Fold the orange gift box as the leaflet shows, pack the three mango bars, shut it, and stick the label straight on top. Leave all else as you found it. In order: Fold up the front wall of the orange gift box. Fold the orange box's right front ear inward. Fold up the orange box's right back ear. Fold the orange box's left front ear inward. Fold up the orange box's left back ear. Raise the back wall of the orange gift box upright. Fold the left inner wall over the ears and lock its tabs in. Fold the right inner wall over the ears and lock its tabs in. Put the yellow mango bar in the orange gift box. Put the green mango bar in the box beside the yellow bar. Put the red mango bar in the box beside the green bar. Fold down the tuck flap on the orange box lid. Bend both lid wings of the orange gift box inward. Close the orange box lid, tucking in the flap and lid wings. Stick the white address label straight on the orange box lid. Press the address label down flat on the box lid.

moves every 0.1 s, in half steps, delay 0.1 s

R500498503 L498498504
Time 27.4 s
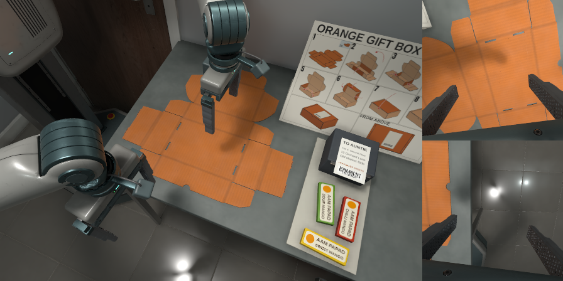C560 R455642287500600500453500412128e373584267 L506642352500600500453500412128e481585433

B500499501
B500496504
R497498502 L498498501 B500491508
B501485513
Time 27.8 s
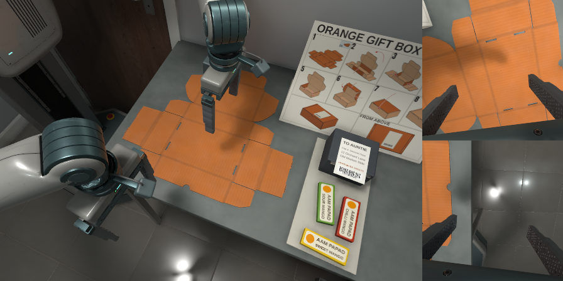C560 R456642288500600500453500412128e373584266 L506642353500600500454500411128e481585434

B501480517
B501476521
B502472525
B502468529
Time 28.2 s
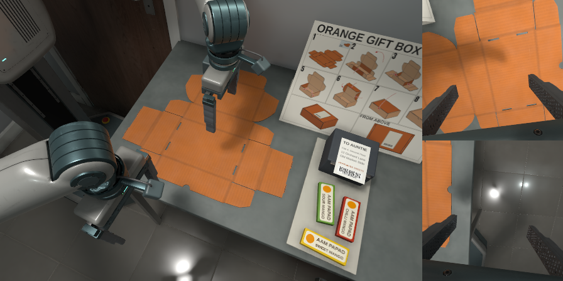C560 R459642286500600500458500409128e377584261 L506642354500600500458500409128e477585433

B502464533
B503460537
B504456540
B504452543
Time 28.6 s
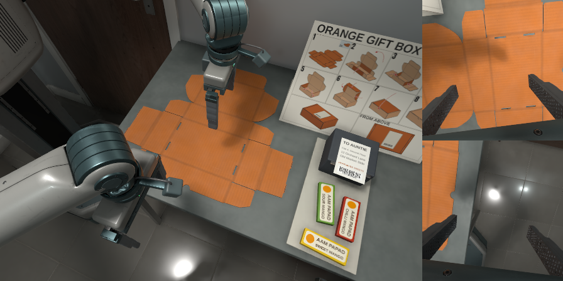C560 R466642285500600500468500405128e386584252 L505642357500600500468500405128e469585433

B504448547
B504444550
B504441553
B505439555
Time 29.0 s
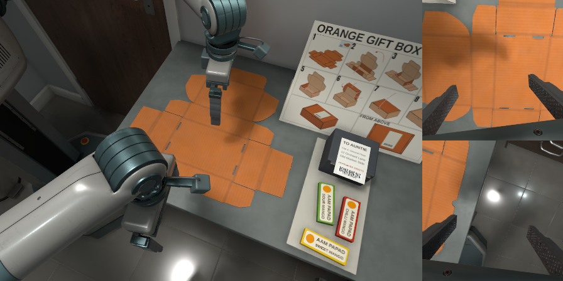C560 R475642283500600500481500402128e401584240 L505642360500600500482500402128e458585431

B506436558
B506434560
B506431562
B507429564
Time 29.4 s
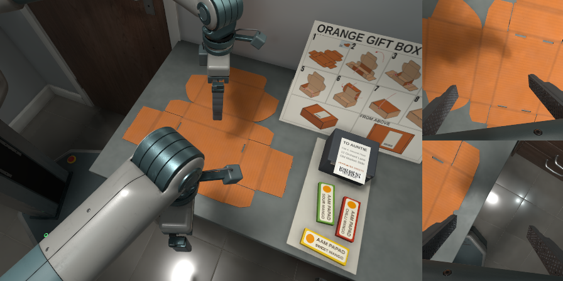C560 R487642284500600500499500400128e421584229 L503642365500600500499500400128e445585426

B507427566
B507427567
B507426567
B507424568
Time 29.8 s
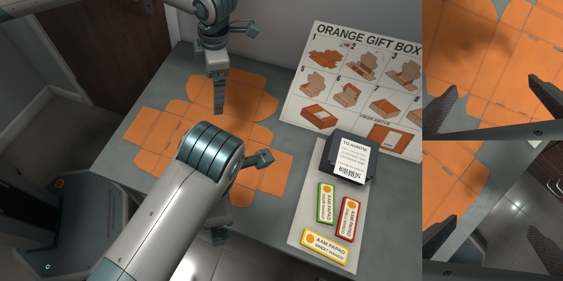C560 R501642287500600500518500402128e446584220 L500642369500600500519500402128e432585418

B507423569
B508423570
B508424569
B508424569
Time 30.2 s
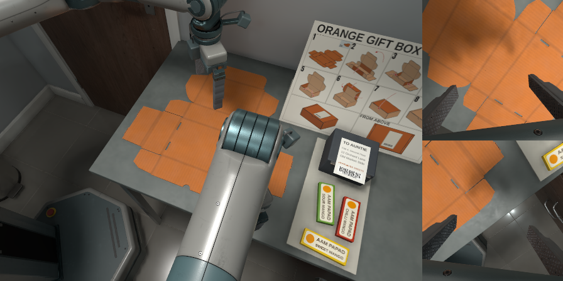C560 R514642292500600500538500408128e474584216 L496642373500600500538500408128e419585407

B507425569
B507425568
B507427566
B507428565
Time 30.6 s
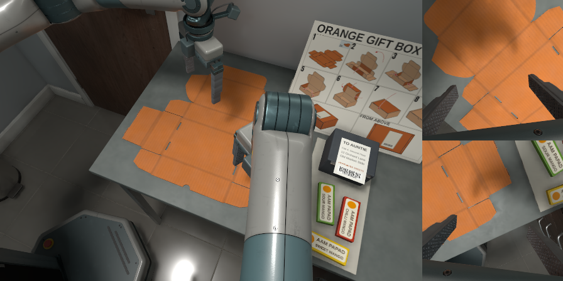C560 R525642301500600500556500417128e502584218 L492642376500600500556500417128e409585394

B507430564
B506432562
B506434559
B505436557
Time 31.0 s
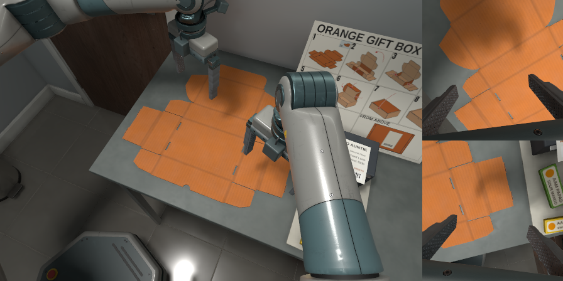C560 R534642311500600500571500429128e527584225 L487642378500600500571500429128e403585380

B505439555
B505443552
B504446549
B504449546
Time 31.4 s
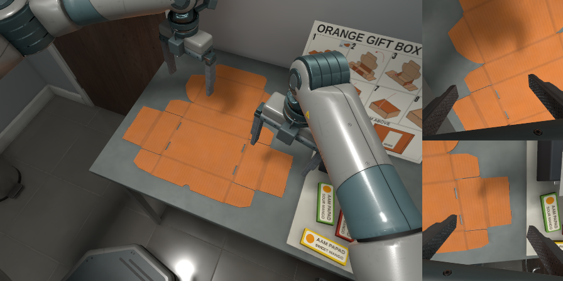C560 R540642320500600500581500441128e547584235 L483642379500600500581500441128e399585367

B503453543
B503457539
B503460536
B503464532
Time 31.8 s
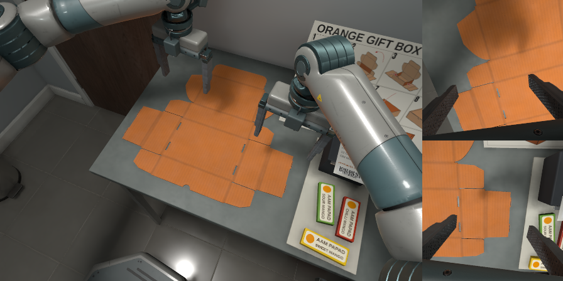C560 R544642328500600500588500452128e562584244 L480642379500600500588500452128e398585357

B502469528
B501474524
B501478520
B501482516
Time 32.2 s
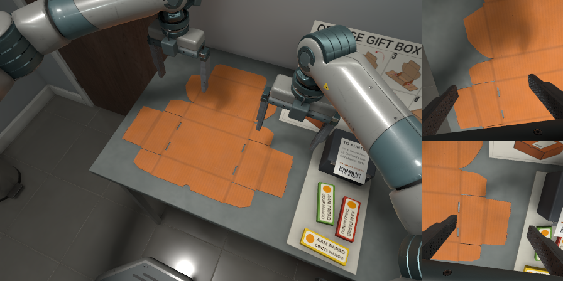C560 R546642333500600500591500459128e571584252 L478642379500600500591500459128e398585350

B501487512
B500492508
hold
hold
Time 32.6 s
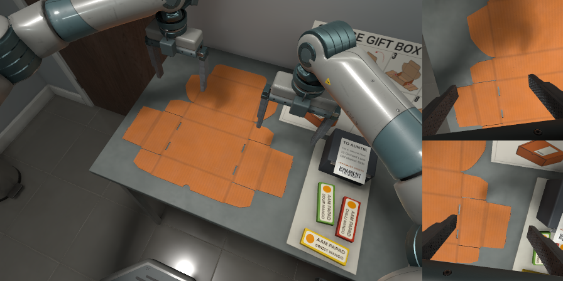C560 R546642335500600500592500462128e575584256 L477642379500600500593500462128e398585347

hold
hold
hold
R482498479500516500460 L508506457496500501500
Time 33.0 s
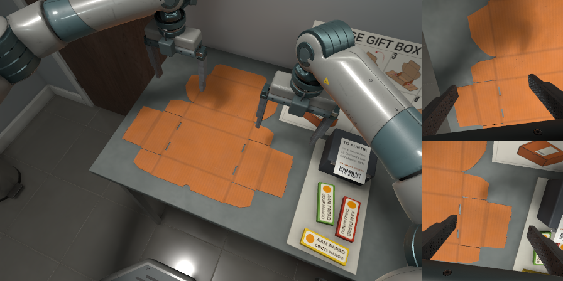C560 R546642335500600500592500462128e575584256 L476642379500600500593500462128e398585347

R463496457500532500460 L518512414491500504500
R449494441500544500460 L526520381486500505500
R444492435500548500460 L528528374485500506500
R444492435500550500460 L524556398485500506500
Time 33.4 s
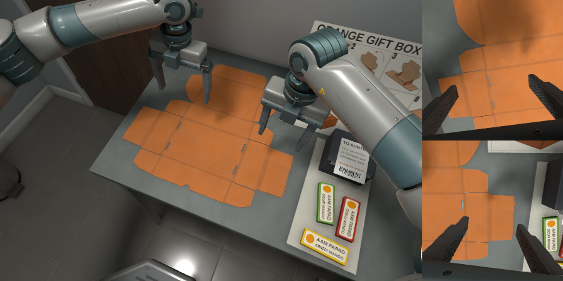C560 R540642329500600500585500447072e576584253 L480644367498600495593500462128e399586347

R444494435500550500460 L515578426485500506500e524550495
R442494436498550501460 L506570458488500504500
R442496436498550501482
R441496437498552501500 L498514494
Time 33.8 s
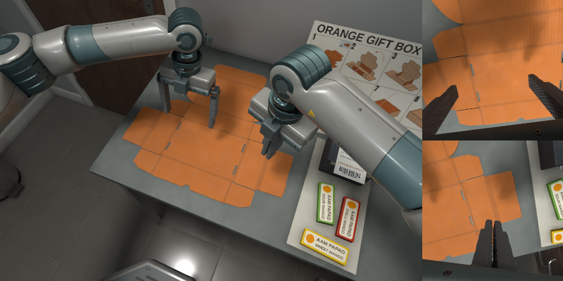C560 R532641319500600500567500426000e579584249 L482655355495599488593500462128e402593346

R437498439500552500500e500490497
R435504443500552500500
R432508449498550501500
R428514454498550501500
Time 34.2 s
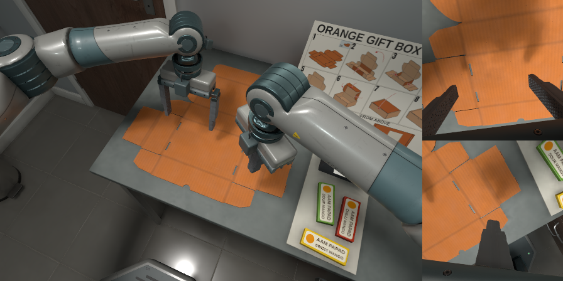C560 R522641309501600501543500410000e579582247 L483656355495599487593500462128e403594346

R426516458498550501500
R425520463500550500500
R423524467500552500500
R423526473501552502500
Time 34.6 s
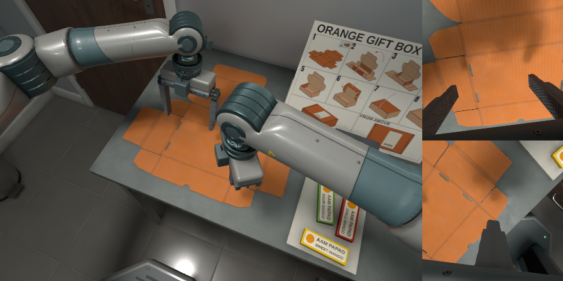C560 R511644303501600500516500401000e578582251 L483656355495599487593500462128e403594346

R423528473500552503500e471506544
R422528476500550503500e469504545
R422528476498550501500
R422528476500550500500
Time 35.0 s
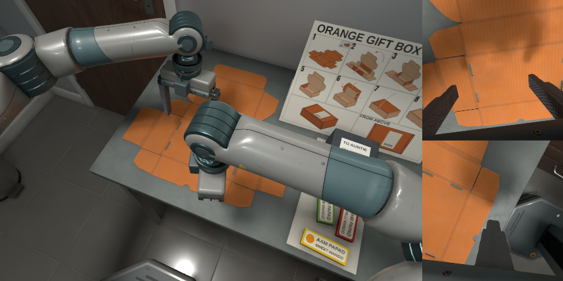C560 R499649299500600500487500401000e573583257 L483656355495599487593500462128e403594346

R426524478500548500500
R447518482500536500500
hold
L498498497
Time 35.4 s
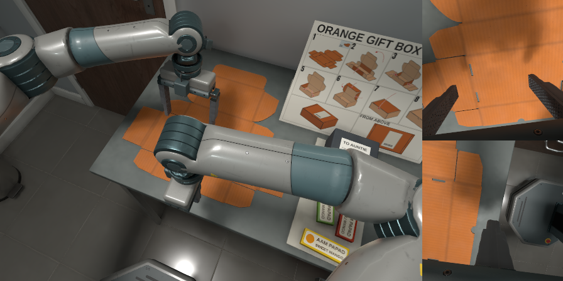C560 R488653296500600500464500407000e567584266 L482656355495599487593500462128e403594346

hold
hold
hold
hold
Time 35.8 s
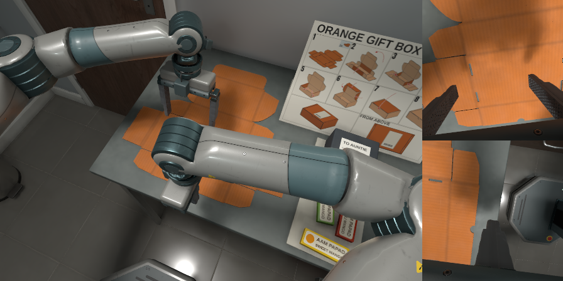C560 R487653296500600500462500407000e566584267 L482656355495599487593500462128e403594346

hold
R496498498 L496496498
hold
hold
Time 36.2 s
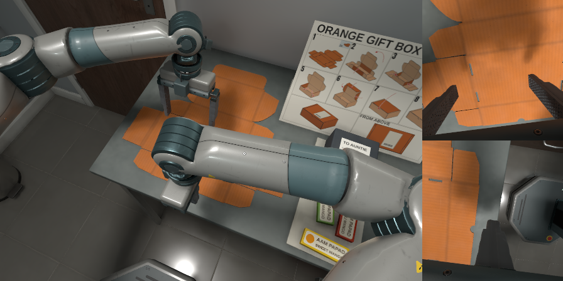C560 R487653296500600500462500407000e566584267 L482656355495599487593500462128e402594346

hold
hold
R475484486 L498526497500500500482
R457476479 L498554497
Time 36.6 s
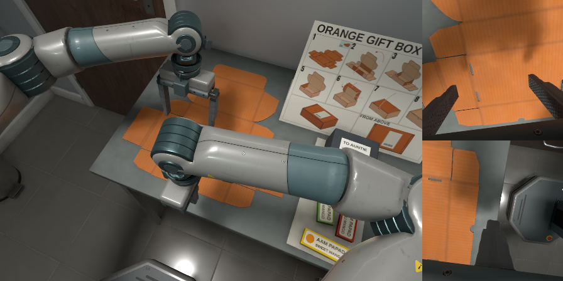C560 R487653296500600500462500407000e566584267 L482656355495599487593500462127e402594346

R460502497 L498578497
R481544522 L496584498
R505578544 L499572498
R516588548e502562503 L500560500
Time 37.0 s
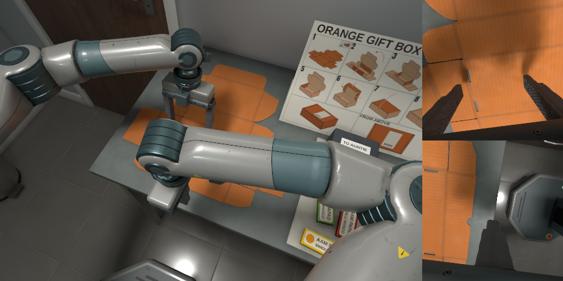C560 R482655296500600500462500407000e563584271 L482668355494599487593500462110e402600346

R515566536e504542499 L500546497
L498540497
R502512506 L498526497
hold
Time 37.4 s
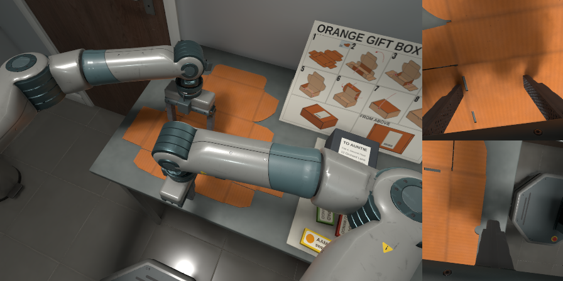C560 R484665302500600500462500407000e563592271 L482674355495599488593500462109e402605346

hold
hold
hold
hold
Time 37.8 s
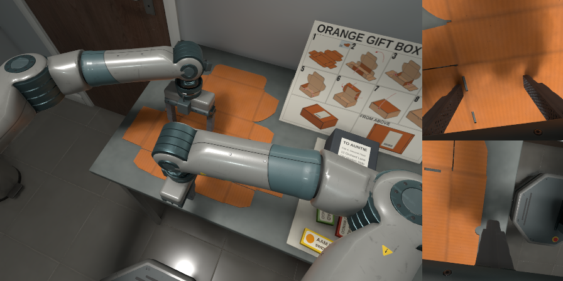C560 R484666302500600500462500407000e563592271 L482674355495599488593500462109e402605346

hold
hold
hold
R501498502
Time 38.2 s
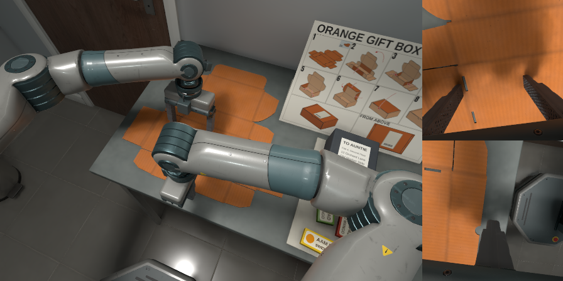C560 R484666302500600500462500407000e563592271 L482674355495599488593500462109e402605346

hold
hold
hold
R498516501
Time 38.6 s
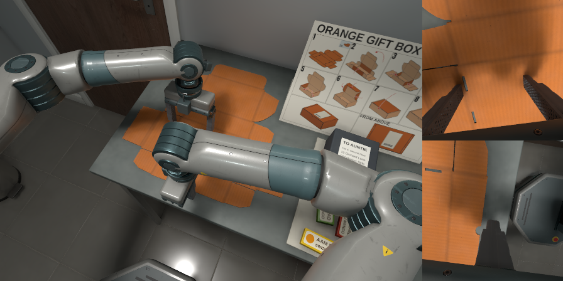C560 R484666302500600500462500407000e563592271 L482674355495599488593500462109e402605346

R500532503
R500544503
R500546503
R501538504
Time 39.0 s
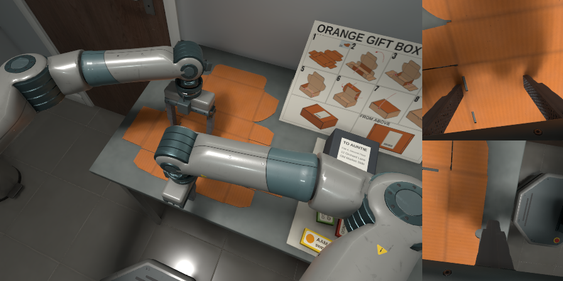C560 R485670302500600500462500407000e563595271 L482674355495599488593500462109e402605346

R503528510
R507516520
R509506526
R508498521
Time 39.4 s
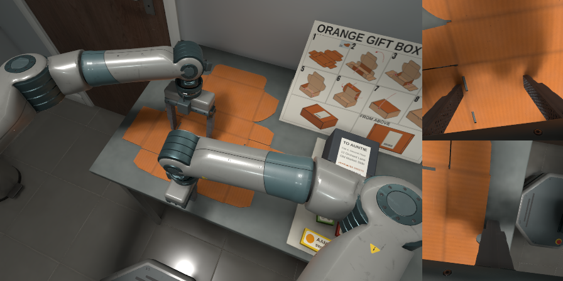C560 R485675304500600500462500407000e562598271 L482674355495599488593500462109e402605346

R506496515
R504486512504500499500
R504478512506500498500
R502466513512500496500
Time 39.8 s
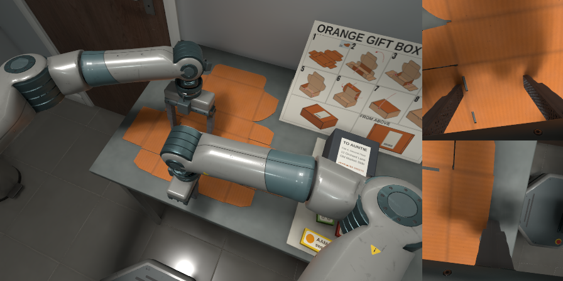C560 R486674305500600499462499407000e562598271 L482674355495599488593500463110e402605346

R504462515516500495500
R504458519524500492500
R506458525527500490500
R509458533535500487500
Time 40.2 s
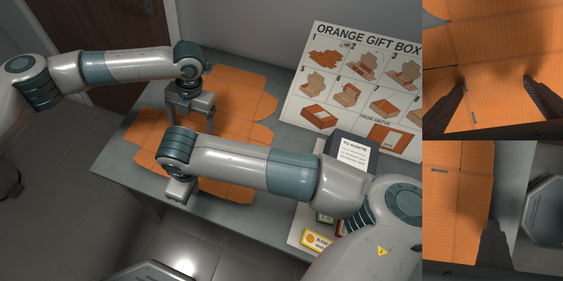C560 R486669306503600507463508408000e563595271 L482674355495599488593500463110e402605346

R513462540539500486500
R517470552541500485500e495474504
R522480563539500486500 Le503512498
R527486573536500485500
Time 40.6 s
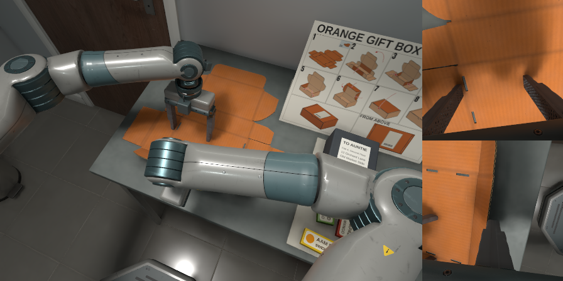C560 R488663311511596526464528411000e562590272 L482674355495599489593500463110e402605346

R529488576533500488500
R531494575527500490500
R531506575520500493500
R528520571
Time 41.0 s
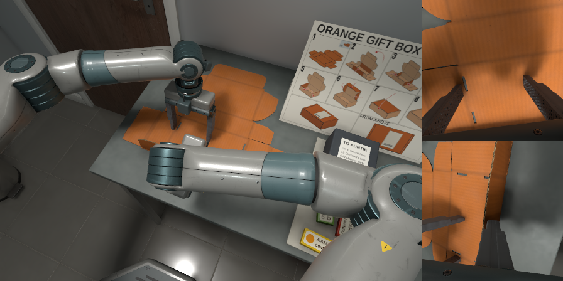C560 R493662323516589542467545417000e562589272 L482674355495599488593500463110e402605346

R527530563
R521532549
R515526534
R508518521
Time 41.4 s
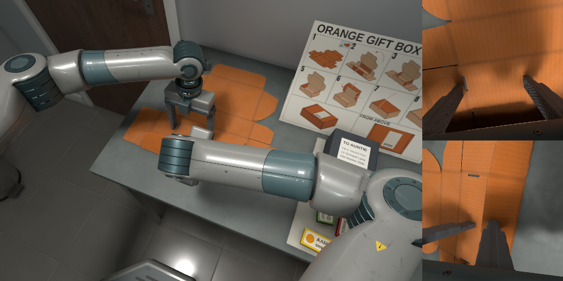C560 R496666331517588544467547418000e562592272 L482674355495599488593500463110e402605346

R507508512502500499500
R510484493498488497500
R513456470493474498500
R525436449489464496500
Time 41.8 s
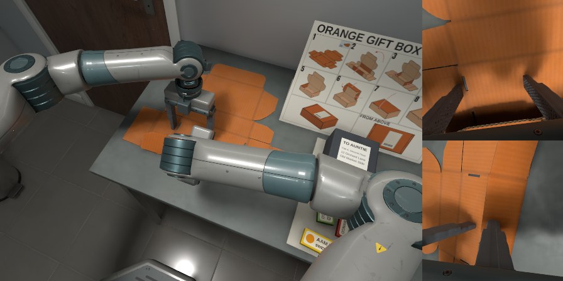C560 R496666332516588544470547417000e562593271 L482674355496599488593500463109e402605346

R535430434488458497500
R549444426488456497500e572450402
R562464426488454497500e575466387
R573482428489454498500e574478372
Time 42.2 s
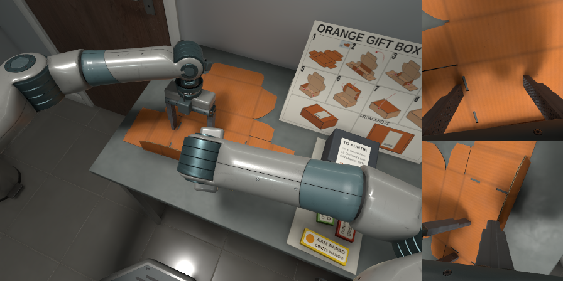C560 R503656322508591541491542410000e571584260 L482674355495599488593500463109e402605346

R574490432489458498500e568492374
R554494452493470500500e548496404
Re523502450
R508498491497492500500
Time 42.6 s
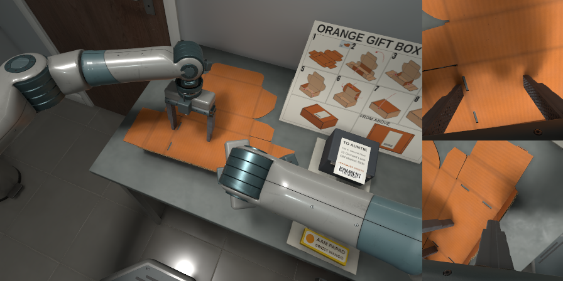C560 R514654312500593538511537408000e583582241 L482674355495599488593500463109e402605346

hold
hold
hold
hold
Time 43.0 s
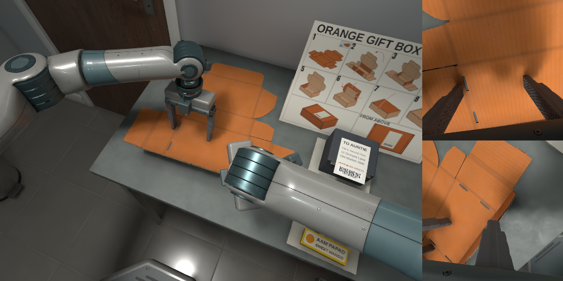C560 R514654311499593537513537408000e584582238 L482674355495599488593500463109e402605346

R514502482498486501500
R531504465497470502500
R543508448497458502500
R545516447498454504500
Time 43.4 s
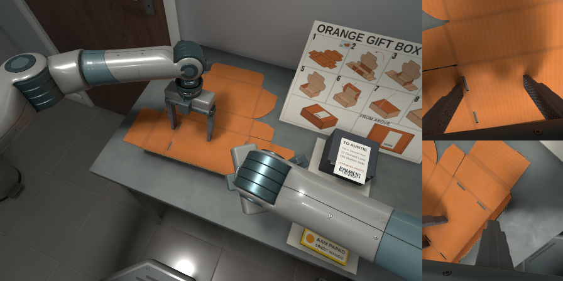C560 R517654308496593536521536409000e585582234 L482674355495599488593500463109e402605346

R535534457498452504500
R526552471498452504500
R512566486501452504500e508536464
R506570501501452504500e503532488
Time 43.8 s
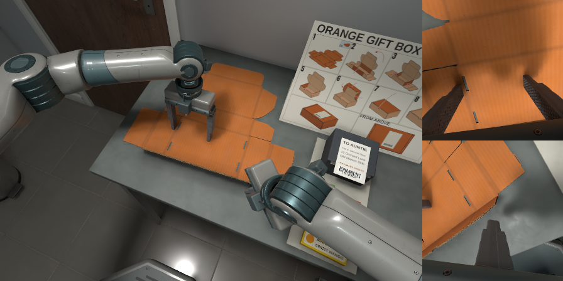C560 R523660301484593532544536417000e590587219 L482674355496599488593500463109e402605346

R508556524504454499500e499524508
R516532548507456492500e496508528
R523504570507456490500
R521482582506456488500
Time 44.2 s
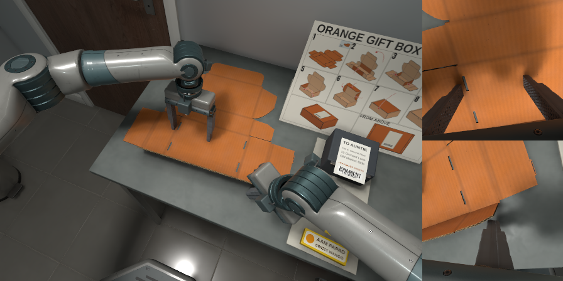C560 R525669305477593529564537432000e590591218 L482674355495599488593500463109e402605346

R504474589504456489500
R485470591503458490500
R462474583501458492500
R443480570501458492500
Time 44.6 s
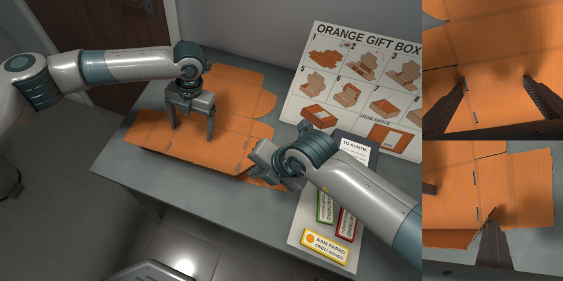C560 R526665319475594525580534451000e587589230 L482674355495599488593500463109e402604346

R429488548501460494500e460490590
R421496529499466496500
R422504509
R424512492
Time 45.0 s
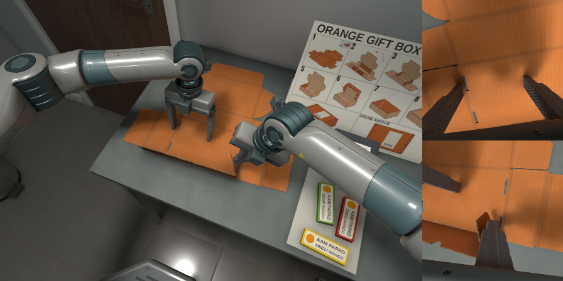C560 R515663327474595519590531469000e582587244 L482674355495599488593500463109e402605346

R432516476500496500500
R443518467
R463514473
R485510486 L494524495498502501500
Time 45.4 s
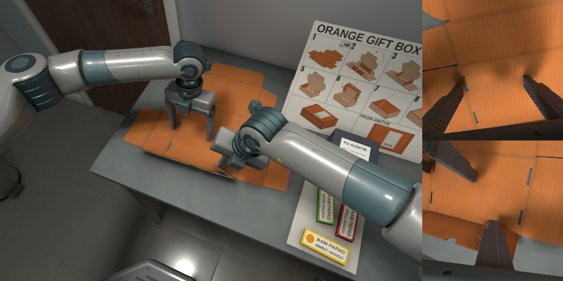C560 R505666323474595518591531471000e579587249 L482674355495599488593500463109e402605346

R526506515496500495500 L494524495506502498500
R569506543492500489500e489492518 L494524495514502495500
R599504563488500484500e483488528 L494524495520502493500
R613504571486502481500e476486538 L494524495522502493500
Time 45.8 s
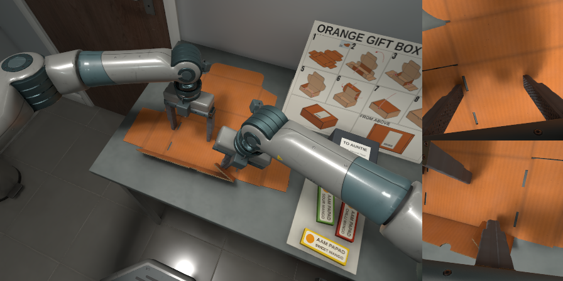C560 R510667326477596516592527471000e578588250 L482674355498600494593500463109e401605346

R617504573487502480500e472492543 L494522495524502492500
R618506574487502480500e469494545 L494522495522502493500
R618504574487502480500 L494522495516502495500
R619504573487502480500
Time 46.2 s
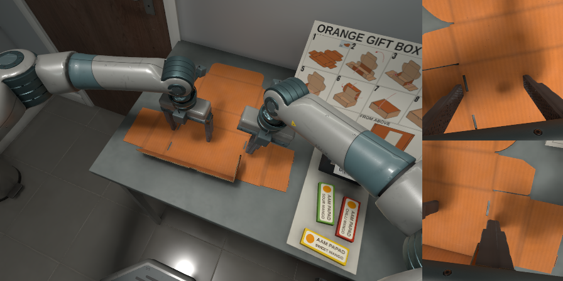C560 R529668338487599508594515468000e575586256 L482674355503600508593500463109e396604347

R619504573487500480500
R611504569487500480500
R581502549
hold
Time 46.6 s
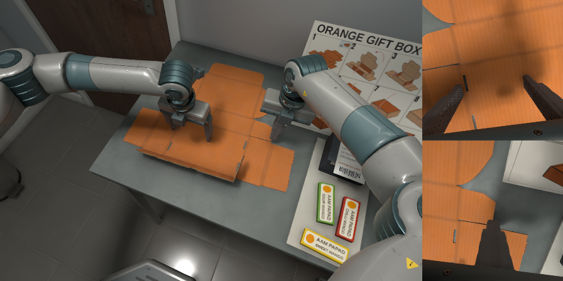C560 R547669350496600501595504468000e568586265 L482674355504599510593500463109e395603348

hold
R504498502502500496500
hold
hold
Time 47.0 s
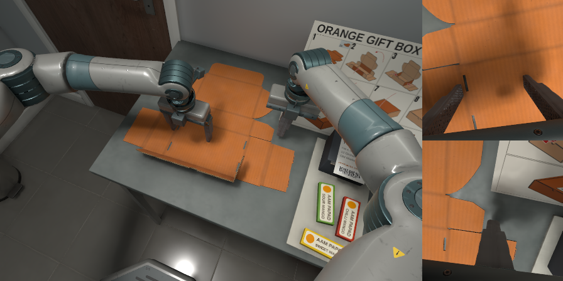C560 R551669352499600500595501467000e565587269 L482674355504599510593500463109e395603348

hold
hold
hold
R497500500
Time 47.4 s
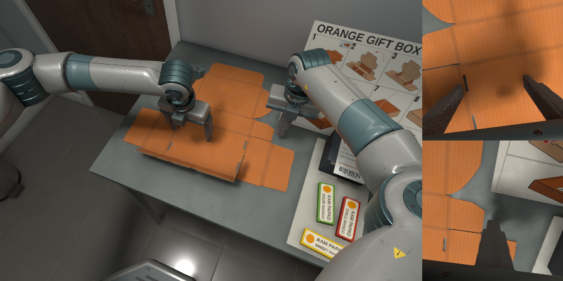C560 R551669352500600500595500467000e565587268 L482674355504599510593500463109e395603348

hold
hold
R497510500
R497520500
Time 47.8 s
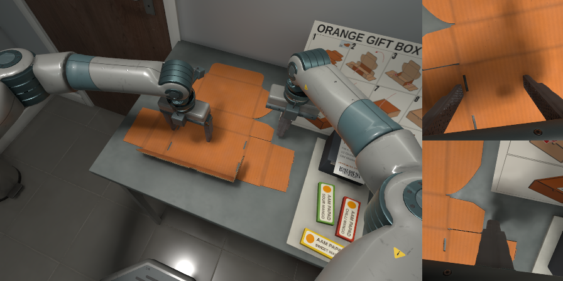C560 R551669352500600500595500467000e565587268 L482674355504599510593500463109e395603348

R499528498
R497528500
R494524502
R488520504
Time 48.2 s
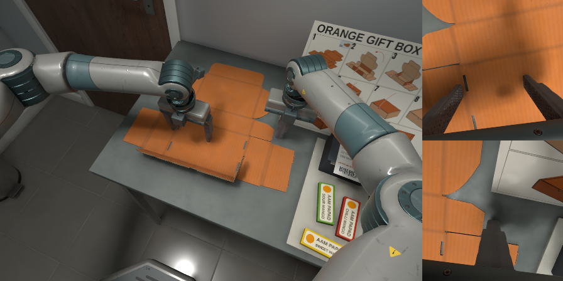C560 R551673351500600500595500467000e565589269 L482674355504599510593500463109e395603348

R482512506
R476506508
R478500507
R481496504
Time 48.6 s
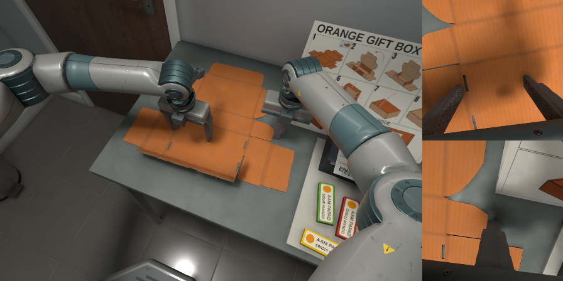C560 R549675352500600500594500467000e564590270 L482674355504599510593500463109e395603348

R485488504501500504500
R484478505502500506500
R481466504504500512500
R478460507505500516500
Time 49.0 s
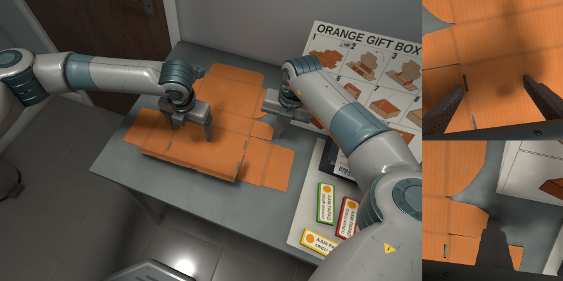C560 R549673352500600500594500467000e564589270 L482674355504599510593500463109e395603348

R472458509507500522500
R467458509509500528500
R460460513512498533500
R454466515516500538500e520512477
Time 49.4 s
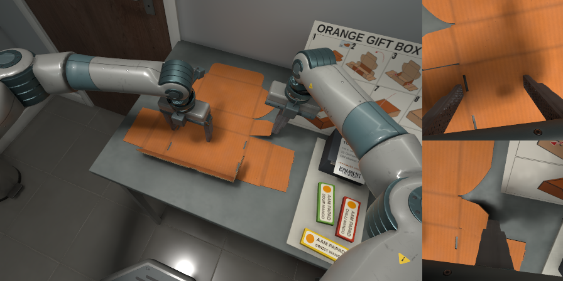C560 R546666353489599504594512467000e566588267 L482674355504599510593500463109e394603348

R442480519522506533500e526518471
R434490522529512526500
R434488522531518515500
R433482520531520505500
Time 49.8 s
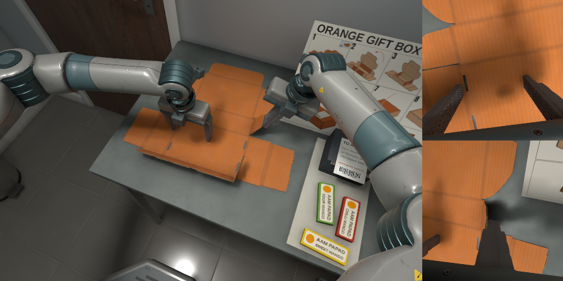C560 R538663356473595517589531466000e570590263 L482674355504599510593500463109e395604347

R430488523519516496500
R425498523507510490500
R428516524491502482500
R432530523479496476500
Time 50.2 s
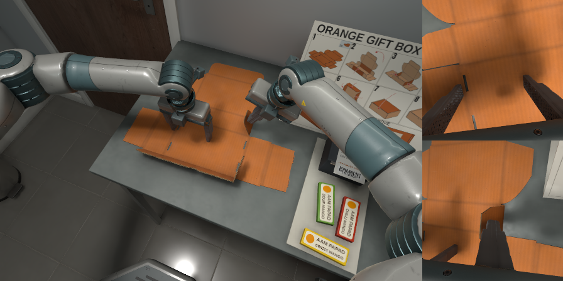C560 R527662360478593528587532462000e572589260 L482674355504599510593500463109e395604348

R444540519471492471500
R458546514467488472500
R472544509466486475500
R484540505470486480500 L494516495
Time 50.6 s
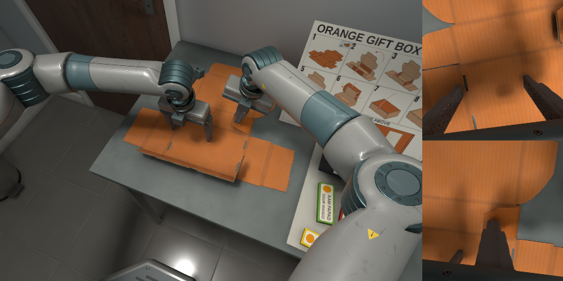C560 R518668363491599512592513463000e559587275 L482674355504599510593500463109e395604348

R490526503479490486500 L494478495e506480501
R497508500490498493500 L494432495
R508464494496514495500 L489388488499502496500
R519424488499530496500 L481364482500502487500
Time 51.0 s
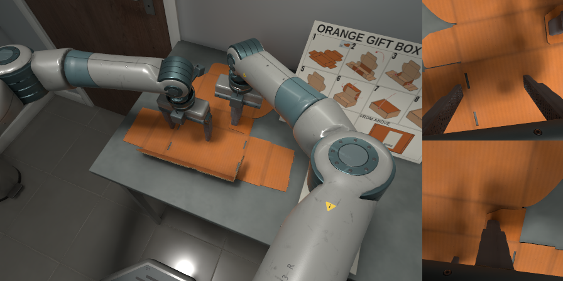C560 R517672364498600500594502466000e548588284 L482669355503599510593501463110e395601348

R520410487500542497500 L455386459500502483500
R512422486501548502500e510454487 L427416442499500478500
R500450480499550506500 L405454426499500476500
R495470474500552507500 L393478420498500474500e353510500
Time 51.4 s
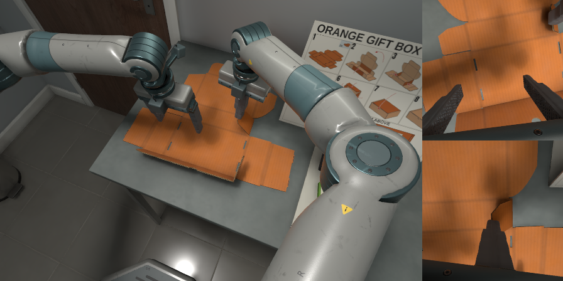C560 R520660362499600501584502446000e549581282 L474652349513599510592491462110e384593349

R487484465500552507500 L387496415496500475500
R483494460502550509500 L386502410496500475500
R482498459500550510500 L386504410498500477500
R481502457499550508500 L393502413498500477500
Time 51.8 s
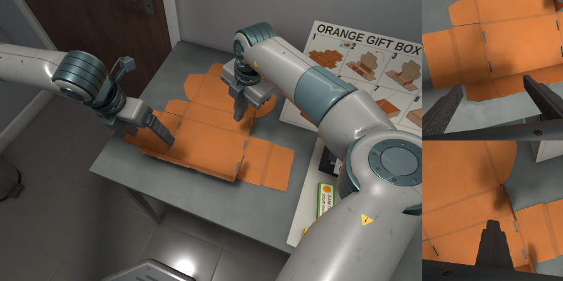C560 R518657357495600502565505424000e554578278 L457650336528596510590478462110e360595349

R481504457497550510500 L421502437
R479506458497550510500e523494478
R482508459497550510500 L485502484498502497500
R483512460497550510500 L498502494
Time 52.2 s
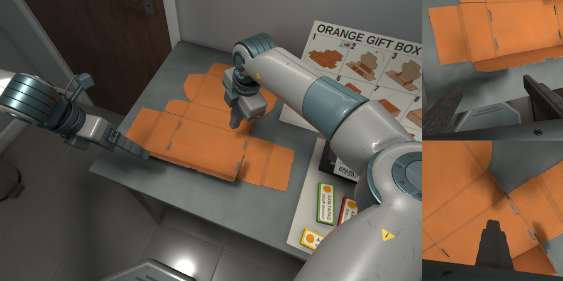C560 R514658350491600504541507409000e559577273 L445650326536593509588470463110e341599344

R483514460497550510500
R481514462497550510500
R481516462496550511500
R483518463494550509500
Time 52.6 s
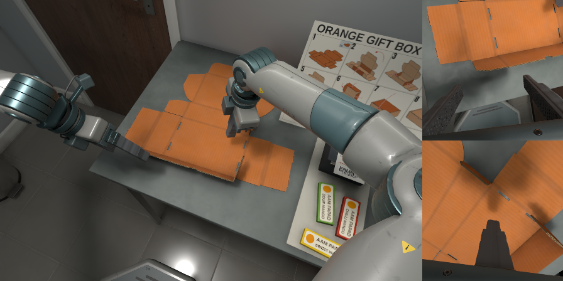C560 R512660344487599505514507401000e563576269 L444651326536593508587469462110e340599344

R483520463493550510500
R484522465493550510500
R484522465494550512500e517508482
R485522466493548510500
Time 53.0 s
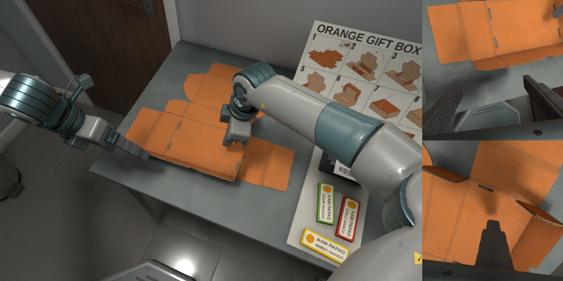C560 R509664339483598506485503401000e566577266 L444651326536593508587469462110e340599344

R488514474496534508500
R494508485498520504500
hold
hold
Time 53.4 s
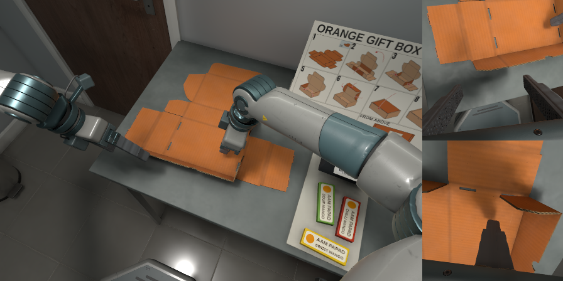C560 R507666335480598507467500406000e568578263 L445651326536593508587469462110e340599344

hold
hold
hold
L500498497
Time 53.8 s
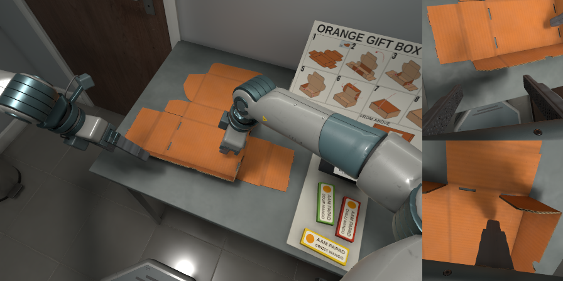C560 R507666335480598507467500406000e568578263 L444651326536593508587469462110e340599344

R499498496
L503498498
hold
R500496497
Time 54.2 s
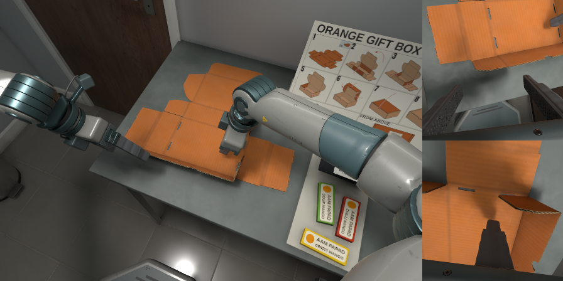C560 R507666335480598507467500406000e568578263 L445651326536593508587469462110e340599344

hold
hold
R502516499500500500540 L498522497500500500460
R502534499500498500540 L498548497500500500460
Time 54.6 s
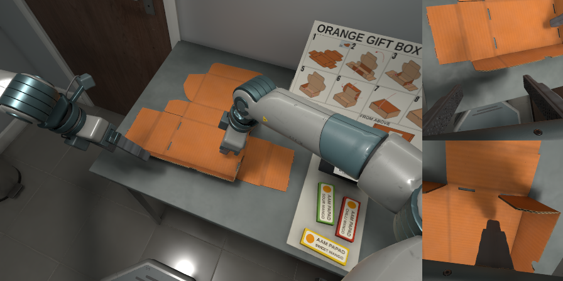C560 R507666335480598507467500406000e568577263 L445651326536593508587469462110e340599344

R502546499498498501540 L499568496500500500460
R502542499500498500524 L502574499500498500460
R500538497500500500500 L502574499500498500460
R500532497 L501572502500498500464
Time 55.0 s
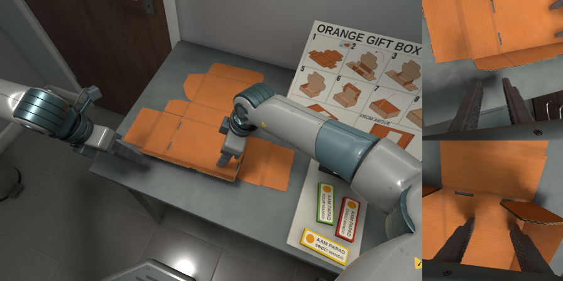C560 R508673335480598507468500405064e568581264 L445661326536593508588469463025e340605343

R500524497 L507554522
L514532549
L521500572498500501500e506490505
L529476576497500502500e521474512
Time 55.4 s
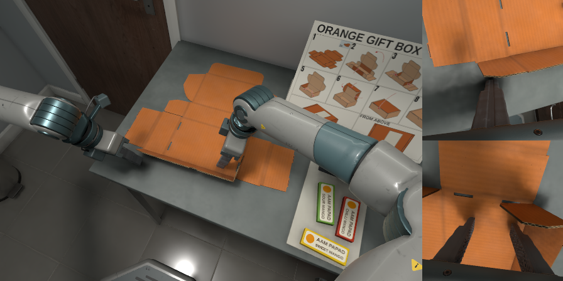C560 R508673335480598507468500405064e568582264 L446670330536593508588469463000e339611342

L547458570494500502500e542466519
L567454560492500503500
L584460540490500503500
L592470516490500503500
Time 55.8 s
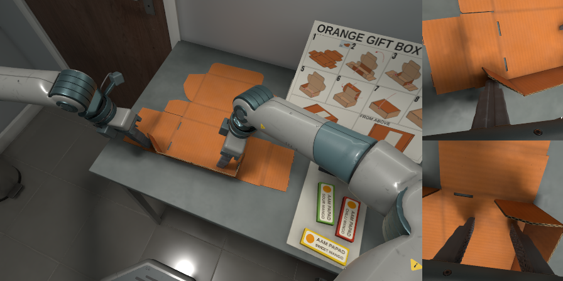C560 R508674335480598507468500405064e568583264 L454664341534594505588469464000e345607345

L590482493490500503500
L581496475491500504500
L567508460492500503500
L555516449
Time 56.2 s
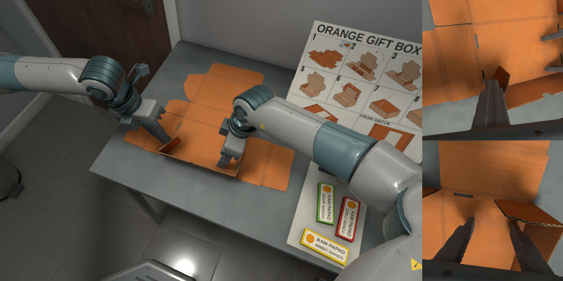C560 R508674335480598507468500405064e568582264 L467662340532595499589470466000e360605348

L537524443
L524526445
L512520459
L502512483
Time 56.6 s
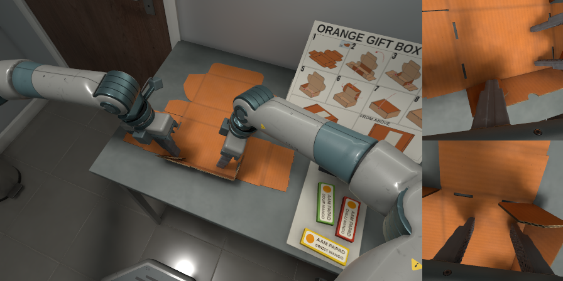C560 R508673335480598507468500405064e568582264 L474665332532595498589470466000e369608349

L485506531500500507500e494486502
L471504579501500514500
L462502616502500519500
L455500631501498522500
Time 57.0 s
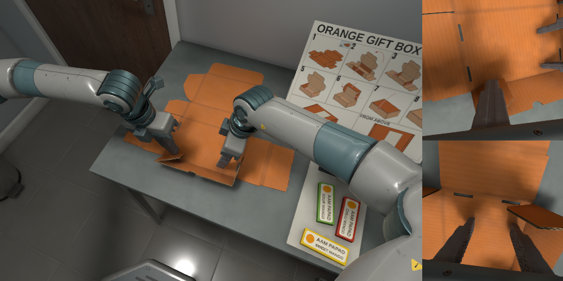C560 R508673335480598507468500405064e568583264 L471667337528596498590473466000e369607349

L453502635502498523500
L453500635502498523500
L452502633502500523500
L452500633502500523500
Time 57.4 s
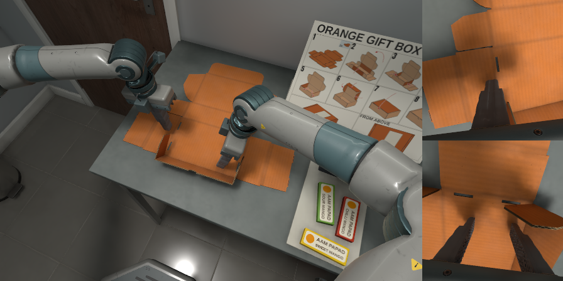C560 R508673335480598507468500405064e568582264 L464667359515599498593485467000e369603349

L453500635502498523500
L456500628502498523500
L466500592
L483498550503500510500
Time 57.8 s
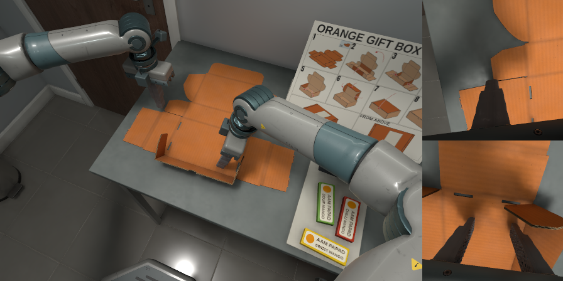C560 R508673335480598507468500405064e568582264 L457667380503600498594497467000e375600350

hold
L499498506
hold
hold
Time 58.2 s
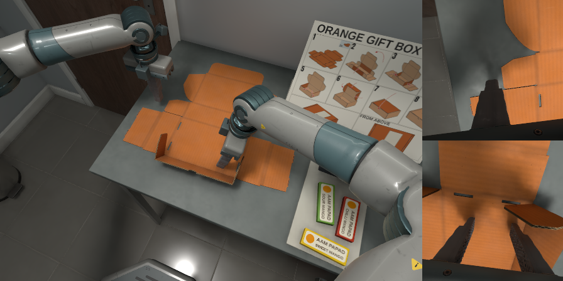C560 R508673335480598507468500405064e568582264 L455667384500600499594500467000e378599350

L501514502e504504499
L501526502502500499500e506506501
L502538503e507516500
L502538503
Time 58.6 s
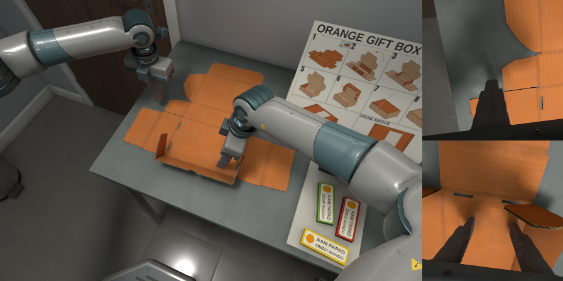C560 R508673335480598507468500405064e568582264 L455669385500600500594500467000e378600350

L506534501
L510524497
L518516494
L522506493
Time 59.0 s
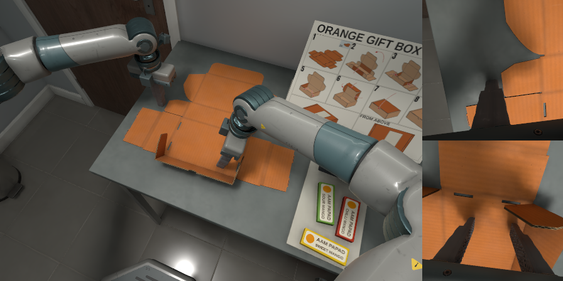C560 R508673335480598507468500405064e568582264 L456675385500600500594500467000e378602349

L520500493
L515496494
L509488496500500497500
R498524497 L509476496499500496500
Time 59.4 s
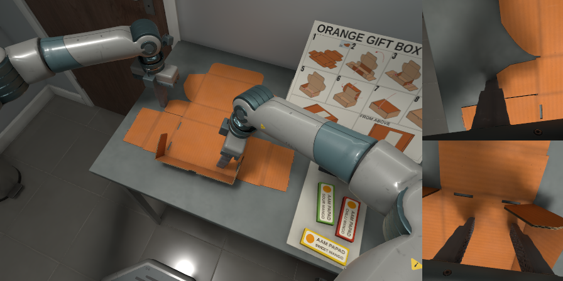C560 R508674335480598507468500405064e568582264 L458675384500600500595501467000e381603349

L514466495497500490500
L517462492495500484500
L521460492493500478500
L527458490491502472500
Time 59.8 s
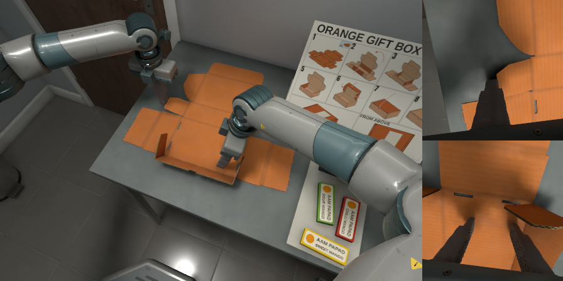C560 R508674335481598507467500405064e568582264 L459670384504600499595496468000e379601349

L533460488488502467500
L541466485489500461500
L553478481496494461500e460522497
L563490478507488462500
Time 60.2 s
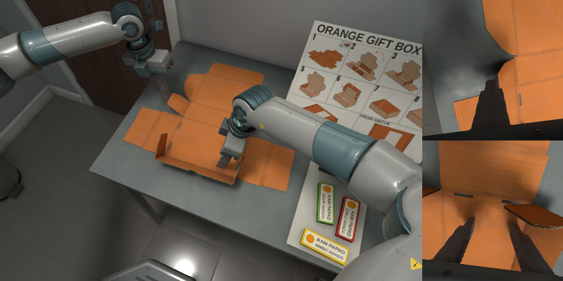C560 R508673335481598507467500405064e568582265 L463664382522597494592477468000e373602350

L565488477517482470500
L566484475522480479500
L568488474518484491500
L571498475512490503500
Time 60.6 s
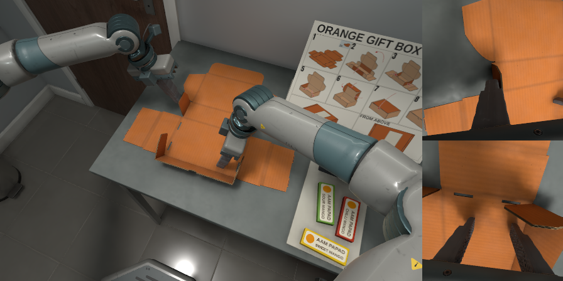C560 R508674335480598507467500405064e568582264 L474662379537593505590466474000e368605349

L569516476504498519500
L565532477499502533500
L554544482494508539500
L542548486492512543500
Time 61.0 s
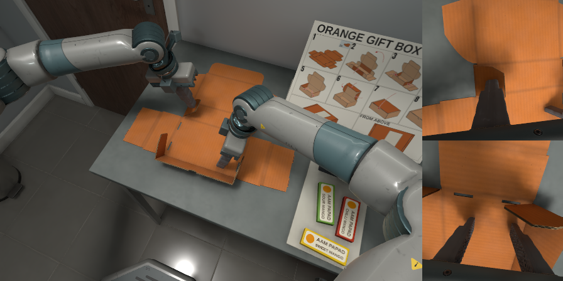C560 R508674335480598507467500405064e568582264 L485665375526596508594476475000e382603349

L527544490490514540500
L515538494489514536500
L506526495492510523500
L499510498
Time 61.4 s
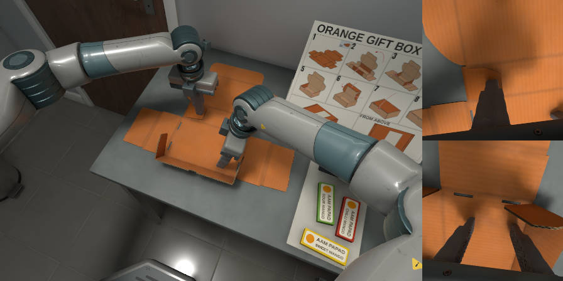C560 R508673335480598507467500405064e568582264 L489672373505600501595496469000e403602346

L490476503e507482500
L478446507500500503500e486462505
L462422513
L450414520501500502500
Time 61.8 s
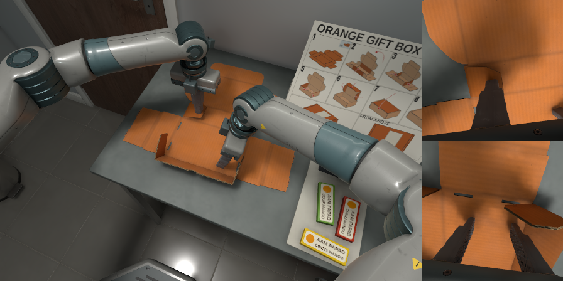C560 R508673335480598507467500405064e568582264 L488668374501600500594499467000e407600345

L440418523501500502500
L436426525
L452450519
L471474511
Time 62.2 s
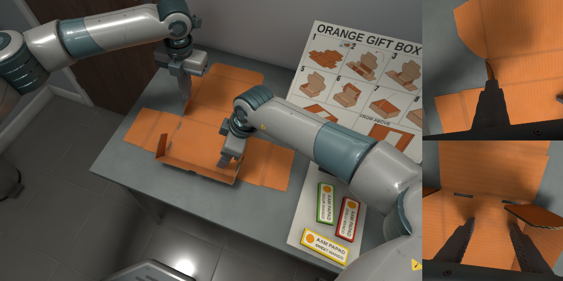C560 R508673335480598507467500405064e568583264 L479655377501600501594500467000e399592347

hold
hold
hold
hold
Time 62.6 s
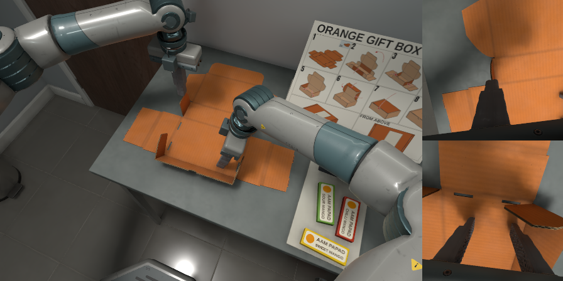C560 R508673335480598507467500405064e568583264 L476653378501600501594500467000e396591348

hold
hold
L500500503
hold
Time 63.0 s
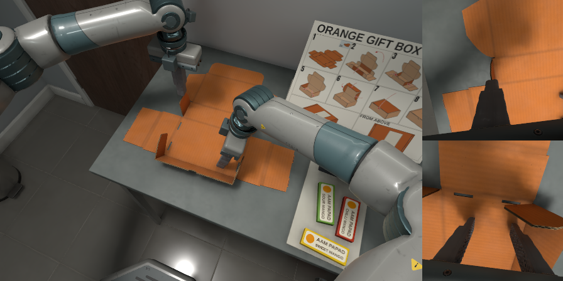C560 R508673335480598507467500405064e568583264 L476653378501600501594500467000e396591348

hold
hold
hold
L510502527
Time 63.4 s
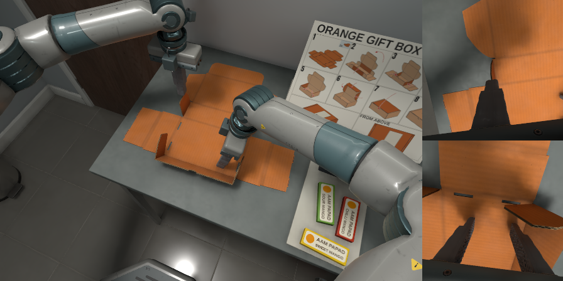C560 R508673335480598507467500405064e568583264 L476653379501600501594500467000e397591348

L522508556498500501500
L528522571
L529542569
L519564548
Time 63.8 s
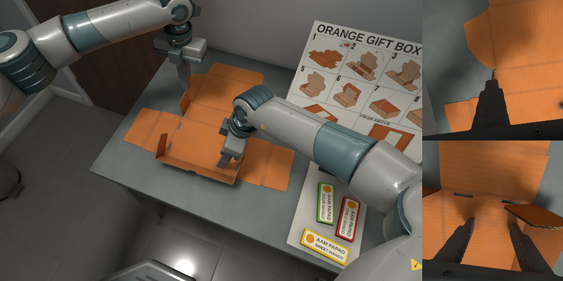C560 R508673335480598507467500405064e568583264 L479654387500600500594500467000e404591346

L508578524e536540488
L495566496e498532501
L489538476
L487504465504500499500
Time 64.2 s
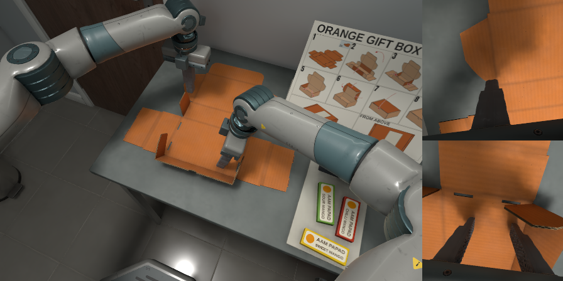C560 R508673335480598507467500405064e568582264 L481665390500600500594500467000e410596344

L487478465506500498500
L487468465508500497500
L486466461508500497500
L485470454508500497500
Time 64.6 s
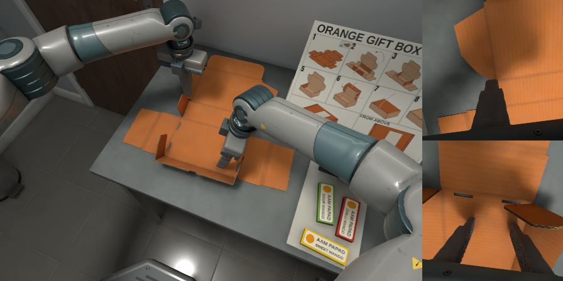C560 R508673335480598507468500405064e568582264 L479662386501600505595500467000e402596346

L486474451508500497500
L486480448508500497500
L487486445508500497500
L487494445508502497500
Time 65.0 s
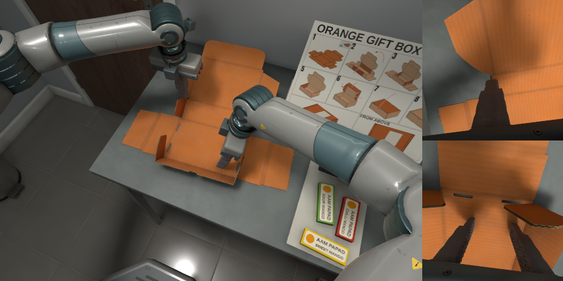C560 R508674335480598507468500405064e568582264 L477657379503599511595500467000e394593348

L485502444506502498500e471498504
L487512445506500498500e471504504
L487520445506500498500e470506503
L486526448505500496500
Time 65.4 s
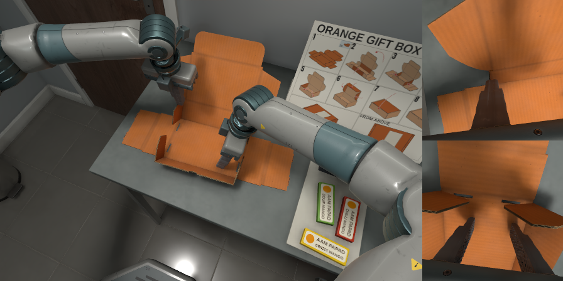C560 R508673335480598507468500405064e568582265 L475656371505598517594501467000e388591349

R500516497499502498500 L487532452505500496500
R505480486497502492500 L491532467503500498500
R509438476495502486500e494442495
R514394465493502480500e490412490 L498524494
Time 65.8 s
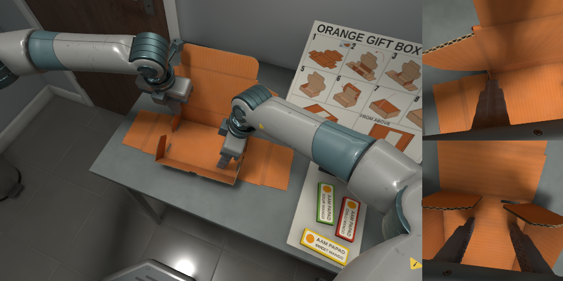C560 R508673334482598505468500405064e568582265 L473658364507598521595500467000e384592349

R519370461493502478500e486396485 L499520498502500499500
R539394446492502476500
R558434434490500477500
R557484445492500483500
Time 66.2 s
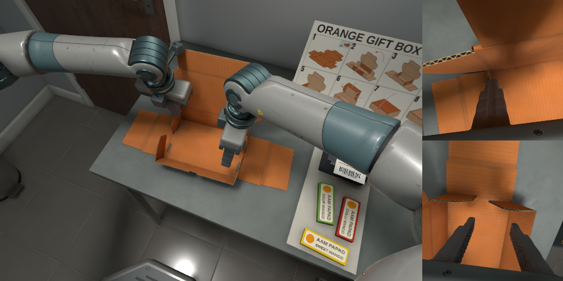C560 R512655327494600503467501406064e567567262 L473658363507598521595500467000e383592349

R537518473
R520526510
R511518539
R510510557
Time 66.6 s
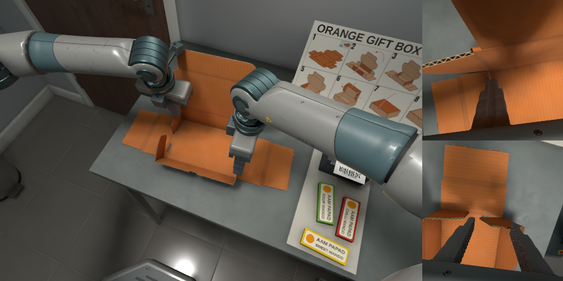C560 R519656323500600500467500405064e569566258 L473658363507598521595500468000e383593350

R511512562
R509516553
R507516537
R506514521
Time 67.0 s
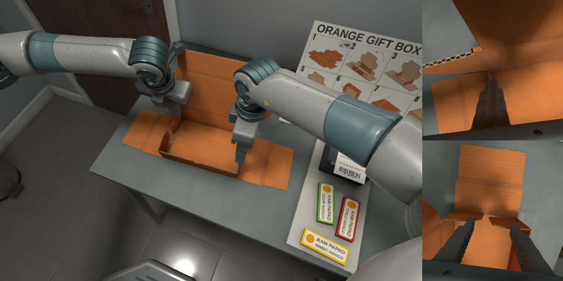C560 R520657332500600499467499405064e566568263 L473658363507598521595500467000e383593350

R502514509 L501514504
R501518504 L502496506
R500522503 L498478504500502500500
R494524505 L466474505496502501500
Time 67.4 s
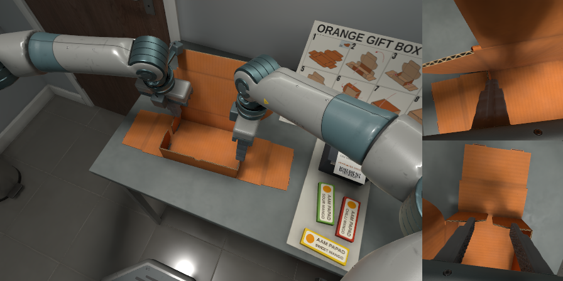C560 R521658334500600500467500405063e565569265 L473658363507598521595500467000e383592350

R486526505e489510516 L429476505491500502500
R479526506e486512521 L396484508488500504500
R473526507e484512522 L382492508486500505500
R474528509e486514521 L378500511485500506500
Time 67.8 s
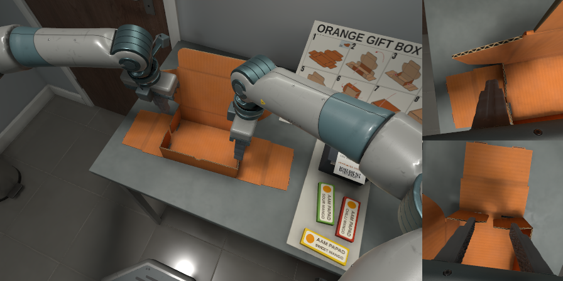C560 R519658334501600501467501406063e564568265 L462654364506598517594500467000e376591350

R479526508 L382510508485500506500
R486526505 L389530508482500506500
L397550509482500506500e419522488
L403568510483500508500
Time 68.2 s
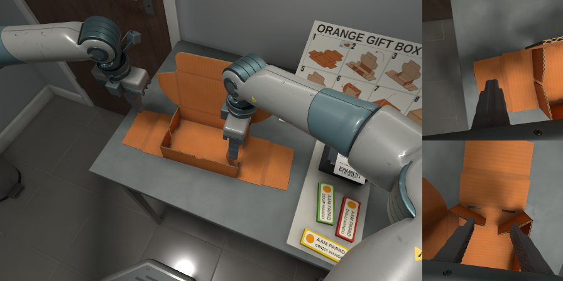C560 R516659335501600500467501405064e562568268 L443656365503600508594500467000e359592349

R497522502 L413574510485500506500
L439556505
hold
L488512501
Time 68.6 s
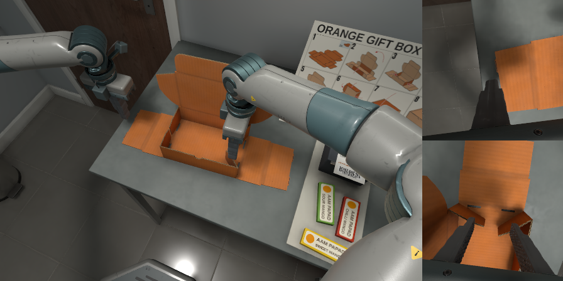C560 R516659335501600499468500405064e561569268 L430667367500600500594500467000e348597347

hold
hold
hold
L496524491500496500500
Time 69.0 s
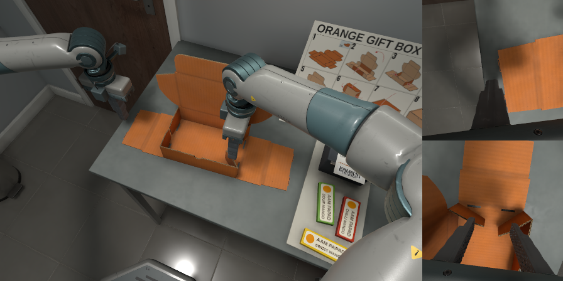C560 R516659335501600499468500405064e561569268 L429668367500600500594500467000e347598346

L494544482500494500500
L496550481500494500500
L505536486
L517518490
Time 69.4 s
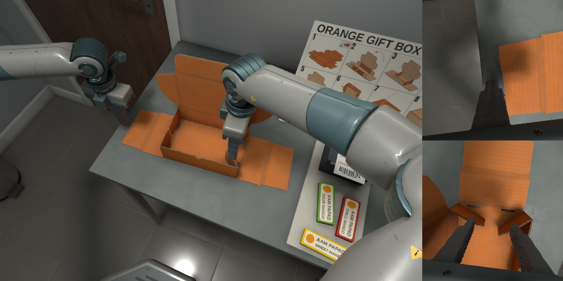C560 R516659335501600499468500405064e561569268 L428673364500600500595500469000e346601346

L526508491
L522502493
L515496496
L509490498498500497500
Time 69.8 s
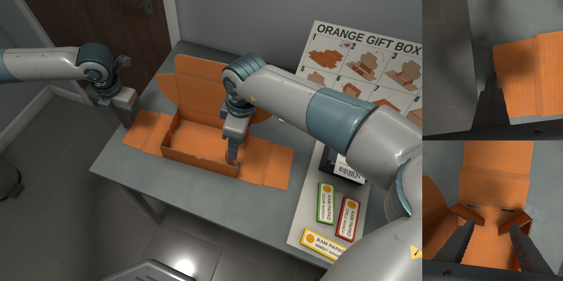C560 R516659335501600499468500405064e561569268 L431675363499600500595501470000e348602346

L510480497496500491500
L512470496493500480500
L516464495490500470500
L522460493489500461500
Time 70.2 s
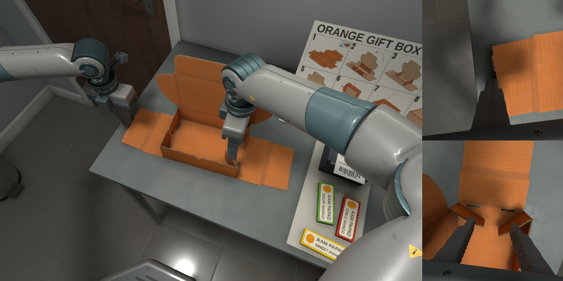C560 R515659335501600499468499405064e561569268 L431672363504600498595495470000e347601346

L532460489487500455500
L546468485488500457500e461516484
L561484482489500461500e480522490
L569512479490500470500
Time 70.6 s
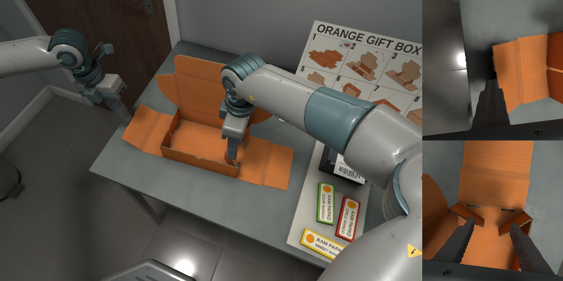C560 R515659335501600499468499405065e561569268 L434666362525596492592473471000e338603343

L567538480491500474500
L548532484493500478500
L534510489494500479500
L524478492494500479500
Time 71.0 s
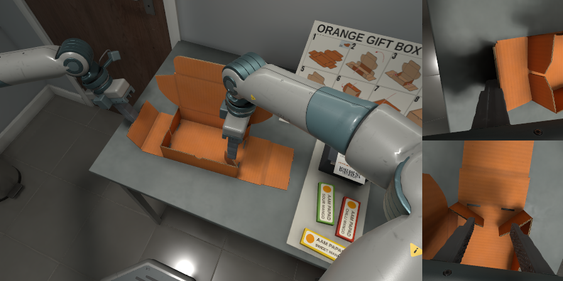C560 R515659335500600499468499405064e561569269 L444670359539591487587459473000e338608342

L524454492493500478500
L534444489494500479500
L542448486494500482500
L536464488
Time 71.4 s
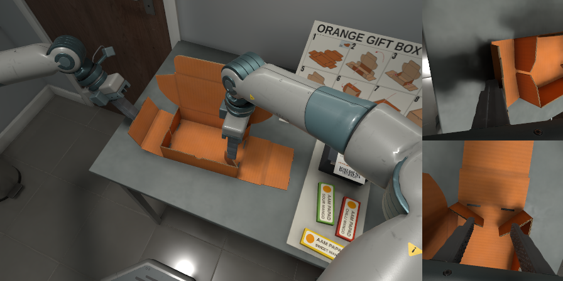C560 R515659335501600499468499405065e561569269 L447664358548586485582449474000e335610341

hold
hold
L506498498
hold
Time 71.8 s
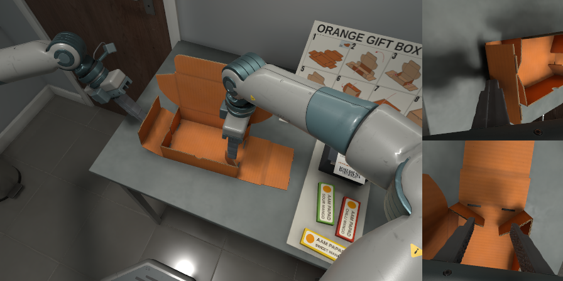C560 R515659336501600500468500405064e561569268 L450660357551584483580446475000e336609341

hold
L518506494495500486540
L534510489493500473540
L554502482490500463540
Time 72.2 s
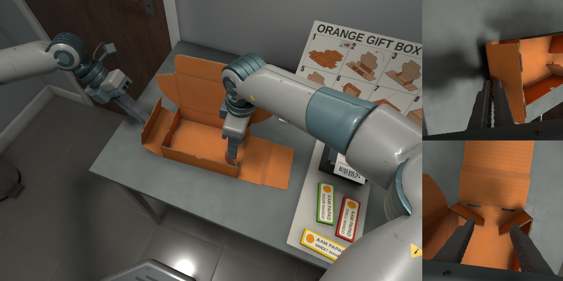C560 R515659336501600500468500405064e561568268 L452660357554582482578443475021e336610341

L569488479489500461500e500548490
L576476475488500464500e515540496
L578476474489500468500e523536500
L566482478492500479500
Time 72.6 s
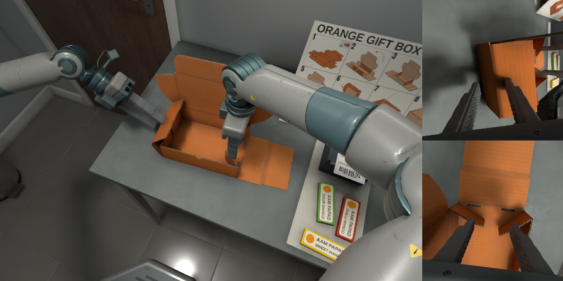C560 R515659336501600499468500405064e561569268 L462658354570568478565426480045e335617339

L552492483497500490500
L532514489503500510500
L518536494510500527500
L510544493520500537500
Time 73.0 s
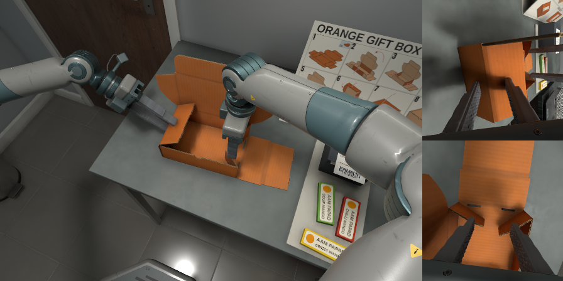C560 R515659336501600499468500405064e561569268 L469658351573565477562424481045e339620340

L506542491530498540500
L503534488534498539500
L502530489539496539500
L500526490539494539500
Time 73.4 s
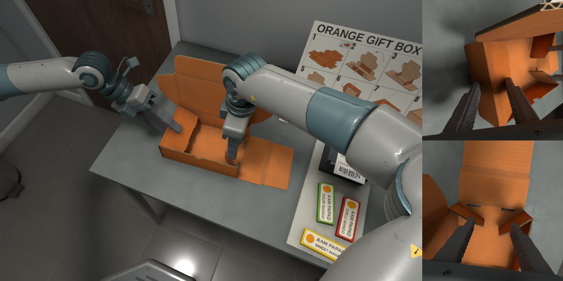C560 R515659335500600499468499405064e561569268 L471663350558581489576441471045e347614344

L498524491539492539500
L500520493540490537500
L500520493539490536500e590456518
L499516496539488536500e598462514
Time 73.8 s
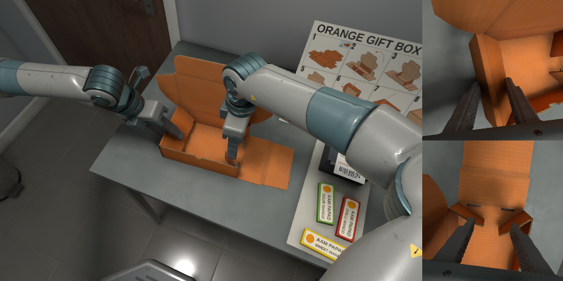C560 R515659335500600499468499405064e561569269 L471667348540591509587465465045e357607348

L496516498539486536500e603464511
L483512500538486534500
L469508505537484533500
L470504507527488523500
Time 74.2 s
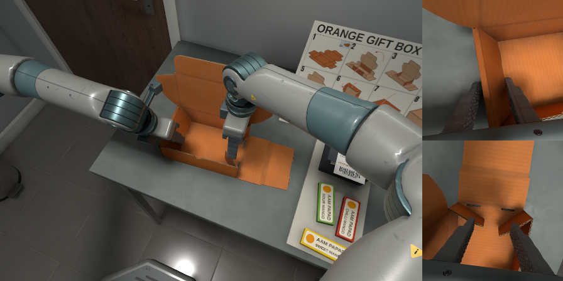C560 R515659335500600499468499405064e561569269 L469670347521593531594490467045e372601350

hold
hold
hold
hold
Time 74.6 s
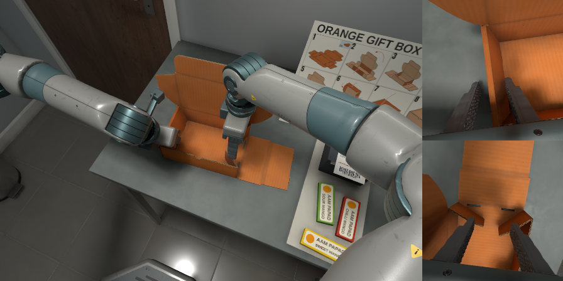C560 R515659335500600499468499405064e561569269 L466670348513590541595500470045e379599350

R498486501503502500460 L498500501498500501462
R491456504503502500460
R459446515502502503460
R425444526504500505476 L499498498
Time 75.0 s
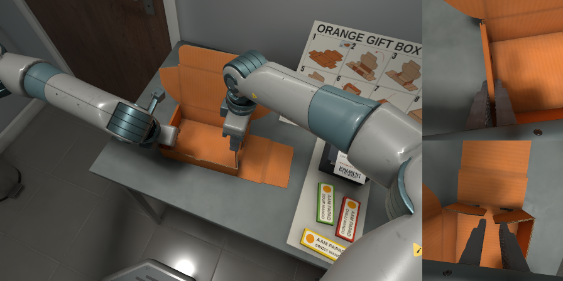C560 R515657336500600499468499405010e561568268 L467670349512591540595500470009e379599350

R397466536503498508500e445490551
R388486544504498509500e435500561
R386498548503498510500
R386504548503498510500 L500500497
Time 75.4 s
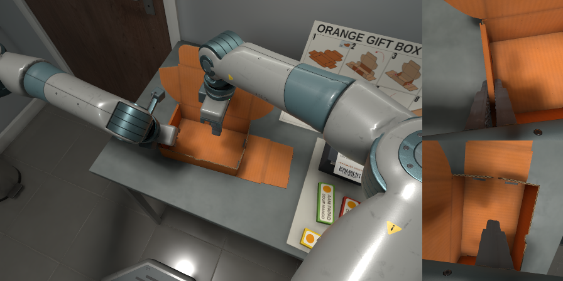C560 R500651342496600501468500405000e554565274 L466670349512591540595500470009e379599350

R386506548503498510500
R385506546504498509500
R385508546504498509500
R392510543504498509500
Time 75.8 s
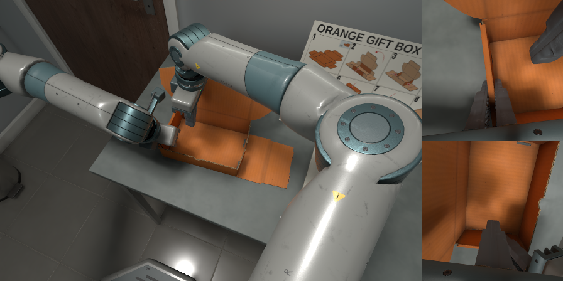C560 R482652350490600502469499405000e543567284 L466670349512591540595500470009e379599350

R423522530 L499500498
R459534515 L499502498
R490540503502500503500e493526510 L500506497
R503540498 L502508499
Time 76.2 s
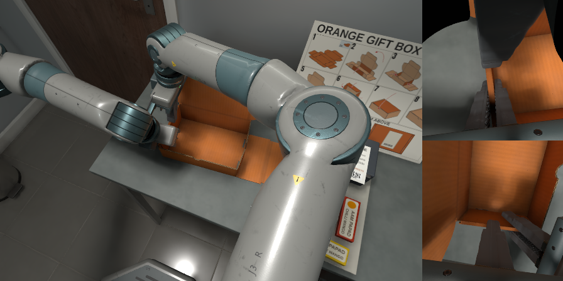C560 R470656356487599503470499405000e534572290 L466670349513591540595500470009e379599350

R506536495 L502510499
R508540497 L502512499
R508540497
L500512497500502500500
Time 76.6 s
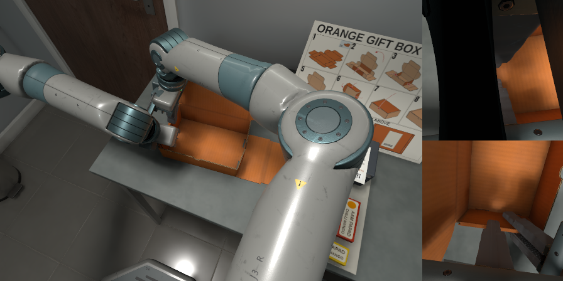C560 R470657356485599505470500405000e535573290 L466670349512591540596500470009e379599350

hold
hold
hold
L501502502500500500500
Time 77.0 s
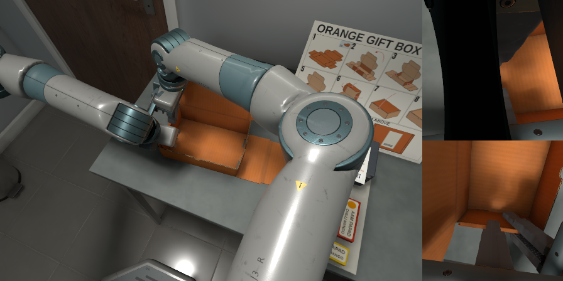C560 R470657356485599505470500405000e535573290 L466671349512591540595500470009e379599350

hold
hold
L501500502
L501500502500500500500
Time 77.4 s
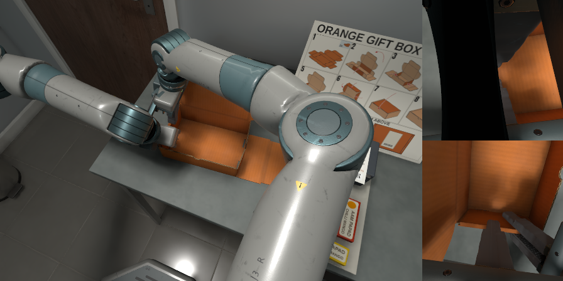C560 R470657356485599505470500405000e535573290 L466671349512591541595501470009e379599350

hold
hold
hold
R505536496
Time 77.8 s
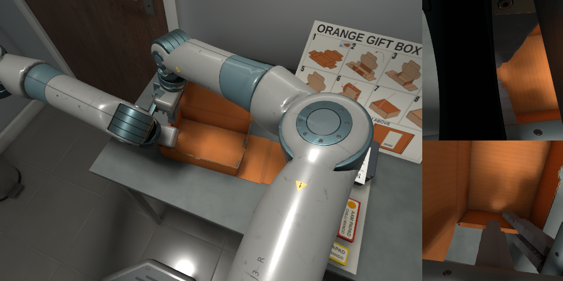C560 R470657355485599505470500405000e535573290 L466671349512591541595501470009e379599350

L501500502500500500503
R505538496
hold
hold
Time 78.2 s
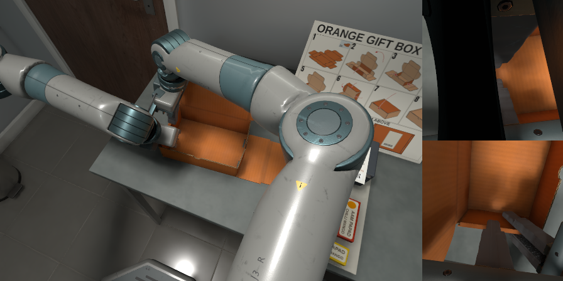C560 R470657355485599505470500405000e535573290 L466671349512591541595501470012e379599350

hold
hold
R502514499 L500500500500500500488
R497494500
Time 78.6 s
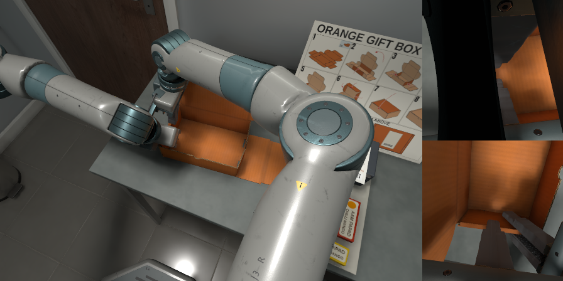C560 R470657355485599505470500405000e535573290 L466671349512591541595501470012e379599350

R496488501
hold
R496494498
R501504494
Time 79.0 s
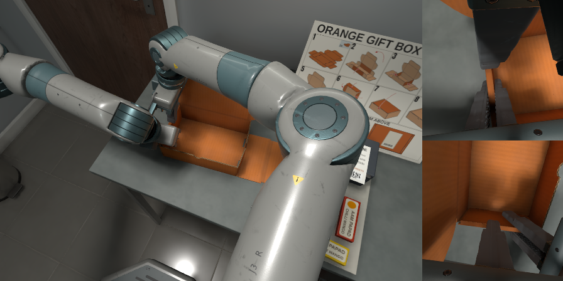C560 R469657356486599504470499405000e534573290 L467671349512591541595501470009e379599350

R504518495
R508530494
R508532494
R508538494
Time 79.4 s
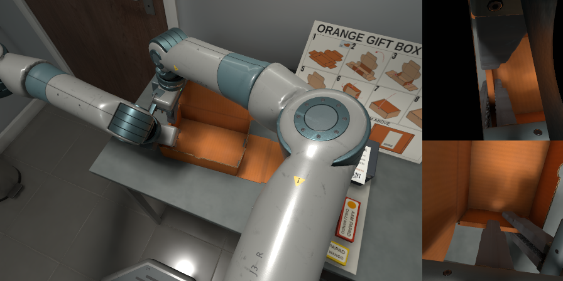C560 R470657356486599505470500405000e534573290 L466671349512591541595501470009e379599350

R508540494
hold
hold
L501500502
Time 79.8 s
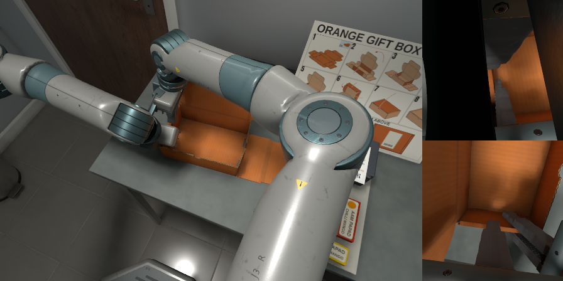C560 R470657356485599505470501405000e535573290 L466671349512591541595501470009e379599350

hold
hold
hold
R510542493 L500500500500500500510
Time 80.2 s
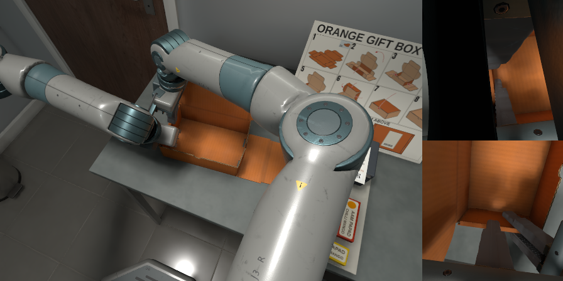C560 R470657356485599506470501405000e535574290 L466671349512591541595501470009e379599350

L500500500500500500503
R510544493
hold
hold
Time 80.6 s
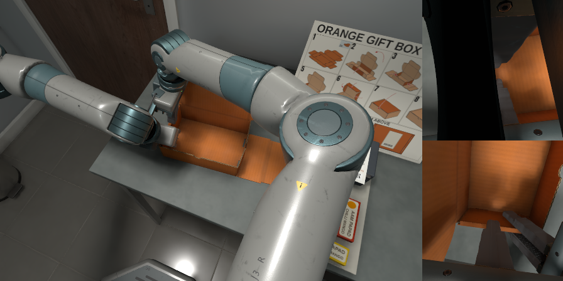C560 R470657356484599506470501405000e535574290 L466671349512590541595501470012e379599350

hold
hold
L504500502
L506500501499502498500
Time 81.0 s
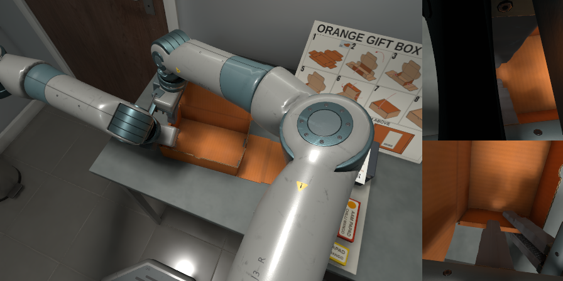C560 R470657356484599506470501405000e535574290 L466671349512590541595501470012e379599350

hold
hold
L501502502
hold
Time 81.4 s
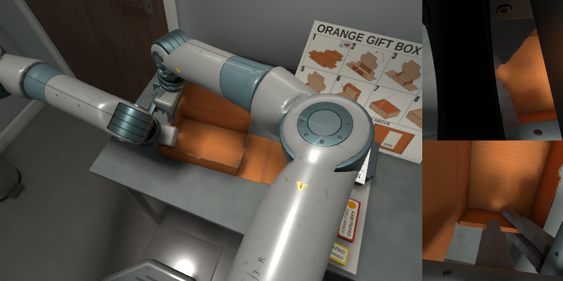C560 R470657356484599506470501405000e535574290 L467671349513591540595500469012e379600350

hold
R504516495 L501500502500500500488
R499494496
R498490497
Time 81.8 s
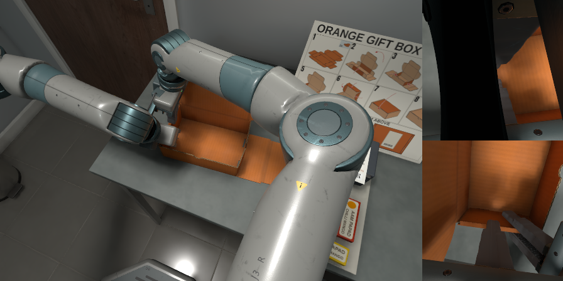C560 R469657356485599505470500405000e535574290 L467671349513591540595500470009e379600350

L503500500500500500500
R498494494
R501502494
R504518495
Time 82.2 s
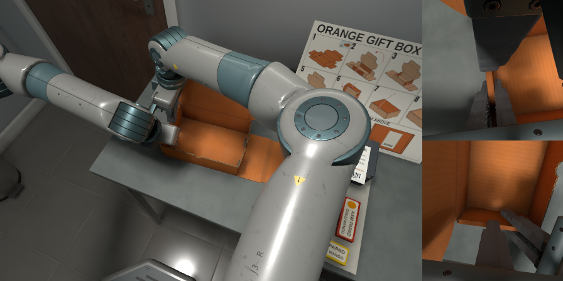C560 R469656356486599504470500405000e534573290 L467671350513591540595500470009e379599350

R506532495
R509536496
R511542494
R511544494
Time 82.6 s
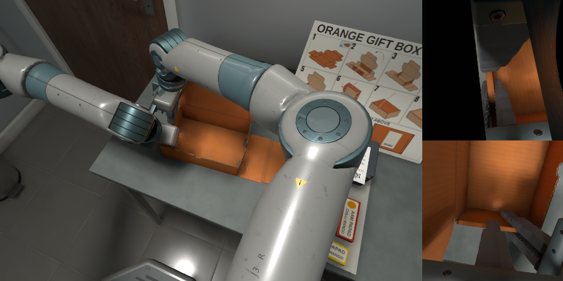C560 R470657356485599505470500405000e535573290 L467671350512591541595500470009e379599350

hold
hold
L501500502
hold
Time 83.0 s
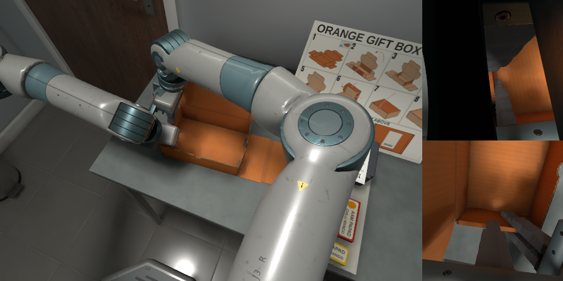C560 R470657356484599505470501405000e535574290 L467671350512591541595500470009e379600350

hold
hold
hold
L501500502500500500500
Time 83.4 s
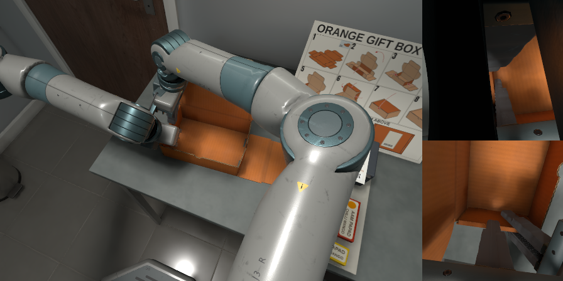C560 R470657356484599506470501405000e535574290 L467671350512591541595501470009e379600350

hold
hold
L501500502500500500510
L501500502500500500503
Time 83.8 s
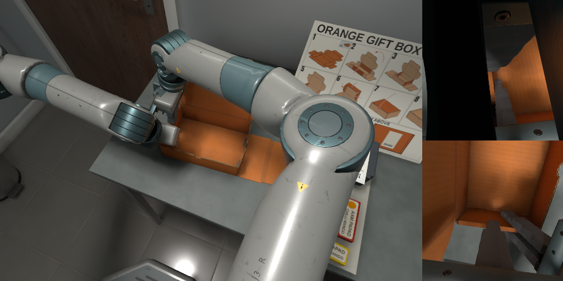C560 R470657356484599505470501405000e535574290 L467671350512591541595501470009e380600350

hold
R509544496
hold
hold
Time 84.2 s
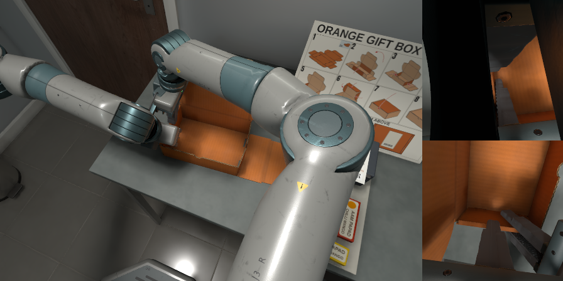C560 R470657356484599505470500405000e535574290 L467671350512590541595501470012e380600350

hold
hold
R509500496
R509462496
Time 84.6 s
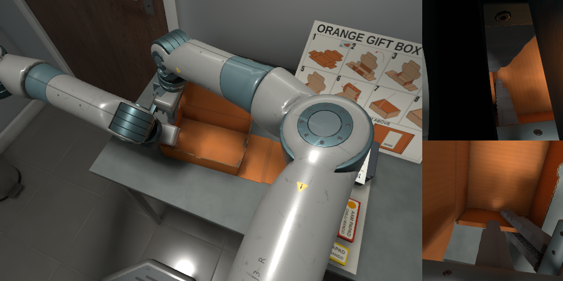C560 R470657356484599505470500405000e535574290 L467671350512590541595501470012e380600350

R509454496
hold
hold
R498490494
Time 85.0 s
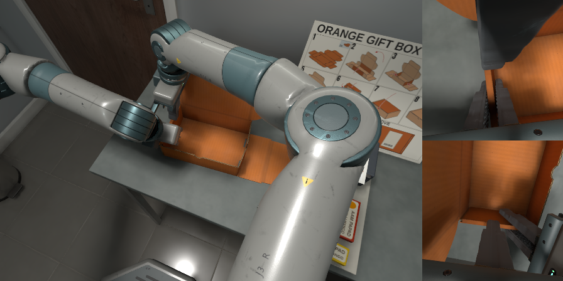C560 R471652356486599504470499405000e535571289 L467671350512591541595501470012e380600350

hold
hold
hold
R535498487503484498500 L500500497500500500488
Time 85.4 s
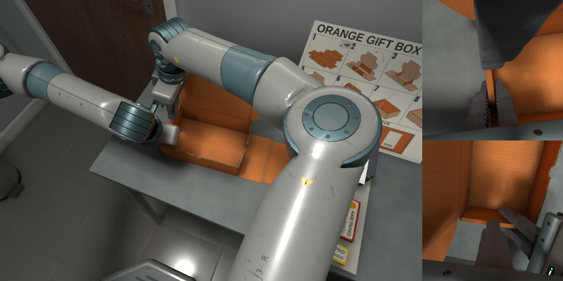C560 R471652355486599504470499405000e535570289 L467671350512591541595501470012e380599350

R564496472504468495500 L496500495
R573496461505458494500 L474502489500502500500
R558496454504456495500 L448504484500504500500
R533496448504456495500 L418504484500506500500
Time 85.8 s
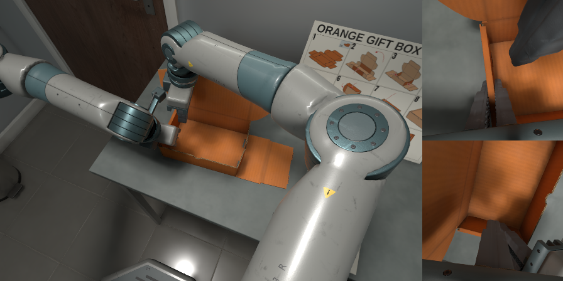C560 R479651351488599504486502401000e541570286 L466671349513591540595500470009e379600350

R515496446502456493500 L402504486500508500500
R513496443502456493500e526490478 L402504488e401498491
R523496443502456493500 L413506490498506501500
R549496446502454493500 L441508494
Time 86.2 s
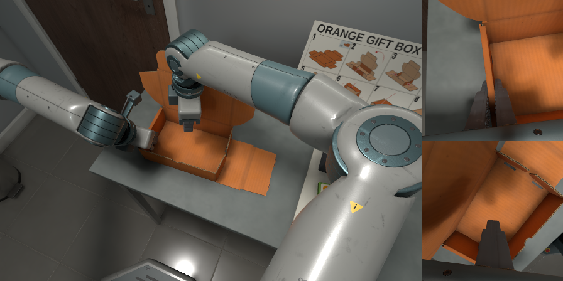C560 R483651343491599503510504401000e547569281 L451671347515591540594500466009e364600349

R577498450502452493500 L466512495
R597498453501450494500 L486514498
R605498454502450496500
R607496456501448494500
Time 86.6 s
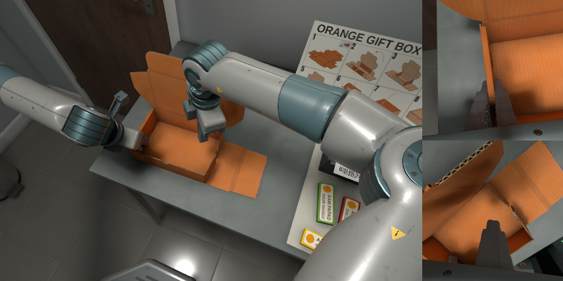C560 R495650335493600503537505407000e556569274 L446671347515591539594500465009e357599348

R605496457501450494500e563508433
R604498455501450494500e559506431
R605500457499450496500
R602512456498448494500
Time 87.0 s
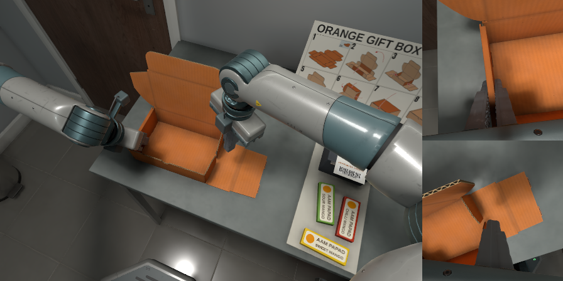C560 R512650328495600502561505421000e567570263 L446671347515591539594500465009e357599348

R600526460498448494500
R591548462500450493500
R582566466501450494500
R573578471499450496500e530546463
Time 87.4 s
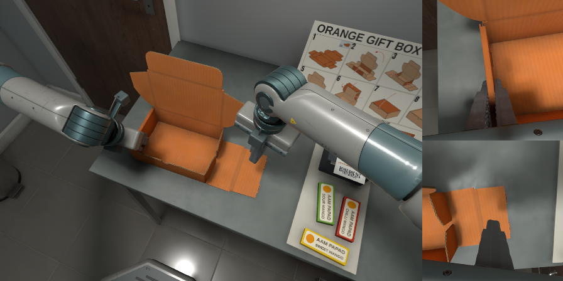C560 R528655322497600501581503442000e575574252 L446671347515591540594500465009e357599348

R565580474499452496500e523542470
R546558481499464496500
R524532489
hold
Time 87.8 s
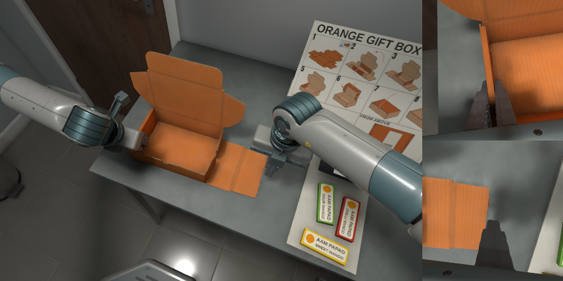C560 R538667318499600500593501464000e580581246 L446671347515591540594500465009e357599348

hold
hold
hold
hold
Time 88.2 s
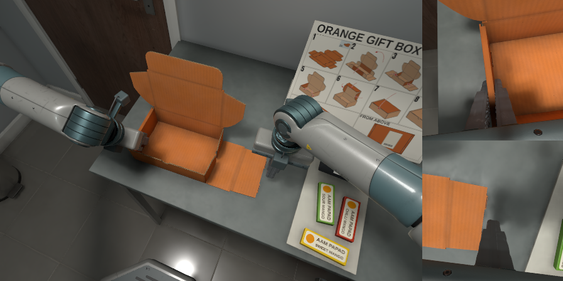C560 R539667317500600500594500465000e580581245 L446671347515591540594500465009e357599348

hold
R497498502
R495498504
hold
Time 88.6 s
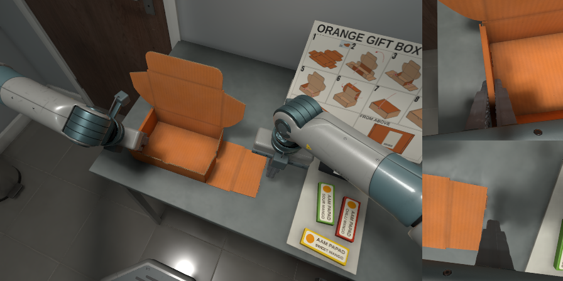C560 R539667318500600500594500465000e580581245 L446671347515591540594500465009e357599348

hold
hold
hold
R498524494
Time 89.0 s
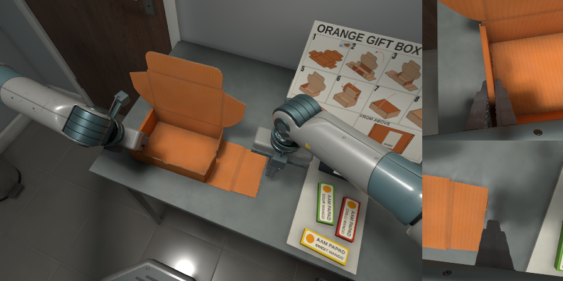C560 R539667318500600500594500465000e580581246 L446671347515591540594500465009e357599348

R498546491499500498500
R494550492
R487536500
R479516506
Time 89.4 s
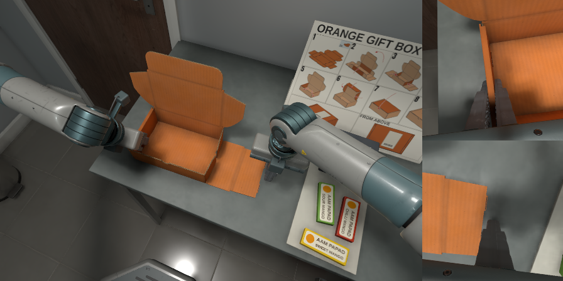C560 R538674317500600499594500465000e580584246 L446671347515591540594500465009e357599348

R473506507
R478498507
R484496505
R485488504502500506500
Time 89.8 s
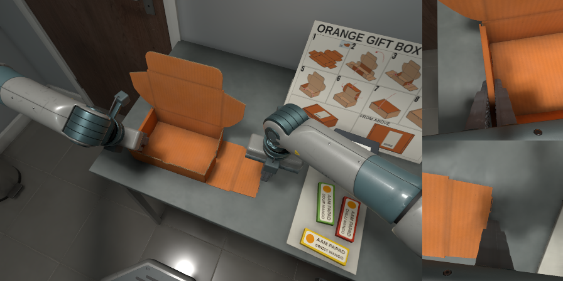C560 R536675318501600499594499465000e579585249 L446671347515591540594500465009e357599348

R485480504504500512500
R484468505507500520500
R479462506511500529500
R473460507513498538500
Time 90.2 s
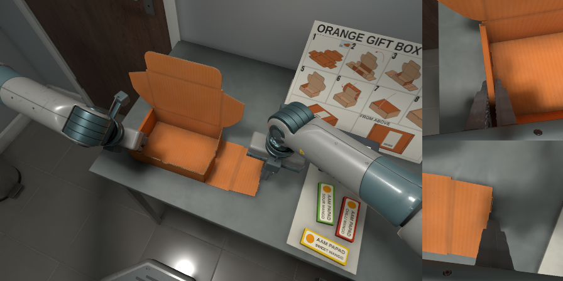C560 R535672318496600501594504465000e580585247 L446671347514591540594500465009e357599348

R466460511517500542500e527516445
R452468516517500542500
R438482521514500539500 L500512497
R431512524511498532500
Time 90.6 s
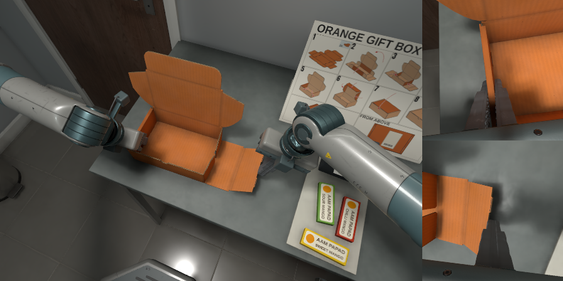C560 R532666319476597509590526466000e584587238 L445671347514591540594501465009e356599348

R435538523509500526500
R453532517508500521500
R467510509508500521500
R476478508508500521500
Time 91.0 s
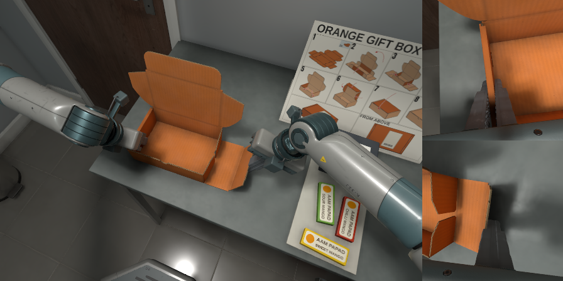C560 R522670323462591514586541468000e584593238 L445671347514591540594500465009e356599348

R476454508508500521500
R466444511507500520500
R458446514508500517500
R467464509e500492503
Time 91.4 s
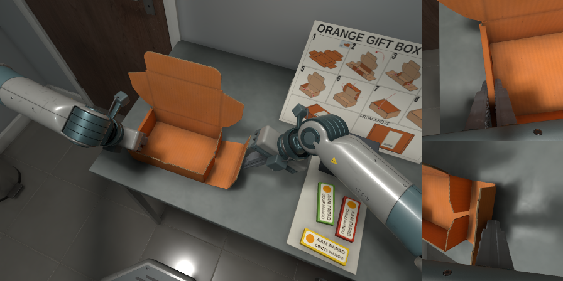C560 R519664324452586517581551470000e586595235 L445671347514591540594501465009e356599348

R479480506
hold
hold
hold
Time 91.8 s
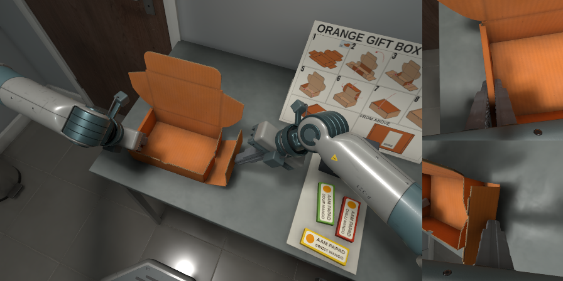C560 R517660325449584519579554471000e585593236 L445671347514591540594501465009e356599348

hold
R479504506505500514540
R460508510509500526540
R440500517512500536540
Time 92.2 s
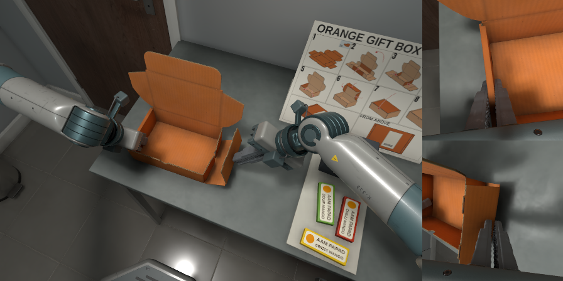C560 R515660325447582520577557471020e586594235 L445671347514591540594501465009e356599348

R430486523514500539500
R424476525513500538500
R422476526511500532500
R434482522508500521500
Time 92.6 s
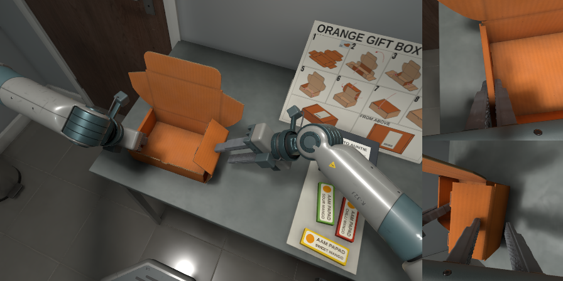C560 R505658329431568526563574476045e586602234 L445671347514591540594501465009e356599348

R448490517504498509500e487508530
R467512509497498490500
R481534504491500472500
R489542498493502458500
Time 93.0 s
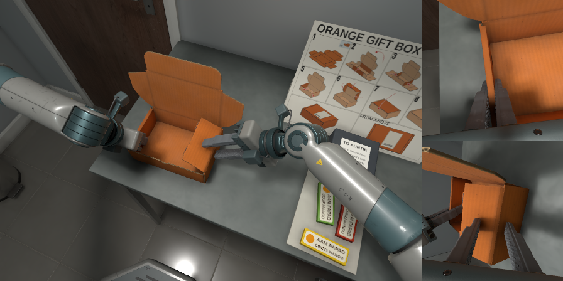C560 R497657332428565526561576478045e584605238 L445671347514591540594501465009e356599348

R491540494499502451500
R488534491505502449500
R488530491506504448500
R491526492508504447500
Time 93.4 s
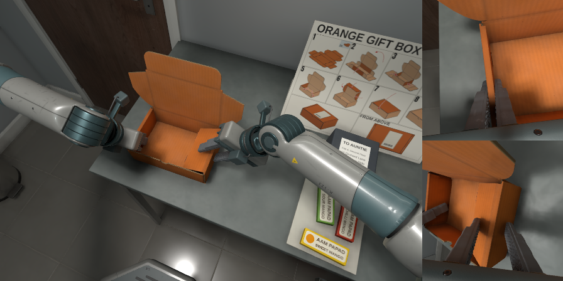C560 R496663331448581527578558476045e581595245 L445671347514591540594501465009e356599348

R491524492508506447500
R491522492507508450500
R492520493507510450500e446456575
R494518495509512451500e437460579
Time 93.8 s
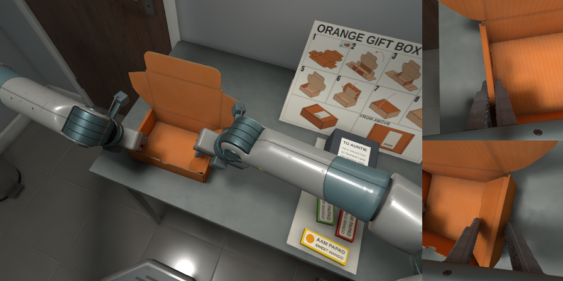C560 R495667330475591532591534475045e576585254 L445671347514591540594500465009e356599348

R496518495509514451500
R512516489509516451500
R525512484508516454500
R528504487508512467500
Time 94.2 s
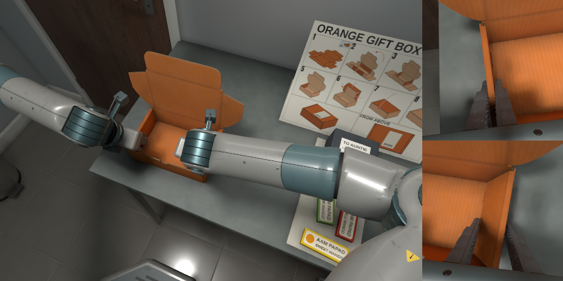C560 R495670329503593537595510469045e566579267 L445671347514591540594500465009e357599348

hold
hold
hold
hold
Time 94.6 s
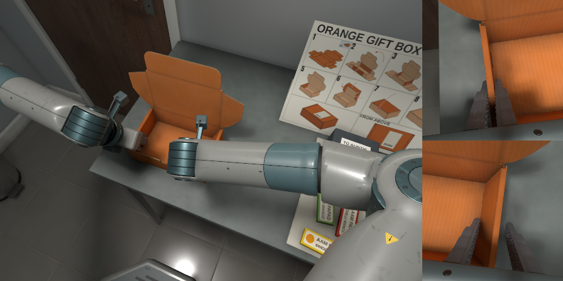C560 R498670328514591540594500465045e561578271 L445671347515591540594500465009e356599348

hold
R502500499500500500462 L503512500485500506536
R503500498 L504504505470500510500
L504462509456500515500
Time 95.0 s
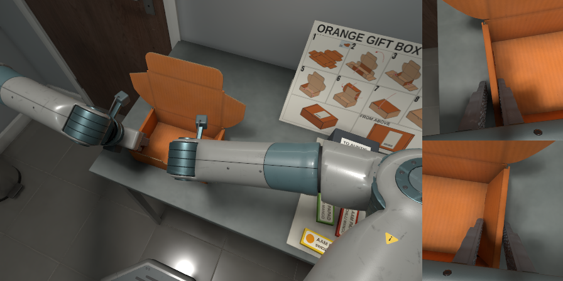C560 R498670328515591539594500465026e561578271 L445673347513592536594501465035e357599348

L504410509452500516500
L505374506450500517500
L511370502454500515500e537424503
L550396490464502505500
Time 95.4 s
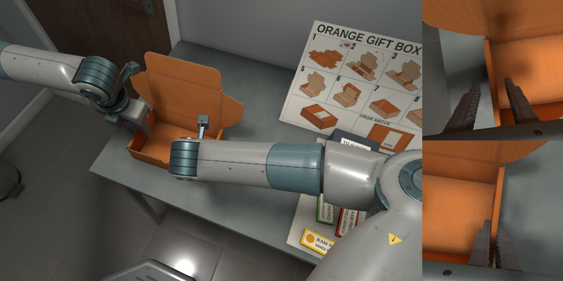C560 R498670328515591539594500465009e562578271 L446660349504599511594500465045e358592349

L593434478475502494500
L628476467485500484500
L643504464490500480500
L646520461493500478500e598532502
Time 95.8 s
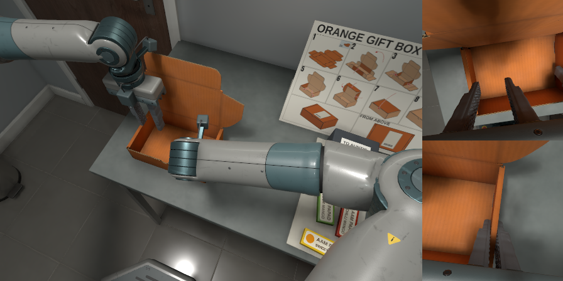C560 R498670328515591539594500465009e561578271 L460649346507600497593492465045e369586349

L646528461492500476500e596538498
L646528461492500476500e595538494
R499502498 L638530465493500478500
R499504498 L599538476495500484500
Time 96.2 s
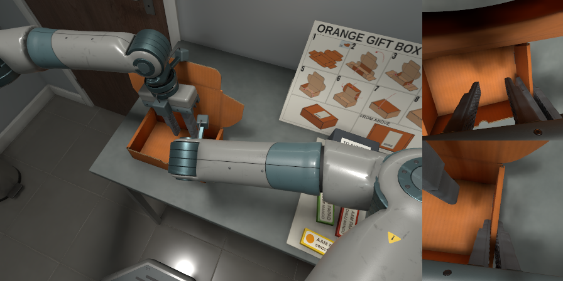C560 R498670328515591539594500465009e561577271 L484654340519598492592480466045e385591349

R499506498 L555544487
R499510498 L515548496
R499512498 L496548501
R499514498 L491546502
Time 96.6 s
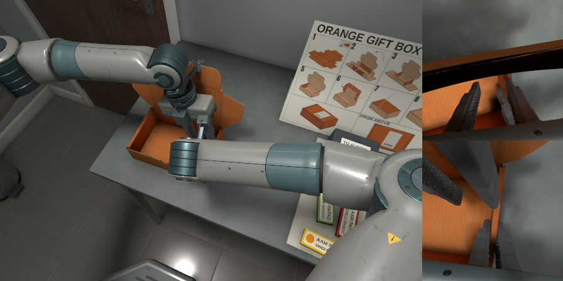C560 R498670328515591539594500465009e561578271 L494659338524596490590474466045e393596348

R499514498 L491548502
L491546502
hold
hold
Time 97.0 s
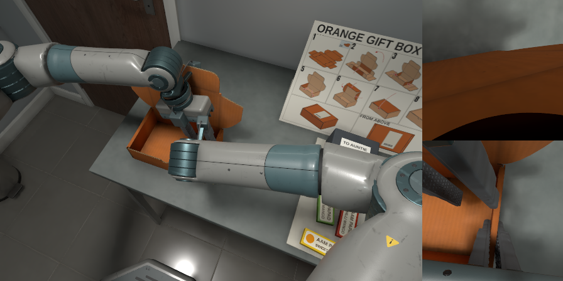C560 R498670328515591540594500465009e561578271 L494660338529595489589469466046e390599349

hold
R501502502
hold
hold
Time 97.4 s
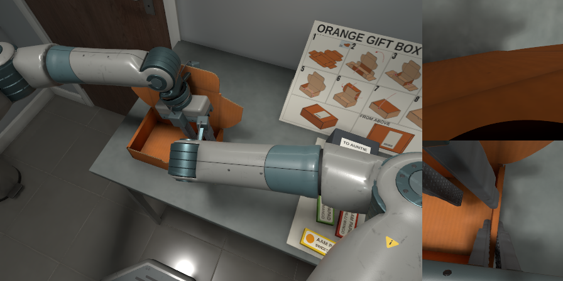C560 R498670328515591540594500465009e561579271 L494660338530595489589468467047e389600349

hold
hold
hold
hold
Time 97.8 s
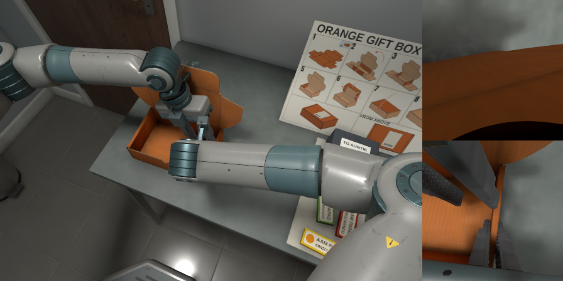C560 R498670328515591540594500465009e561579271 L494660338530595489589468466047e389600349

hold
R501500502500500500540 L488538501
R501500502500500500540 L488518501504498512500
R500496500500500500536 L488494501503498510500
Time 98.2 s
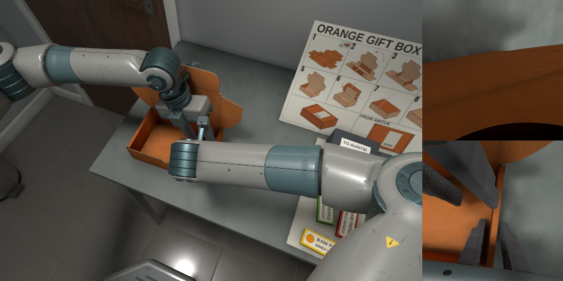C560 R498671328515591540594500465041e561579271 L494660338530595489589468466047e389600349

R499474498502500506500 L488470501500498507500
R495448496505500514500 L484448502500500503500
R498416494508500521500 L456434505496500488500
R504396489509500526500 L426430508492500476500
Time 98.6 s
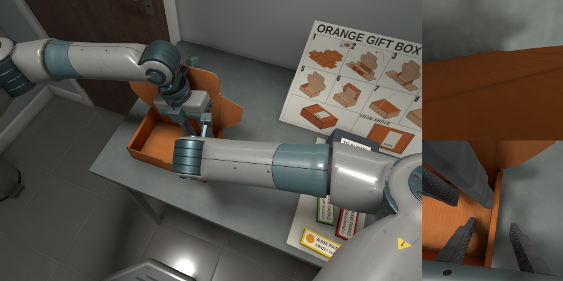C560 R498667328511591541594505465062e563577269 L492656339529595488589469467045e389598349

R526392481510500523500 L399434515488500464500e331518501
R543402471508502521500 L390434520485500459500
R559428459502514519500e561476395 L388432521483500458500
R567454450493526518500e549486409 L390428520483500458500
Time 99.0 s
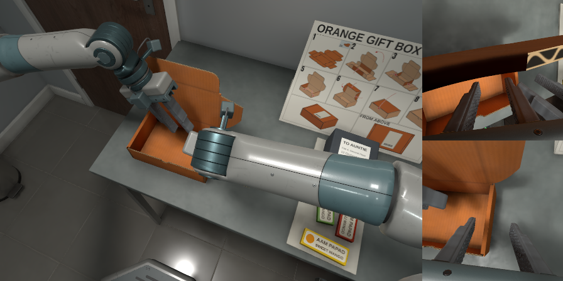C560 R503650325500589545592518465062e573571255 L477645341546587483581450470045e366599349

R568474444486538518500e539488421 L393426520485500459500
R567484443483544518500 L393424520485500459500
R567490440484546515500 L390424520487500465500
R567492440484546515500 L388426521489500471500
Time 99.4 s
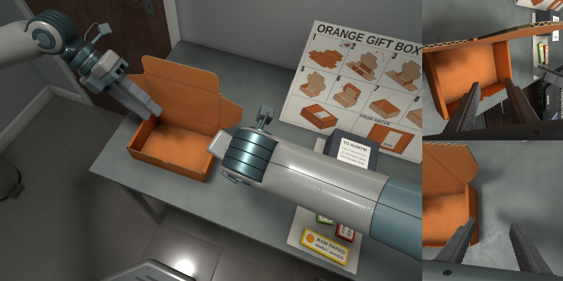C560 R514645316499592540581524446062e580569240 L460633345565572476568431475045e339604343

R569498439484546512500 L388426521
R569500439484546512500 L387428522
R569504439486548511500e520508440 L390426527
R569506439486548511500e519508438 L401424534
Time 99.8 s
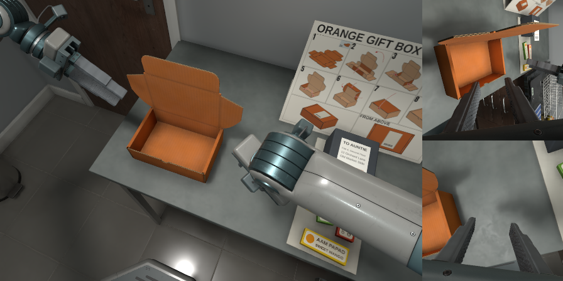C560 R525645307501595531562524425062e585570229 L442621349572564474560423478045e321604335

R568506437484548509500 L437420552
R569506439486548508500 L477418570
R569506439485548506500 L522422583e571464545
R571506437485548506500 L552432583e592464554
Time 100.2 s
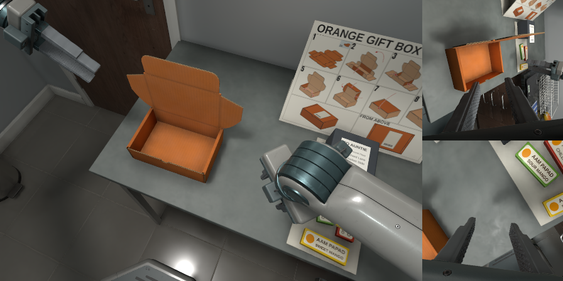C560 R536646297503597523538520410062e588571218 L432609358572564473560423478045e316599333

R568506437486548505500 L549454559500500500500e575474541
R568504437485550504500 L531474532e545484524
R567504435487550502500 Le520492510
R565506437487550502500
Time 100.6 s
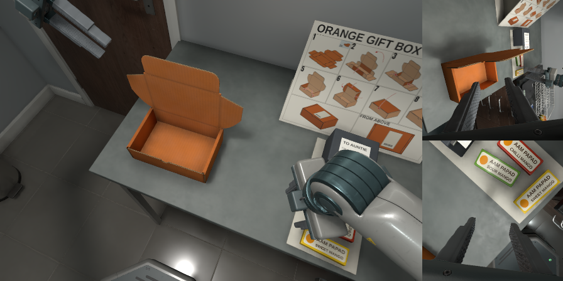C560 R547647287505599514512513402062e590574208 L439601368572564472560423478045e328594339

R566512438487548500500
R567520443487548500500
R563532448488550497500
R558544454488550497500
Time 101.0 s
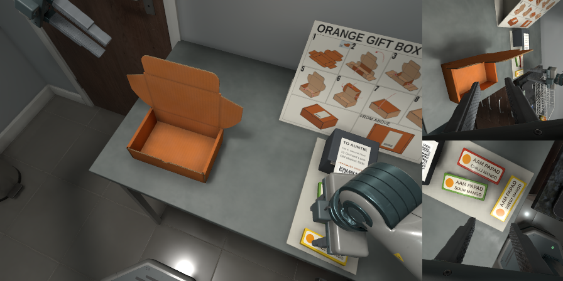C560 R558649278507600505484506401062e591577199 L439601368572564473560423478045e328594339

R550556460488550497500e501514492
R542562466489546496500
R529546479492534496500
hold
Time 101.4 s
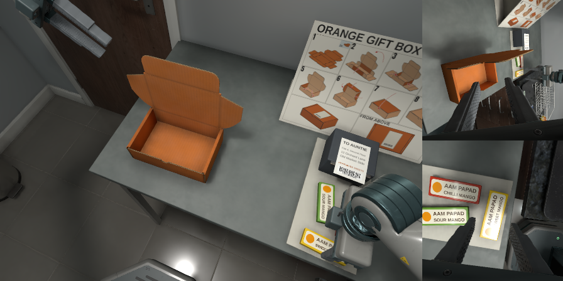C560 R566658272509600497458501409062e592580195 L439601368572564473560423478045e328594339

hold
R500500497
hold
hold
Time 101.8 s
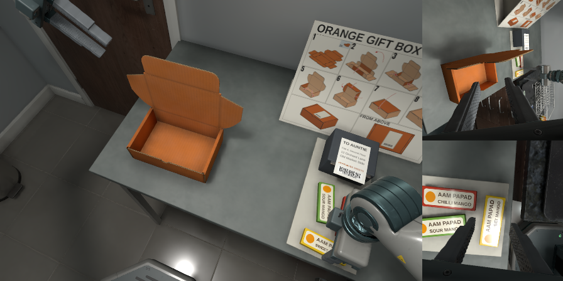C560 R568660271509599495453500412062e592581196 L439601368572564473560423478045e328594340

hold
hold
R500498497 L496498495
hold
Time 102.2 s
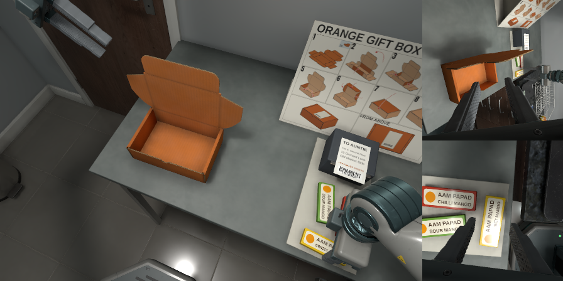C560 R568660271509599495453500411062e592581196 L439601368572564473560423478045e328594339

L496496495
hold
L498498497
hold
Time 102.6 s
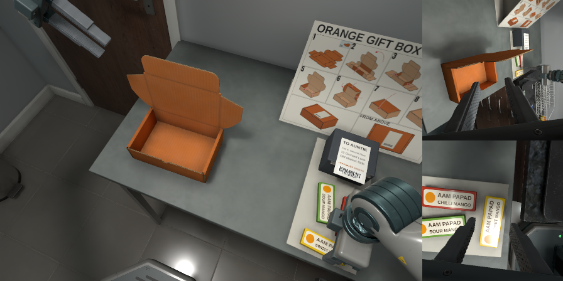C560 R568660270509599495454500411062e592581195 L438601367572564473560423478045e328594339

hold
R496530498
R493556500
R493566498 L499498498
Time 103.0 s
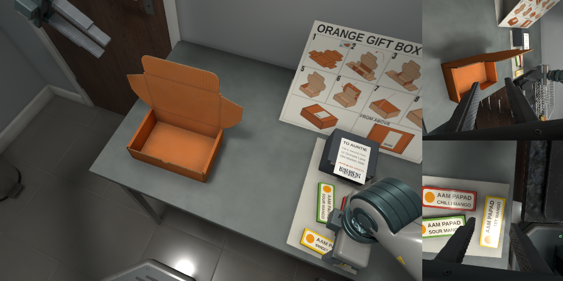C560 R568662271509599495453500411062e592581195 L438601367572564473560423478045e328594339

R494552499
R499534498503500500500
R497520500
hold
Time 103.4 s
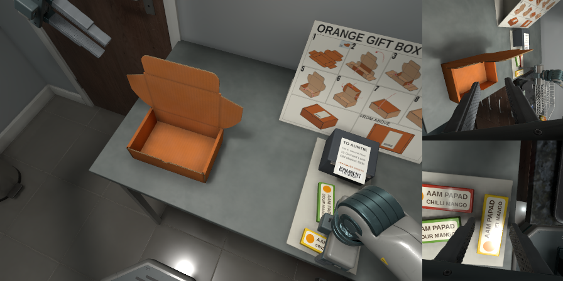C560 R567671271509599495453500411062e592584197 L438601367572564473560423478045e328594339

hold
hold
hold
R499498498500500500497
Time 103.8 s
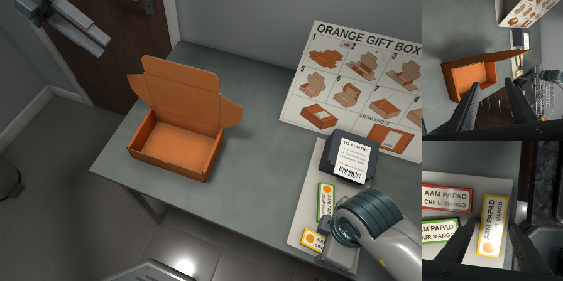C560 R567672271509599496453500411062e592585197 L438601367572564473560423478045e328594339

hold
hold
R499498498500500500497
hold
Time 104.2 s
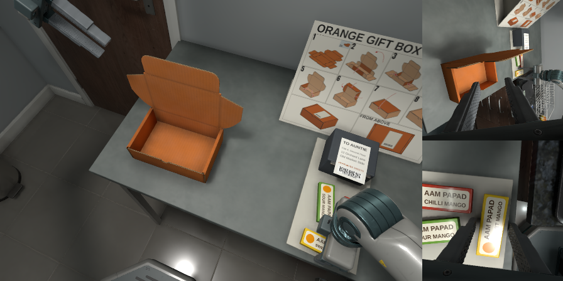C560 R567672271509599496453500411056e592585197 L438601367572564473560423478045e328594339

R499498498500500500497
hold
R499498498500500500497
hold
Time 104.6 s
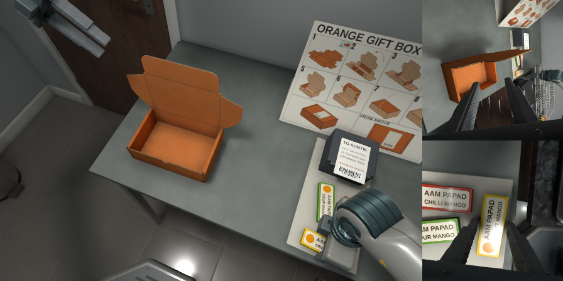C560 R567672271509599495453500411050e592585197 L438601367572564473560423478045e328594339

R499498498500500500497
hold
R499498498500500500497
hold
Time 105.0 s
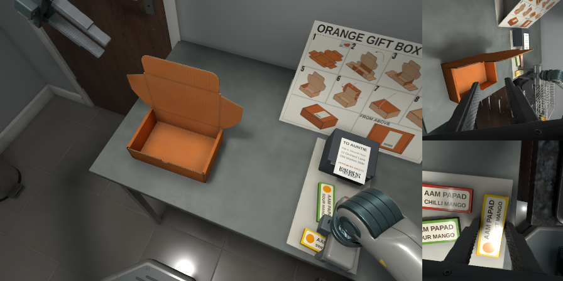C560 R567672271509599495453500411044e592585197 L438601367572564473560423478045e328594339

R499498498500500500497
hold
R499498498502500499497
hold
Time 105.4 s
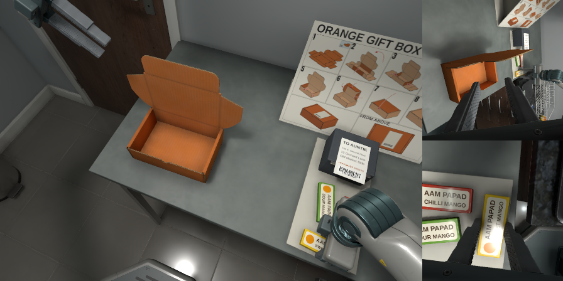C560 R567672271509599495453500411042e592585197 L438601367572564473560423478045e328594339

hold
R499484498
R499458498
R491428504
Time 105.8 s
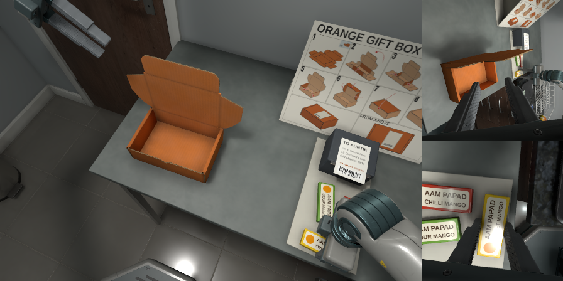C560 R567671271509599496453501411041e592585197 L438601367572564473560423478045e328594339

R478408514e496462521
R457408529498496501500e493452548
R439424548498488501500e489446578
R424446562498476501500e486454598
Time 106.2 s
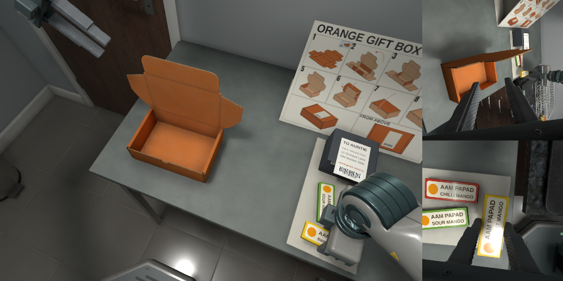C560 R563658274509599496454501411041e592580198 L438601367572564473560423478045e328594339

R415466573498466501500e482462610
R410478577500456503500e476466615
R409486578500452503500
R410488580501450504500
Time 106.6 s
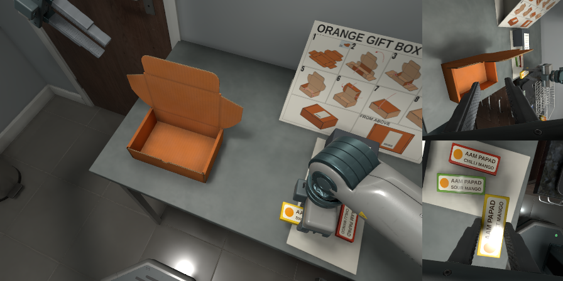C560 R550652285509600497472499404041e589573214 L438601367572564473560423478045e328594339

R408488581502450503500
R408488581502450503500
R410488580501450502500e452482610
R410488580501450502500e450482604
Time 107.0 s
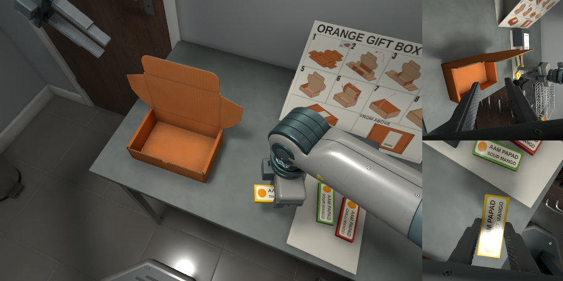C560 R535651299508600499500499400041e584570232 L438601367572564473560423478045e328594339

R410488580501450502500
R409488578501450502500
R407488576501450502500
R405490573501450502500
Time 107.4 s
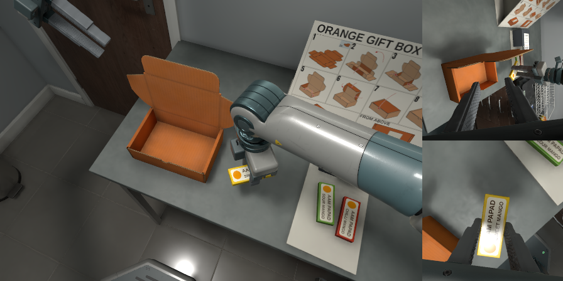C560 R521649312508600501528499404041e576567249 L438601367572564473560423478045e328594339

R403492570503450500500e432498590
R398496564503450500500e430500587
R393498557503450500500e426498582
R391498551503450500500
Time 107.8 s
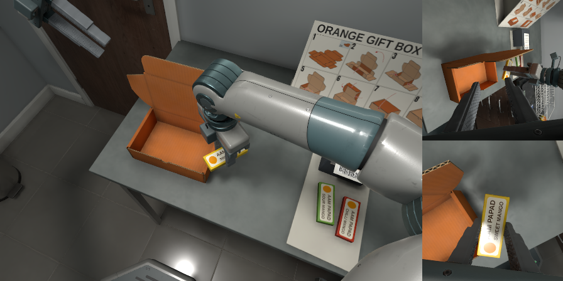C560 R505648324507600504553500415041e565567264 L438601368572564473560423478045e328594339

R391500548503450500500
R390500547503450500500
R390500547504450499500
R390502547503450498500
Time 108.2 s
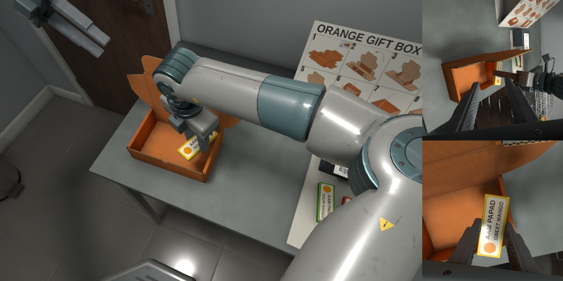C560 R487648332505600506575500434041e553567276 L438601368572564473560423478045e328594339

R390500547503450498500e411510564
R390504547503454498500e404508562
R393510547502462499500
R409530545502472499500
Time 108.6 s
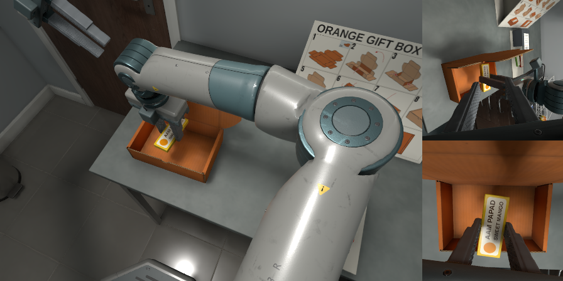C560 R469649340505599509590500456041e538568287 L438601368572564473560423478045e328594339

R437558539
R466582528
R486596515
R496590505
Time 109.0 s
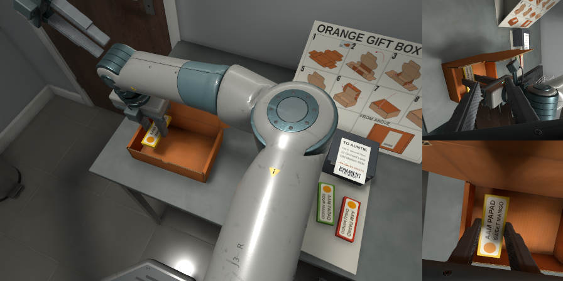C560 R459659347505599509594499465041e526574294 L438601368572564473560423478045e328594339

R500576500
R500556497
R500536497
R502522496
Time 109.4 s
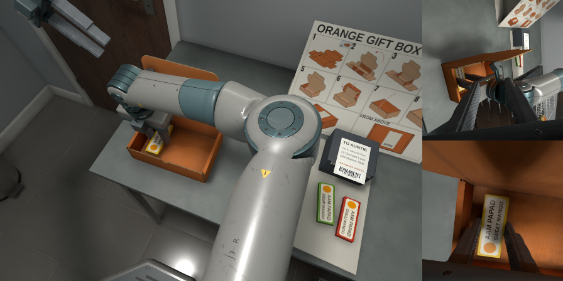C560 R459671347504599509594499465041e525582296 L438601367572564473560423478045e328594339

hold
hold
hold
hold
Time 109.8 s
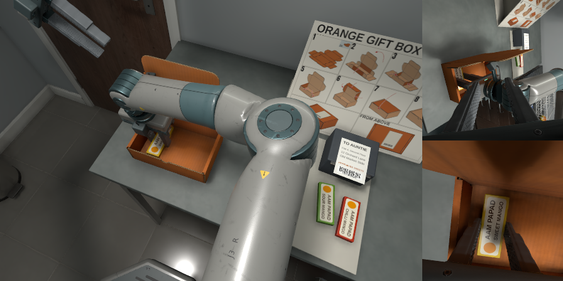C560 R459673347504599510594499465041e525584296 L438601367572564473560423478045e328594339

hold
hold
R502498496
hold
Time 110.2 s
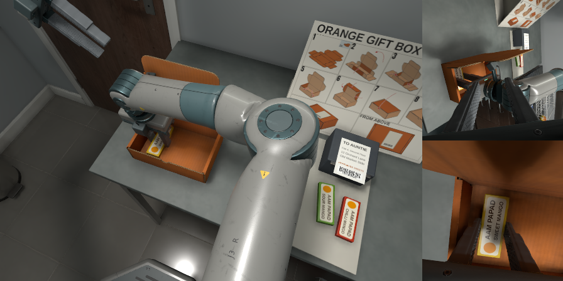C560 R459673347504599510594499465041e525584296 L438601368572564473560423478045e328594339

hold
hold
R503498498501500502508
hold
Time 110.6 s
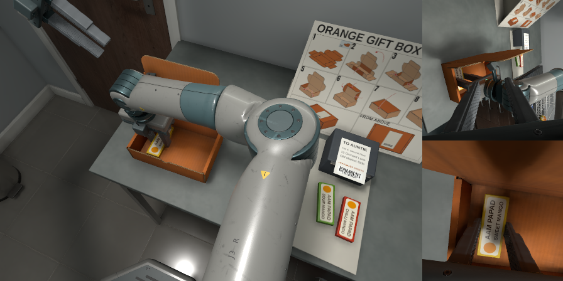C560 R459673347504599510594499465042e526584296 L438601368572564473560423478045e328594339

hold
R500498497
R500476497
R500438497
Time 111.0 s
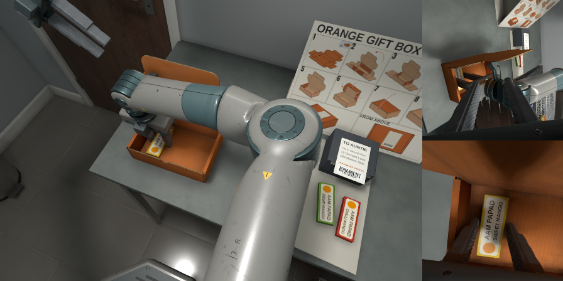C560 R459673347503599510594500465049e526584296 L438601367572564473560423478045e328594339

R504398495
R512374489e508420484
R538382477e533430473
R573414463e563446458
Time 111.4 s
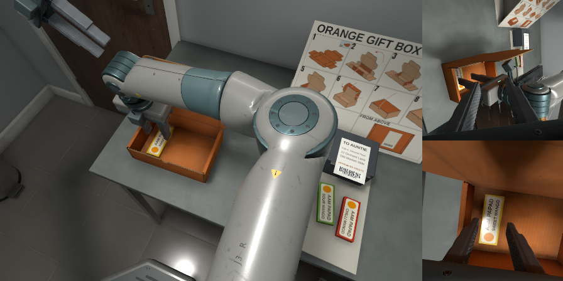C560 R460658347504599510594500465049e527577294 L438601368572564473560423478045e328594339

R606450451
R627476446
R634490443
R634496443499498498500
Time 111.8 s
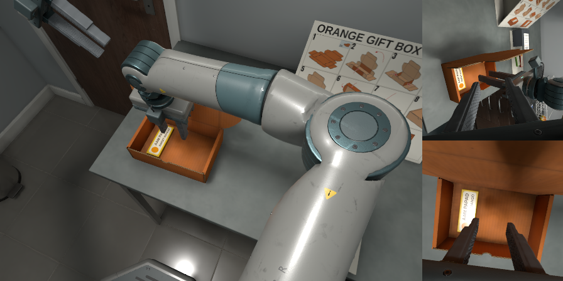C560 R476650340503599511594501465049e541569286 L438601367572564473560423478045e328594339

R633498441
R634496443499496498500e600506410
R636498441500496500500e594506405
R636498441500494500500e589504399
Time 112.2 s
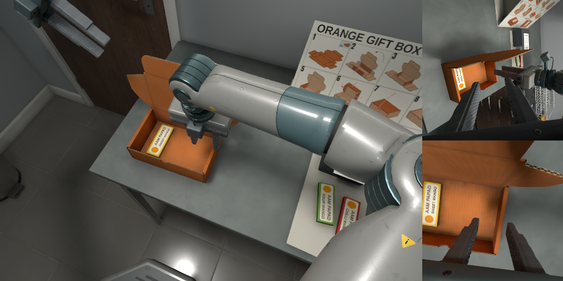C560 R498649331504599510594500466049e558570272 L438601368572564473560423478045e328594339

R636502441
R635504444499494498500
R635506444
R634506445499494498500
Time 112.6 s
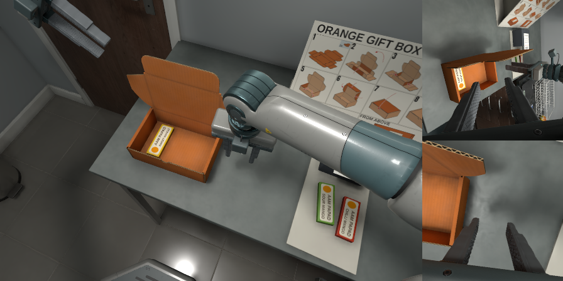C560 R520650322503599511595500469049e573571254 L438601367572564473560423478045e328594339

R634508445500494500500e559522391
R634508445e552520392
R637508446500496500500
R637508446500496500500
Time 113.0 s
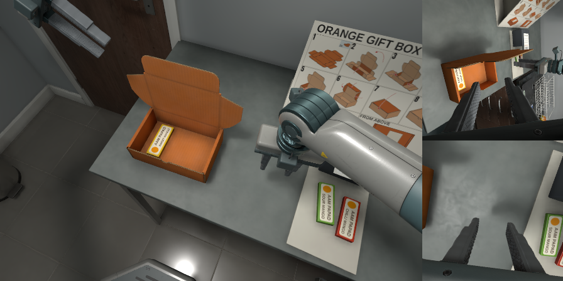C560 R541651313502599511596501472049e584575236 L438601367572564473560423478045e328594339

R635508447499494498500
R634508445
R622522449499496498500e519522421
R605548457
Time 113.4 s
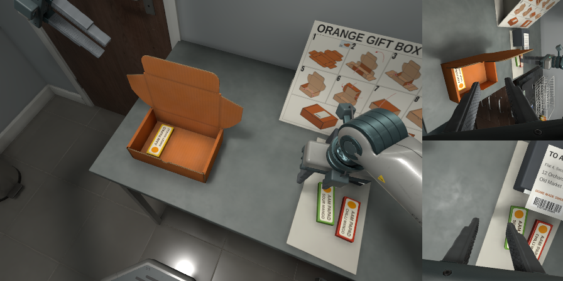C560 R563653305502599511597501475049e589579219 L438601367572564473560423478045e328594339

R573558468
R543542481
hold
R505504496502500499500
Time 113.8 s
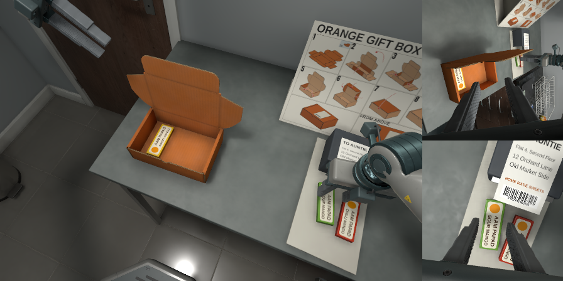C560 R575661300502599510597501476049e591583210 L438601367572564473560423478045e328594339

hold
hold
R496526501
R493550500
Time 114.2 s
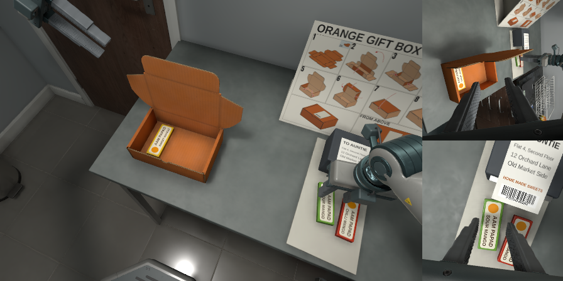C560 R576661300502599511597500476049e591584210 L438601367572564473560423478045e328594339

R493560500499502498500
R496550498
R498532497
R498520497
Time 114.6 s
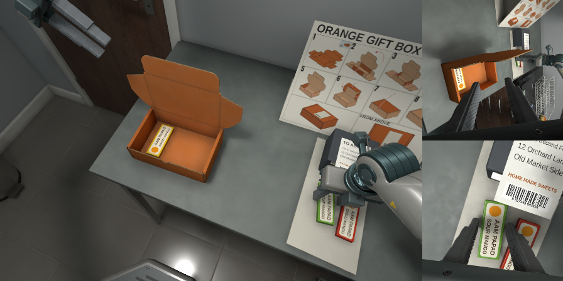C560 R575670300503599510597500475049e591587211 L438601367572564473560423478045e328594339

hold
hold
hold
hold
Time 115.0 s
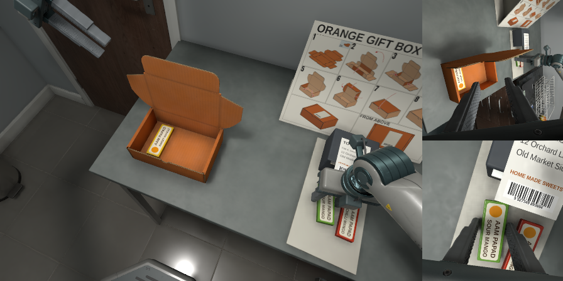C560 R575672300503599510597500475049e591588212 L438601367572564473560423478045e328594339

hold
hold
hold
R497498500
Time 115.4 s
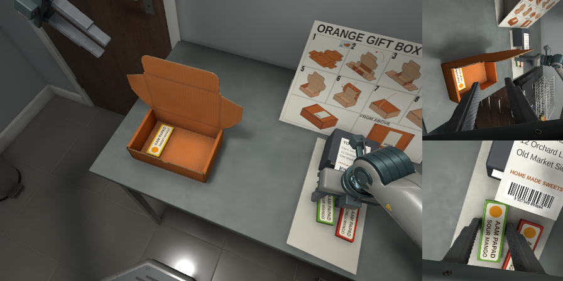C560 R575672300503599510597500475049e591588212 L438601367572564473560423478045e328594339

hold
hold
R499496498500500500497
hold
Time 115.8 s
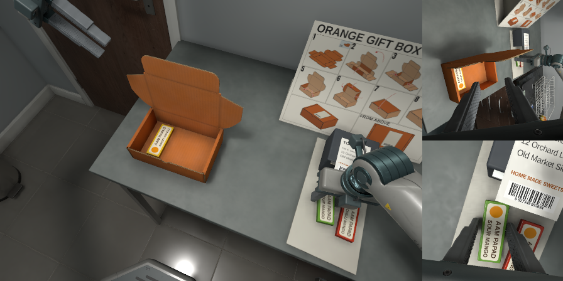C560 R575672300503599510597500475047e591588212 L438601367572564473560423478045e328594339

R499496498500500500497
R499498498
R499498498500500500497
hold
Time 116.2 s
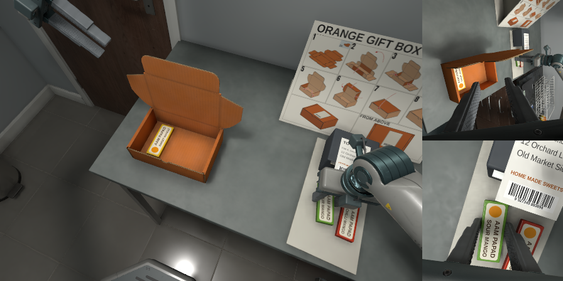C560 R575672300503599510597500475042e591588212 L438601367572564473560423478045e328594339

R499498498500500500497
hold
R499484498
R499458498
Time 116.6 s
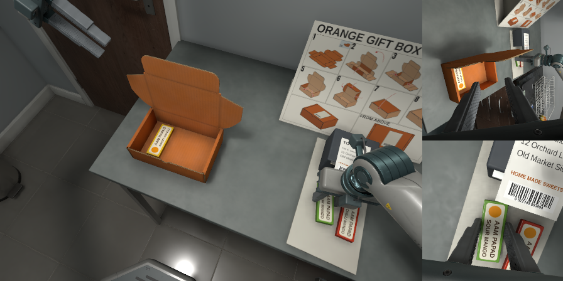C560 R575672300503599510597500475041e591588212 L438601367572564473560423478045e328594339

R486428491e500472490
R459408478e499462486
R428406481
R403422497
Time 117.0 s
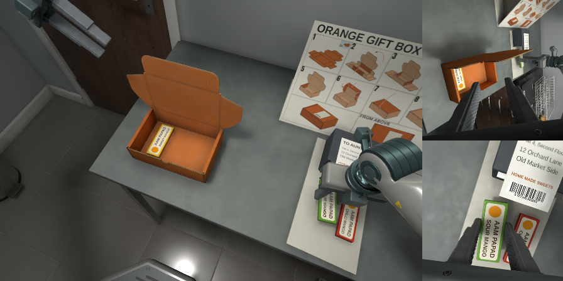C560 R571661299503599510597500475041e591584210 L438601367572564473560423478045e328594339

R385444523500502500500
R376464545500504500500
R373478557e469466613
R374482562500504500500
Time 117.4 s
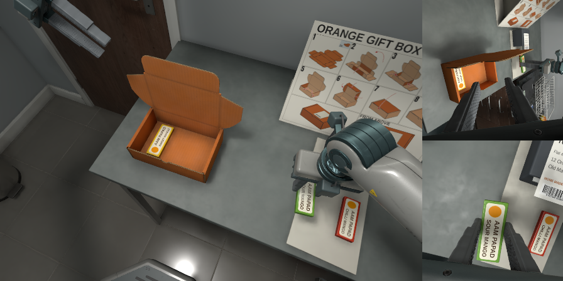C560 R554652302504599510596499474041e590579217 L438601367572564473560423478045e328594339

R374484562501504502500
R373484560501504502500
R374486562501504502500
R372486563500504500500e435476621
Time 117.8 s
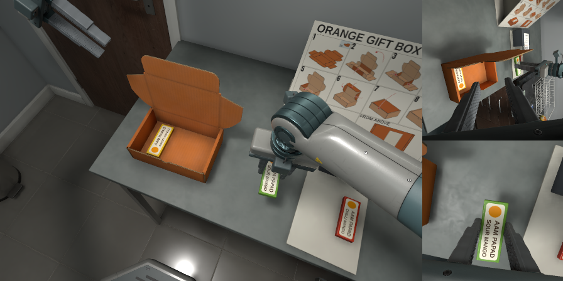C560 R533650313504599510596499471041e583574236 L438601367572564473560423478045e328594339

R372486563500504500500e428476618
R372488563501504502500e420480617
R373492560501504502500e416490612
R373496560501504502500e411494608
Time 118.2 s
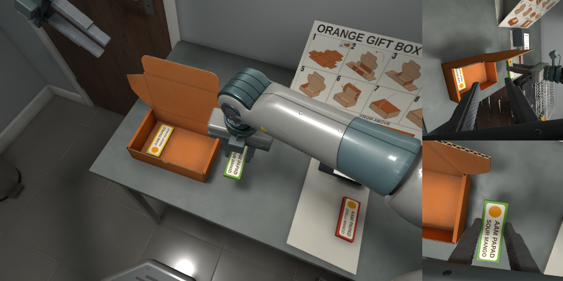C560 R513648323504599510595499469041e572570255 L438601368572564473560423478045e328594339

R374500559501504502500e405494603
R373500560501504502500
R371504558501504502500
R373506557501504502500
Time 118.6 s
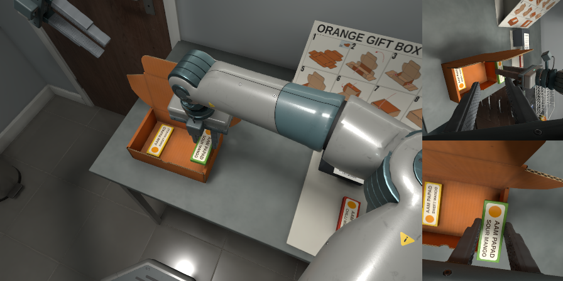C560 R492648334504599510594499467041e557568272 L438601368572564473560423478045e328594339

R389528555
R419560548
R452588536
R480600520
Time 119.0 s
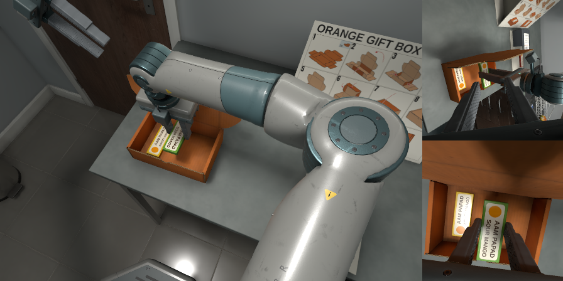C560 R475654343504599509594500465041e542571286 L438601368572564473560423478045e328594339

R493594508
R500578500502502499500e491544512
R500556497
R500536497
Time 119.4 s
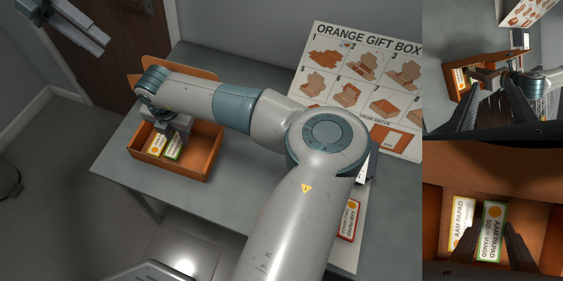C560 R474669345504599510594500465041e538581290 L438601367572564473560423478045e328594339

R500520497
hold
hold
hold
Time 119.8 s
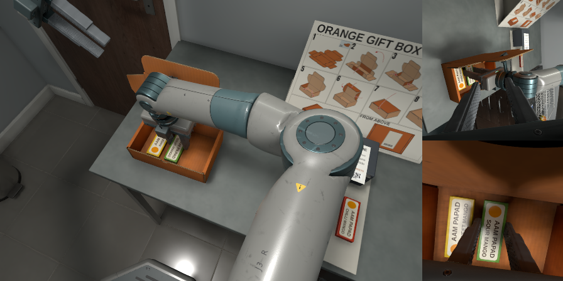C560 R473673345504599510593499465041e537583290 L438601368572564473560423478045e328594339

hold
hold
hold
R503500498
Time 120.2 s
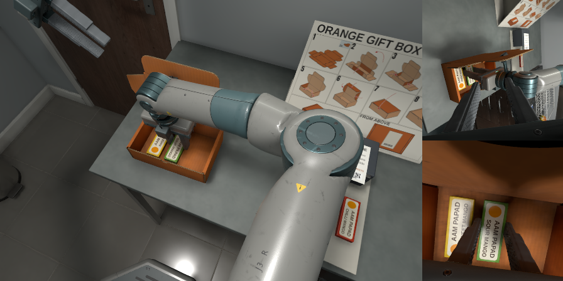C560 R473673345504599510593499464041e538583290 L438601368572564473560423478045e328594339

hold
R505500496
hold
hold
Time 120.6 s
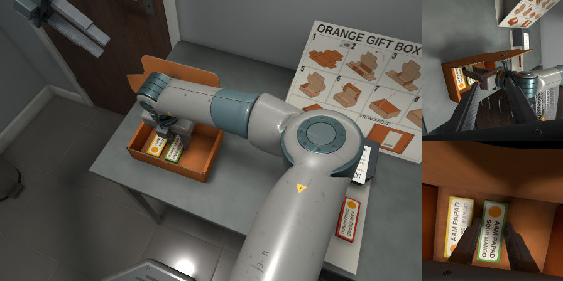C560 R474673345504599510593500465041e538583290 L438601367572564473560423478045e328594339

hold
R500500497500500500508
hold
hold
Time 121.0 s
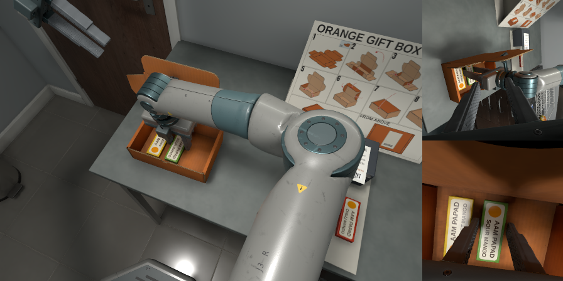C560 R474673345504599510593500465049e538583290 L438601368572564473560423478045e328594339

hold
R500490497
R500456497
R502418496
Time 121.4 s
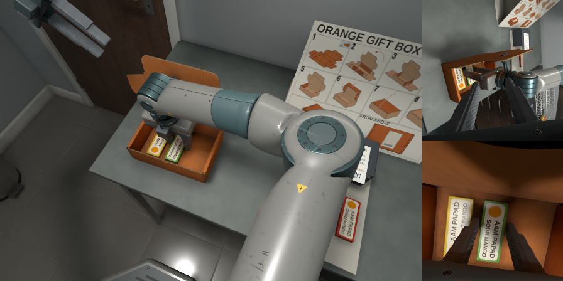C560 R474673345504599510593499465049e538583290 L438601368572564473560423478045e328594339

R508384491
R521376482
R552398466
R587432450
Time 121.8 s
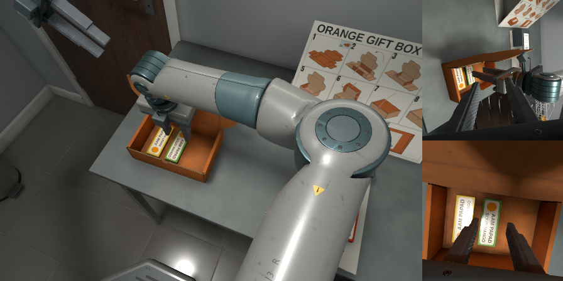C560 R476656343504599510594500465049e540575288 L438601367572564473560423478045e328594339

R615466440e595480424
R628484434e603490414
R630492433e601496408
R630494433e597502403
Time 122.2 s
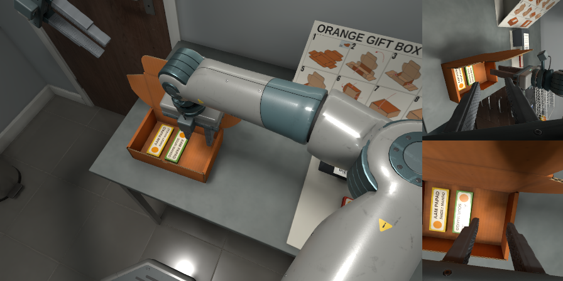C560 R493650334504599511594500465049e554570276 L438601367572564473560423478045e328594339

R629498432500502500500
R631500432
R631502432499504498500
R631504432
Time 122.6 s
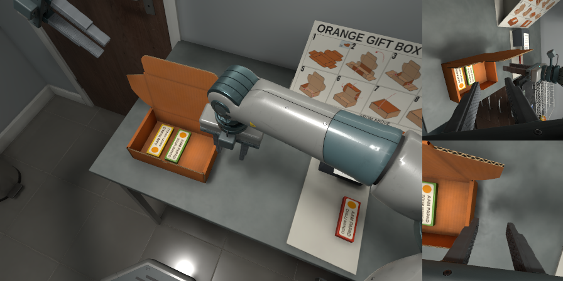C560 R514649324504599511593500464049e570570259 L438601367572564473560423478045e328594339

R630504433499504498500e566516388
R630506433500504500500e560516386
R630506433500506500500
R630506430
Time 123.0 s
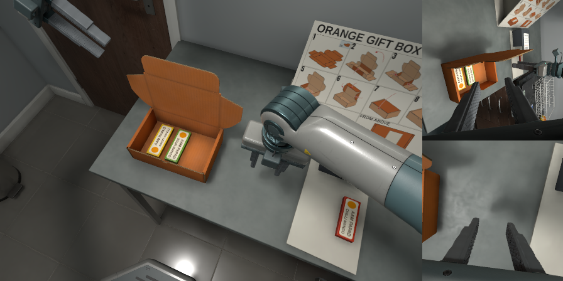C560 R535650313504599511593500462049e581573240 L438601367572564473560423478045e328594339

R629506432499504498500
R630506433499504498500
R630506433499504498500e525520396
R630506433500504500500
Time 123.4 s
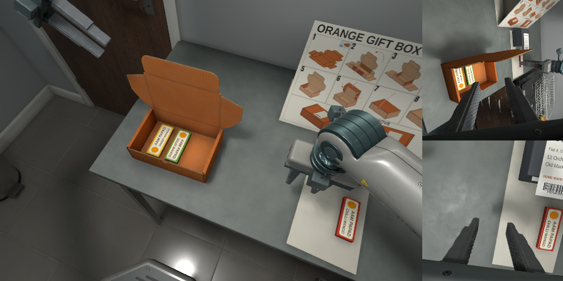C560 R556652303504599510592500460049e589577221 L438601367572564473560423478045e328594339

R629504432500504500500
R625510434
R610532443499504498500
R588556454
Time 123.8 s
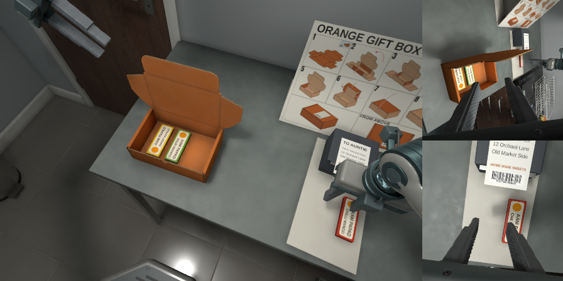C560 R577653292504599510591501458049e592581204 L438601367572564473560423478045e328594339

R556552471
R528532484
hold
hold
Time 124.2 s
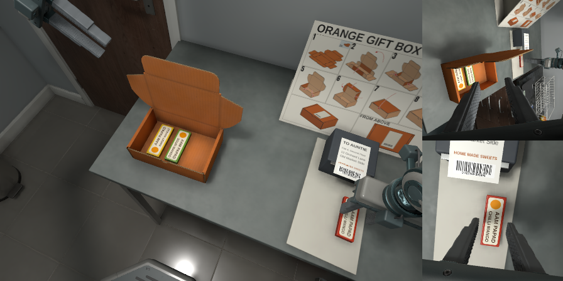C560 R586661288504599509590500457049e592585197 L438601367572564473560423478045e328594339

hold
hold
hold
hold
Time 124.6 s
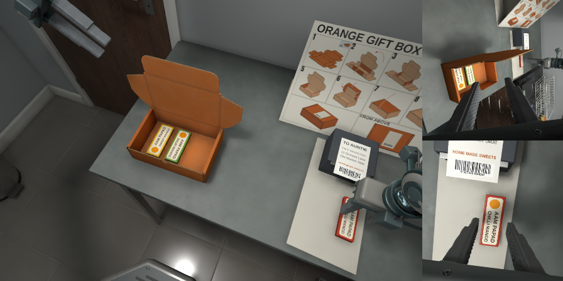C560 R586661287505599510590500457049e592586196 L438601367572564473560423478045e328594339

R496496501
hold
hold
hold
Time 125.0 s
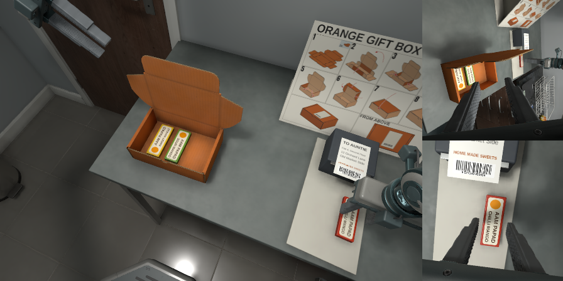C560 R586661288505599509590500457049e592586197 L438601367572564473560423478045e328594339

hold
R498528497500498500514
R498554497e500508507
R499562496
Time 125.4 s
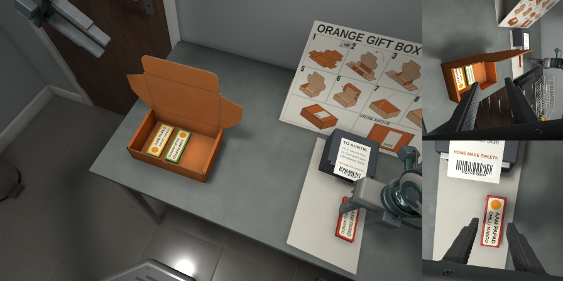C560 R586662288505599510591500457063e592586197 L438601367572564473560423478045e328594339

R499550498
R499532498
R498520497
hold
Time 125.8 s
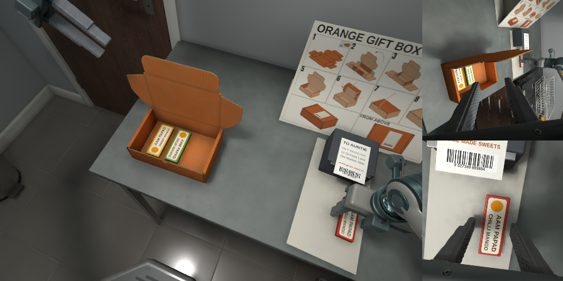C560 R586671288505599509591500458063e592587198 L438601367572564473560423478045e328594339

hold
R499500498
hold
hold
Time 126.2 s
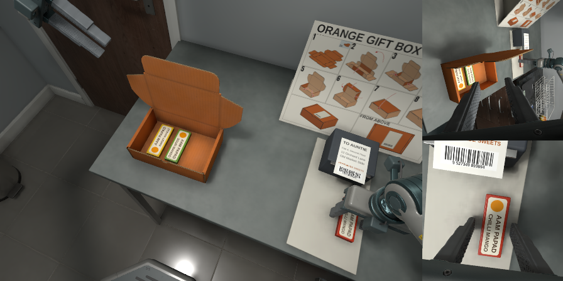C560 R586672288505599509591500458063e592588198 L438601367572564473560423478045e328594339

hold
R499498498501500502497
hold
R499498498500500500497
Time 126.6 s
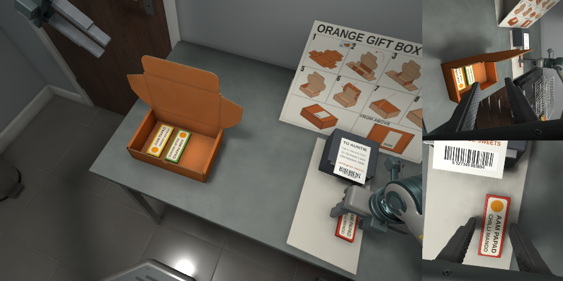C560 R586672288504599510591500458060e592588198 L438601367572564473560423478045e328594339

hold
R499498498500500500497
hold
R499498498500500500497
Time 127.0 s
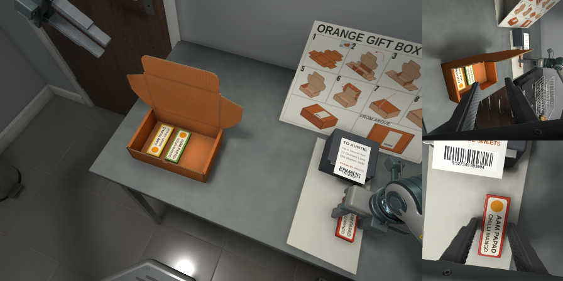C560 R586672288504599510591500458055e592588198 L438601367572564473560423478045e328594339

hold
R499498498500500500497
hold
R499498498500500500497
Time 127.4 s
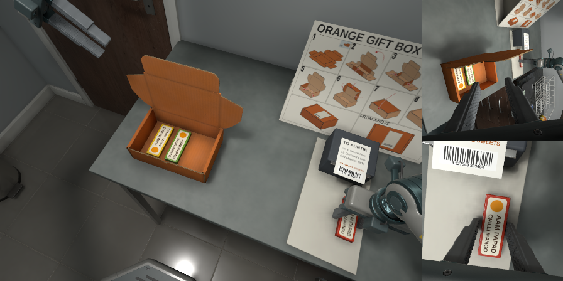C560 R586672288504599510591500458049e592588198 L438601367572564473560423478045e328594339

hold
R499496498500500500497
hold
R497498500502500499497
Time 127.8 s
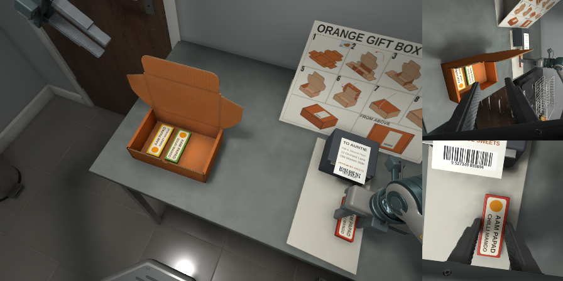C560 R586672287504599509591500458043e592588198 L438601367572564473560423478045e328594339

hold
hold
R499498498500500500500
R499484498
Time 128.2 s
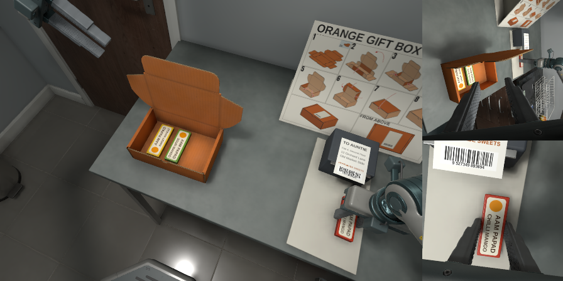C560 R586672288504599510591500458042e592588198 L438601367572564473560423478045e328594339

R499458498
R486426498
R462402496
R431402504
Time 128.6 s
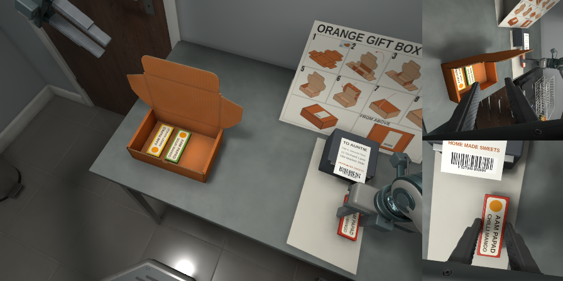C560 R585665288504599510591500458042e592587197 L438601367572564473560423478045e328594339

R406422520
R387448539500498500500e494464572
R379468552e489464596
R374480559500496500500e484464606
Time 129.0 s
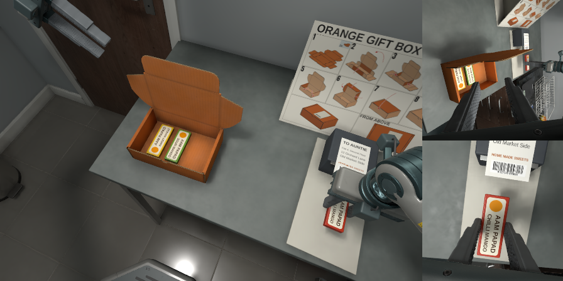C560 R571653291505599510591500458042e592582201 L438601367572564473560423478045e328594339

R373486560
R373486560500496500500
R373486560501496502500
R373488560500496503500e461474621
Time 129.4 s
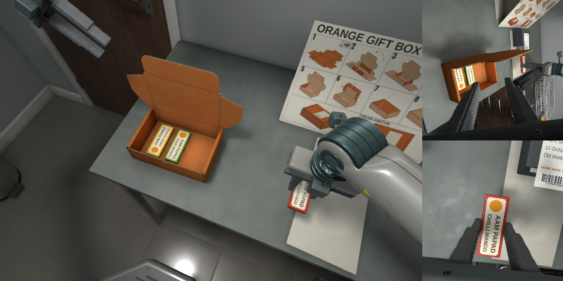C560 R551651301505599510592499460042e589577218 L438601367572564473560423478045e328594339

R373488560500496503500e454474622
R374488562e446474622
R374486562500496500500e439478623
R374488562e434480619
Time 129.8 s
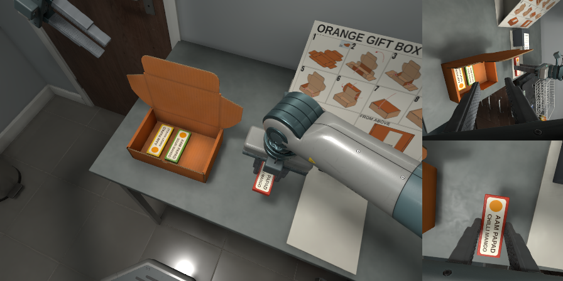C560 R530649312504599509592500462042e582573238 L438601367572564473560423478045e328594339

R374488562501496502500e427484617
R374494562501496502500e422488613
R374496562
R375502563503496500500
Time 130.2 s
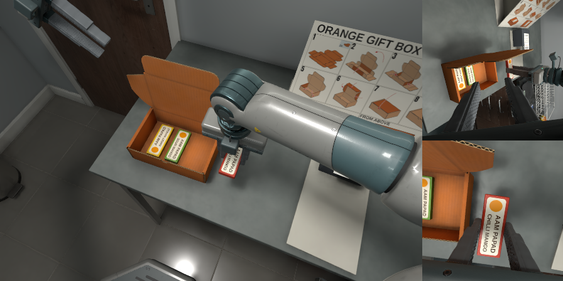C560 R510648322504599509593500463042e571569257 L438601367572564473560423478045e328594339

R377506562
R394528559
R421560551501498502500
R453588537e453556555
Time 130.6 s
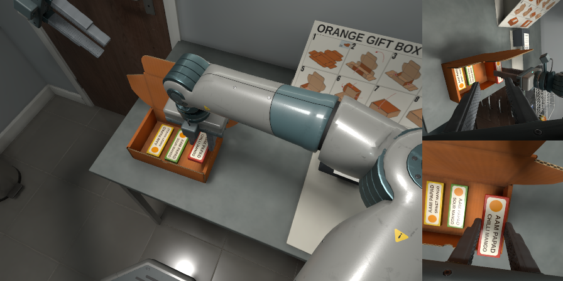C560 R491650333504599510594500465042e557569273 L438601368572564473560423478045e328594339

R478602521e472558536
R493594508e487558522
R500578500e494548512
R500556497e494536509
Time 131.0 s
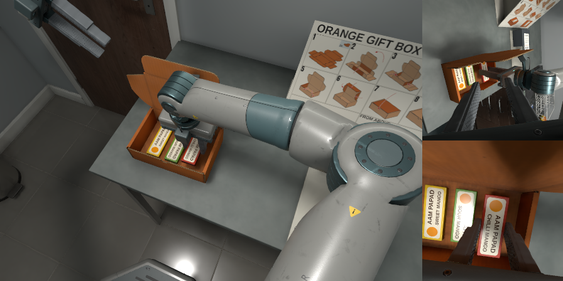C560 R487666337503599510594500465042e551578280 L438601368572564473560423478045e328594339

R500536497e495524506
R500518497e496516505
Re501514502
hold
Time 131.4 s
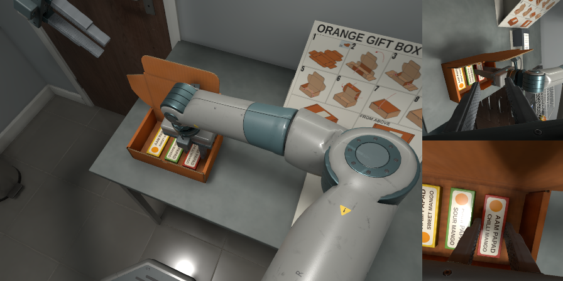C560 R486672337503599510594500465042e550582281 L438601368572564473560423478045e328594339

R503500498
hold
hold
R500498497
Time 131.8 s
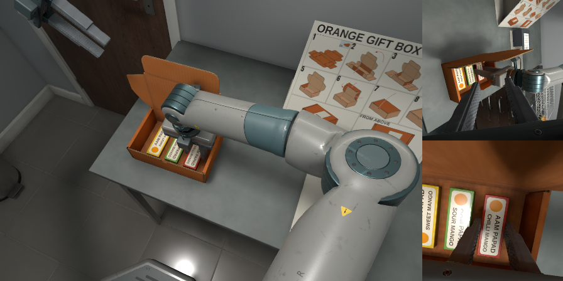C560 R487673337503599510594501465042e551583281 L438601367572564473560423478045e328594339

hold
hold
R502498496
hold
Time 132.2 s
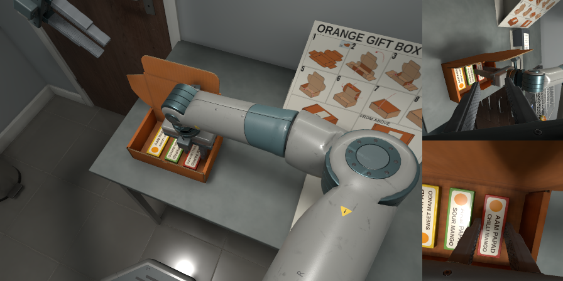C560 R487673337503599510594501465042e551583281 L438601368572564473560423478045e328594339

R502498496
hold
hold
R500498497500500500508 L500498497500500500460
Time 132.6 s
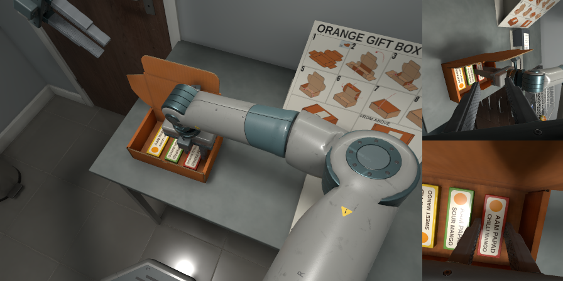C560 R487673337503599510594501465042e551583281 L438601368572564473560423478045e328594339

L500498497500500500460
L500498497500500500466
hold
R500476497
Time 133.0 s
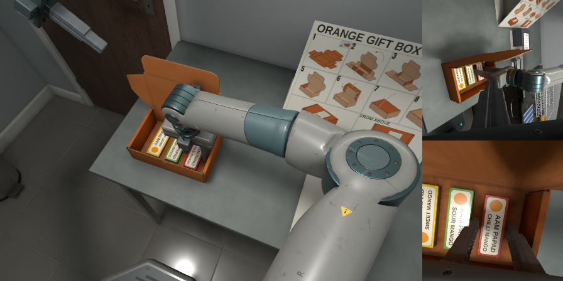C560 R487673336503599510594500465050e551583281 L438601368572564473560423478000e328594339

R500436497 L502498496
R499396496
R496370491
R496368481502500506500e514428472
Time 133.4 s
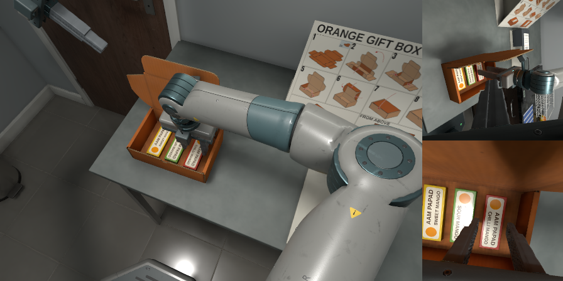C560 R487663336503599510594501465050e551579280 L438601368572564473560423478000e328594339

R503380468504498519500e545446447
R519400456508498531500e579476419 L521496494
R536418448509498538500 L559496489
R550432443509498543500 L594494482
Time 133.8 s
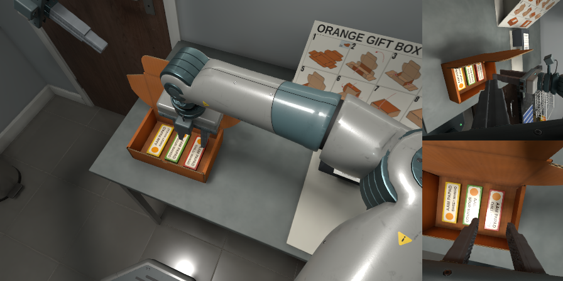C560 R487644332493599513593511466050e557569273 L439601367572564473560423478000e328594339

R560440443509498543500 L613496481
R564446442509498543500 L616496481
R567446443509498543500 L616494481502500499500
R556456451506498535500 L616494481e592486526
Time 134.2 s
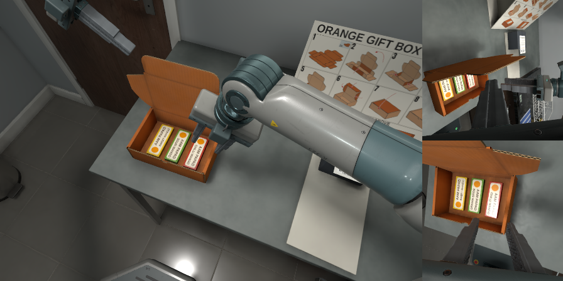C560 R497634323470594518588535468050e575574253 L457601365572564472560423478000e339593344

R536470468504498522500 L617492480
L597494483
L562498489
hold
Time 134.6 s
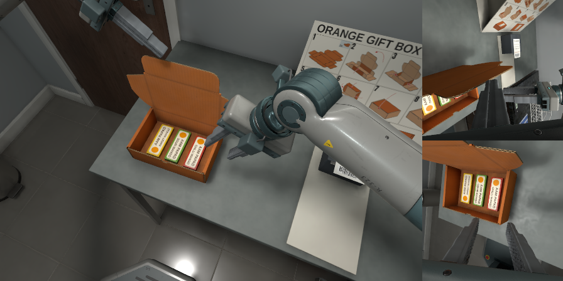C560 R503630318458588520583547470050e583578238 L474600362572564473560423477000e354591348

R496498498500500500500
R496498498
hold
hold
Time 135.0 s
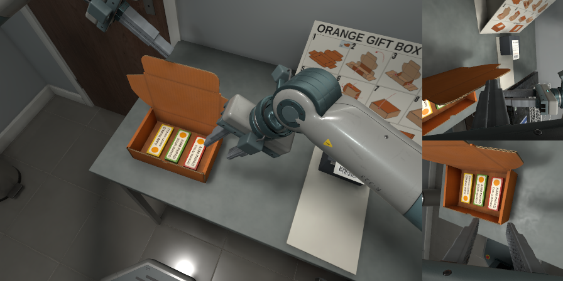C560 R503630318458588520583547470050e584578238 L476600362572564473560423478000e356591348

L499498498501500502500
hold
R497500500 L498498497
hold
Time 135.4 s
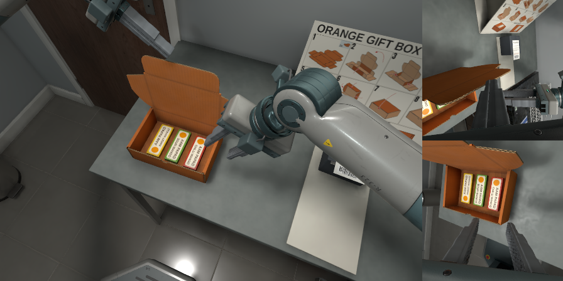C560 R503630318458588520583547470050e584578238 L477600362572564473560424477000e357591348

hold
hold
R540490497501494512540 L499504498
R583484498502486523540 L498512497
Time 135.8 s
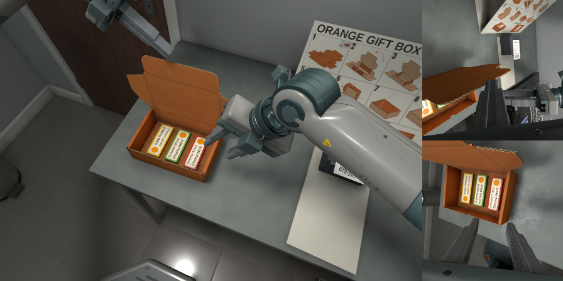C560 R503630318458588520583547470050e583579238 L476600362572565473560424477000e357590348

R619478506504482532540 L499522496
R623476521506478535524 L500528493
R593474558506478535500e494538522 L495524484
R552474593507478537500 L486514471e480508497
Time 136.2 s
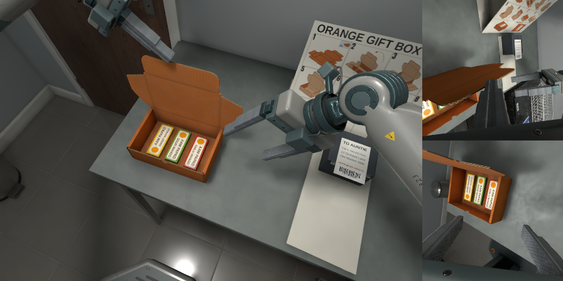C560 R520627320441579517577561480106e587586230 L477604361571565473561424477000e356592348

R496476615507480537500 L474512442
R456480615508482534500 L465518416
R449488583505488524500 L461528404
R462494546504494512500 L461538407
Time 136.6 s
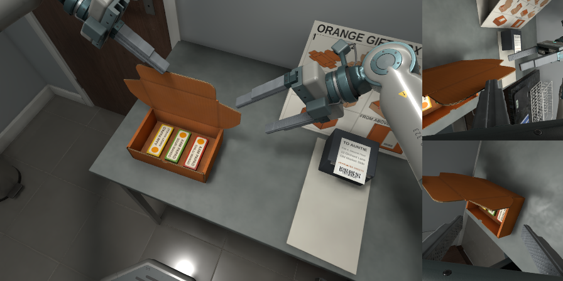C560 R521623337425565512564576490106e582591243 L473605352572564474560423477000e350594347

L468552419
L473568433
L481584454
R500500503500500500500 L488598477e474542489
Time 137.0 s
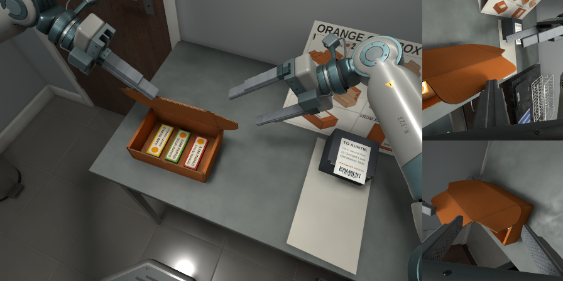C560 R518623340423562511562578492106e579593249 L468611339573563474559422477000e341597345

L498594501500500503500
L503582518
L507568530
L510554537
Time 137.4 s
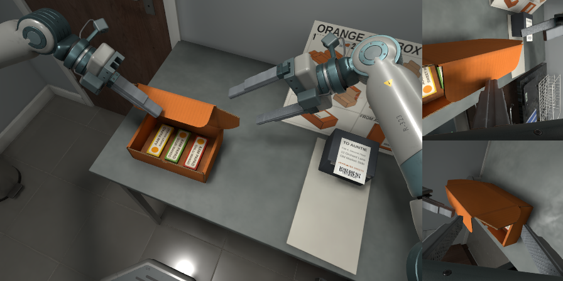C560 R518623341423562511562578492106e579593250 L468626339572563473559423478000e338604343

L509540533
L502524519
L474512485
L441504457
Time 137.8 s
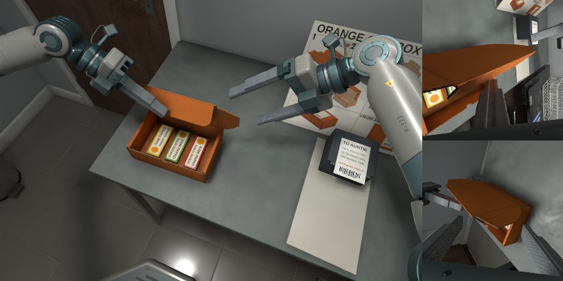C560 R518623341423562511562578492106e579593249 L470631343572564473560423477000e340608343

L407494459
L387484482
L377478509e403482453
L381478521
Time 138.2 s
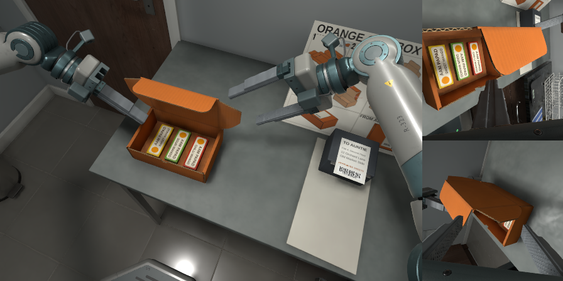C560 R518623341423562511562578492106e579593249 L455631339572564474560423478000e328608338

L414484519
hold
L483496500
L496498498
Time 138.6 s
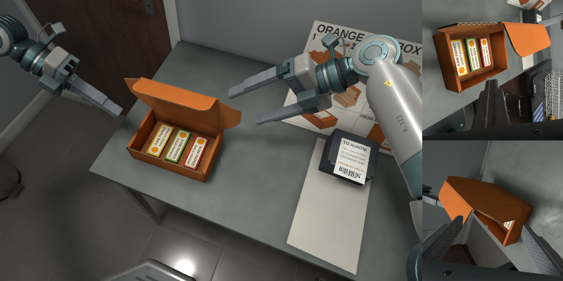C560 R518623341423562511562578492106e579593249 L442628342572564473560423478000e316605332

hold
hold
hold
hold
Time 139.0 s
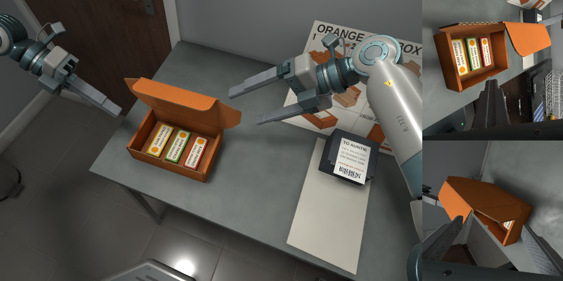C560 R518623341423562511562578492106e579593249 L442628342572564473560423478000e316605332

hold
R499498496
L500498497
hold
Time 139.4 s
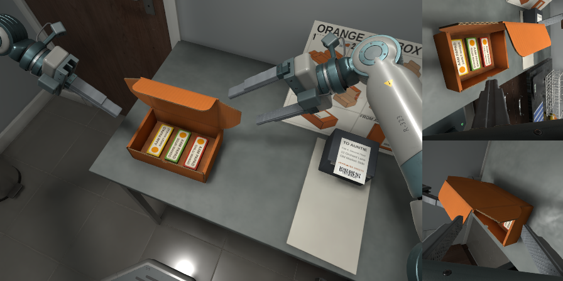C560 R518623341423562511562578492106e579593249 L442628342572564473560423478000e316605332

R500498497
hold
hold
R479498506 L467494519500504500540
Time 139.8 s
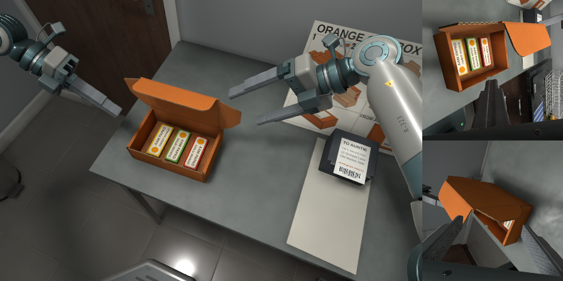C560 R518623341423562511562578492106e579593249 L442628342572564473560423478000e316605332

R463498510 L433490540500510500540
R461498511 L404486559500514497540
L400484567500516497540
L426482578500516497540
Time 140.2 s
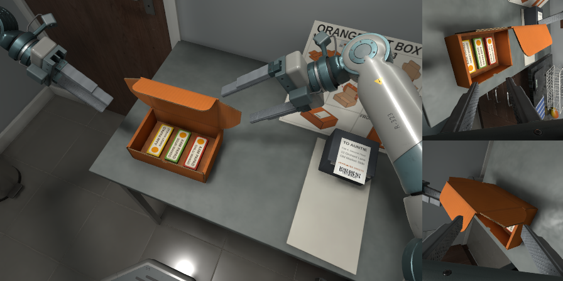C560 R514623343423562511562578492106e578593251 L432627348571564470558423475063e313605329

R498498497 L463478587500516500529
L516480585500516500500e583494555
L562482576500516500500e613494568
L596488556500516497500e627492570
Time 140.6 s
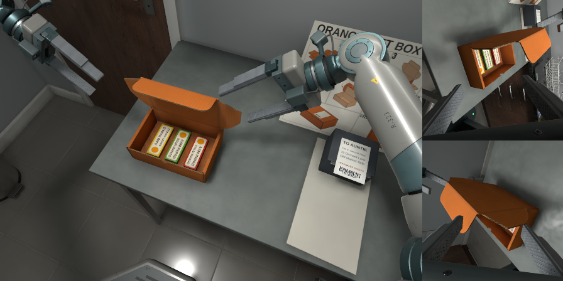C560 R513623343423562511562578492106e578593252 L427624362569563463555422470107e316605332

R500498497 L611492535500514497500e629498563
R493498500 L594494515502510499500
R484496502 L564496499
R475496504 L540496490
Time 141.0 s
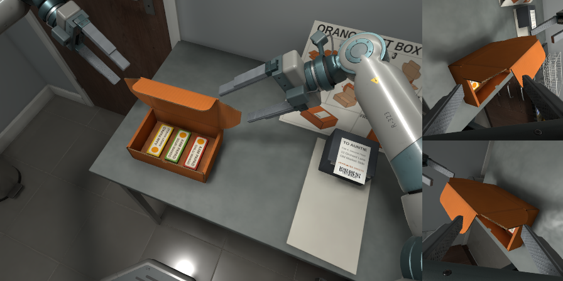C560 R513623343423562511562578492106e578593252 L442623368566562457552421466107e335604342

R471498501 L529498486
R476498498 L518498484
R483500490 L508500481
R488500484 L500500477
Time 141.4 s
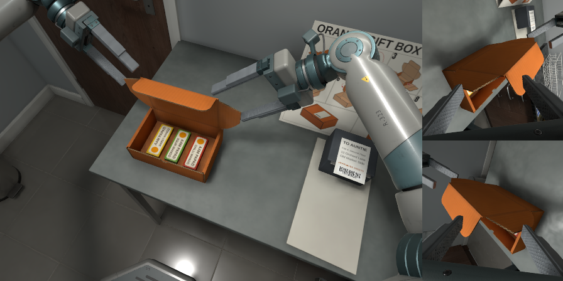C560 R509623343423563511562578492106e577593253 L447623367566562458552422465107e339604343

R487500480 L496500475
R484500479494506502500 L498500474492494503500
R481500482485512504500e504492495 L503500473486488508500e500504500
R479502486480516503500 L508502477483484510500e497496500
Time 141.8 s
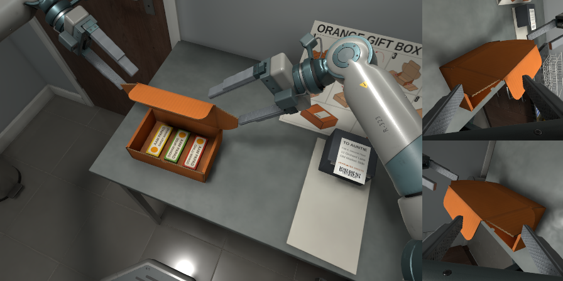C560 R507623341423563511562578490106e578593251 L446623363566562458553422467107e337605342

R478500491478518504500 L512500479481482512500
R481502494478518504500 L512502483482482509500
R481502494479518506500 L511500482480482510500
R474504495476518505500 L518504477480482513500
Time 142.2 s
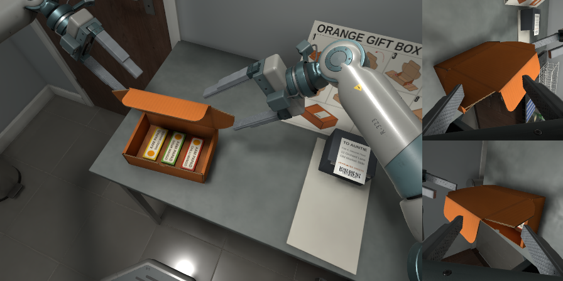C560 R504624340423563511559577475106e578592250 L448624360566562458561423481107e336604342

R461508494474520505500 L527508470476480515500
R450510503468514507500 L541512467470486517500
R445514513463508510500 L551516475465492516500
R452520526460504513500 L554520489459496515500
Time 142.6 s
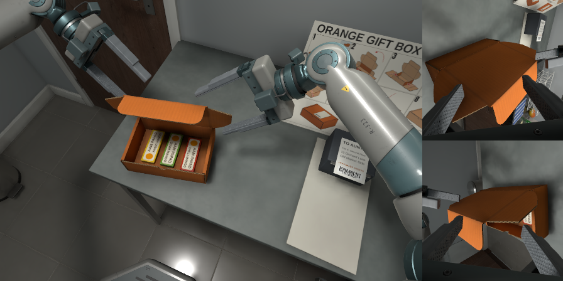C560 R497625340422562509553573458106e578591252 L453625356565562456568427497107e337604343

R462526533461502514500 L551524502461498514500
R476526521479500508500 L536526498478500507500
R482522503497500502500e488510517 L517524490497500500500
R491512492508500497500 L505516486
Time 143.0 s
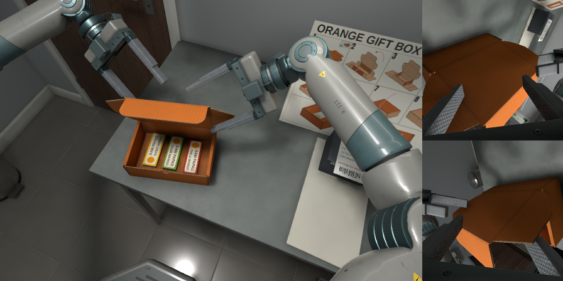C560 R492630345418557498548567444106e570594263 L460630356561557445573432511107e349606346

hold
R498502494504500499500 L500502493
L500502497502500499500
hold
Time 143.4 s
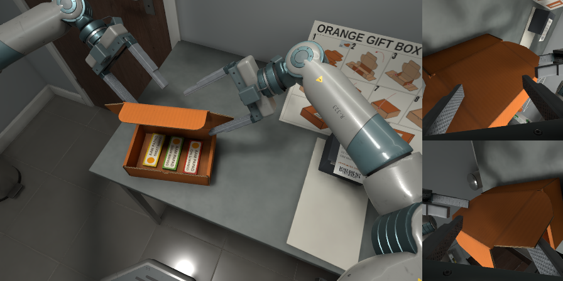C560 R491631343419558500549569446106e571594262 L460631355562558447572431509106e348607346

L500500497
R505496496495504496500 L494494499508502497500
R515494496488512491500 L484490505521508492500
R525492496479520486500 L476486511533516488500
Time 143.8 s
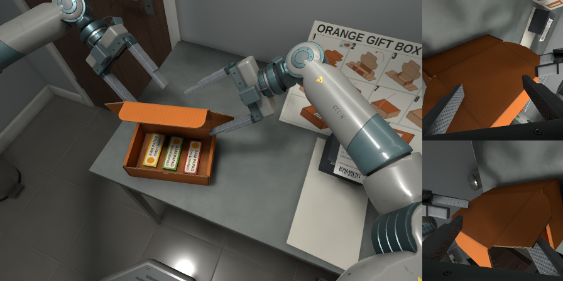C560 R491631343419559500549568445106e571594261 L460631355562559448572431507107e348607346

R529490496477526482500 L470482513540520487500
R531490495474528482500 L468480514543522488500e484476499
R532490493475528484500 L468480514543524488500
R534490495475530484500 L466482515543524488500
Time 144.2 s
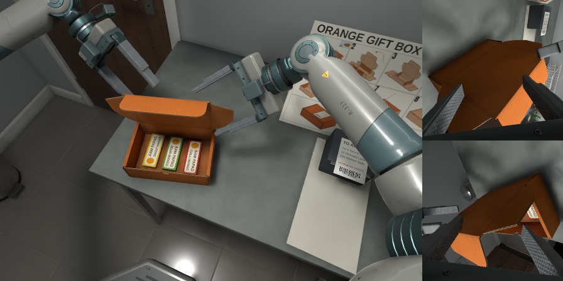C560 R496630343425566503546555430106e572588260 L455628357561565454566427484107e344605345

R534492495477530482500 L468480514542526489500
R534490495477530482500 L466480515543526491500
R534490495478532484500 L466480515542526493500
R534492495480532483500 L467482512542526493500
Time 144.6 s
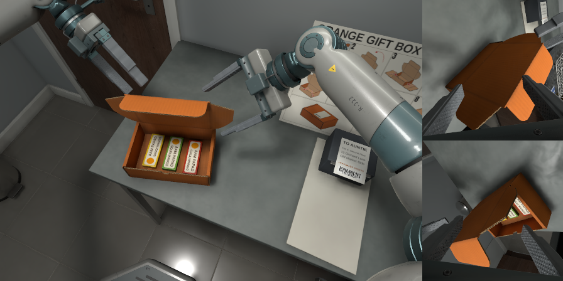C560 R501629343432573506537541417106e573581257 L450626360559571462557430457107e340602344

R534490495480532483500e497456492 L466482511542528493500
R535492497480532483500e494454495 L463484507541528495500
R535494497481534484500e494456495 L462486503542530496500
R529500499481534484500 L463490497540530497500
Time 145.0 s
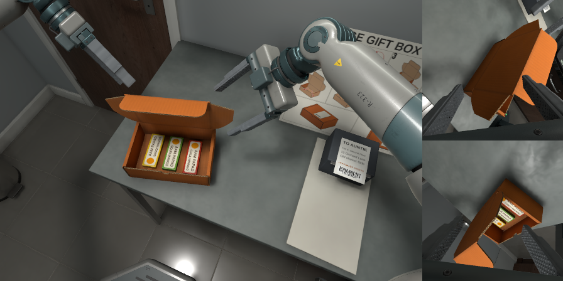C560 R507628342441580508524528407106e573574255 L445623362557577471546441434107e337600343

R520510503484536485500 L464496489540530497500
R508518507484536485500 L467502482539530499500
R496522508484536485500 L470508477540532500500e470494487
R489522508485536486500 L475512474538532501500
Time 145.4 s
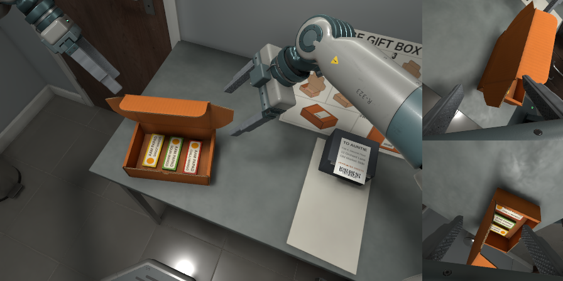C560 R510629343449586511507517402106e572568255 L439623361554582480533457416107e332599341

R486524508486536485500 L480516473538534501500
R488520507489530488500 L484518472538534504500
R492512503494520492500 L487522472538534504500
L492526476536534505500
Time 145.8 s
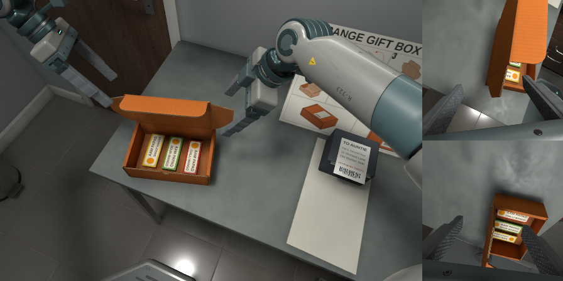C560 R508633345458590513489509401106e569564257 L436626357550586488516478404107e327598339

L498530481536534505500
L504532489535534507500
L510534497536534508500
L510528500530530507500
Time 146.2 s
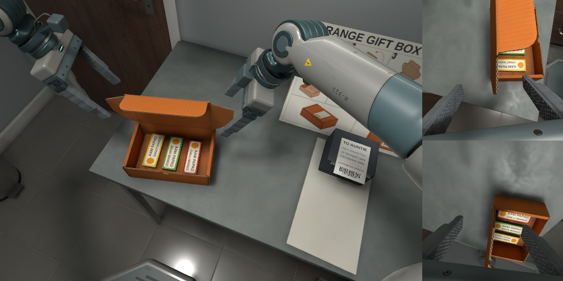C560 R508634345460590514486509401106e568563258 L435631355546589497497498400107e326599338

hold
L503506498
hold
hold
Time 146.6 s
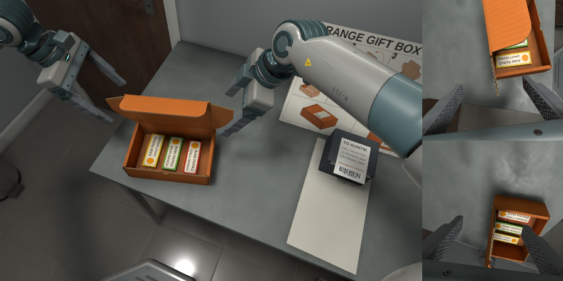C560 R508634345459590514486509401106e568563258 L436634355543590502486509401107e328600339

R500498497500500500460 L500498497500500500460
R500498497500500500460 L500498497500500500460
R500498497500500500460 L500498497500500500460
R500498497500500500460 L500498497500500500460
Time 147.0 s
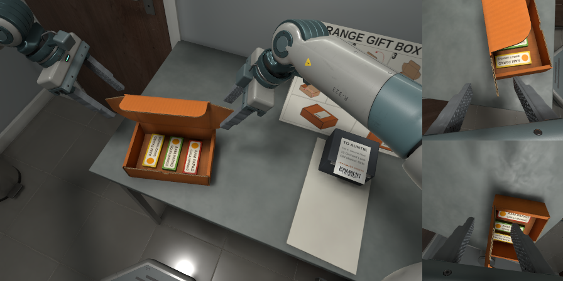C560 R508634345459590514486509401052e568563258 L436634355543590502486509401065e328600339

R500498497500500500460 L500498497500500500460
R500498497500500500474 L500498497500500500464
hold
hold
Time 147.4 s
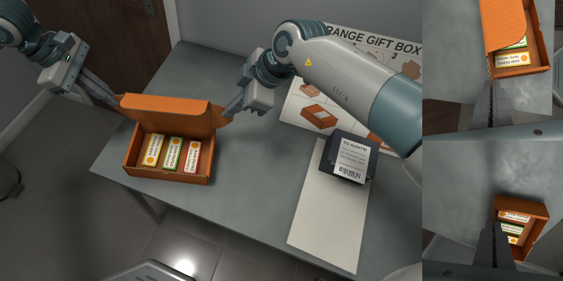C560 R508634345460590514486509401002e568563258 L436634355543590502486509401002e328600339

L502498499
R500498493503502500500 L503498500503502500500
R500498490504506499500 L508498504504506499500
R504498485504512499500 L514498512504508499500
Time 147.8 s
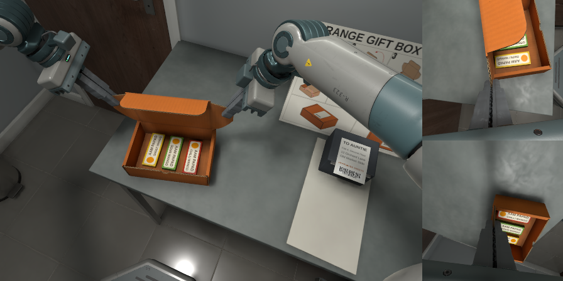C560 R508634345460590514486509401002e569562257 L437634355543590502486509401002e328600339

R506498485503520500500 L518498521503510500500
R508500484501528502500 L523498528502508499500
R507500482501534502500 L525498531
R504500479501540502500 L524498529499500498500
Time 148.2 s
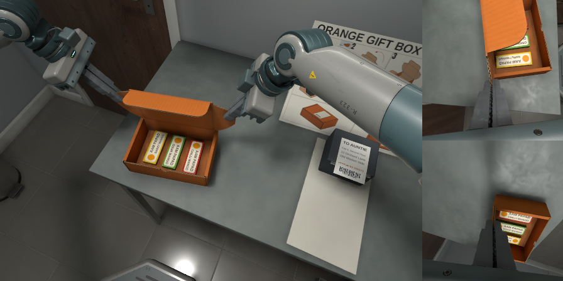C560 R509634343462590520474511404002e571561253 L439634359544590501481511402002e331600340

R502500476501546502500e507466465 L524498525499494498500
R499500476501548504500e502460469 L522498519499488498500e518498511
R498500477501550504500e497458472 L520498513500480497500
R493500480501548504500e492458479 L514498502499472496500
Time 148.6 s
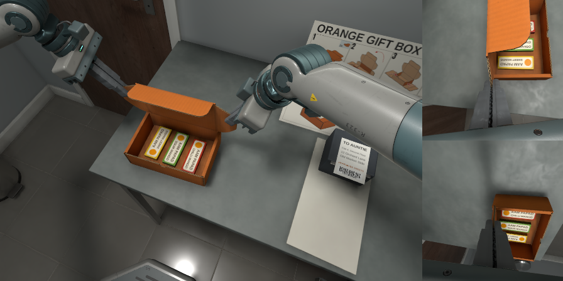C560 R510634340467589530451511413002e573556247 L442634363545589502484510402002e334601342

R491500484501546504500e488460487 L508498494499464496500
R488500487501546504500e488468494 L505498486498458497500
R486500485501546504500e492480499 L504498482498454497500
R485500486501548504500e494490502 L504498479496452495500
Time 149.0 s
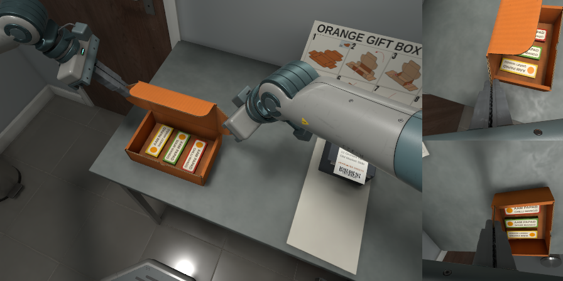C560 R509634337474588539430510429002e572549243 L444634363546588511504510401002e333600341

R483500488504548505500e493496508 L504500479498450494500
R483500490504550505500e488492514 L506500481498450494500
R483500490502550506500e480484520 L507498480498450497500
R481500492502550506500 L508498481496450495500
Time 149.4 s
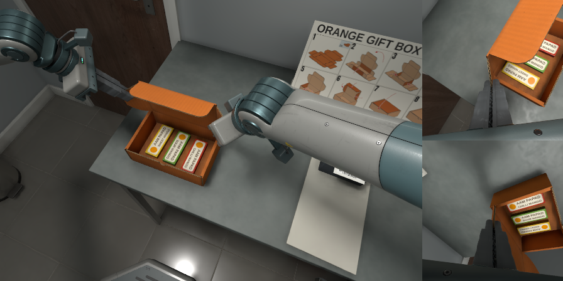C560 R507634335483587546413509451002e571547243 L444635360544587523531509405002e333600341

R482500493501548504500 L508498481496450495500
R482500493501546504500 L510498483496452495500
R484500495501544504500 L510498483498456497500
R484500495502544503500 L511498484498456497500
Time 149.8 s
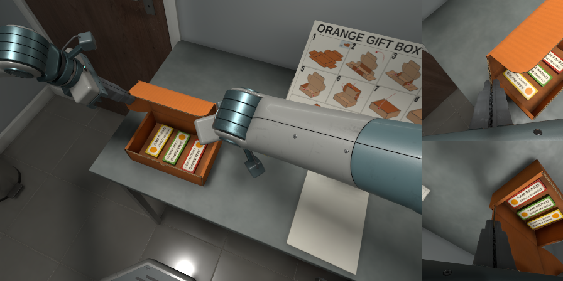C560 R505635335494587550403506476002e567543246 L445635358538586533556506418002e338600343

R483500498502544503500e463484540 L511498484498458497500
R483500498502542503500e461486541 L512498486498460497500
R484500499501538504500e461486539 L510498487498462497500
R487500500502532503500 L510498490498468497500
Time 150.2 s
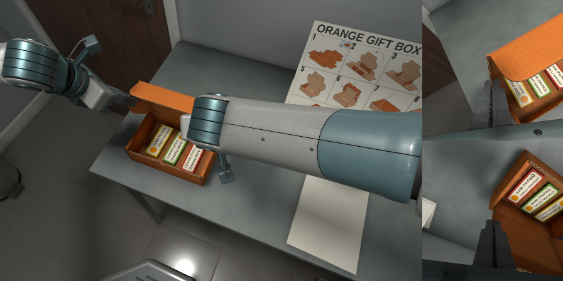C560 R502635334504586551400504501002e561541252 L447635356532586540574504433002e345600346

R490500500501524502500 L508498491498476497500
L505498494499484498500
R496500498500508500500
hold
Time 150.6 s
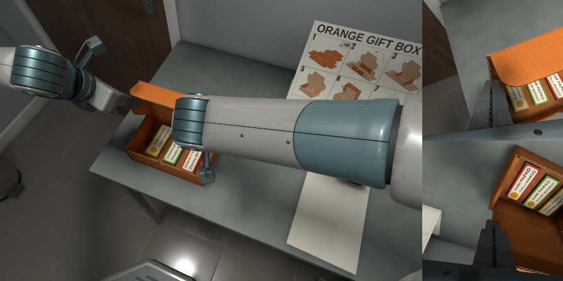C560 R501635334509586551401503514002e557539256 L448635355527586544583503444002e351599347

L502498496500500500500
R499500498500500500500
hold
R499500498500498500540 L500498497500500500540
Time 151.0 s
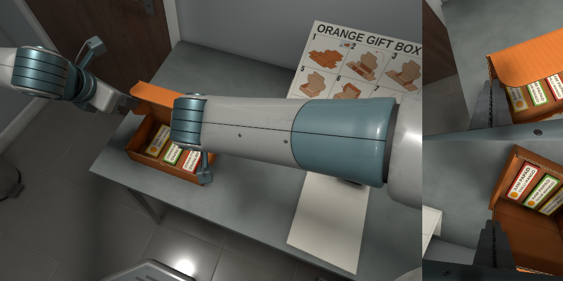C560 R501635334510586551401503515002e556539256 L448635355527586544583503444002e351599347

R499500498500498500540 L500498497500500500540
R499500498500500500540 L500498497500500500540
R499498498500500500540 L498498497500500500540
R499498498500500500540 L499498498500500500540
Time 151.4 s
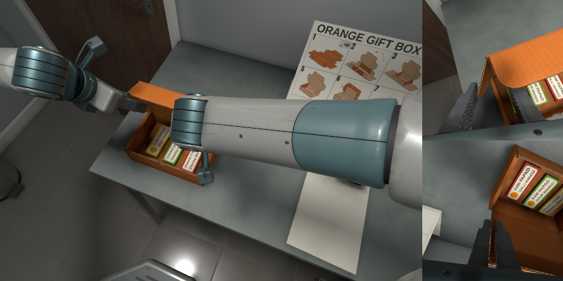C560 R501635334510586551401503514025e557539256 L448635355527586544583503444068e352599347

R499498498500500500540 L499496498500500500524
R500498497500500500540
R500498497500500500528
L500498497
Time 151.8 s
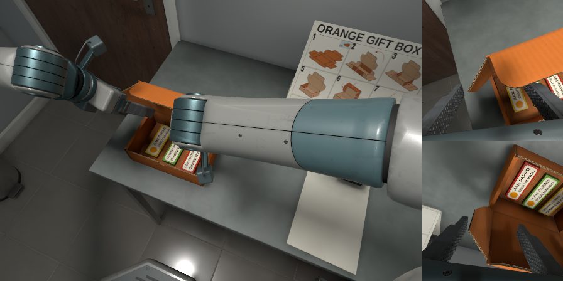C560 R501635334510586551401503514103e557539256 L448635355527586544583503444106e352599347

hold
R497482490 L494484489
R495454474 L486456475
R492438459498496507500e516468448 L475440466494502495500
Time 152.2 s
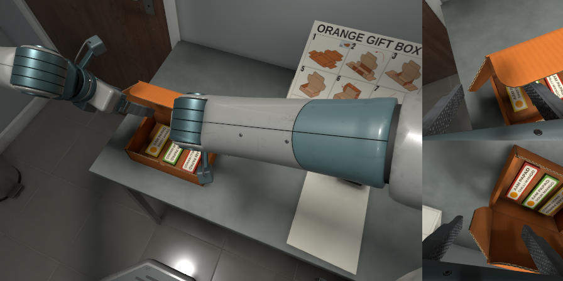C560 R501634334510586550401503514107e557539256 L448634354527586544583503444106e352599347

R492440449494488519500 L469448465480502487500
R496452451489482533500 L464466472469502478500
R499460456488478541500 L466480478461502474500e406518470
R509468468488476544500 L465484483457502472500e404520464
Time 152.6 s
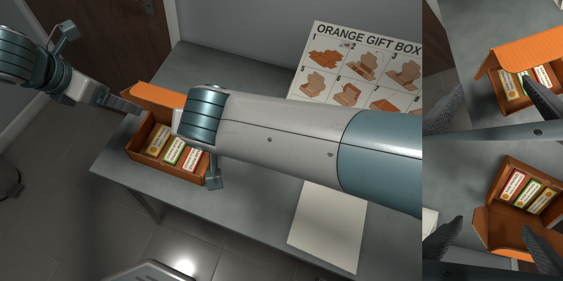C560 R500625326497588548401492508107e562536246 L443626349534588534582490444106e345596346

R520474483489476546500 L465482486455502473500
R528484497488476544500 L465480493456502475500
R532490509488476544500 L474482505455502476500
R532496519488474544500 L486486518456502478500
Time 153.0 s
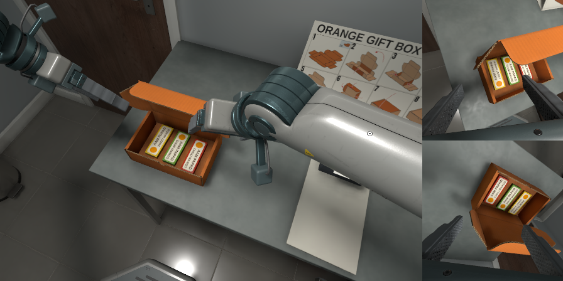C560 R503621324470587539405468497107e576548233 L437624348547588512578465448106e330599340

R532498523489474546500 L497490527454502479500
R531500525489474546500 L507492532454502479500
R531500522489476546500 L511494532453504480500
R531498522488476544500 L515494531454504482500
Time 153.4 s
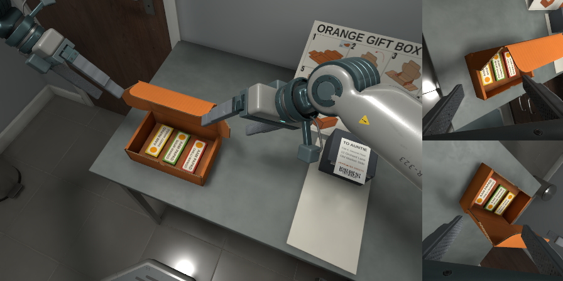C560 R508621328444578527417445487107e582564232 L437623352557582489572444459106e325604337

R531498522488476544500 L517494530452504483500
R526498518507464532500 L518494531454504485500
R516498511541446515500 L517492532452506486500
R507496502573430498500 L514494525460506490500
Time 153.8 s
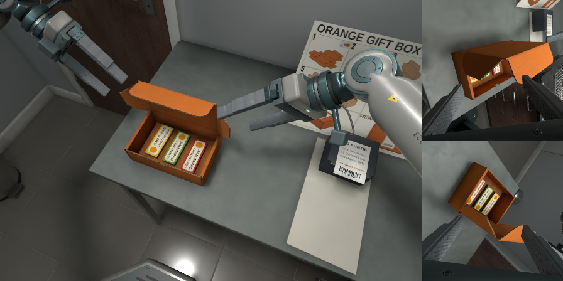C560 R513621331425565514434428477107e583577238 L440622358563570467566429475106e330609339

R500496497593420488500e500542510 L508494514
R500498497602418484500
R499498498604416482500
R499500498604416482500
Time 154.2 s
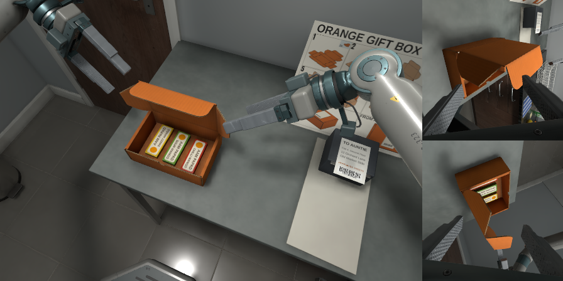C560 R514621332423562513454458422107e583584240 L441621361565562456563424484106e336611341

R499500498604416482500e497538510
R499500498602416484500
R499498498602416484500 L499498498
R499496498602416484500
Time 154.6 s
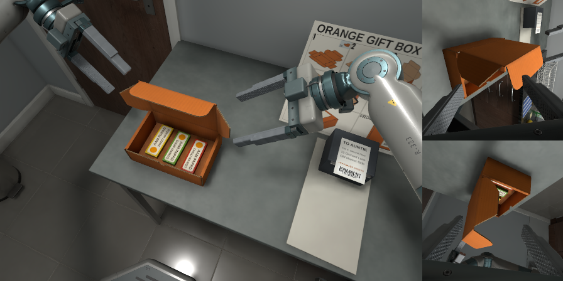C560 R513621332423563513496515401107e583591240 L441621361565562456563424484106e336612341

R499498496602416484500
R500498497605416484500e494534512
R498498497605416484500
R499498498588430487500
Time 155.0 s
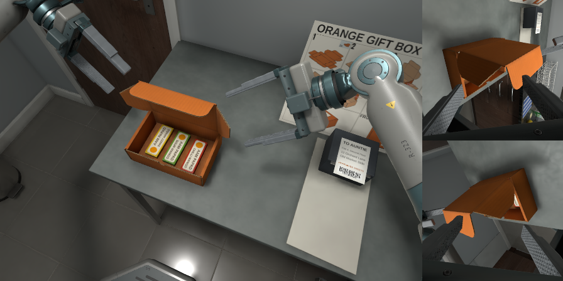C560 R514621332423562513540563434107e583597242 L441621361565563456563424484106e336611341

R498500497556456491500
R499498498
hold
hold
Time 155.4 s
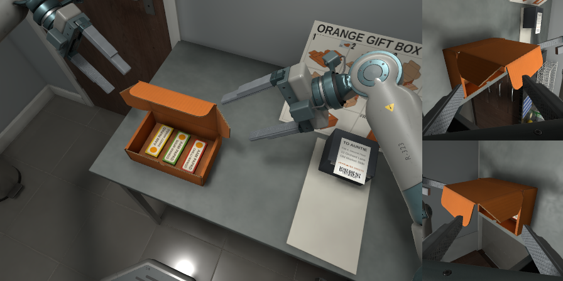C560 R513621332423562513556576468107e582601242 L441621361565563456563424484106e336611341

hold
R484504505500498500500 L508504494
R466510511502498499500 L516510491502500499500
R450516517 L523514488503502498500
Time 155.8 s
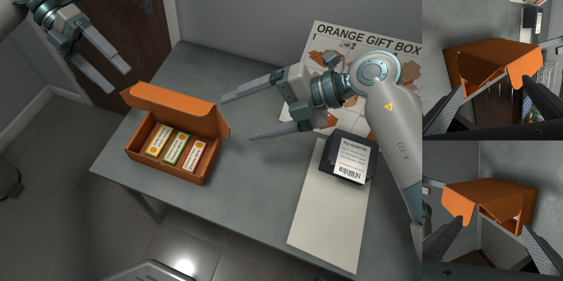C560 R512621332423562513557576469107e582601242 L442622360565563456563424484106e336612341

R447516519503498500500 L526514488
R452510516503498500500 L526510485
R460504510500500500500 L527506483
R470502503496504501500 L524502482494496502500
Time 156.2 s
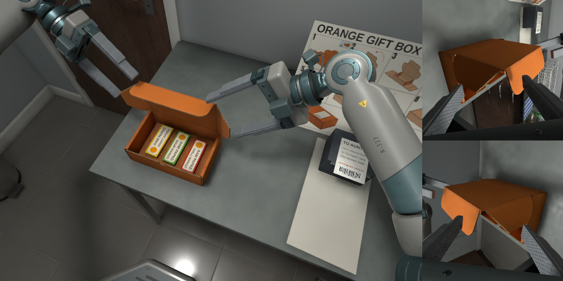C560 R504624336423562512557577471107e580602247 L446624359565562457562423482106e338613341

R474502499488510501500 L518502484489490506500
R480502500485512504500e496494508 L514502485486486508500
R482500499484514502500 L512502486487486510500
R480500497488510501500 L514500485490490507500
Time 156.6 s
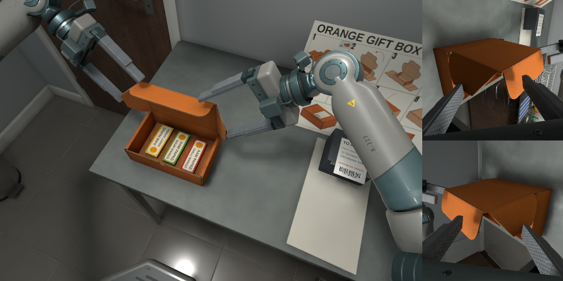C560 R500625336423562512555575463107e579602249 L449625356565562456565425490106e339614342

R476500495493506500500 L514500482494494505500
R472502493 L518502477
R469504495497502502500 L519504476496498501500
R469508505488502507500 L527508480488500504500
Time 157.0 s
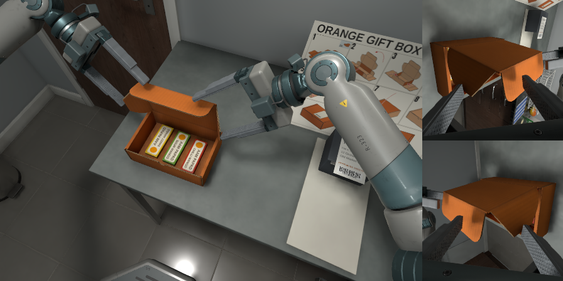C560 R497625336423563512554573458107e579601249 L451625354565563456567426495106e340614342

R468512517477500510500 L534512489476500508500
R470520530468500514500 L543518501468500511500
R472524533468500514500 L545522507467500512500
R477526522482500509500 L531524502482500506500e544508509
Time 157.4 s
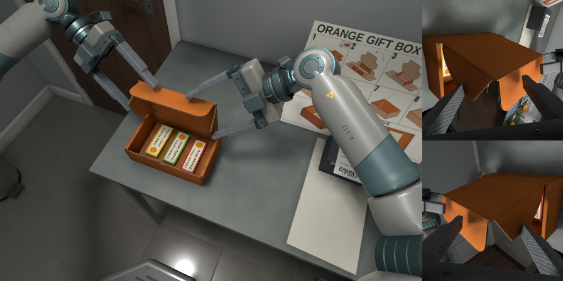C560 R492627339420560505550570449107e575603255 L457628353562559449571430504106e346615344

R482522503498500501500 L516522491498500501500
R488514494508500497500 L503514488508498497500
R491510492508502497497
R496506498
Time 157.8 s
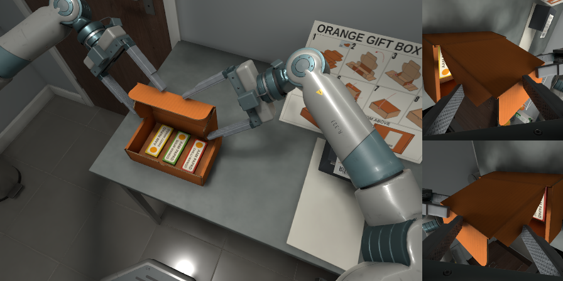C560 R490630340419559503548569447107e572605259 L460631352561559447572431506107e350616344

R498504501502500499496
R500502500500500500500
hold
R499500498500500500503
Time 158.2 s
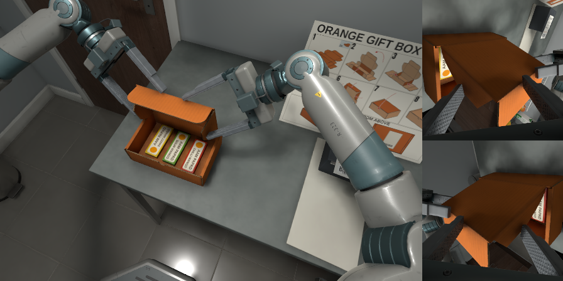C560 R490631340419559503548570447104e572605259 L460631352562559447572430506107e349617344

hold
hold
R499498498502500499497
hold
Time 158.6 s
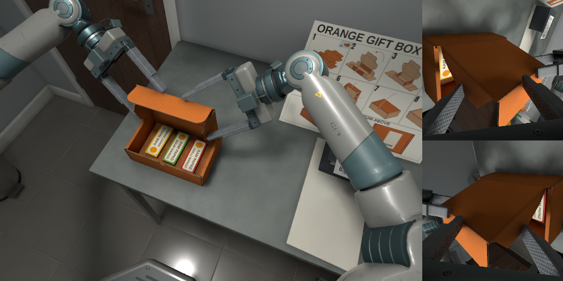C560 R490631340419559503548570447107e572605259 L460631352562559448572430506107e349617344

hold
hold
R495504486512500496505 L498504487512500493503
R490510477524500492500 L493508478524500489500
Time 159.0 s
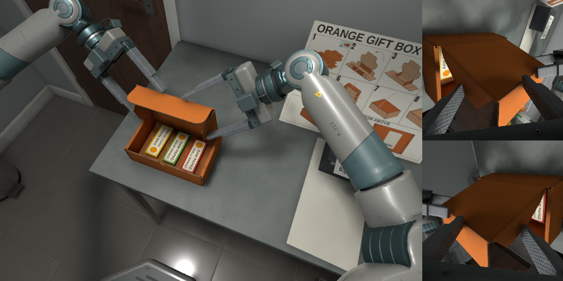C560 R490631340419559503549570447105e572605259 L460631352562559448572430506107e349617344

R487514470533500488500 L491514467535500487500
R487518465536500485500e532502449 L488516464536500485500
R488520467538500484500 L489520466536500485500
R488522467539500486500 L489522468536502485500
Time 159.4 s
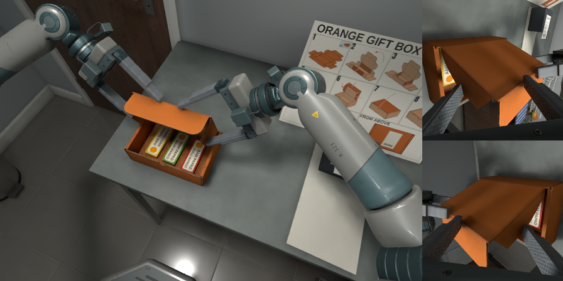C560 R488634336424563514554574460110e576606252 L458634348566563459567426493110e342618342

R487524470539498486500 L489524468536502485500
R488524467535498484500 L489526468536502488500
R488516454523498478500 L483526463524502505500
R486508438509500471500 L476526458511502524500
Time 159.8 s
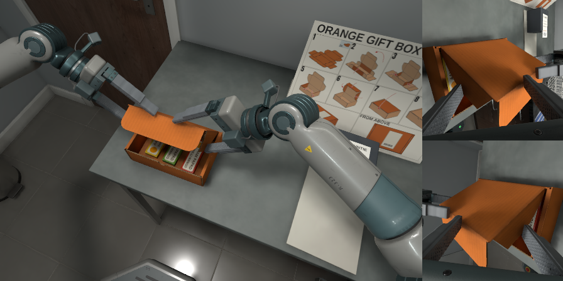C560 R486638331430565528561576476110e581606244 L456638343570565472561424477110e333621338

R488502427498502467500 L471524457501502539500
R489506421494502465500 L470524460496502545500
R493516420493502463500 L473520467499502548500
R494528422491502462500e493450520 L478512477502504546500
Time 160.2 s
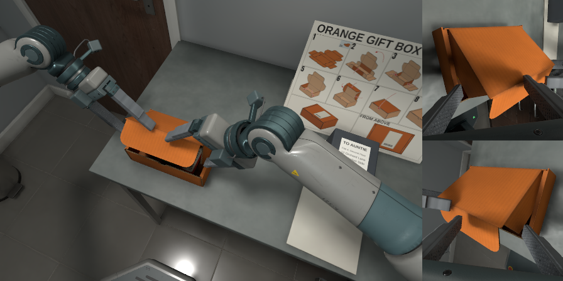C560 R484639320443577528573564475109e583600241 L452642337556578472574438475110e334617339

R496540428491502462500 L483502488506504545500e571444535
R498550437491502464500 L486492495511506542500
R504560465493502473500 L492492499510504530500
R509566496 L495498496
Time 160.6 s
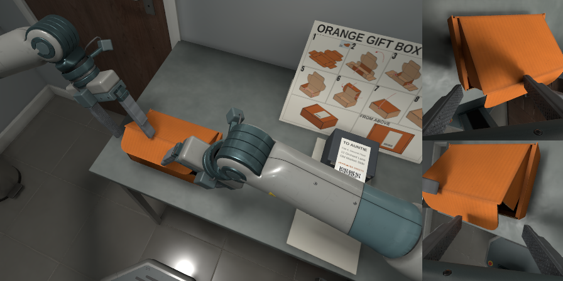C560 R484646309460588525584546472109e581593245 L449642335535590474586458472110e344608344

R512564519 L497506492500500507500
R513558528 L494514489498500504500
R511548529 L495518486495500504500
R511538524 L494522485
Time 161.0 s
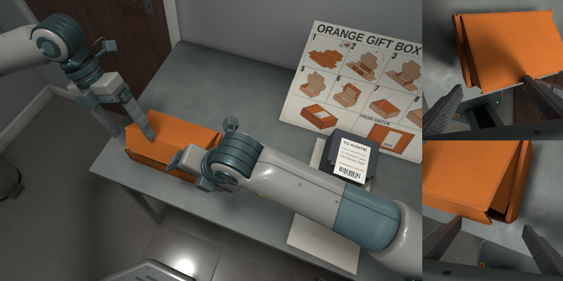C560 R485656311464590524586542471109e580597248 L448643334530592475588463471110e347606346

R508528517 L494524485494500502500
R503518508 L494528485494500502500
R498510497 L494530485494500502500
R496500488 L494528485495500504500
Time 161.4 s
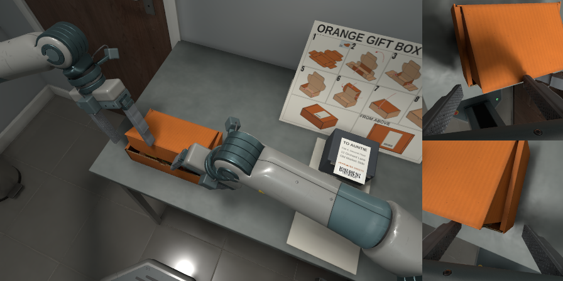C560 R487661314464590524586542471109e579600248 L448647332530591472589463472110e346608345

R497474470 L496520488497500502500
R502450456e513466478
R502452459
R501468472
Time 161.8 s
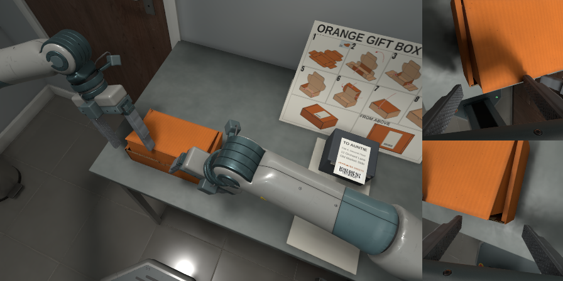C560 R487657309465590524586542471109e580599246 L447650330529591470589463473110e346611345

hold
hold
hold
hold
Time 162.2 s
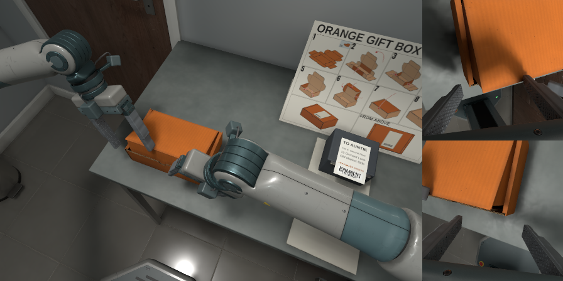C560 R487654307465590524586542471109e581596245 L447650330529591470589463473110e346611345

R512480489500500500460 L498522494495500504500
R522460479500500500460 L496542488491500504500
R533444471500500500460 L495556486489500506500
R537440470500502500467 L496556488491500504500
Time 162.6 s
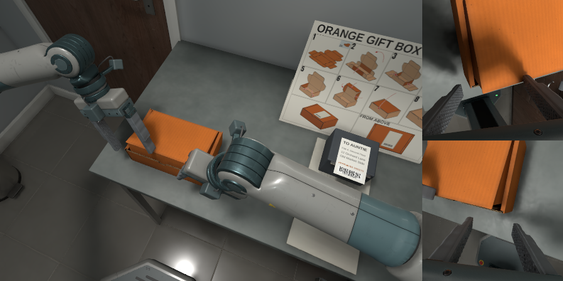C560 R489651305465590524586542471069e582595243 L447654329528590467589463474110e346612344

R554442479499516498500 L497548492494500505500
R573448491496532498500 L498538494495500504500
R588452502495544496500 L498524497497500502500
R596456506495548496500e517468442 L498516497
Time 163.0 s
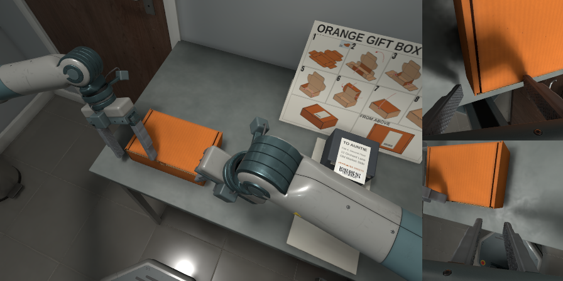C560 R498642302468591527583541462038e586590234 L446662328526589463590464476110e346617343

R599460506496550495500 L499508498
R601466505498552497500 L499502498
R604474505498552497500 L499482498
R605480507499552498500 L496456501
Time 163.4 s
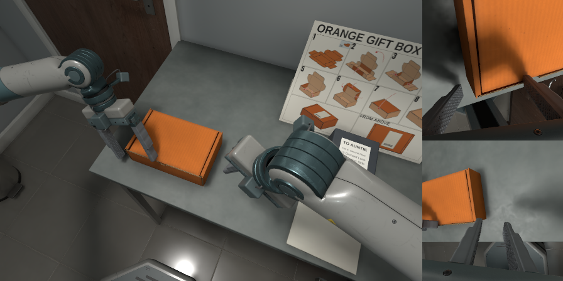C560 R514636303478592532570538439038e589585224 L446663328527589463590463476110e346618343

R608486507502552499500 L484424512503500498500
R606490506504552499500 L466406525508500491500
R606494506504552499500 L447406542510498487500
R606496506504552499500e507500450 L436414558511498484500
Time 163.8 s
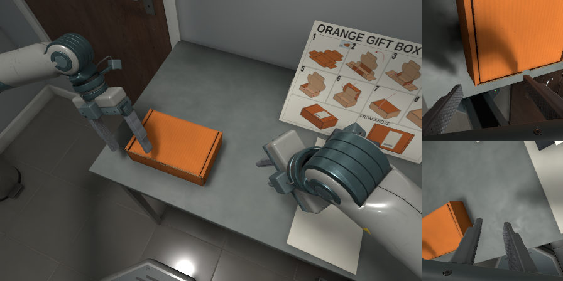C560 R532634305488592538549539422038e591585214 L444652331528589465589462475110e344613343

R605496507506550501500 L431430574511498484500
R608496507508550501500 L429444585511500484500
R608496507510550503500 L429456593511500484500
R606496506510552503500 L429464595511498484500
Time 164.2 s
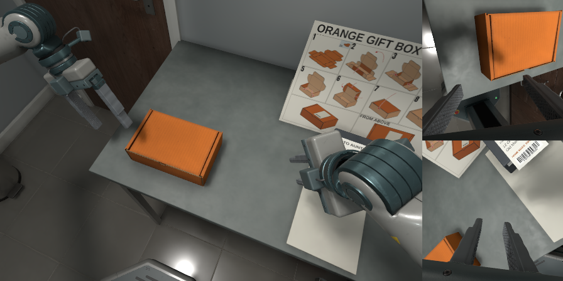C560 R549633306498590543525542413038e592586206 L433640343537588470586456474110e332608340

R606496506511552502500 L427468597511498484500
R606498506512550503500 L426470598514498485500e448486474
R606500506515550504500 L426470598514498485500e455484476
R605506504515548504500 L432470593513498488500
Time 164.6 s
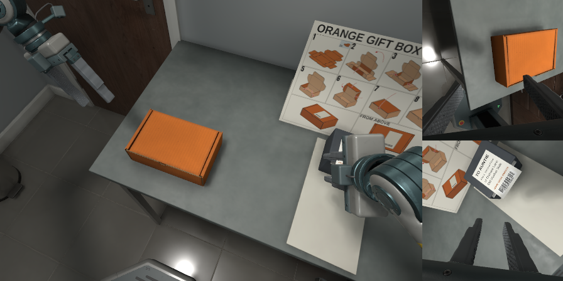C560 R566633307509588547499547412038e592588199 L421635359545586476582450471110e323606336

R598520504516548505500 L450478567510498490500
R585540504516546505500
R561564502515540504500
R534578499512530503500
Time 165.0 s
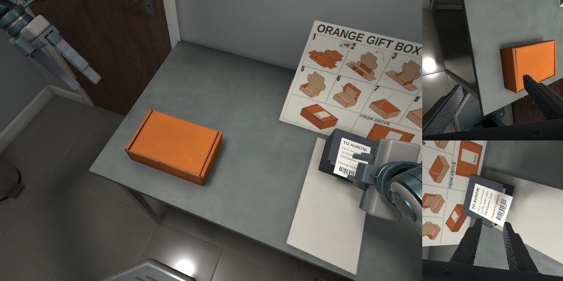C560 R582637308520584551475554420038e593590194 L414632369549585481579447469110e318604333

R512562499
L499498498
R499510498
hold
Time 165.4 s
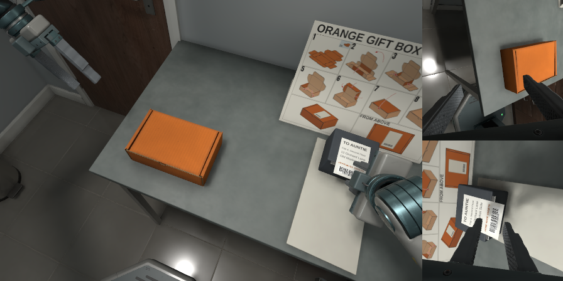C560 R585647309524582552466557425038e593594192 L414632370549585481579447469110e317604333

hold
hold
R502522506500502500500
R505544514e502508516
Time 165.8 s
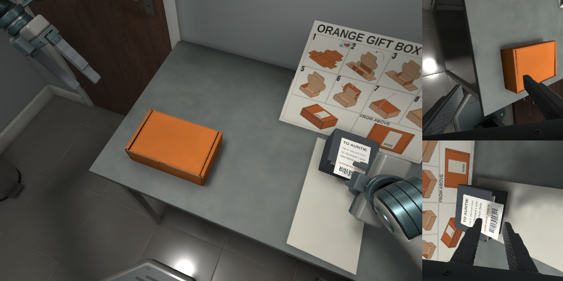C560 R585647309524582552466557425038e593594192 L414632370549585481579447469110e317604333

R510550523e500512527
R512538526e502504526
R511520524e500504527
R507506520
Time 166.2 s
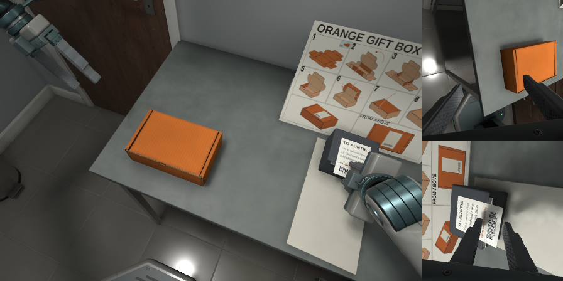C560 R587654312524582552465557425038e593595195 L414632370549585481579447469110e317604333

R504492512
R502482506
R501470504
R502462506
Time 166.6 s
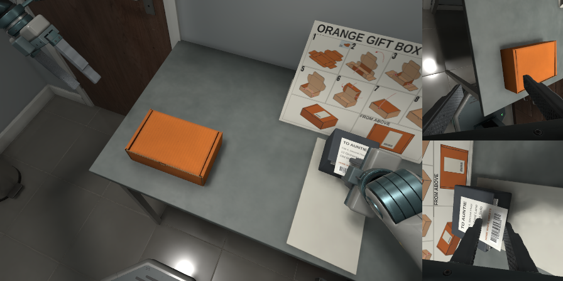C560 R588654314524582552466557425038e593595197 L414632370549585481579447469110e317604333

R501468504
R501480502
hold
hold
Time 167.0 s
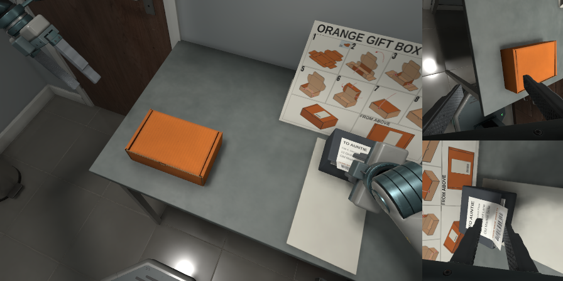C560 R588649315524582552465557426038e593594198 L414632370549585481579447469110e317604333

hold
R499498498503500500462
hold
hold
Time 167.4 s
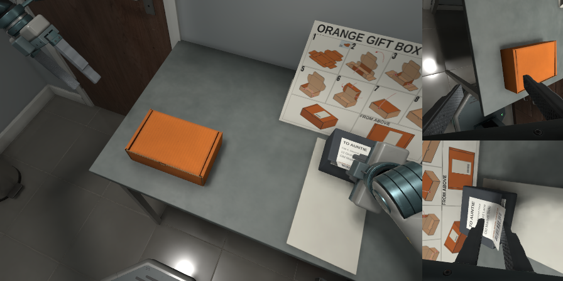C560 R588649315524582552465558426015e593594198 L414632370549585481579447469110e317604333

R499498498500500500500
R501494502
R504478509
R508454514
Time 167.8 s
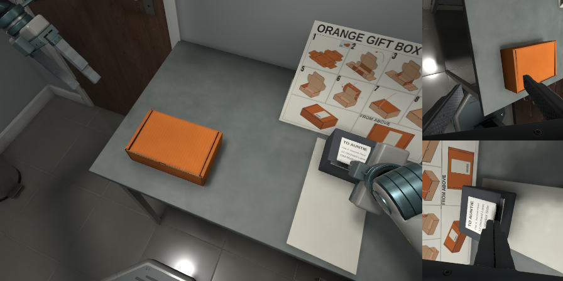C560 R588649315524582552465557426000e593594197 L414632369549585481579447469110e317604333

R508422517
R501396512
R488382507
R465384506502500499500
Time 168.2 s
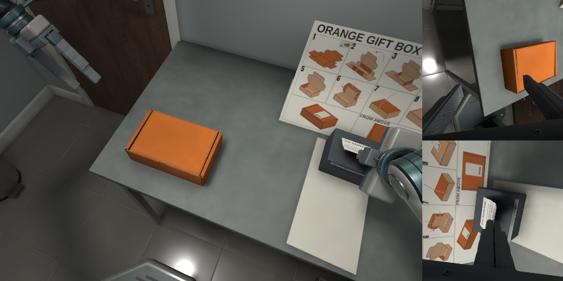C560 R589637318524582552465557426000e593591200 L414632370549585481579447469110e317604333

R428414511e495464546
R396450518502498499500e493470560
R374478522502498499500e491478572
R362492523503498498500e488482581
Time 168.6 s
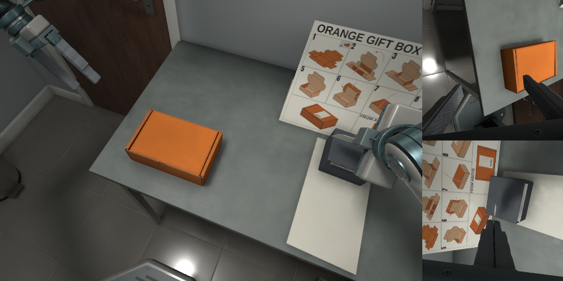C560 R577624320524581553466558426000e592586205 L414632369549585481579447469110e317604333

R358496523
R358498523504498499500
R358498523
R360498522503498500500
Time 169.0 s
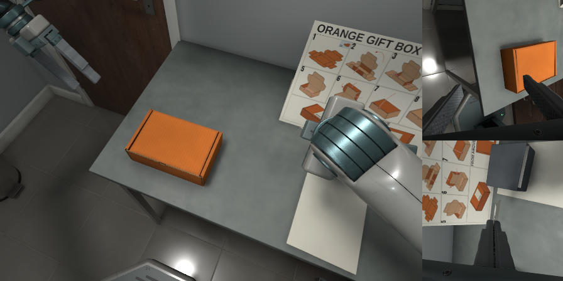C560 R555623324525580555467560427000e590583219 L414632370549585481579447469110e317604333

R360498522502498499500e460480617
R360498522502496499500e449480623
R358498523e443480625
R358498523503496500500e433482625
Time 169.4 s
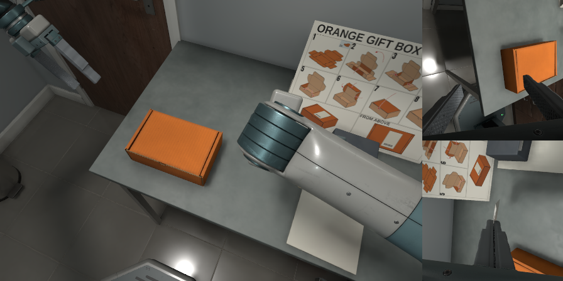C560 R532623328525579556468561427000e584580237 L414632370549585481579447469110e317604333

R358498523e423480625
R360498522504498499500e416482622
R360498522e404480622
R360498522504498499500
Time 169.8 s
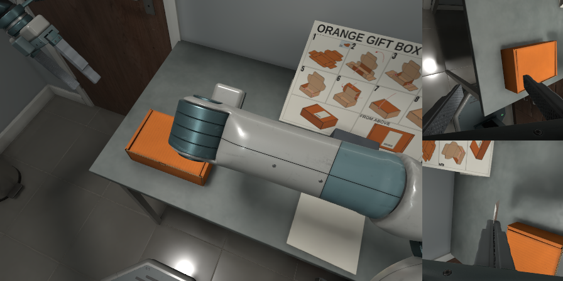C560 R509623333524578557470562428000e572577257 L414632370549585481579447469110e317604333

R360498522
R363502520503496500500e387472596
R380526517e397472579
R405548513504496499500
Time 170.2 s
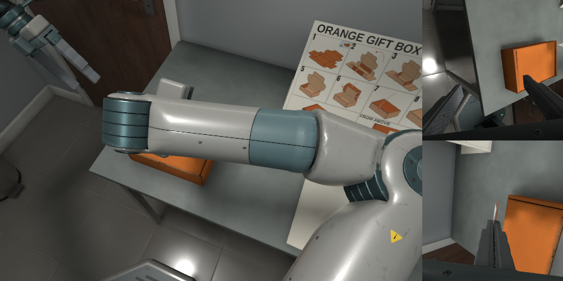C560 R487624337524577559471563428000e555573276 L413632370549585481579447469110e317604333

R442548506502498499500
hold
hold
R499500498501500502500
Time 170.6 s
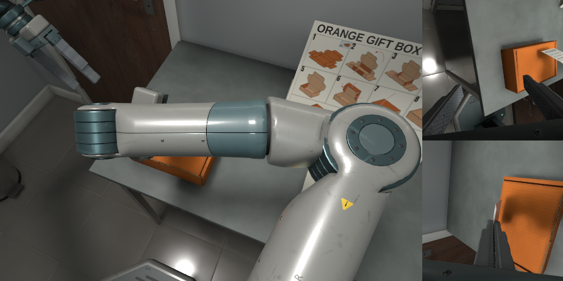C560 R477630338524577559472564429000e544572284 L413632370549585481579447469110e317604333

hold
hold
R503524498
R504548495
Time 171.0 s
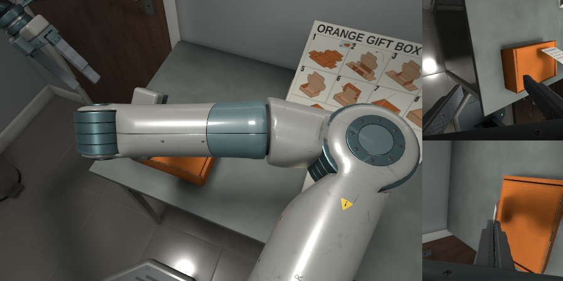C560 R477631339524577560471564429000e544573284 L413632370549585481579447469110e317604333

R498560481
R492556466
R486550458
R486552458
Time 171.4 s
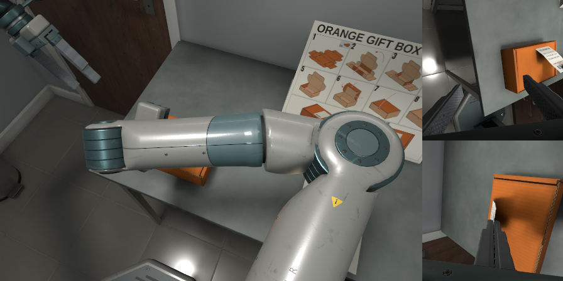C560 R476640336524577560471564429000e544578286 L414632370549585481579447469110e317604333

R489554466
R491556474
R494550482
R496542485
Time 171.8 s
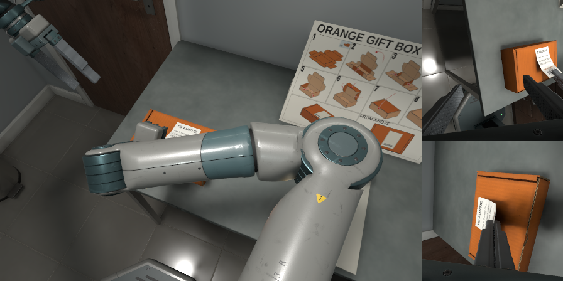C560 R474648331524576560471564429000e542584288 L413632370549585481579447469110e317604333

R498526491
hold
hold
hold
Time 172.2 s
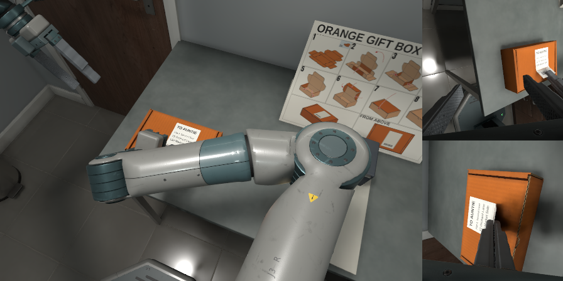C560 R474653330524577560471564429000e541589288 L414632370549585481579447469110e317604333

hold
hold
hold
R503498498
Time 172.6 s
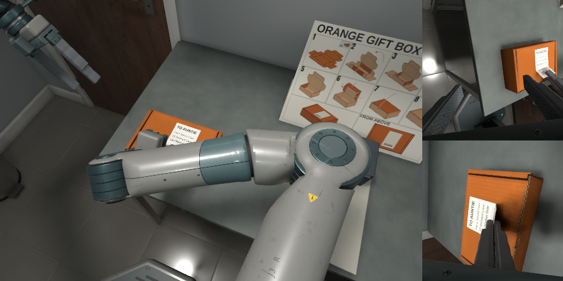C560 R474653330524577560471564429000e541589288 L414632370549585481579447469110e317604333

hold
hold
R503498498502500499514
hold
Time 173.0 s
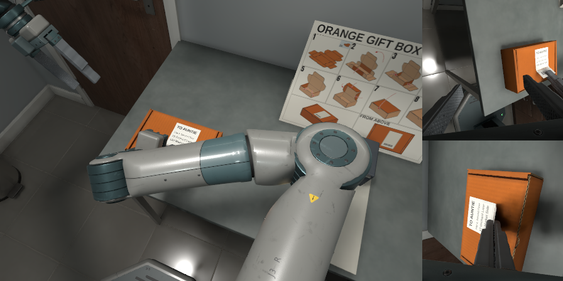C560 R474653330524577560471564429000e542589288 L413632370550585481579447469110e317604333

hold
hold
R500496493e500492500
R493494478e491474504
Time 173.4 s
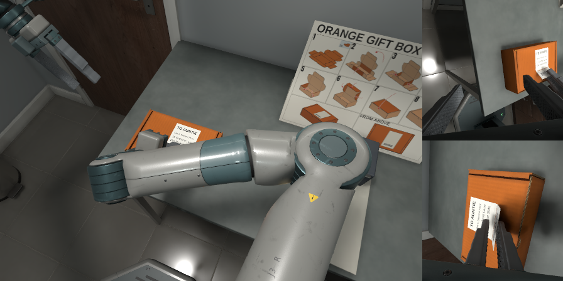C560 R474653330524576560472565429014e541589288 L414632370549585481579447469110e317604333

R486492461e484458509
R485484456e477452510
R488480467e482444506
R503492508e499446496
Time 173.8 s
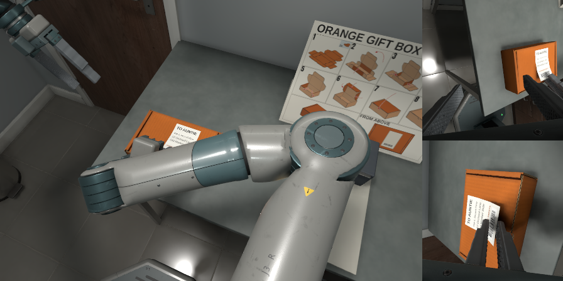C560 R472652325524576560472565429014e539583289 L414632370550585481579447469110e317604333

R519510546e514474489
R521530552498500501500e516504491
R515538534e512522496
R507530512
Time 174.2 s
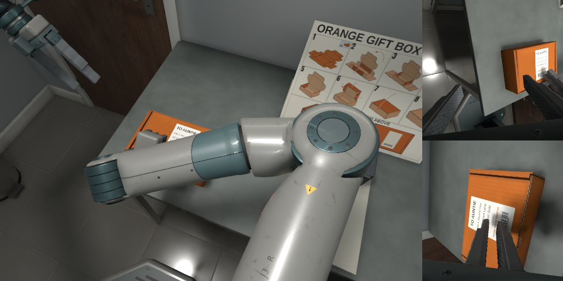C560 R474654330524576560472564429014e539578289 L414632370549585481579447469110e317604333

R501514502
R502496499
R504484505
R515480536
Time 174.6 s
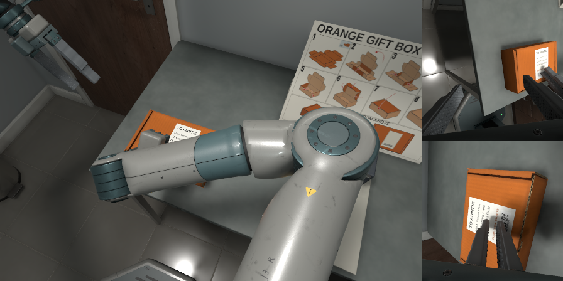C560 R475655331524576560472565429014e539579288 L413632369550585481579447469110e317604333

R526482565
R525502556
R515520531
R505524506
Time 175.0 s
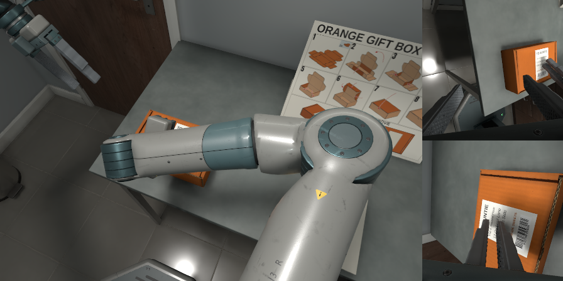C560 R478654340524577560472564429014e542578287 L414632370549585481579447469110e317604333

R502512499
R502498499
R504484505
R516480535e507480492
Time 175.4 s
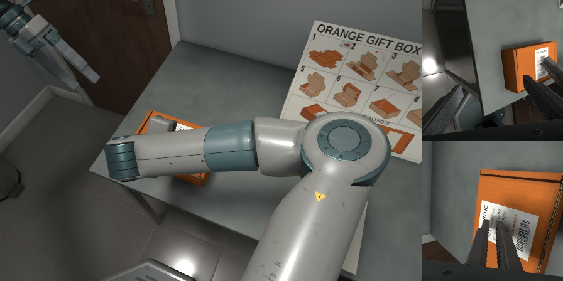C560 R478655340524576560472565429013e542580287 L413632370550585481579447469110e317604333

R526482565
R525502556
R514522532
R506524508
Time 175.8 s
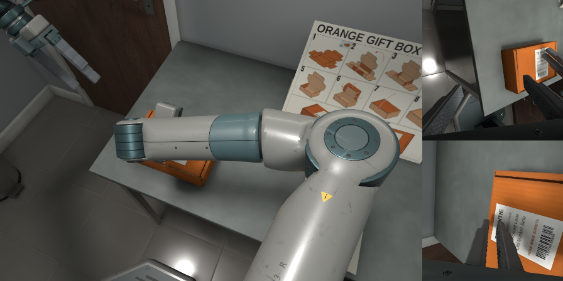C560 R481653348524577560472564429014e543578286 L414632370549585481579447469110e317604333

R500512497
R500498497
R500484497
R500482497
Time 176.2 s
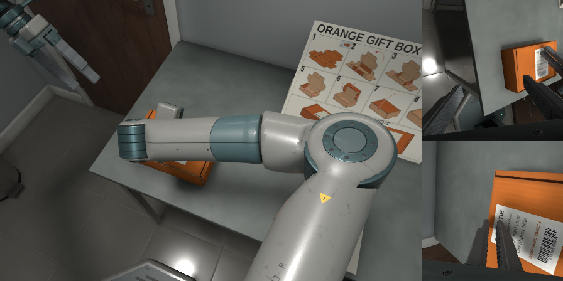C560 R481654349524576560472565429013e544579286 L413632370550585481579447469110e317604333

hold
hold
hold
hold
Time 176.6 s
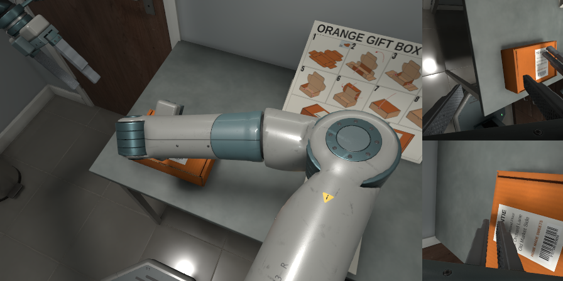C560 R481652349524577560472564429014e544578286 L413632370549585481579447469110e317604333

hold
R509460488500500500540
R518426477500498500540
R538420454496490498540
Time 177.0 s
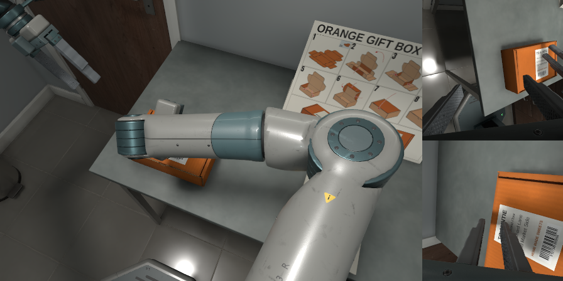C560 R482650349524577560472564429043e544577285 L413632370549585481579447469110e317604333

R559444431489480496525e576450428
R574468418485472494500e592462412
R579480411484468492500e598470400
R580484410482466493500e596478391
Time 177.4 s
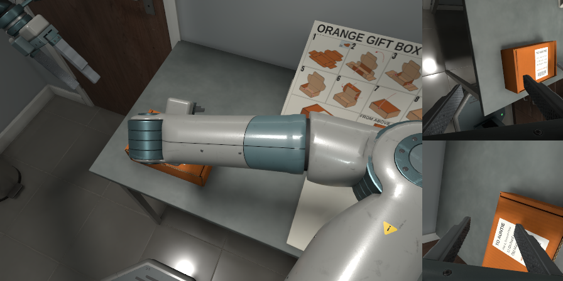C560 R491641339519579558482561423079e554569275 L414632370550585481579447469110e317604333

R579484409482466493500
R579482409482466493500
R574484412485466494500
R552488436489476496500
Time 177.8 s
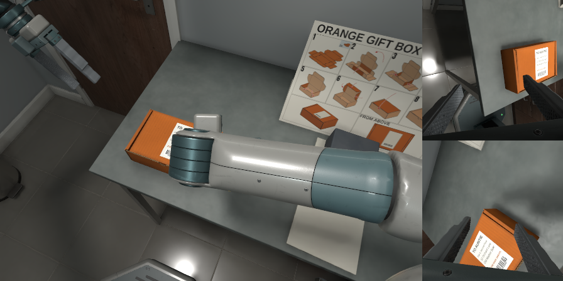C560 R504638324511584554500554416079e570565257 L414632370550585481579447469110e317604333

hold
R509498486
R502498496
R500498497500500500500
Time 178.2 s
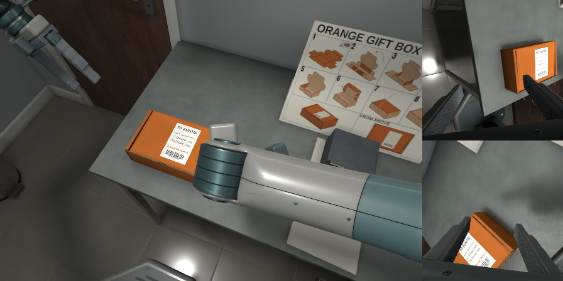C560 R509637318508585551507551414079e577565245 L414632370549585481579447469110e317604333

hold
hold
hold
hold
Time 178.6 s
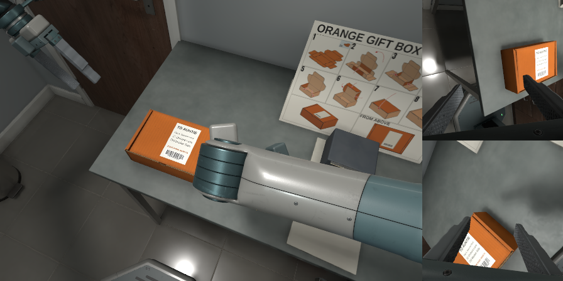C560 R509637318508585551507551414079e577565245 L414632370549585481579447469110e317604333

hold
hold
hold
hold
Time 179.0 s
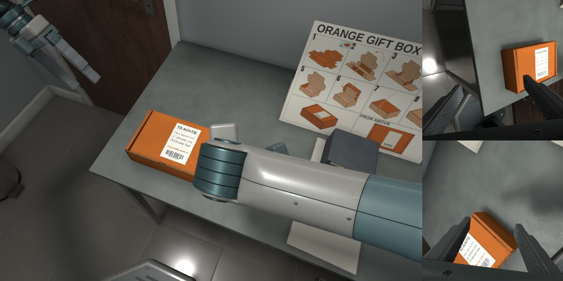C560 R509637318508585551507551414079e577565245 L414632370549585481579447469110e317604333

hold
hold
hold
hold
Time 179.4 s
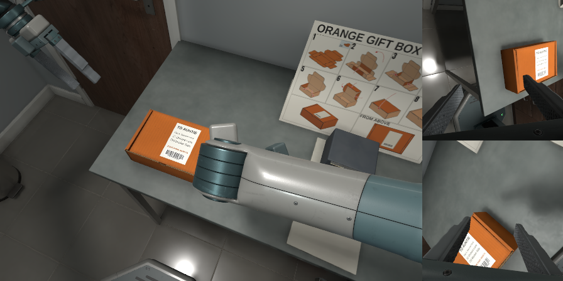C560 R509637318508585551507551414079e577565245 L414632370549585481579447469110e317604333

hold
hold
hold
hold
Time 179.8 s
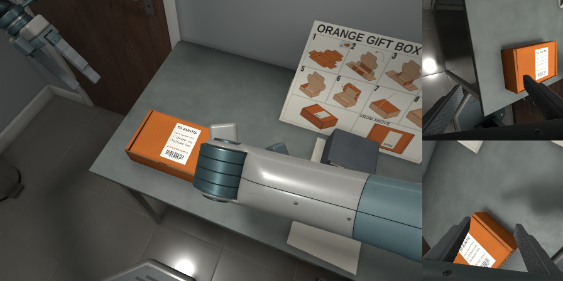C560 R509637318508585551507551414079e577565245 L414632370549585481579447469110e317604333

done
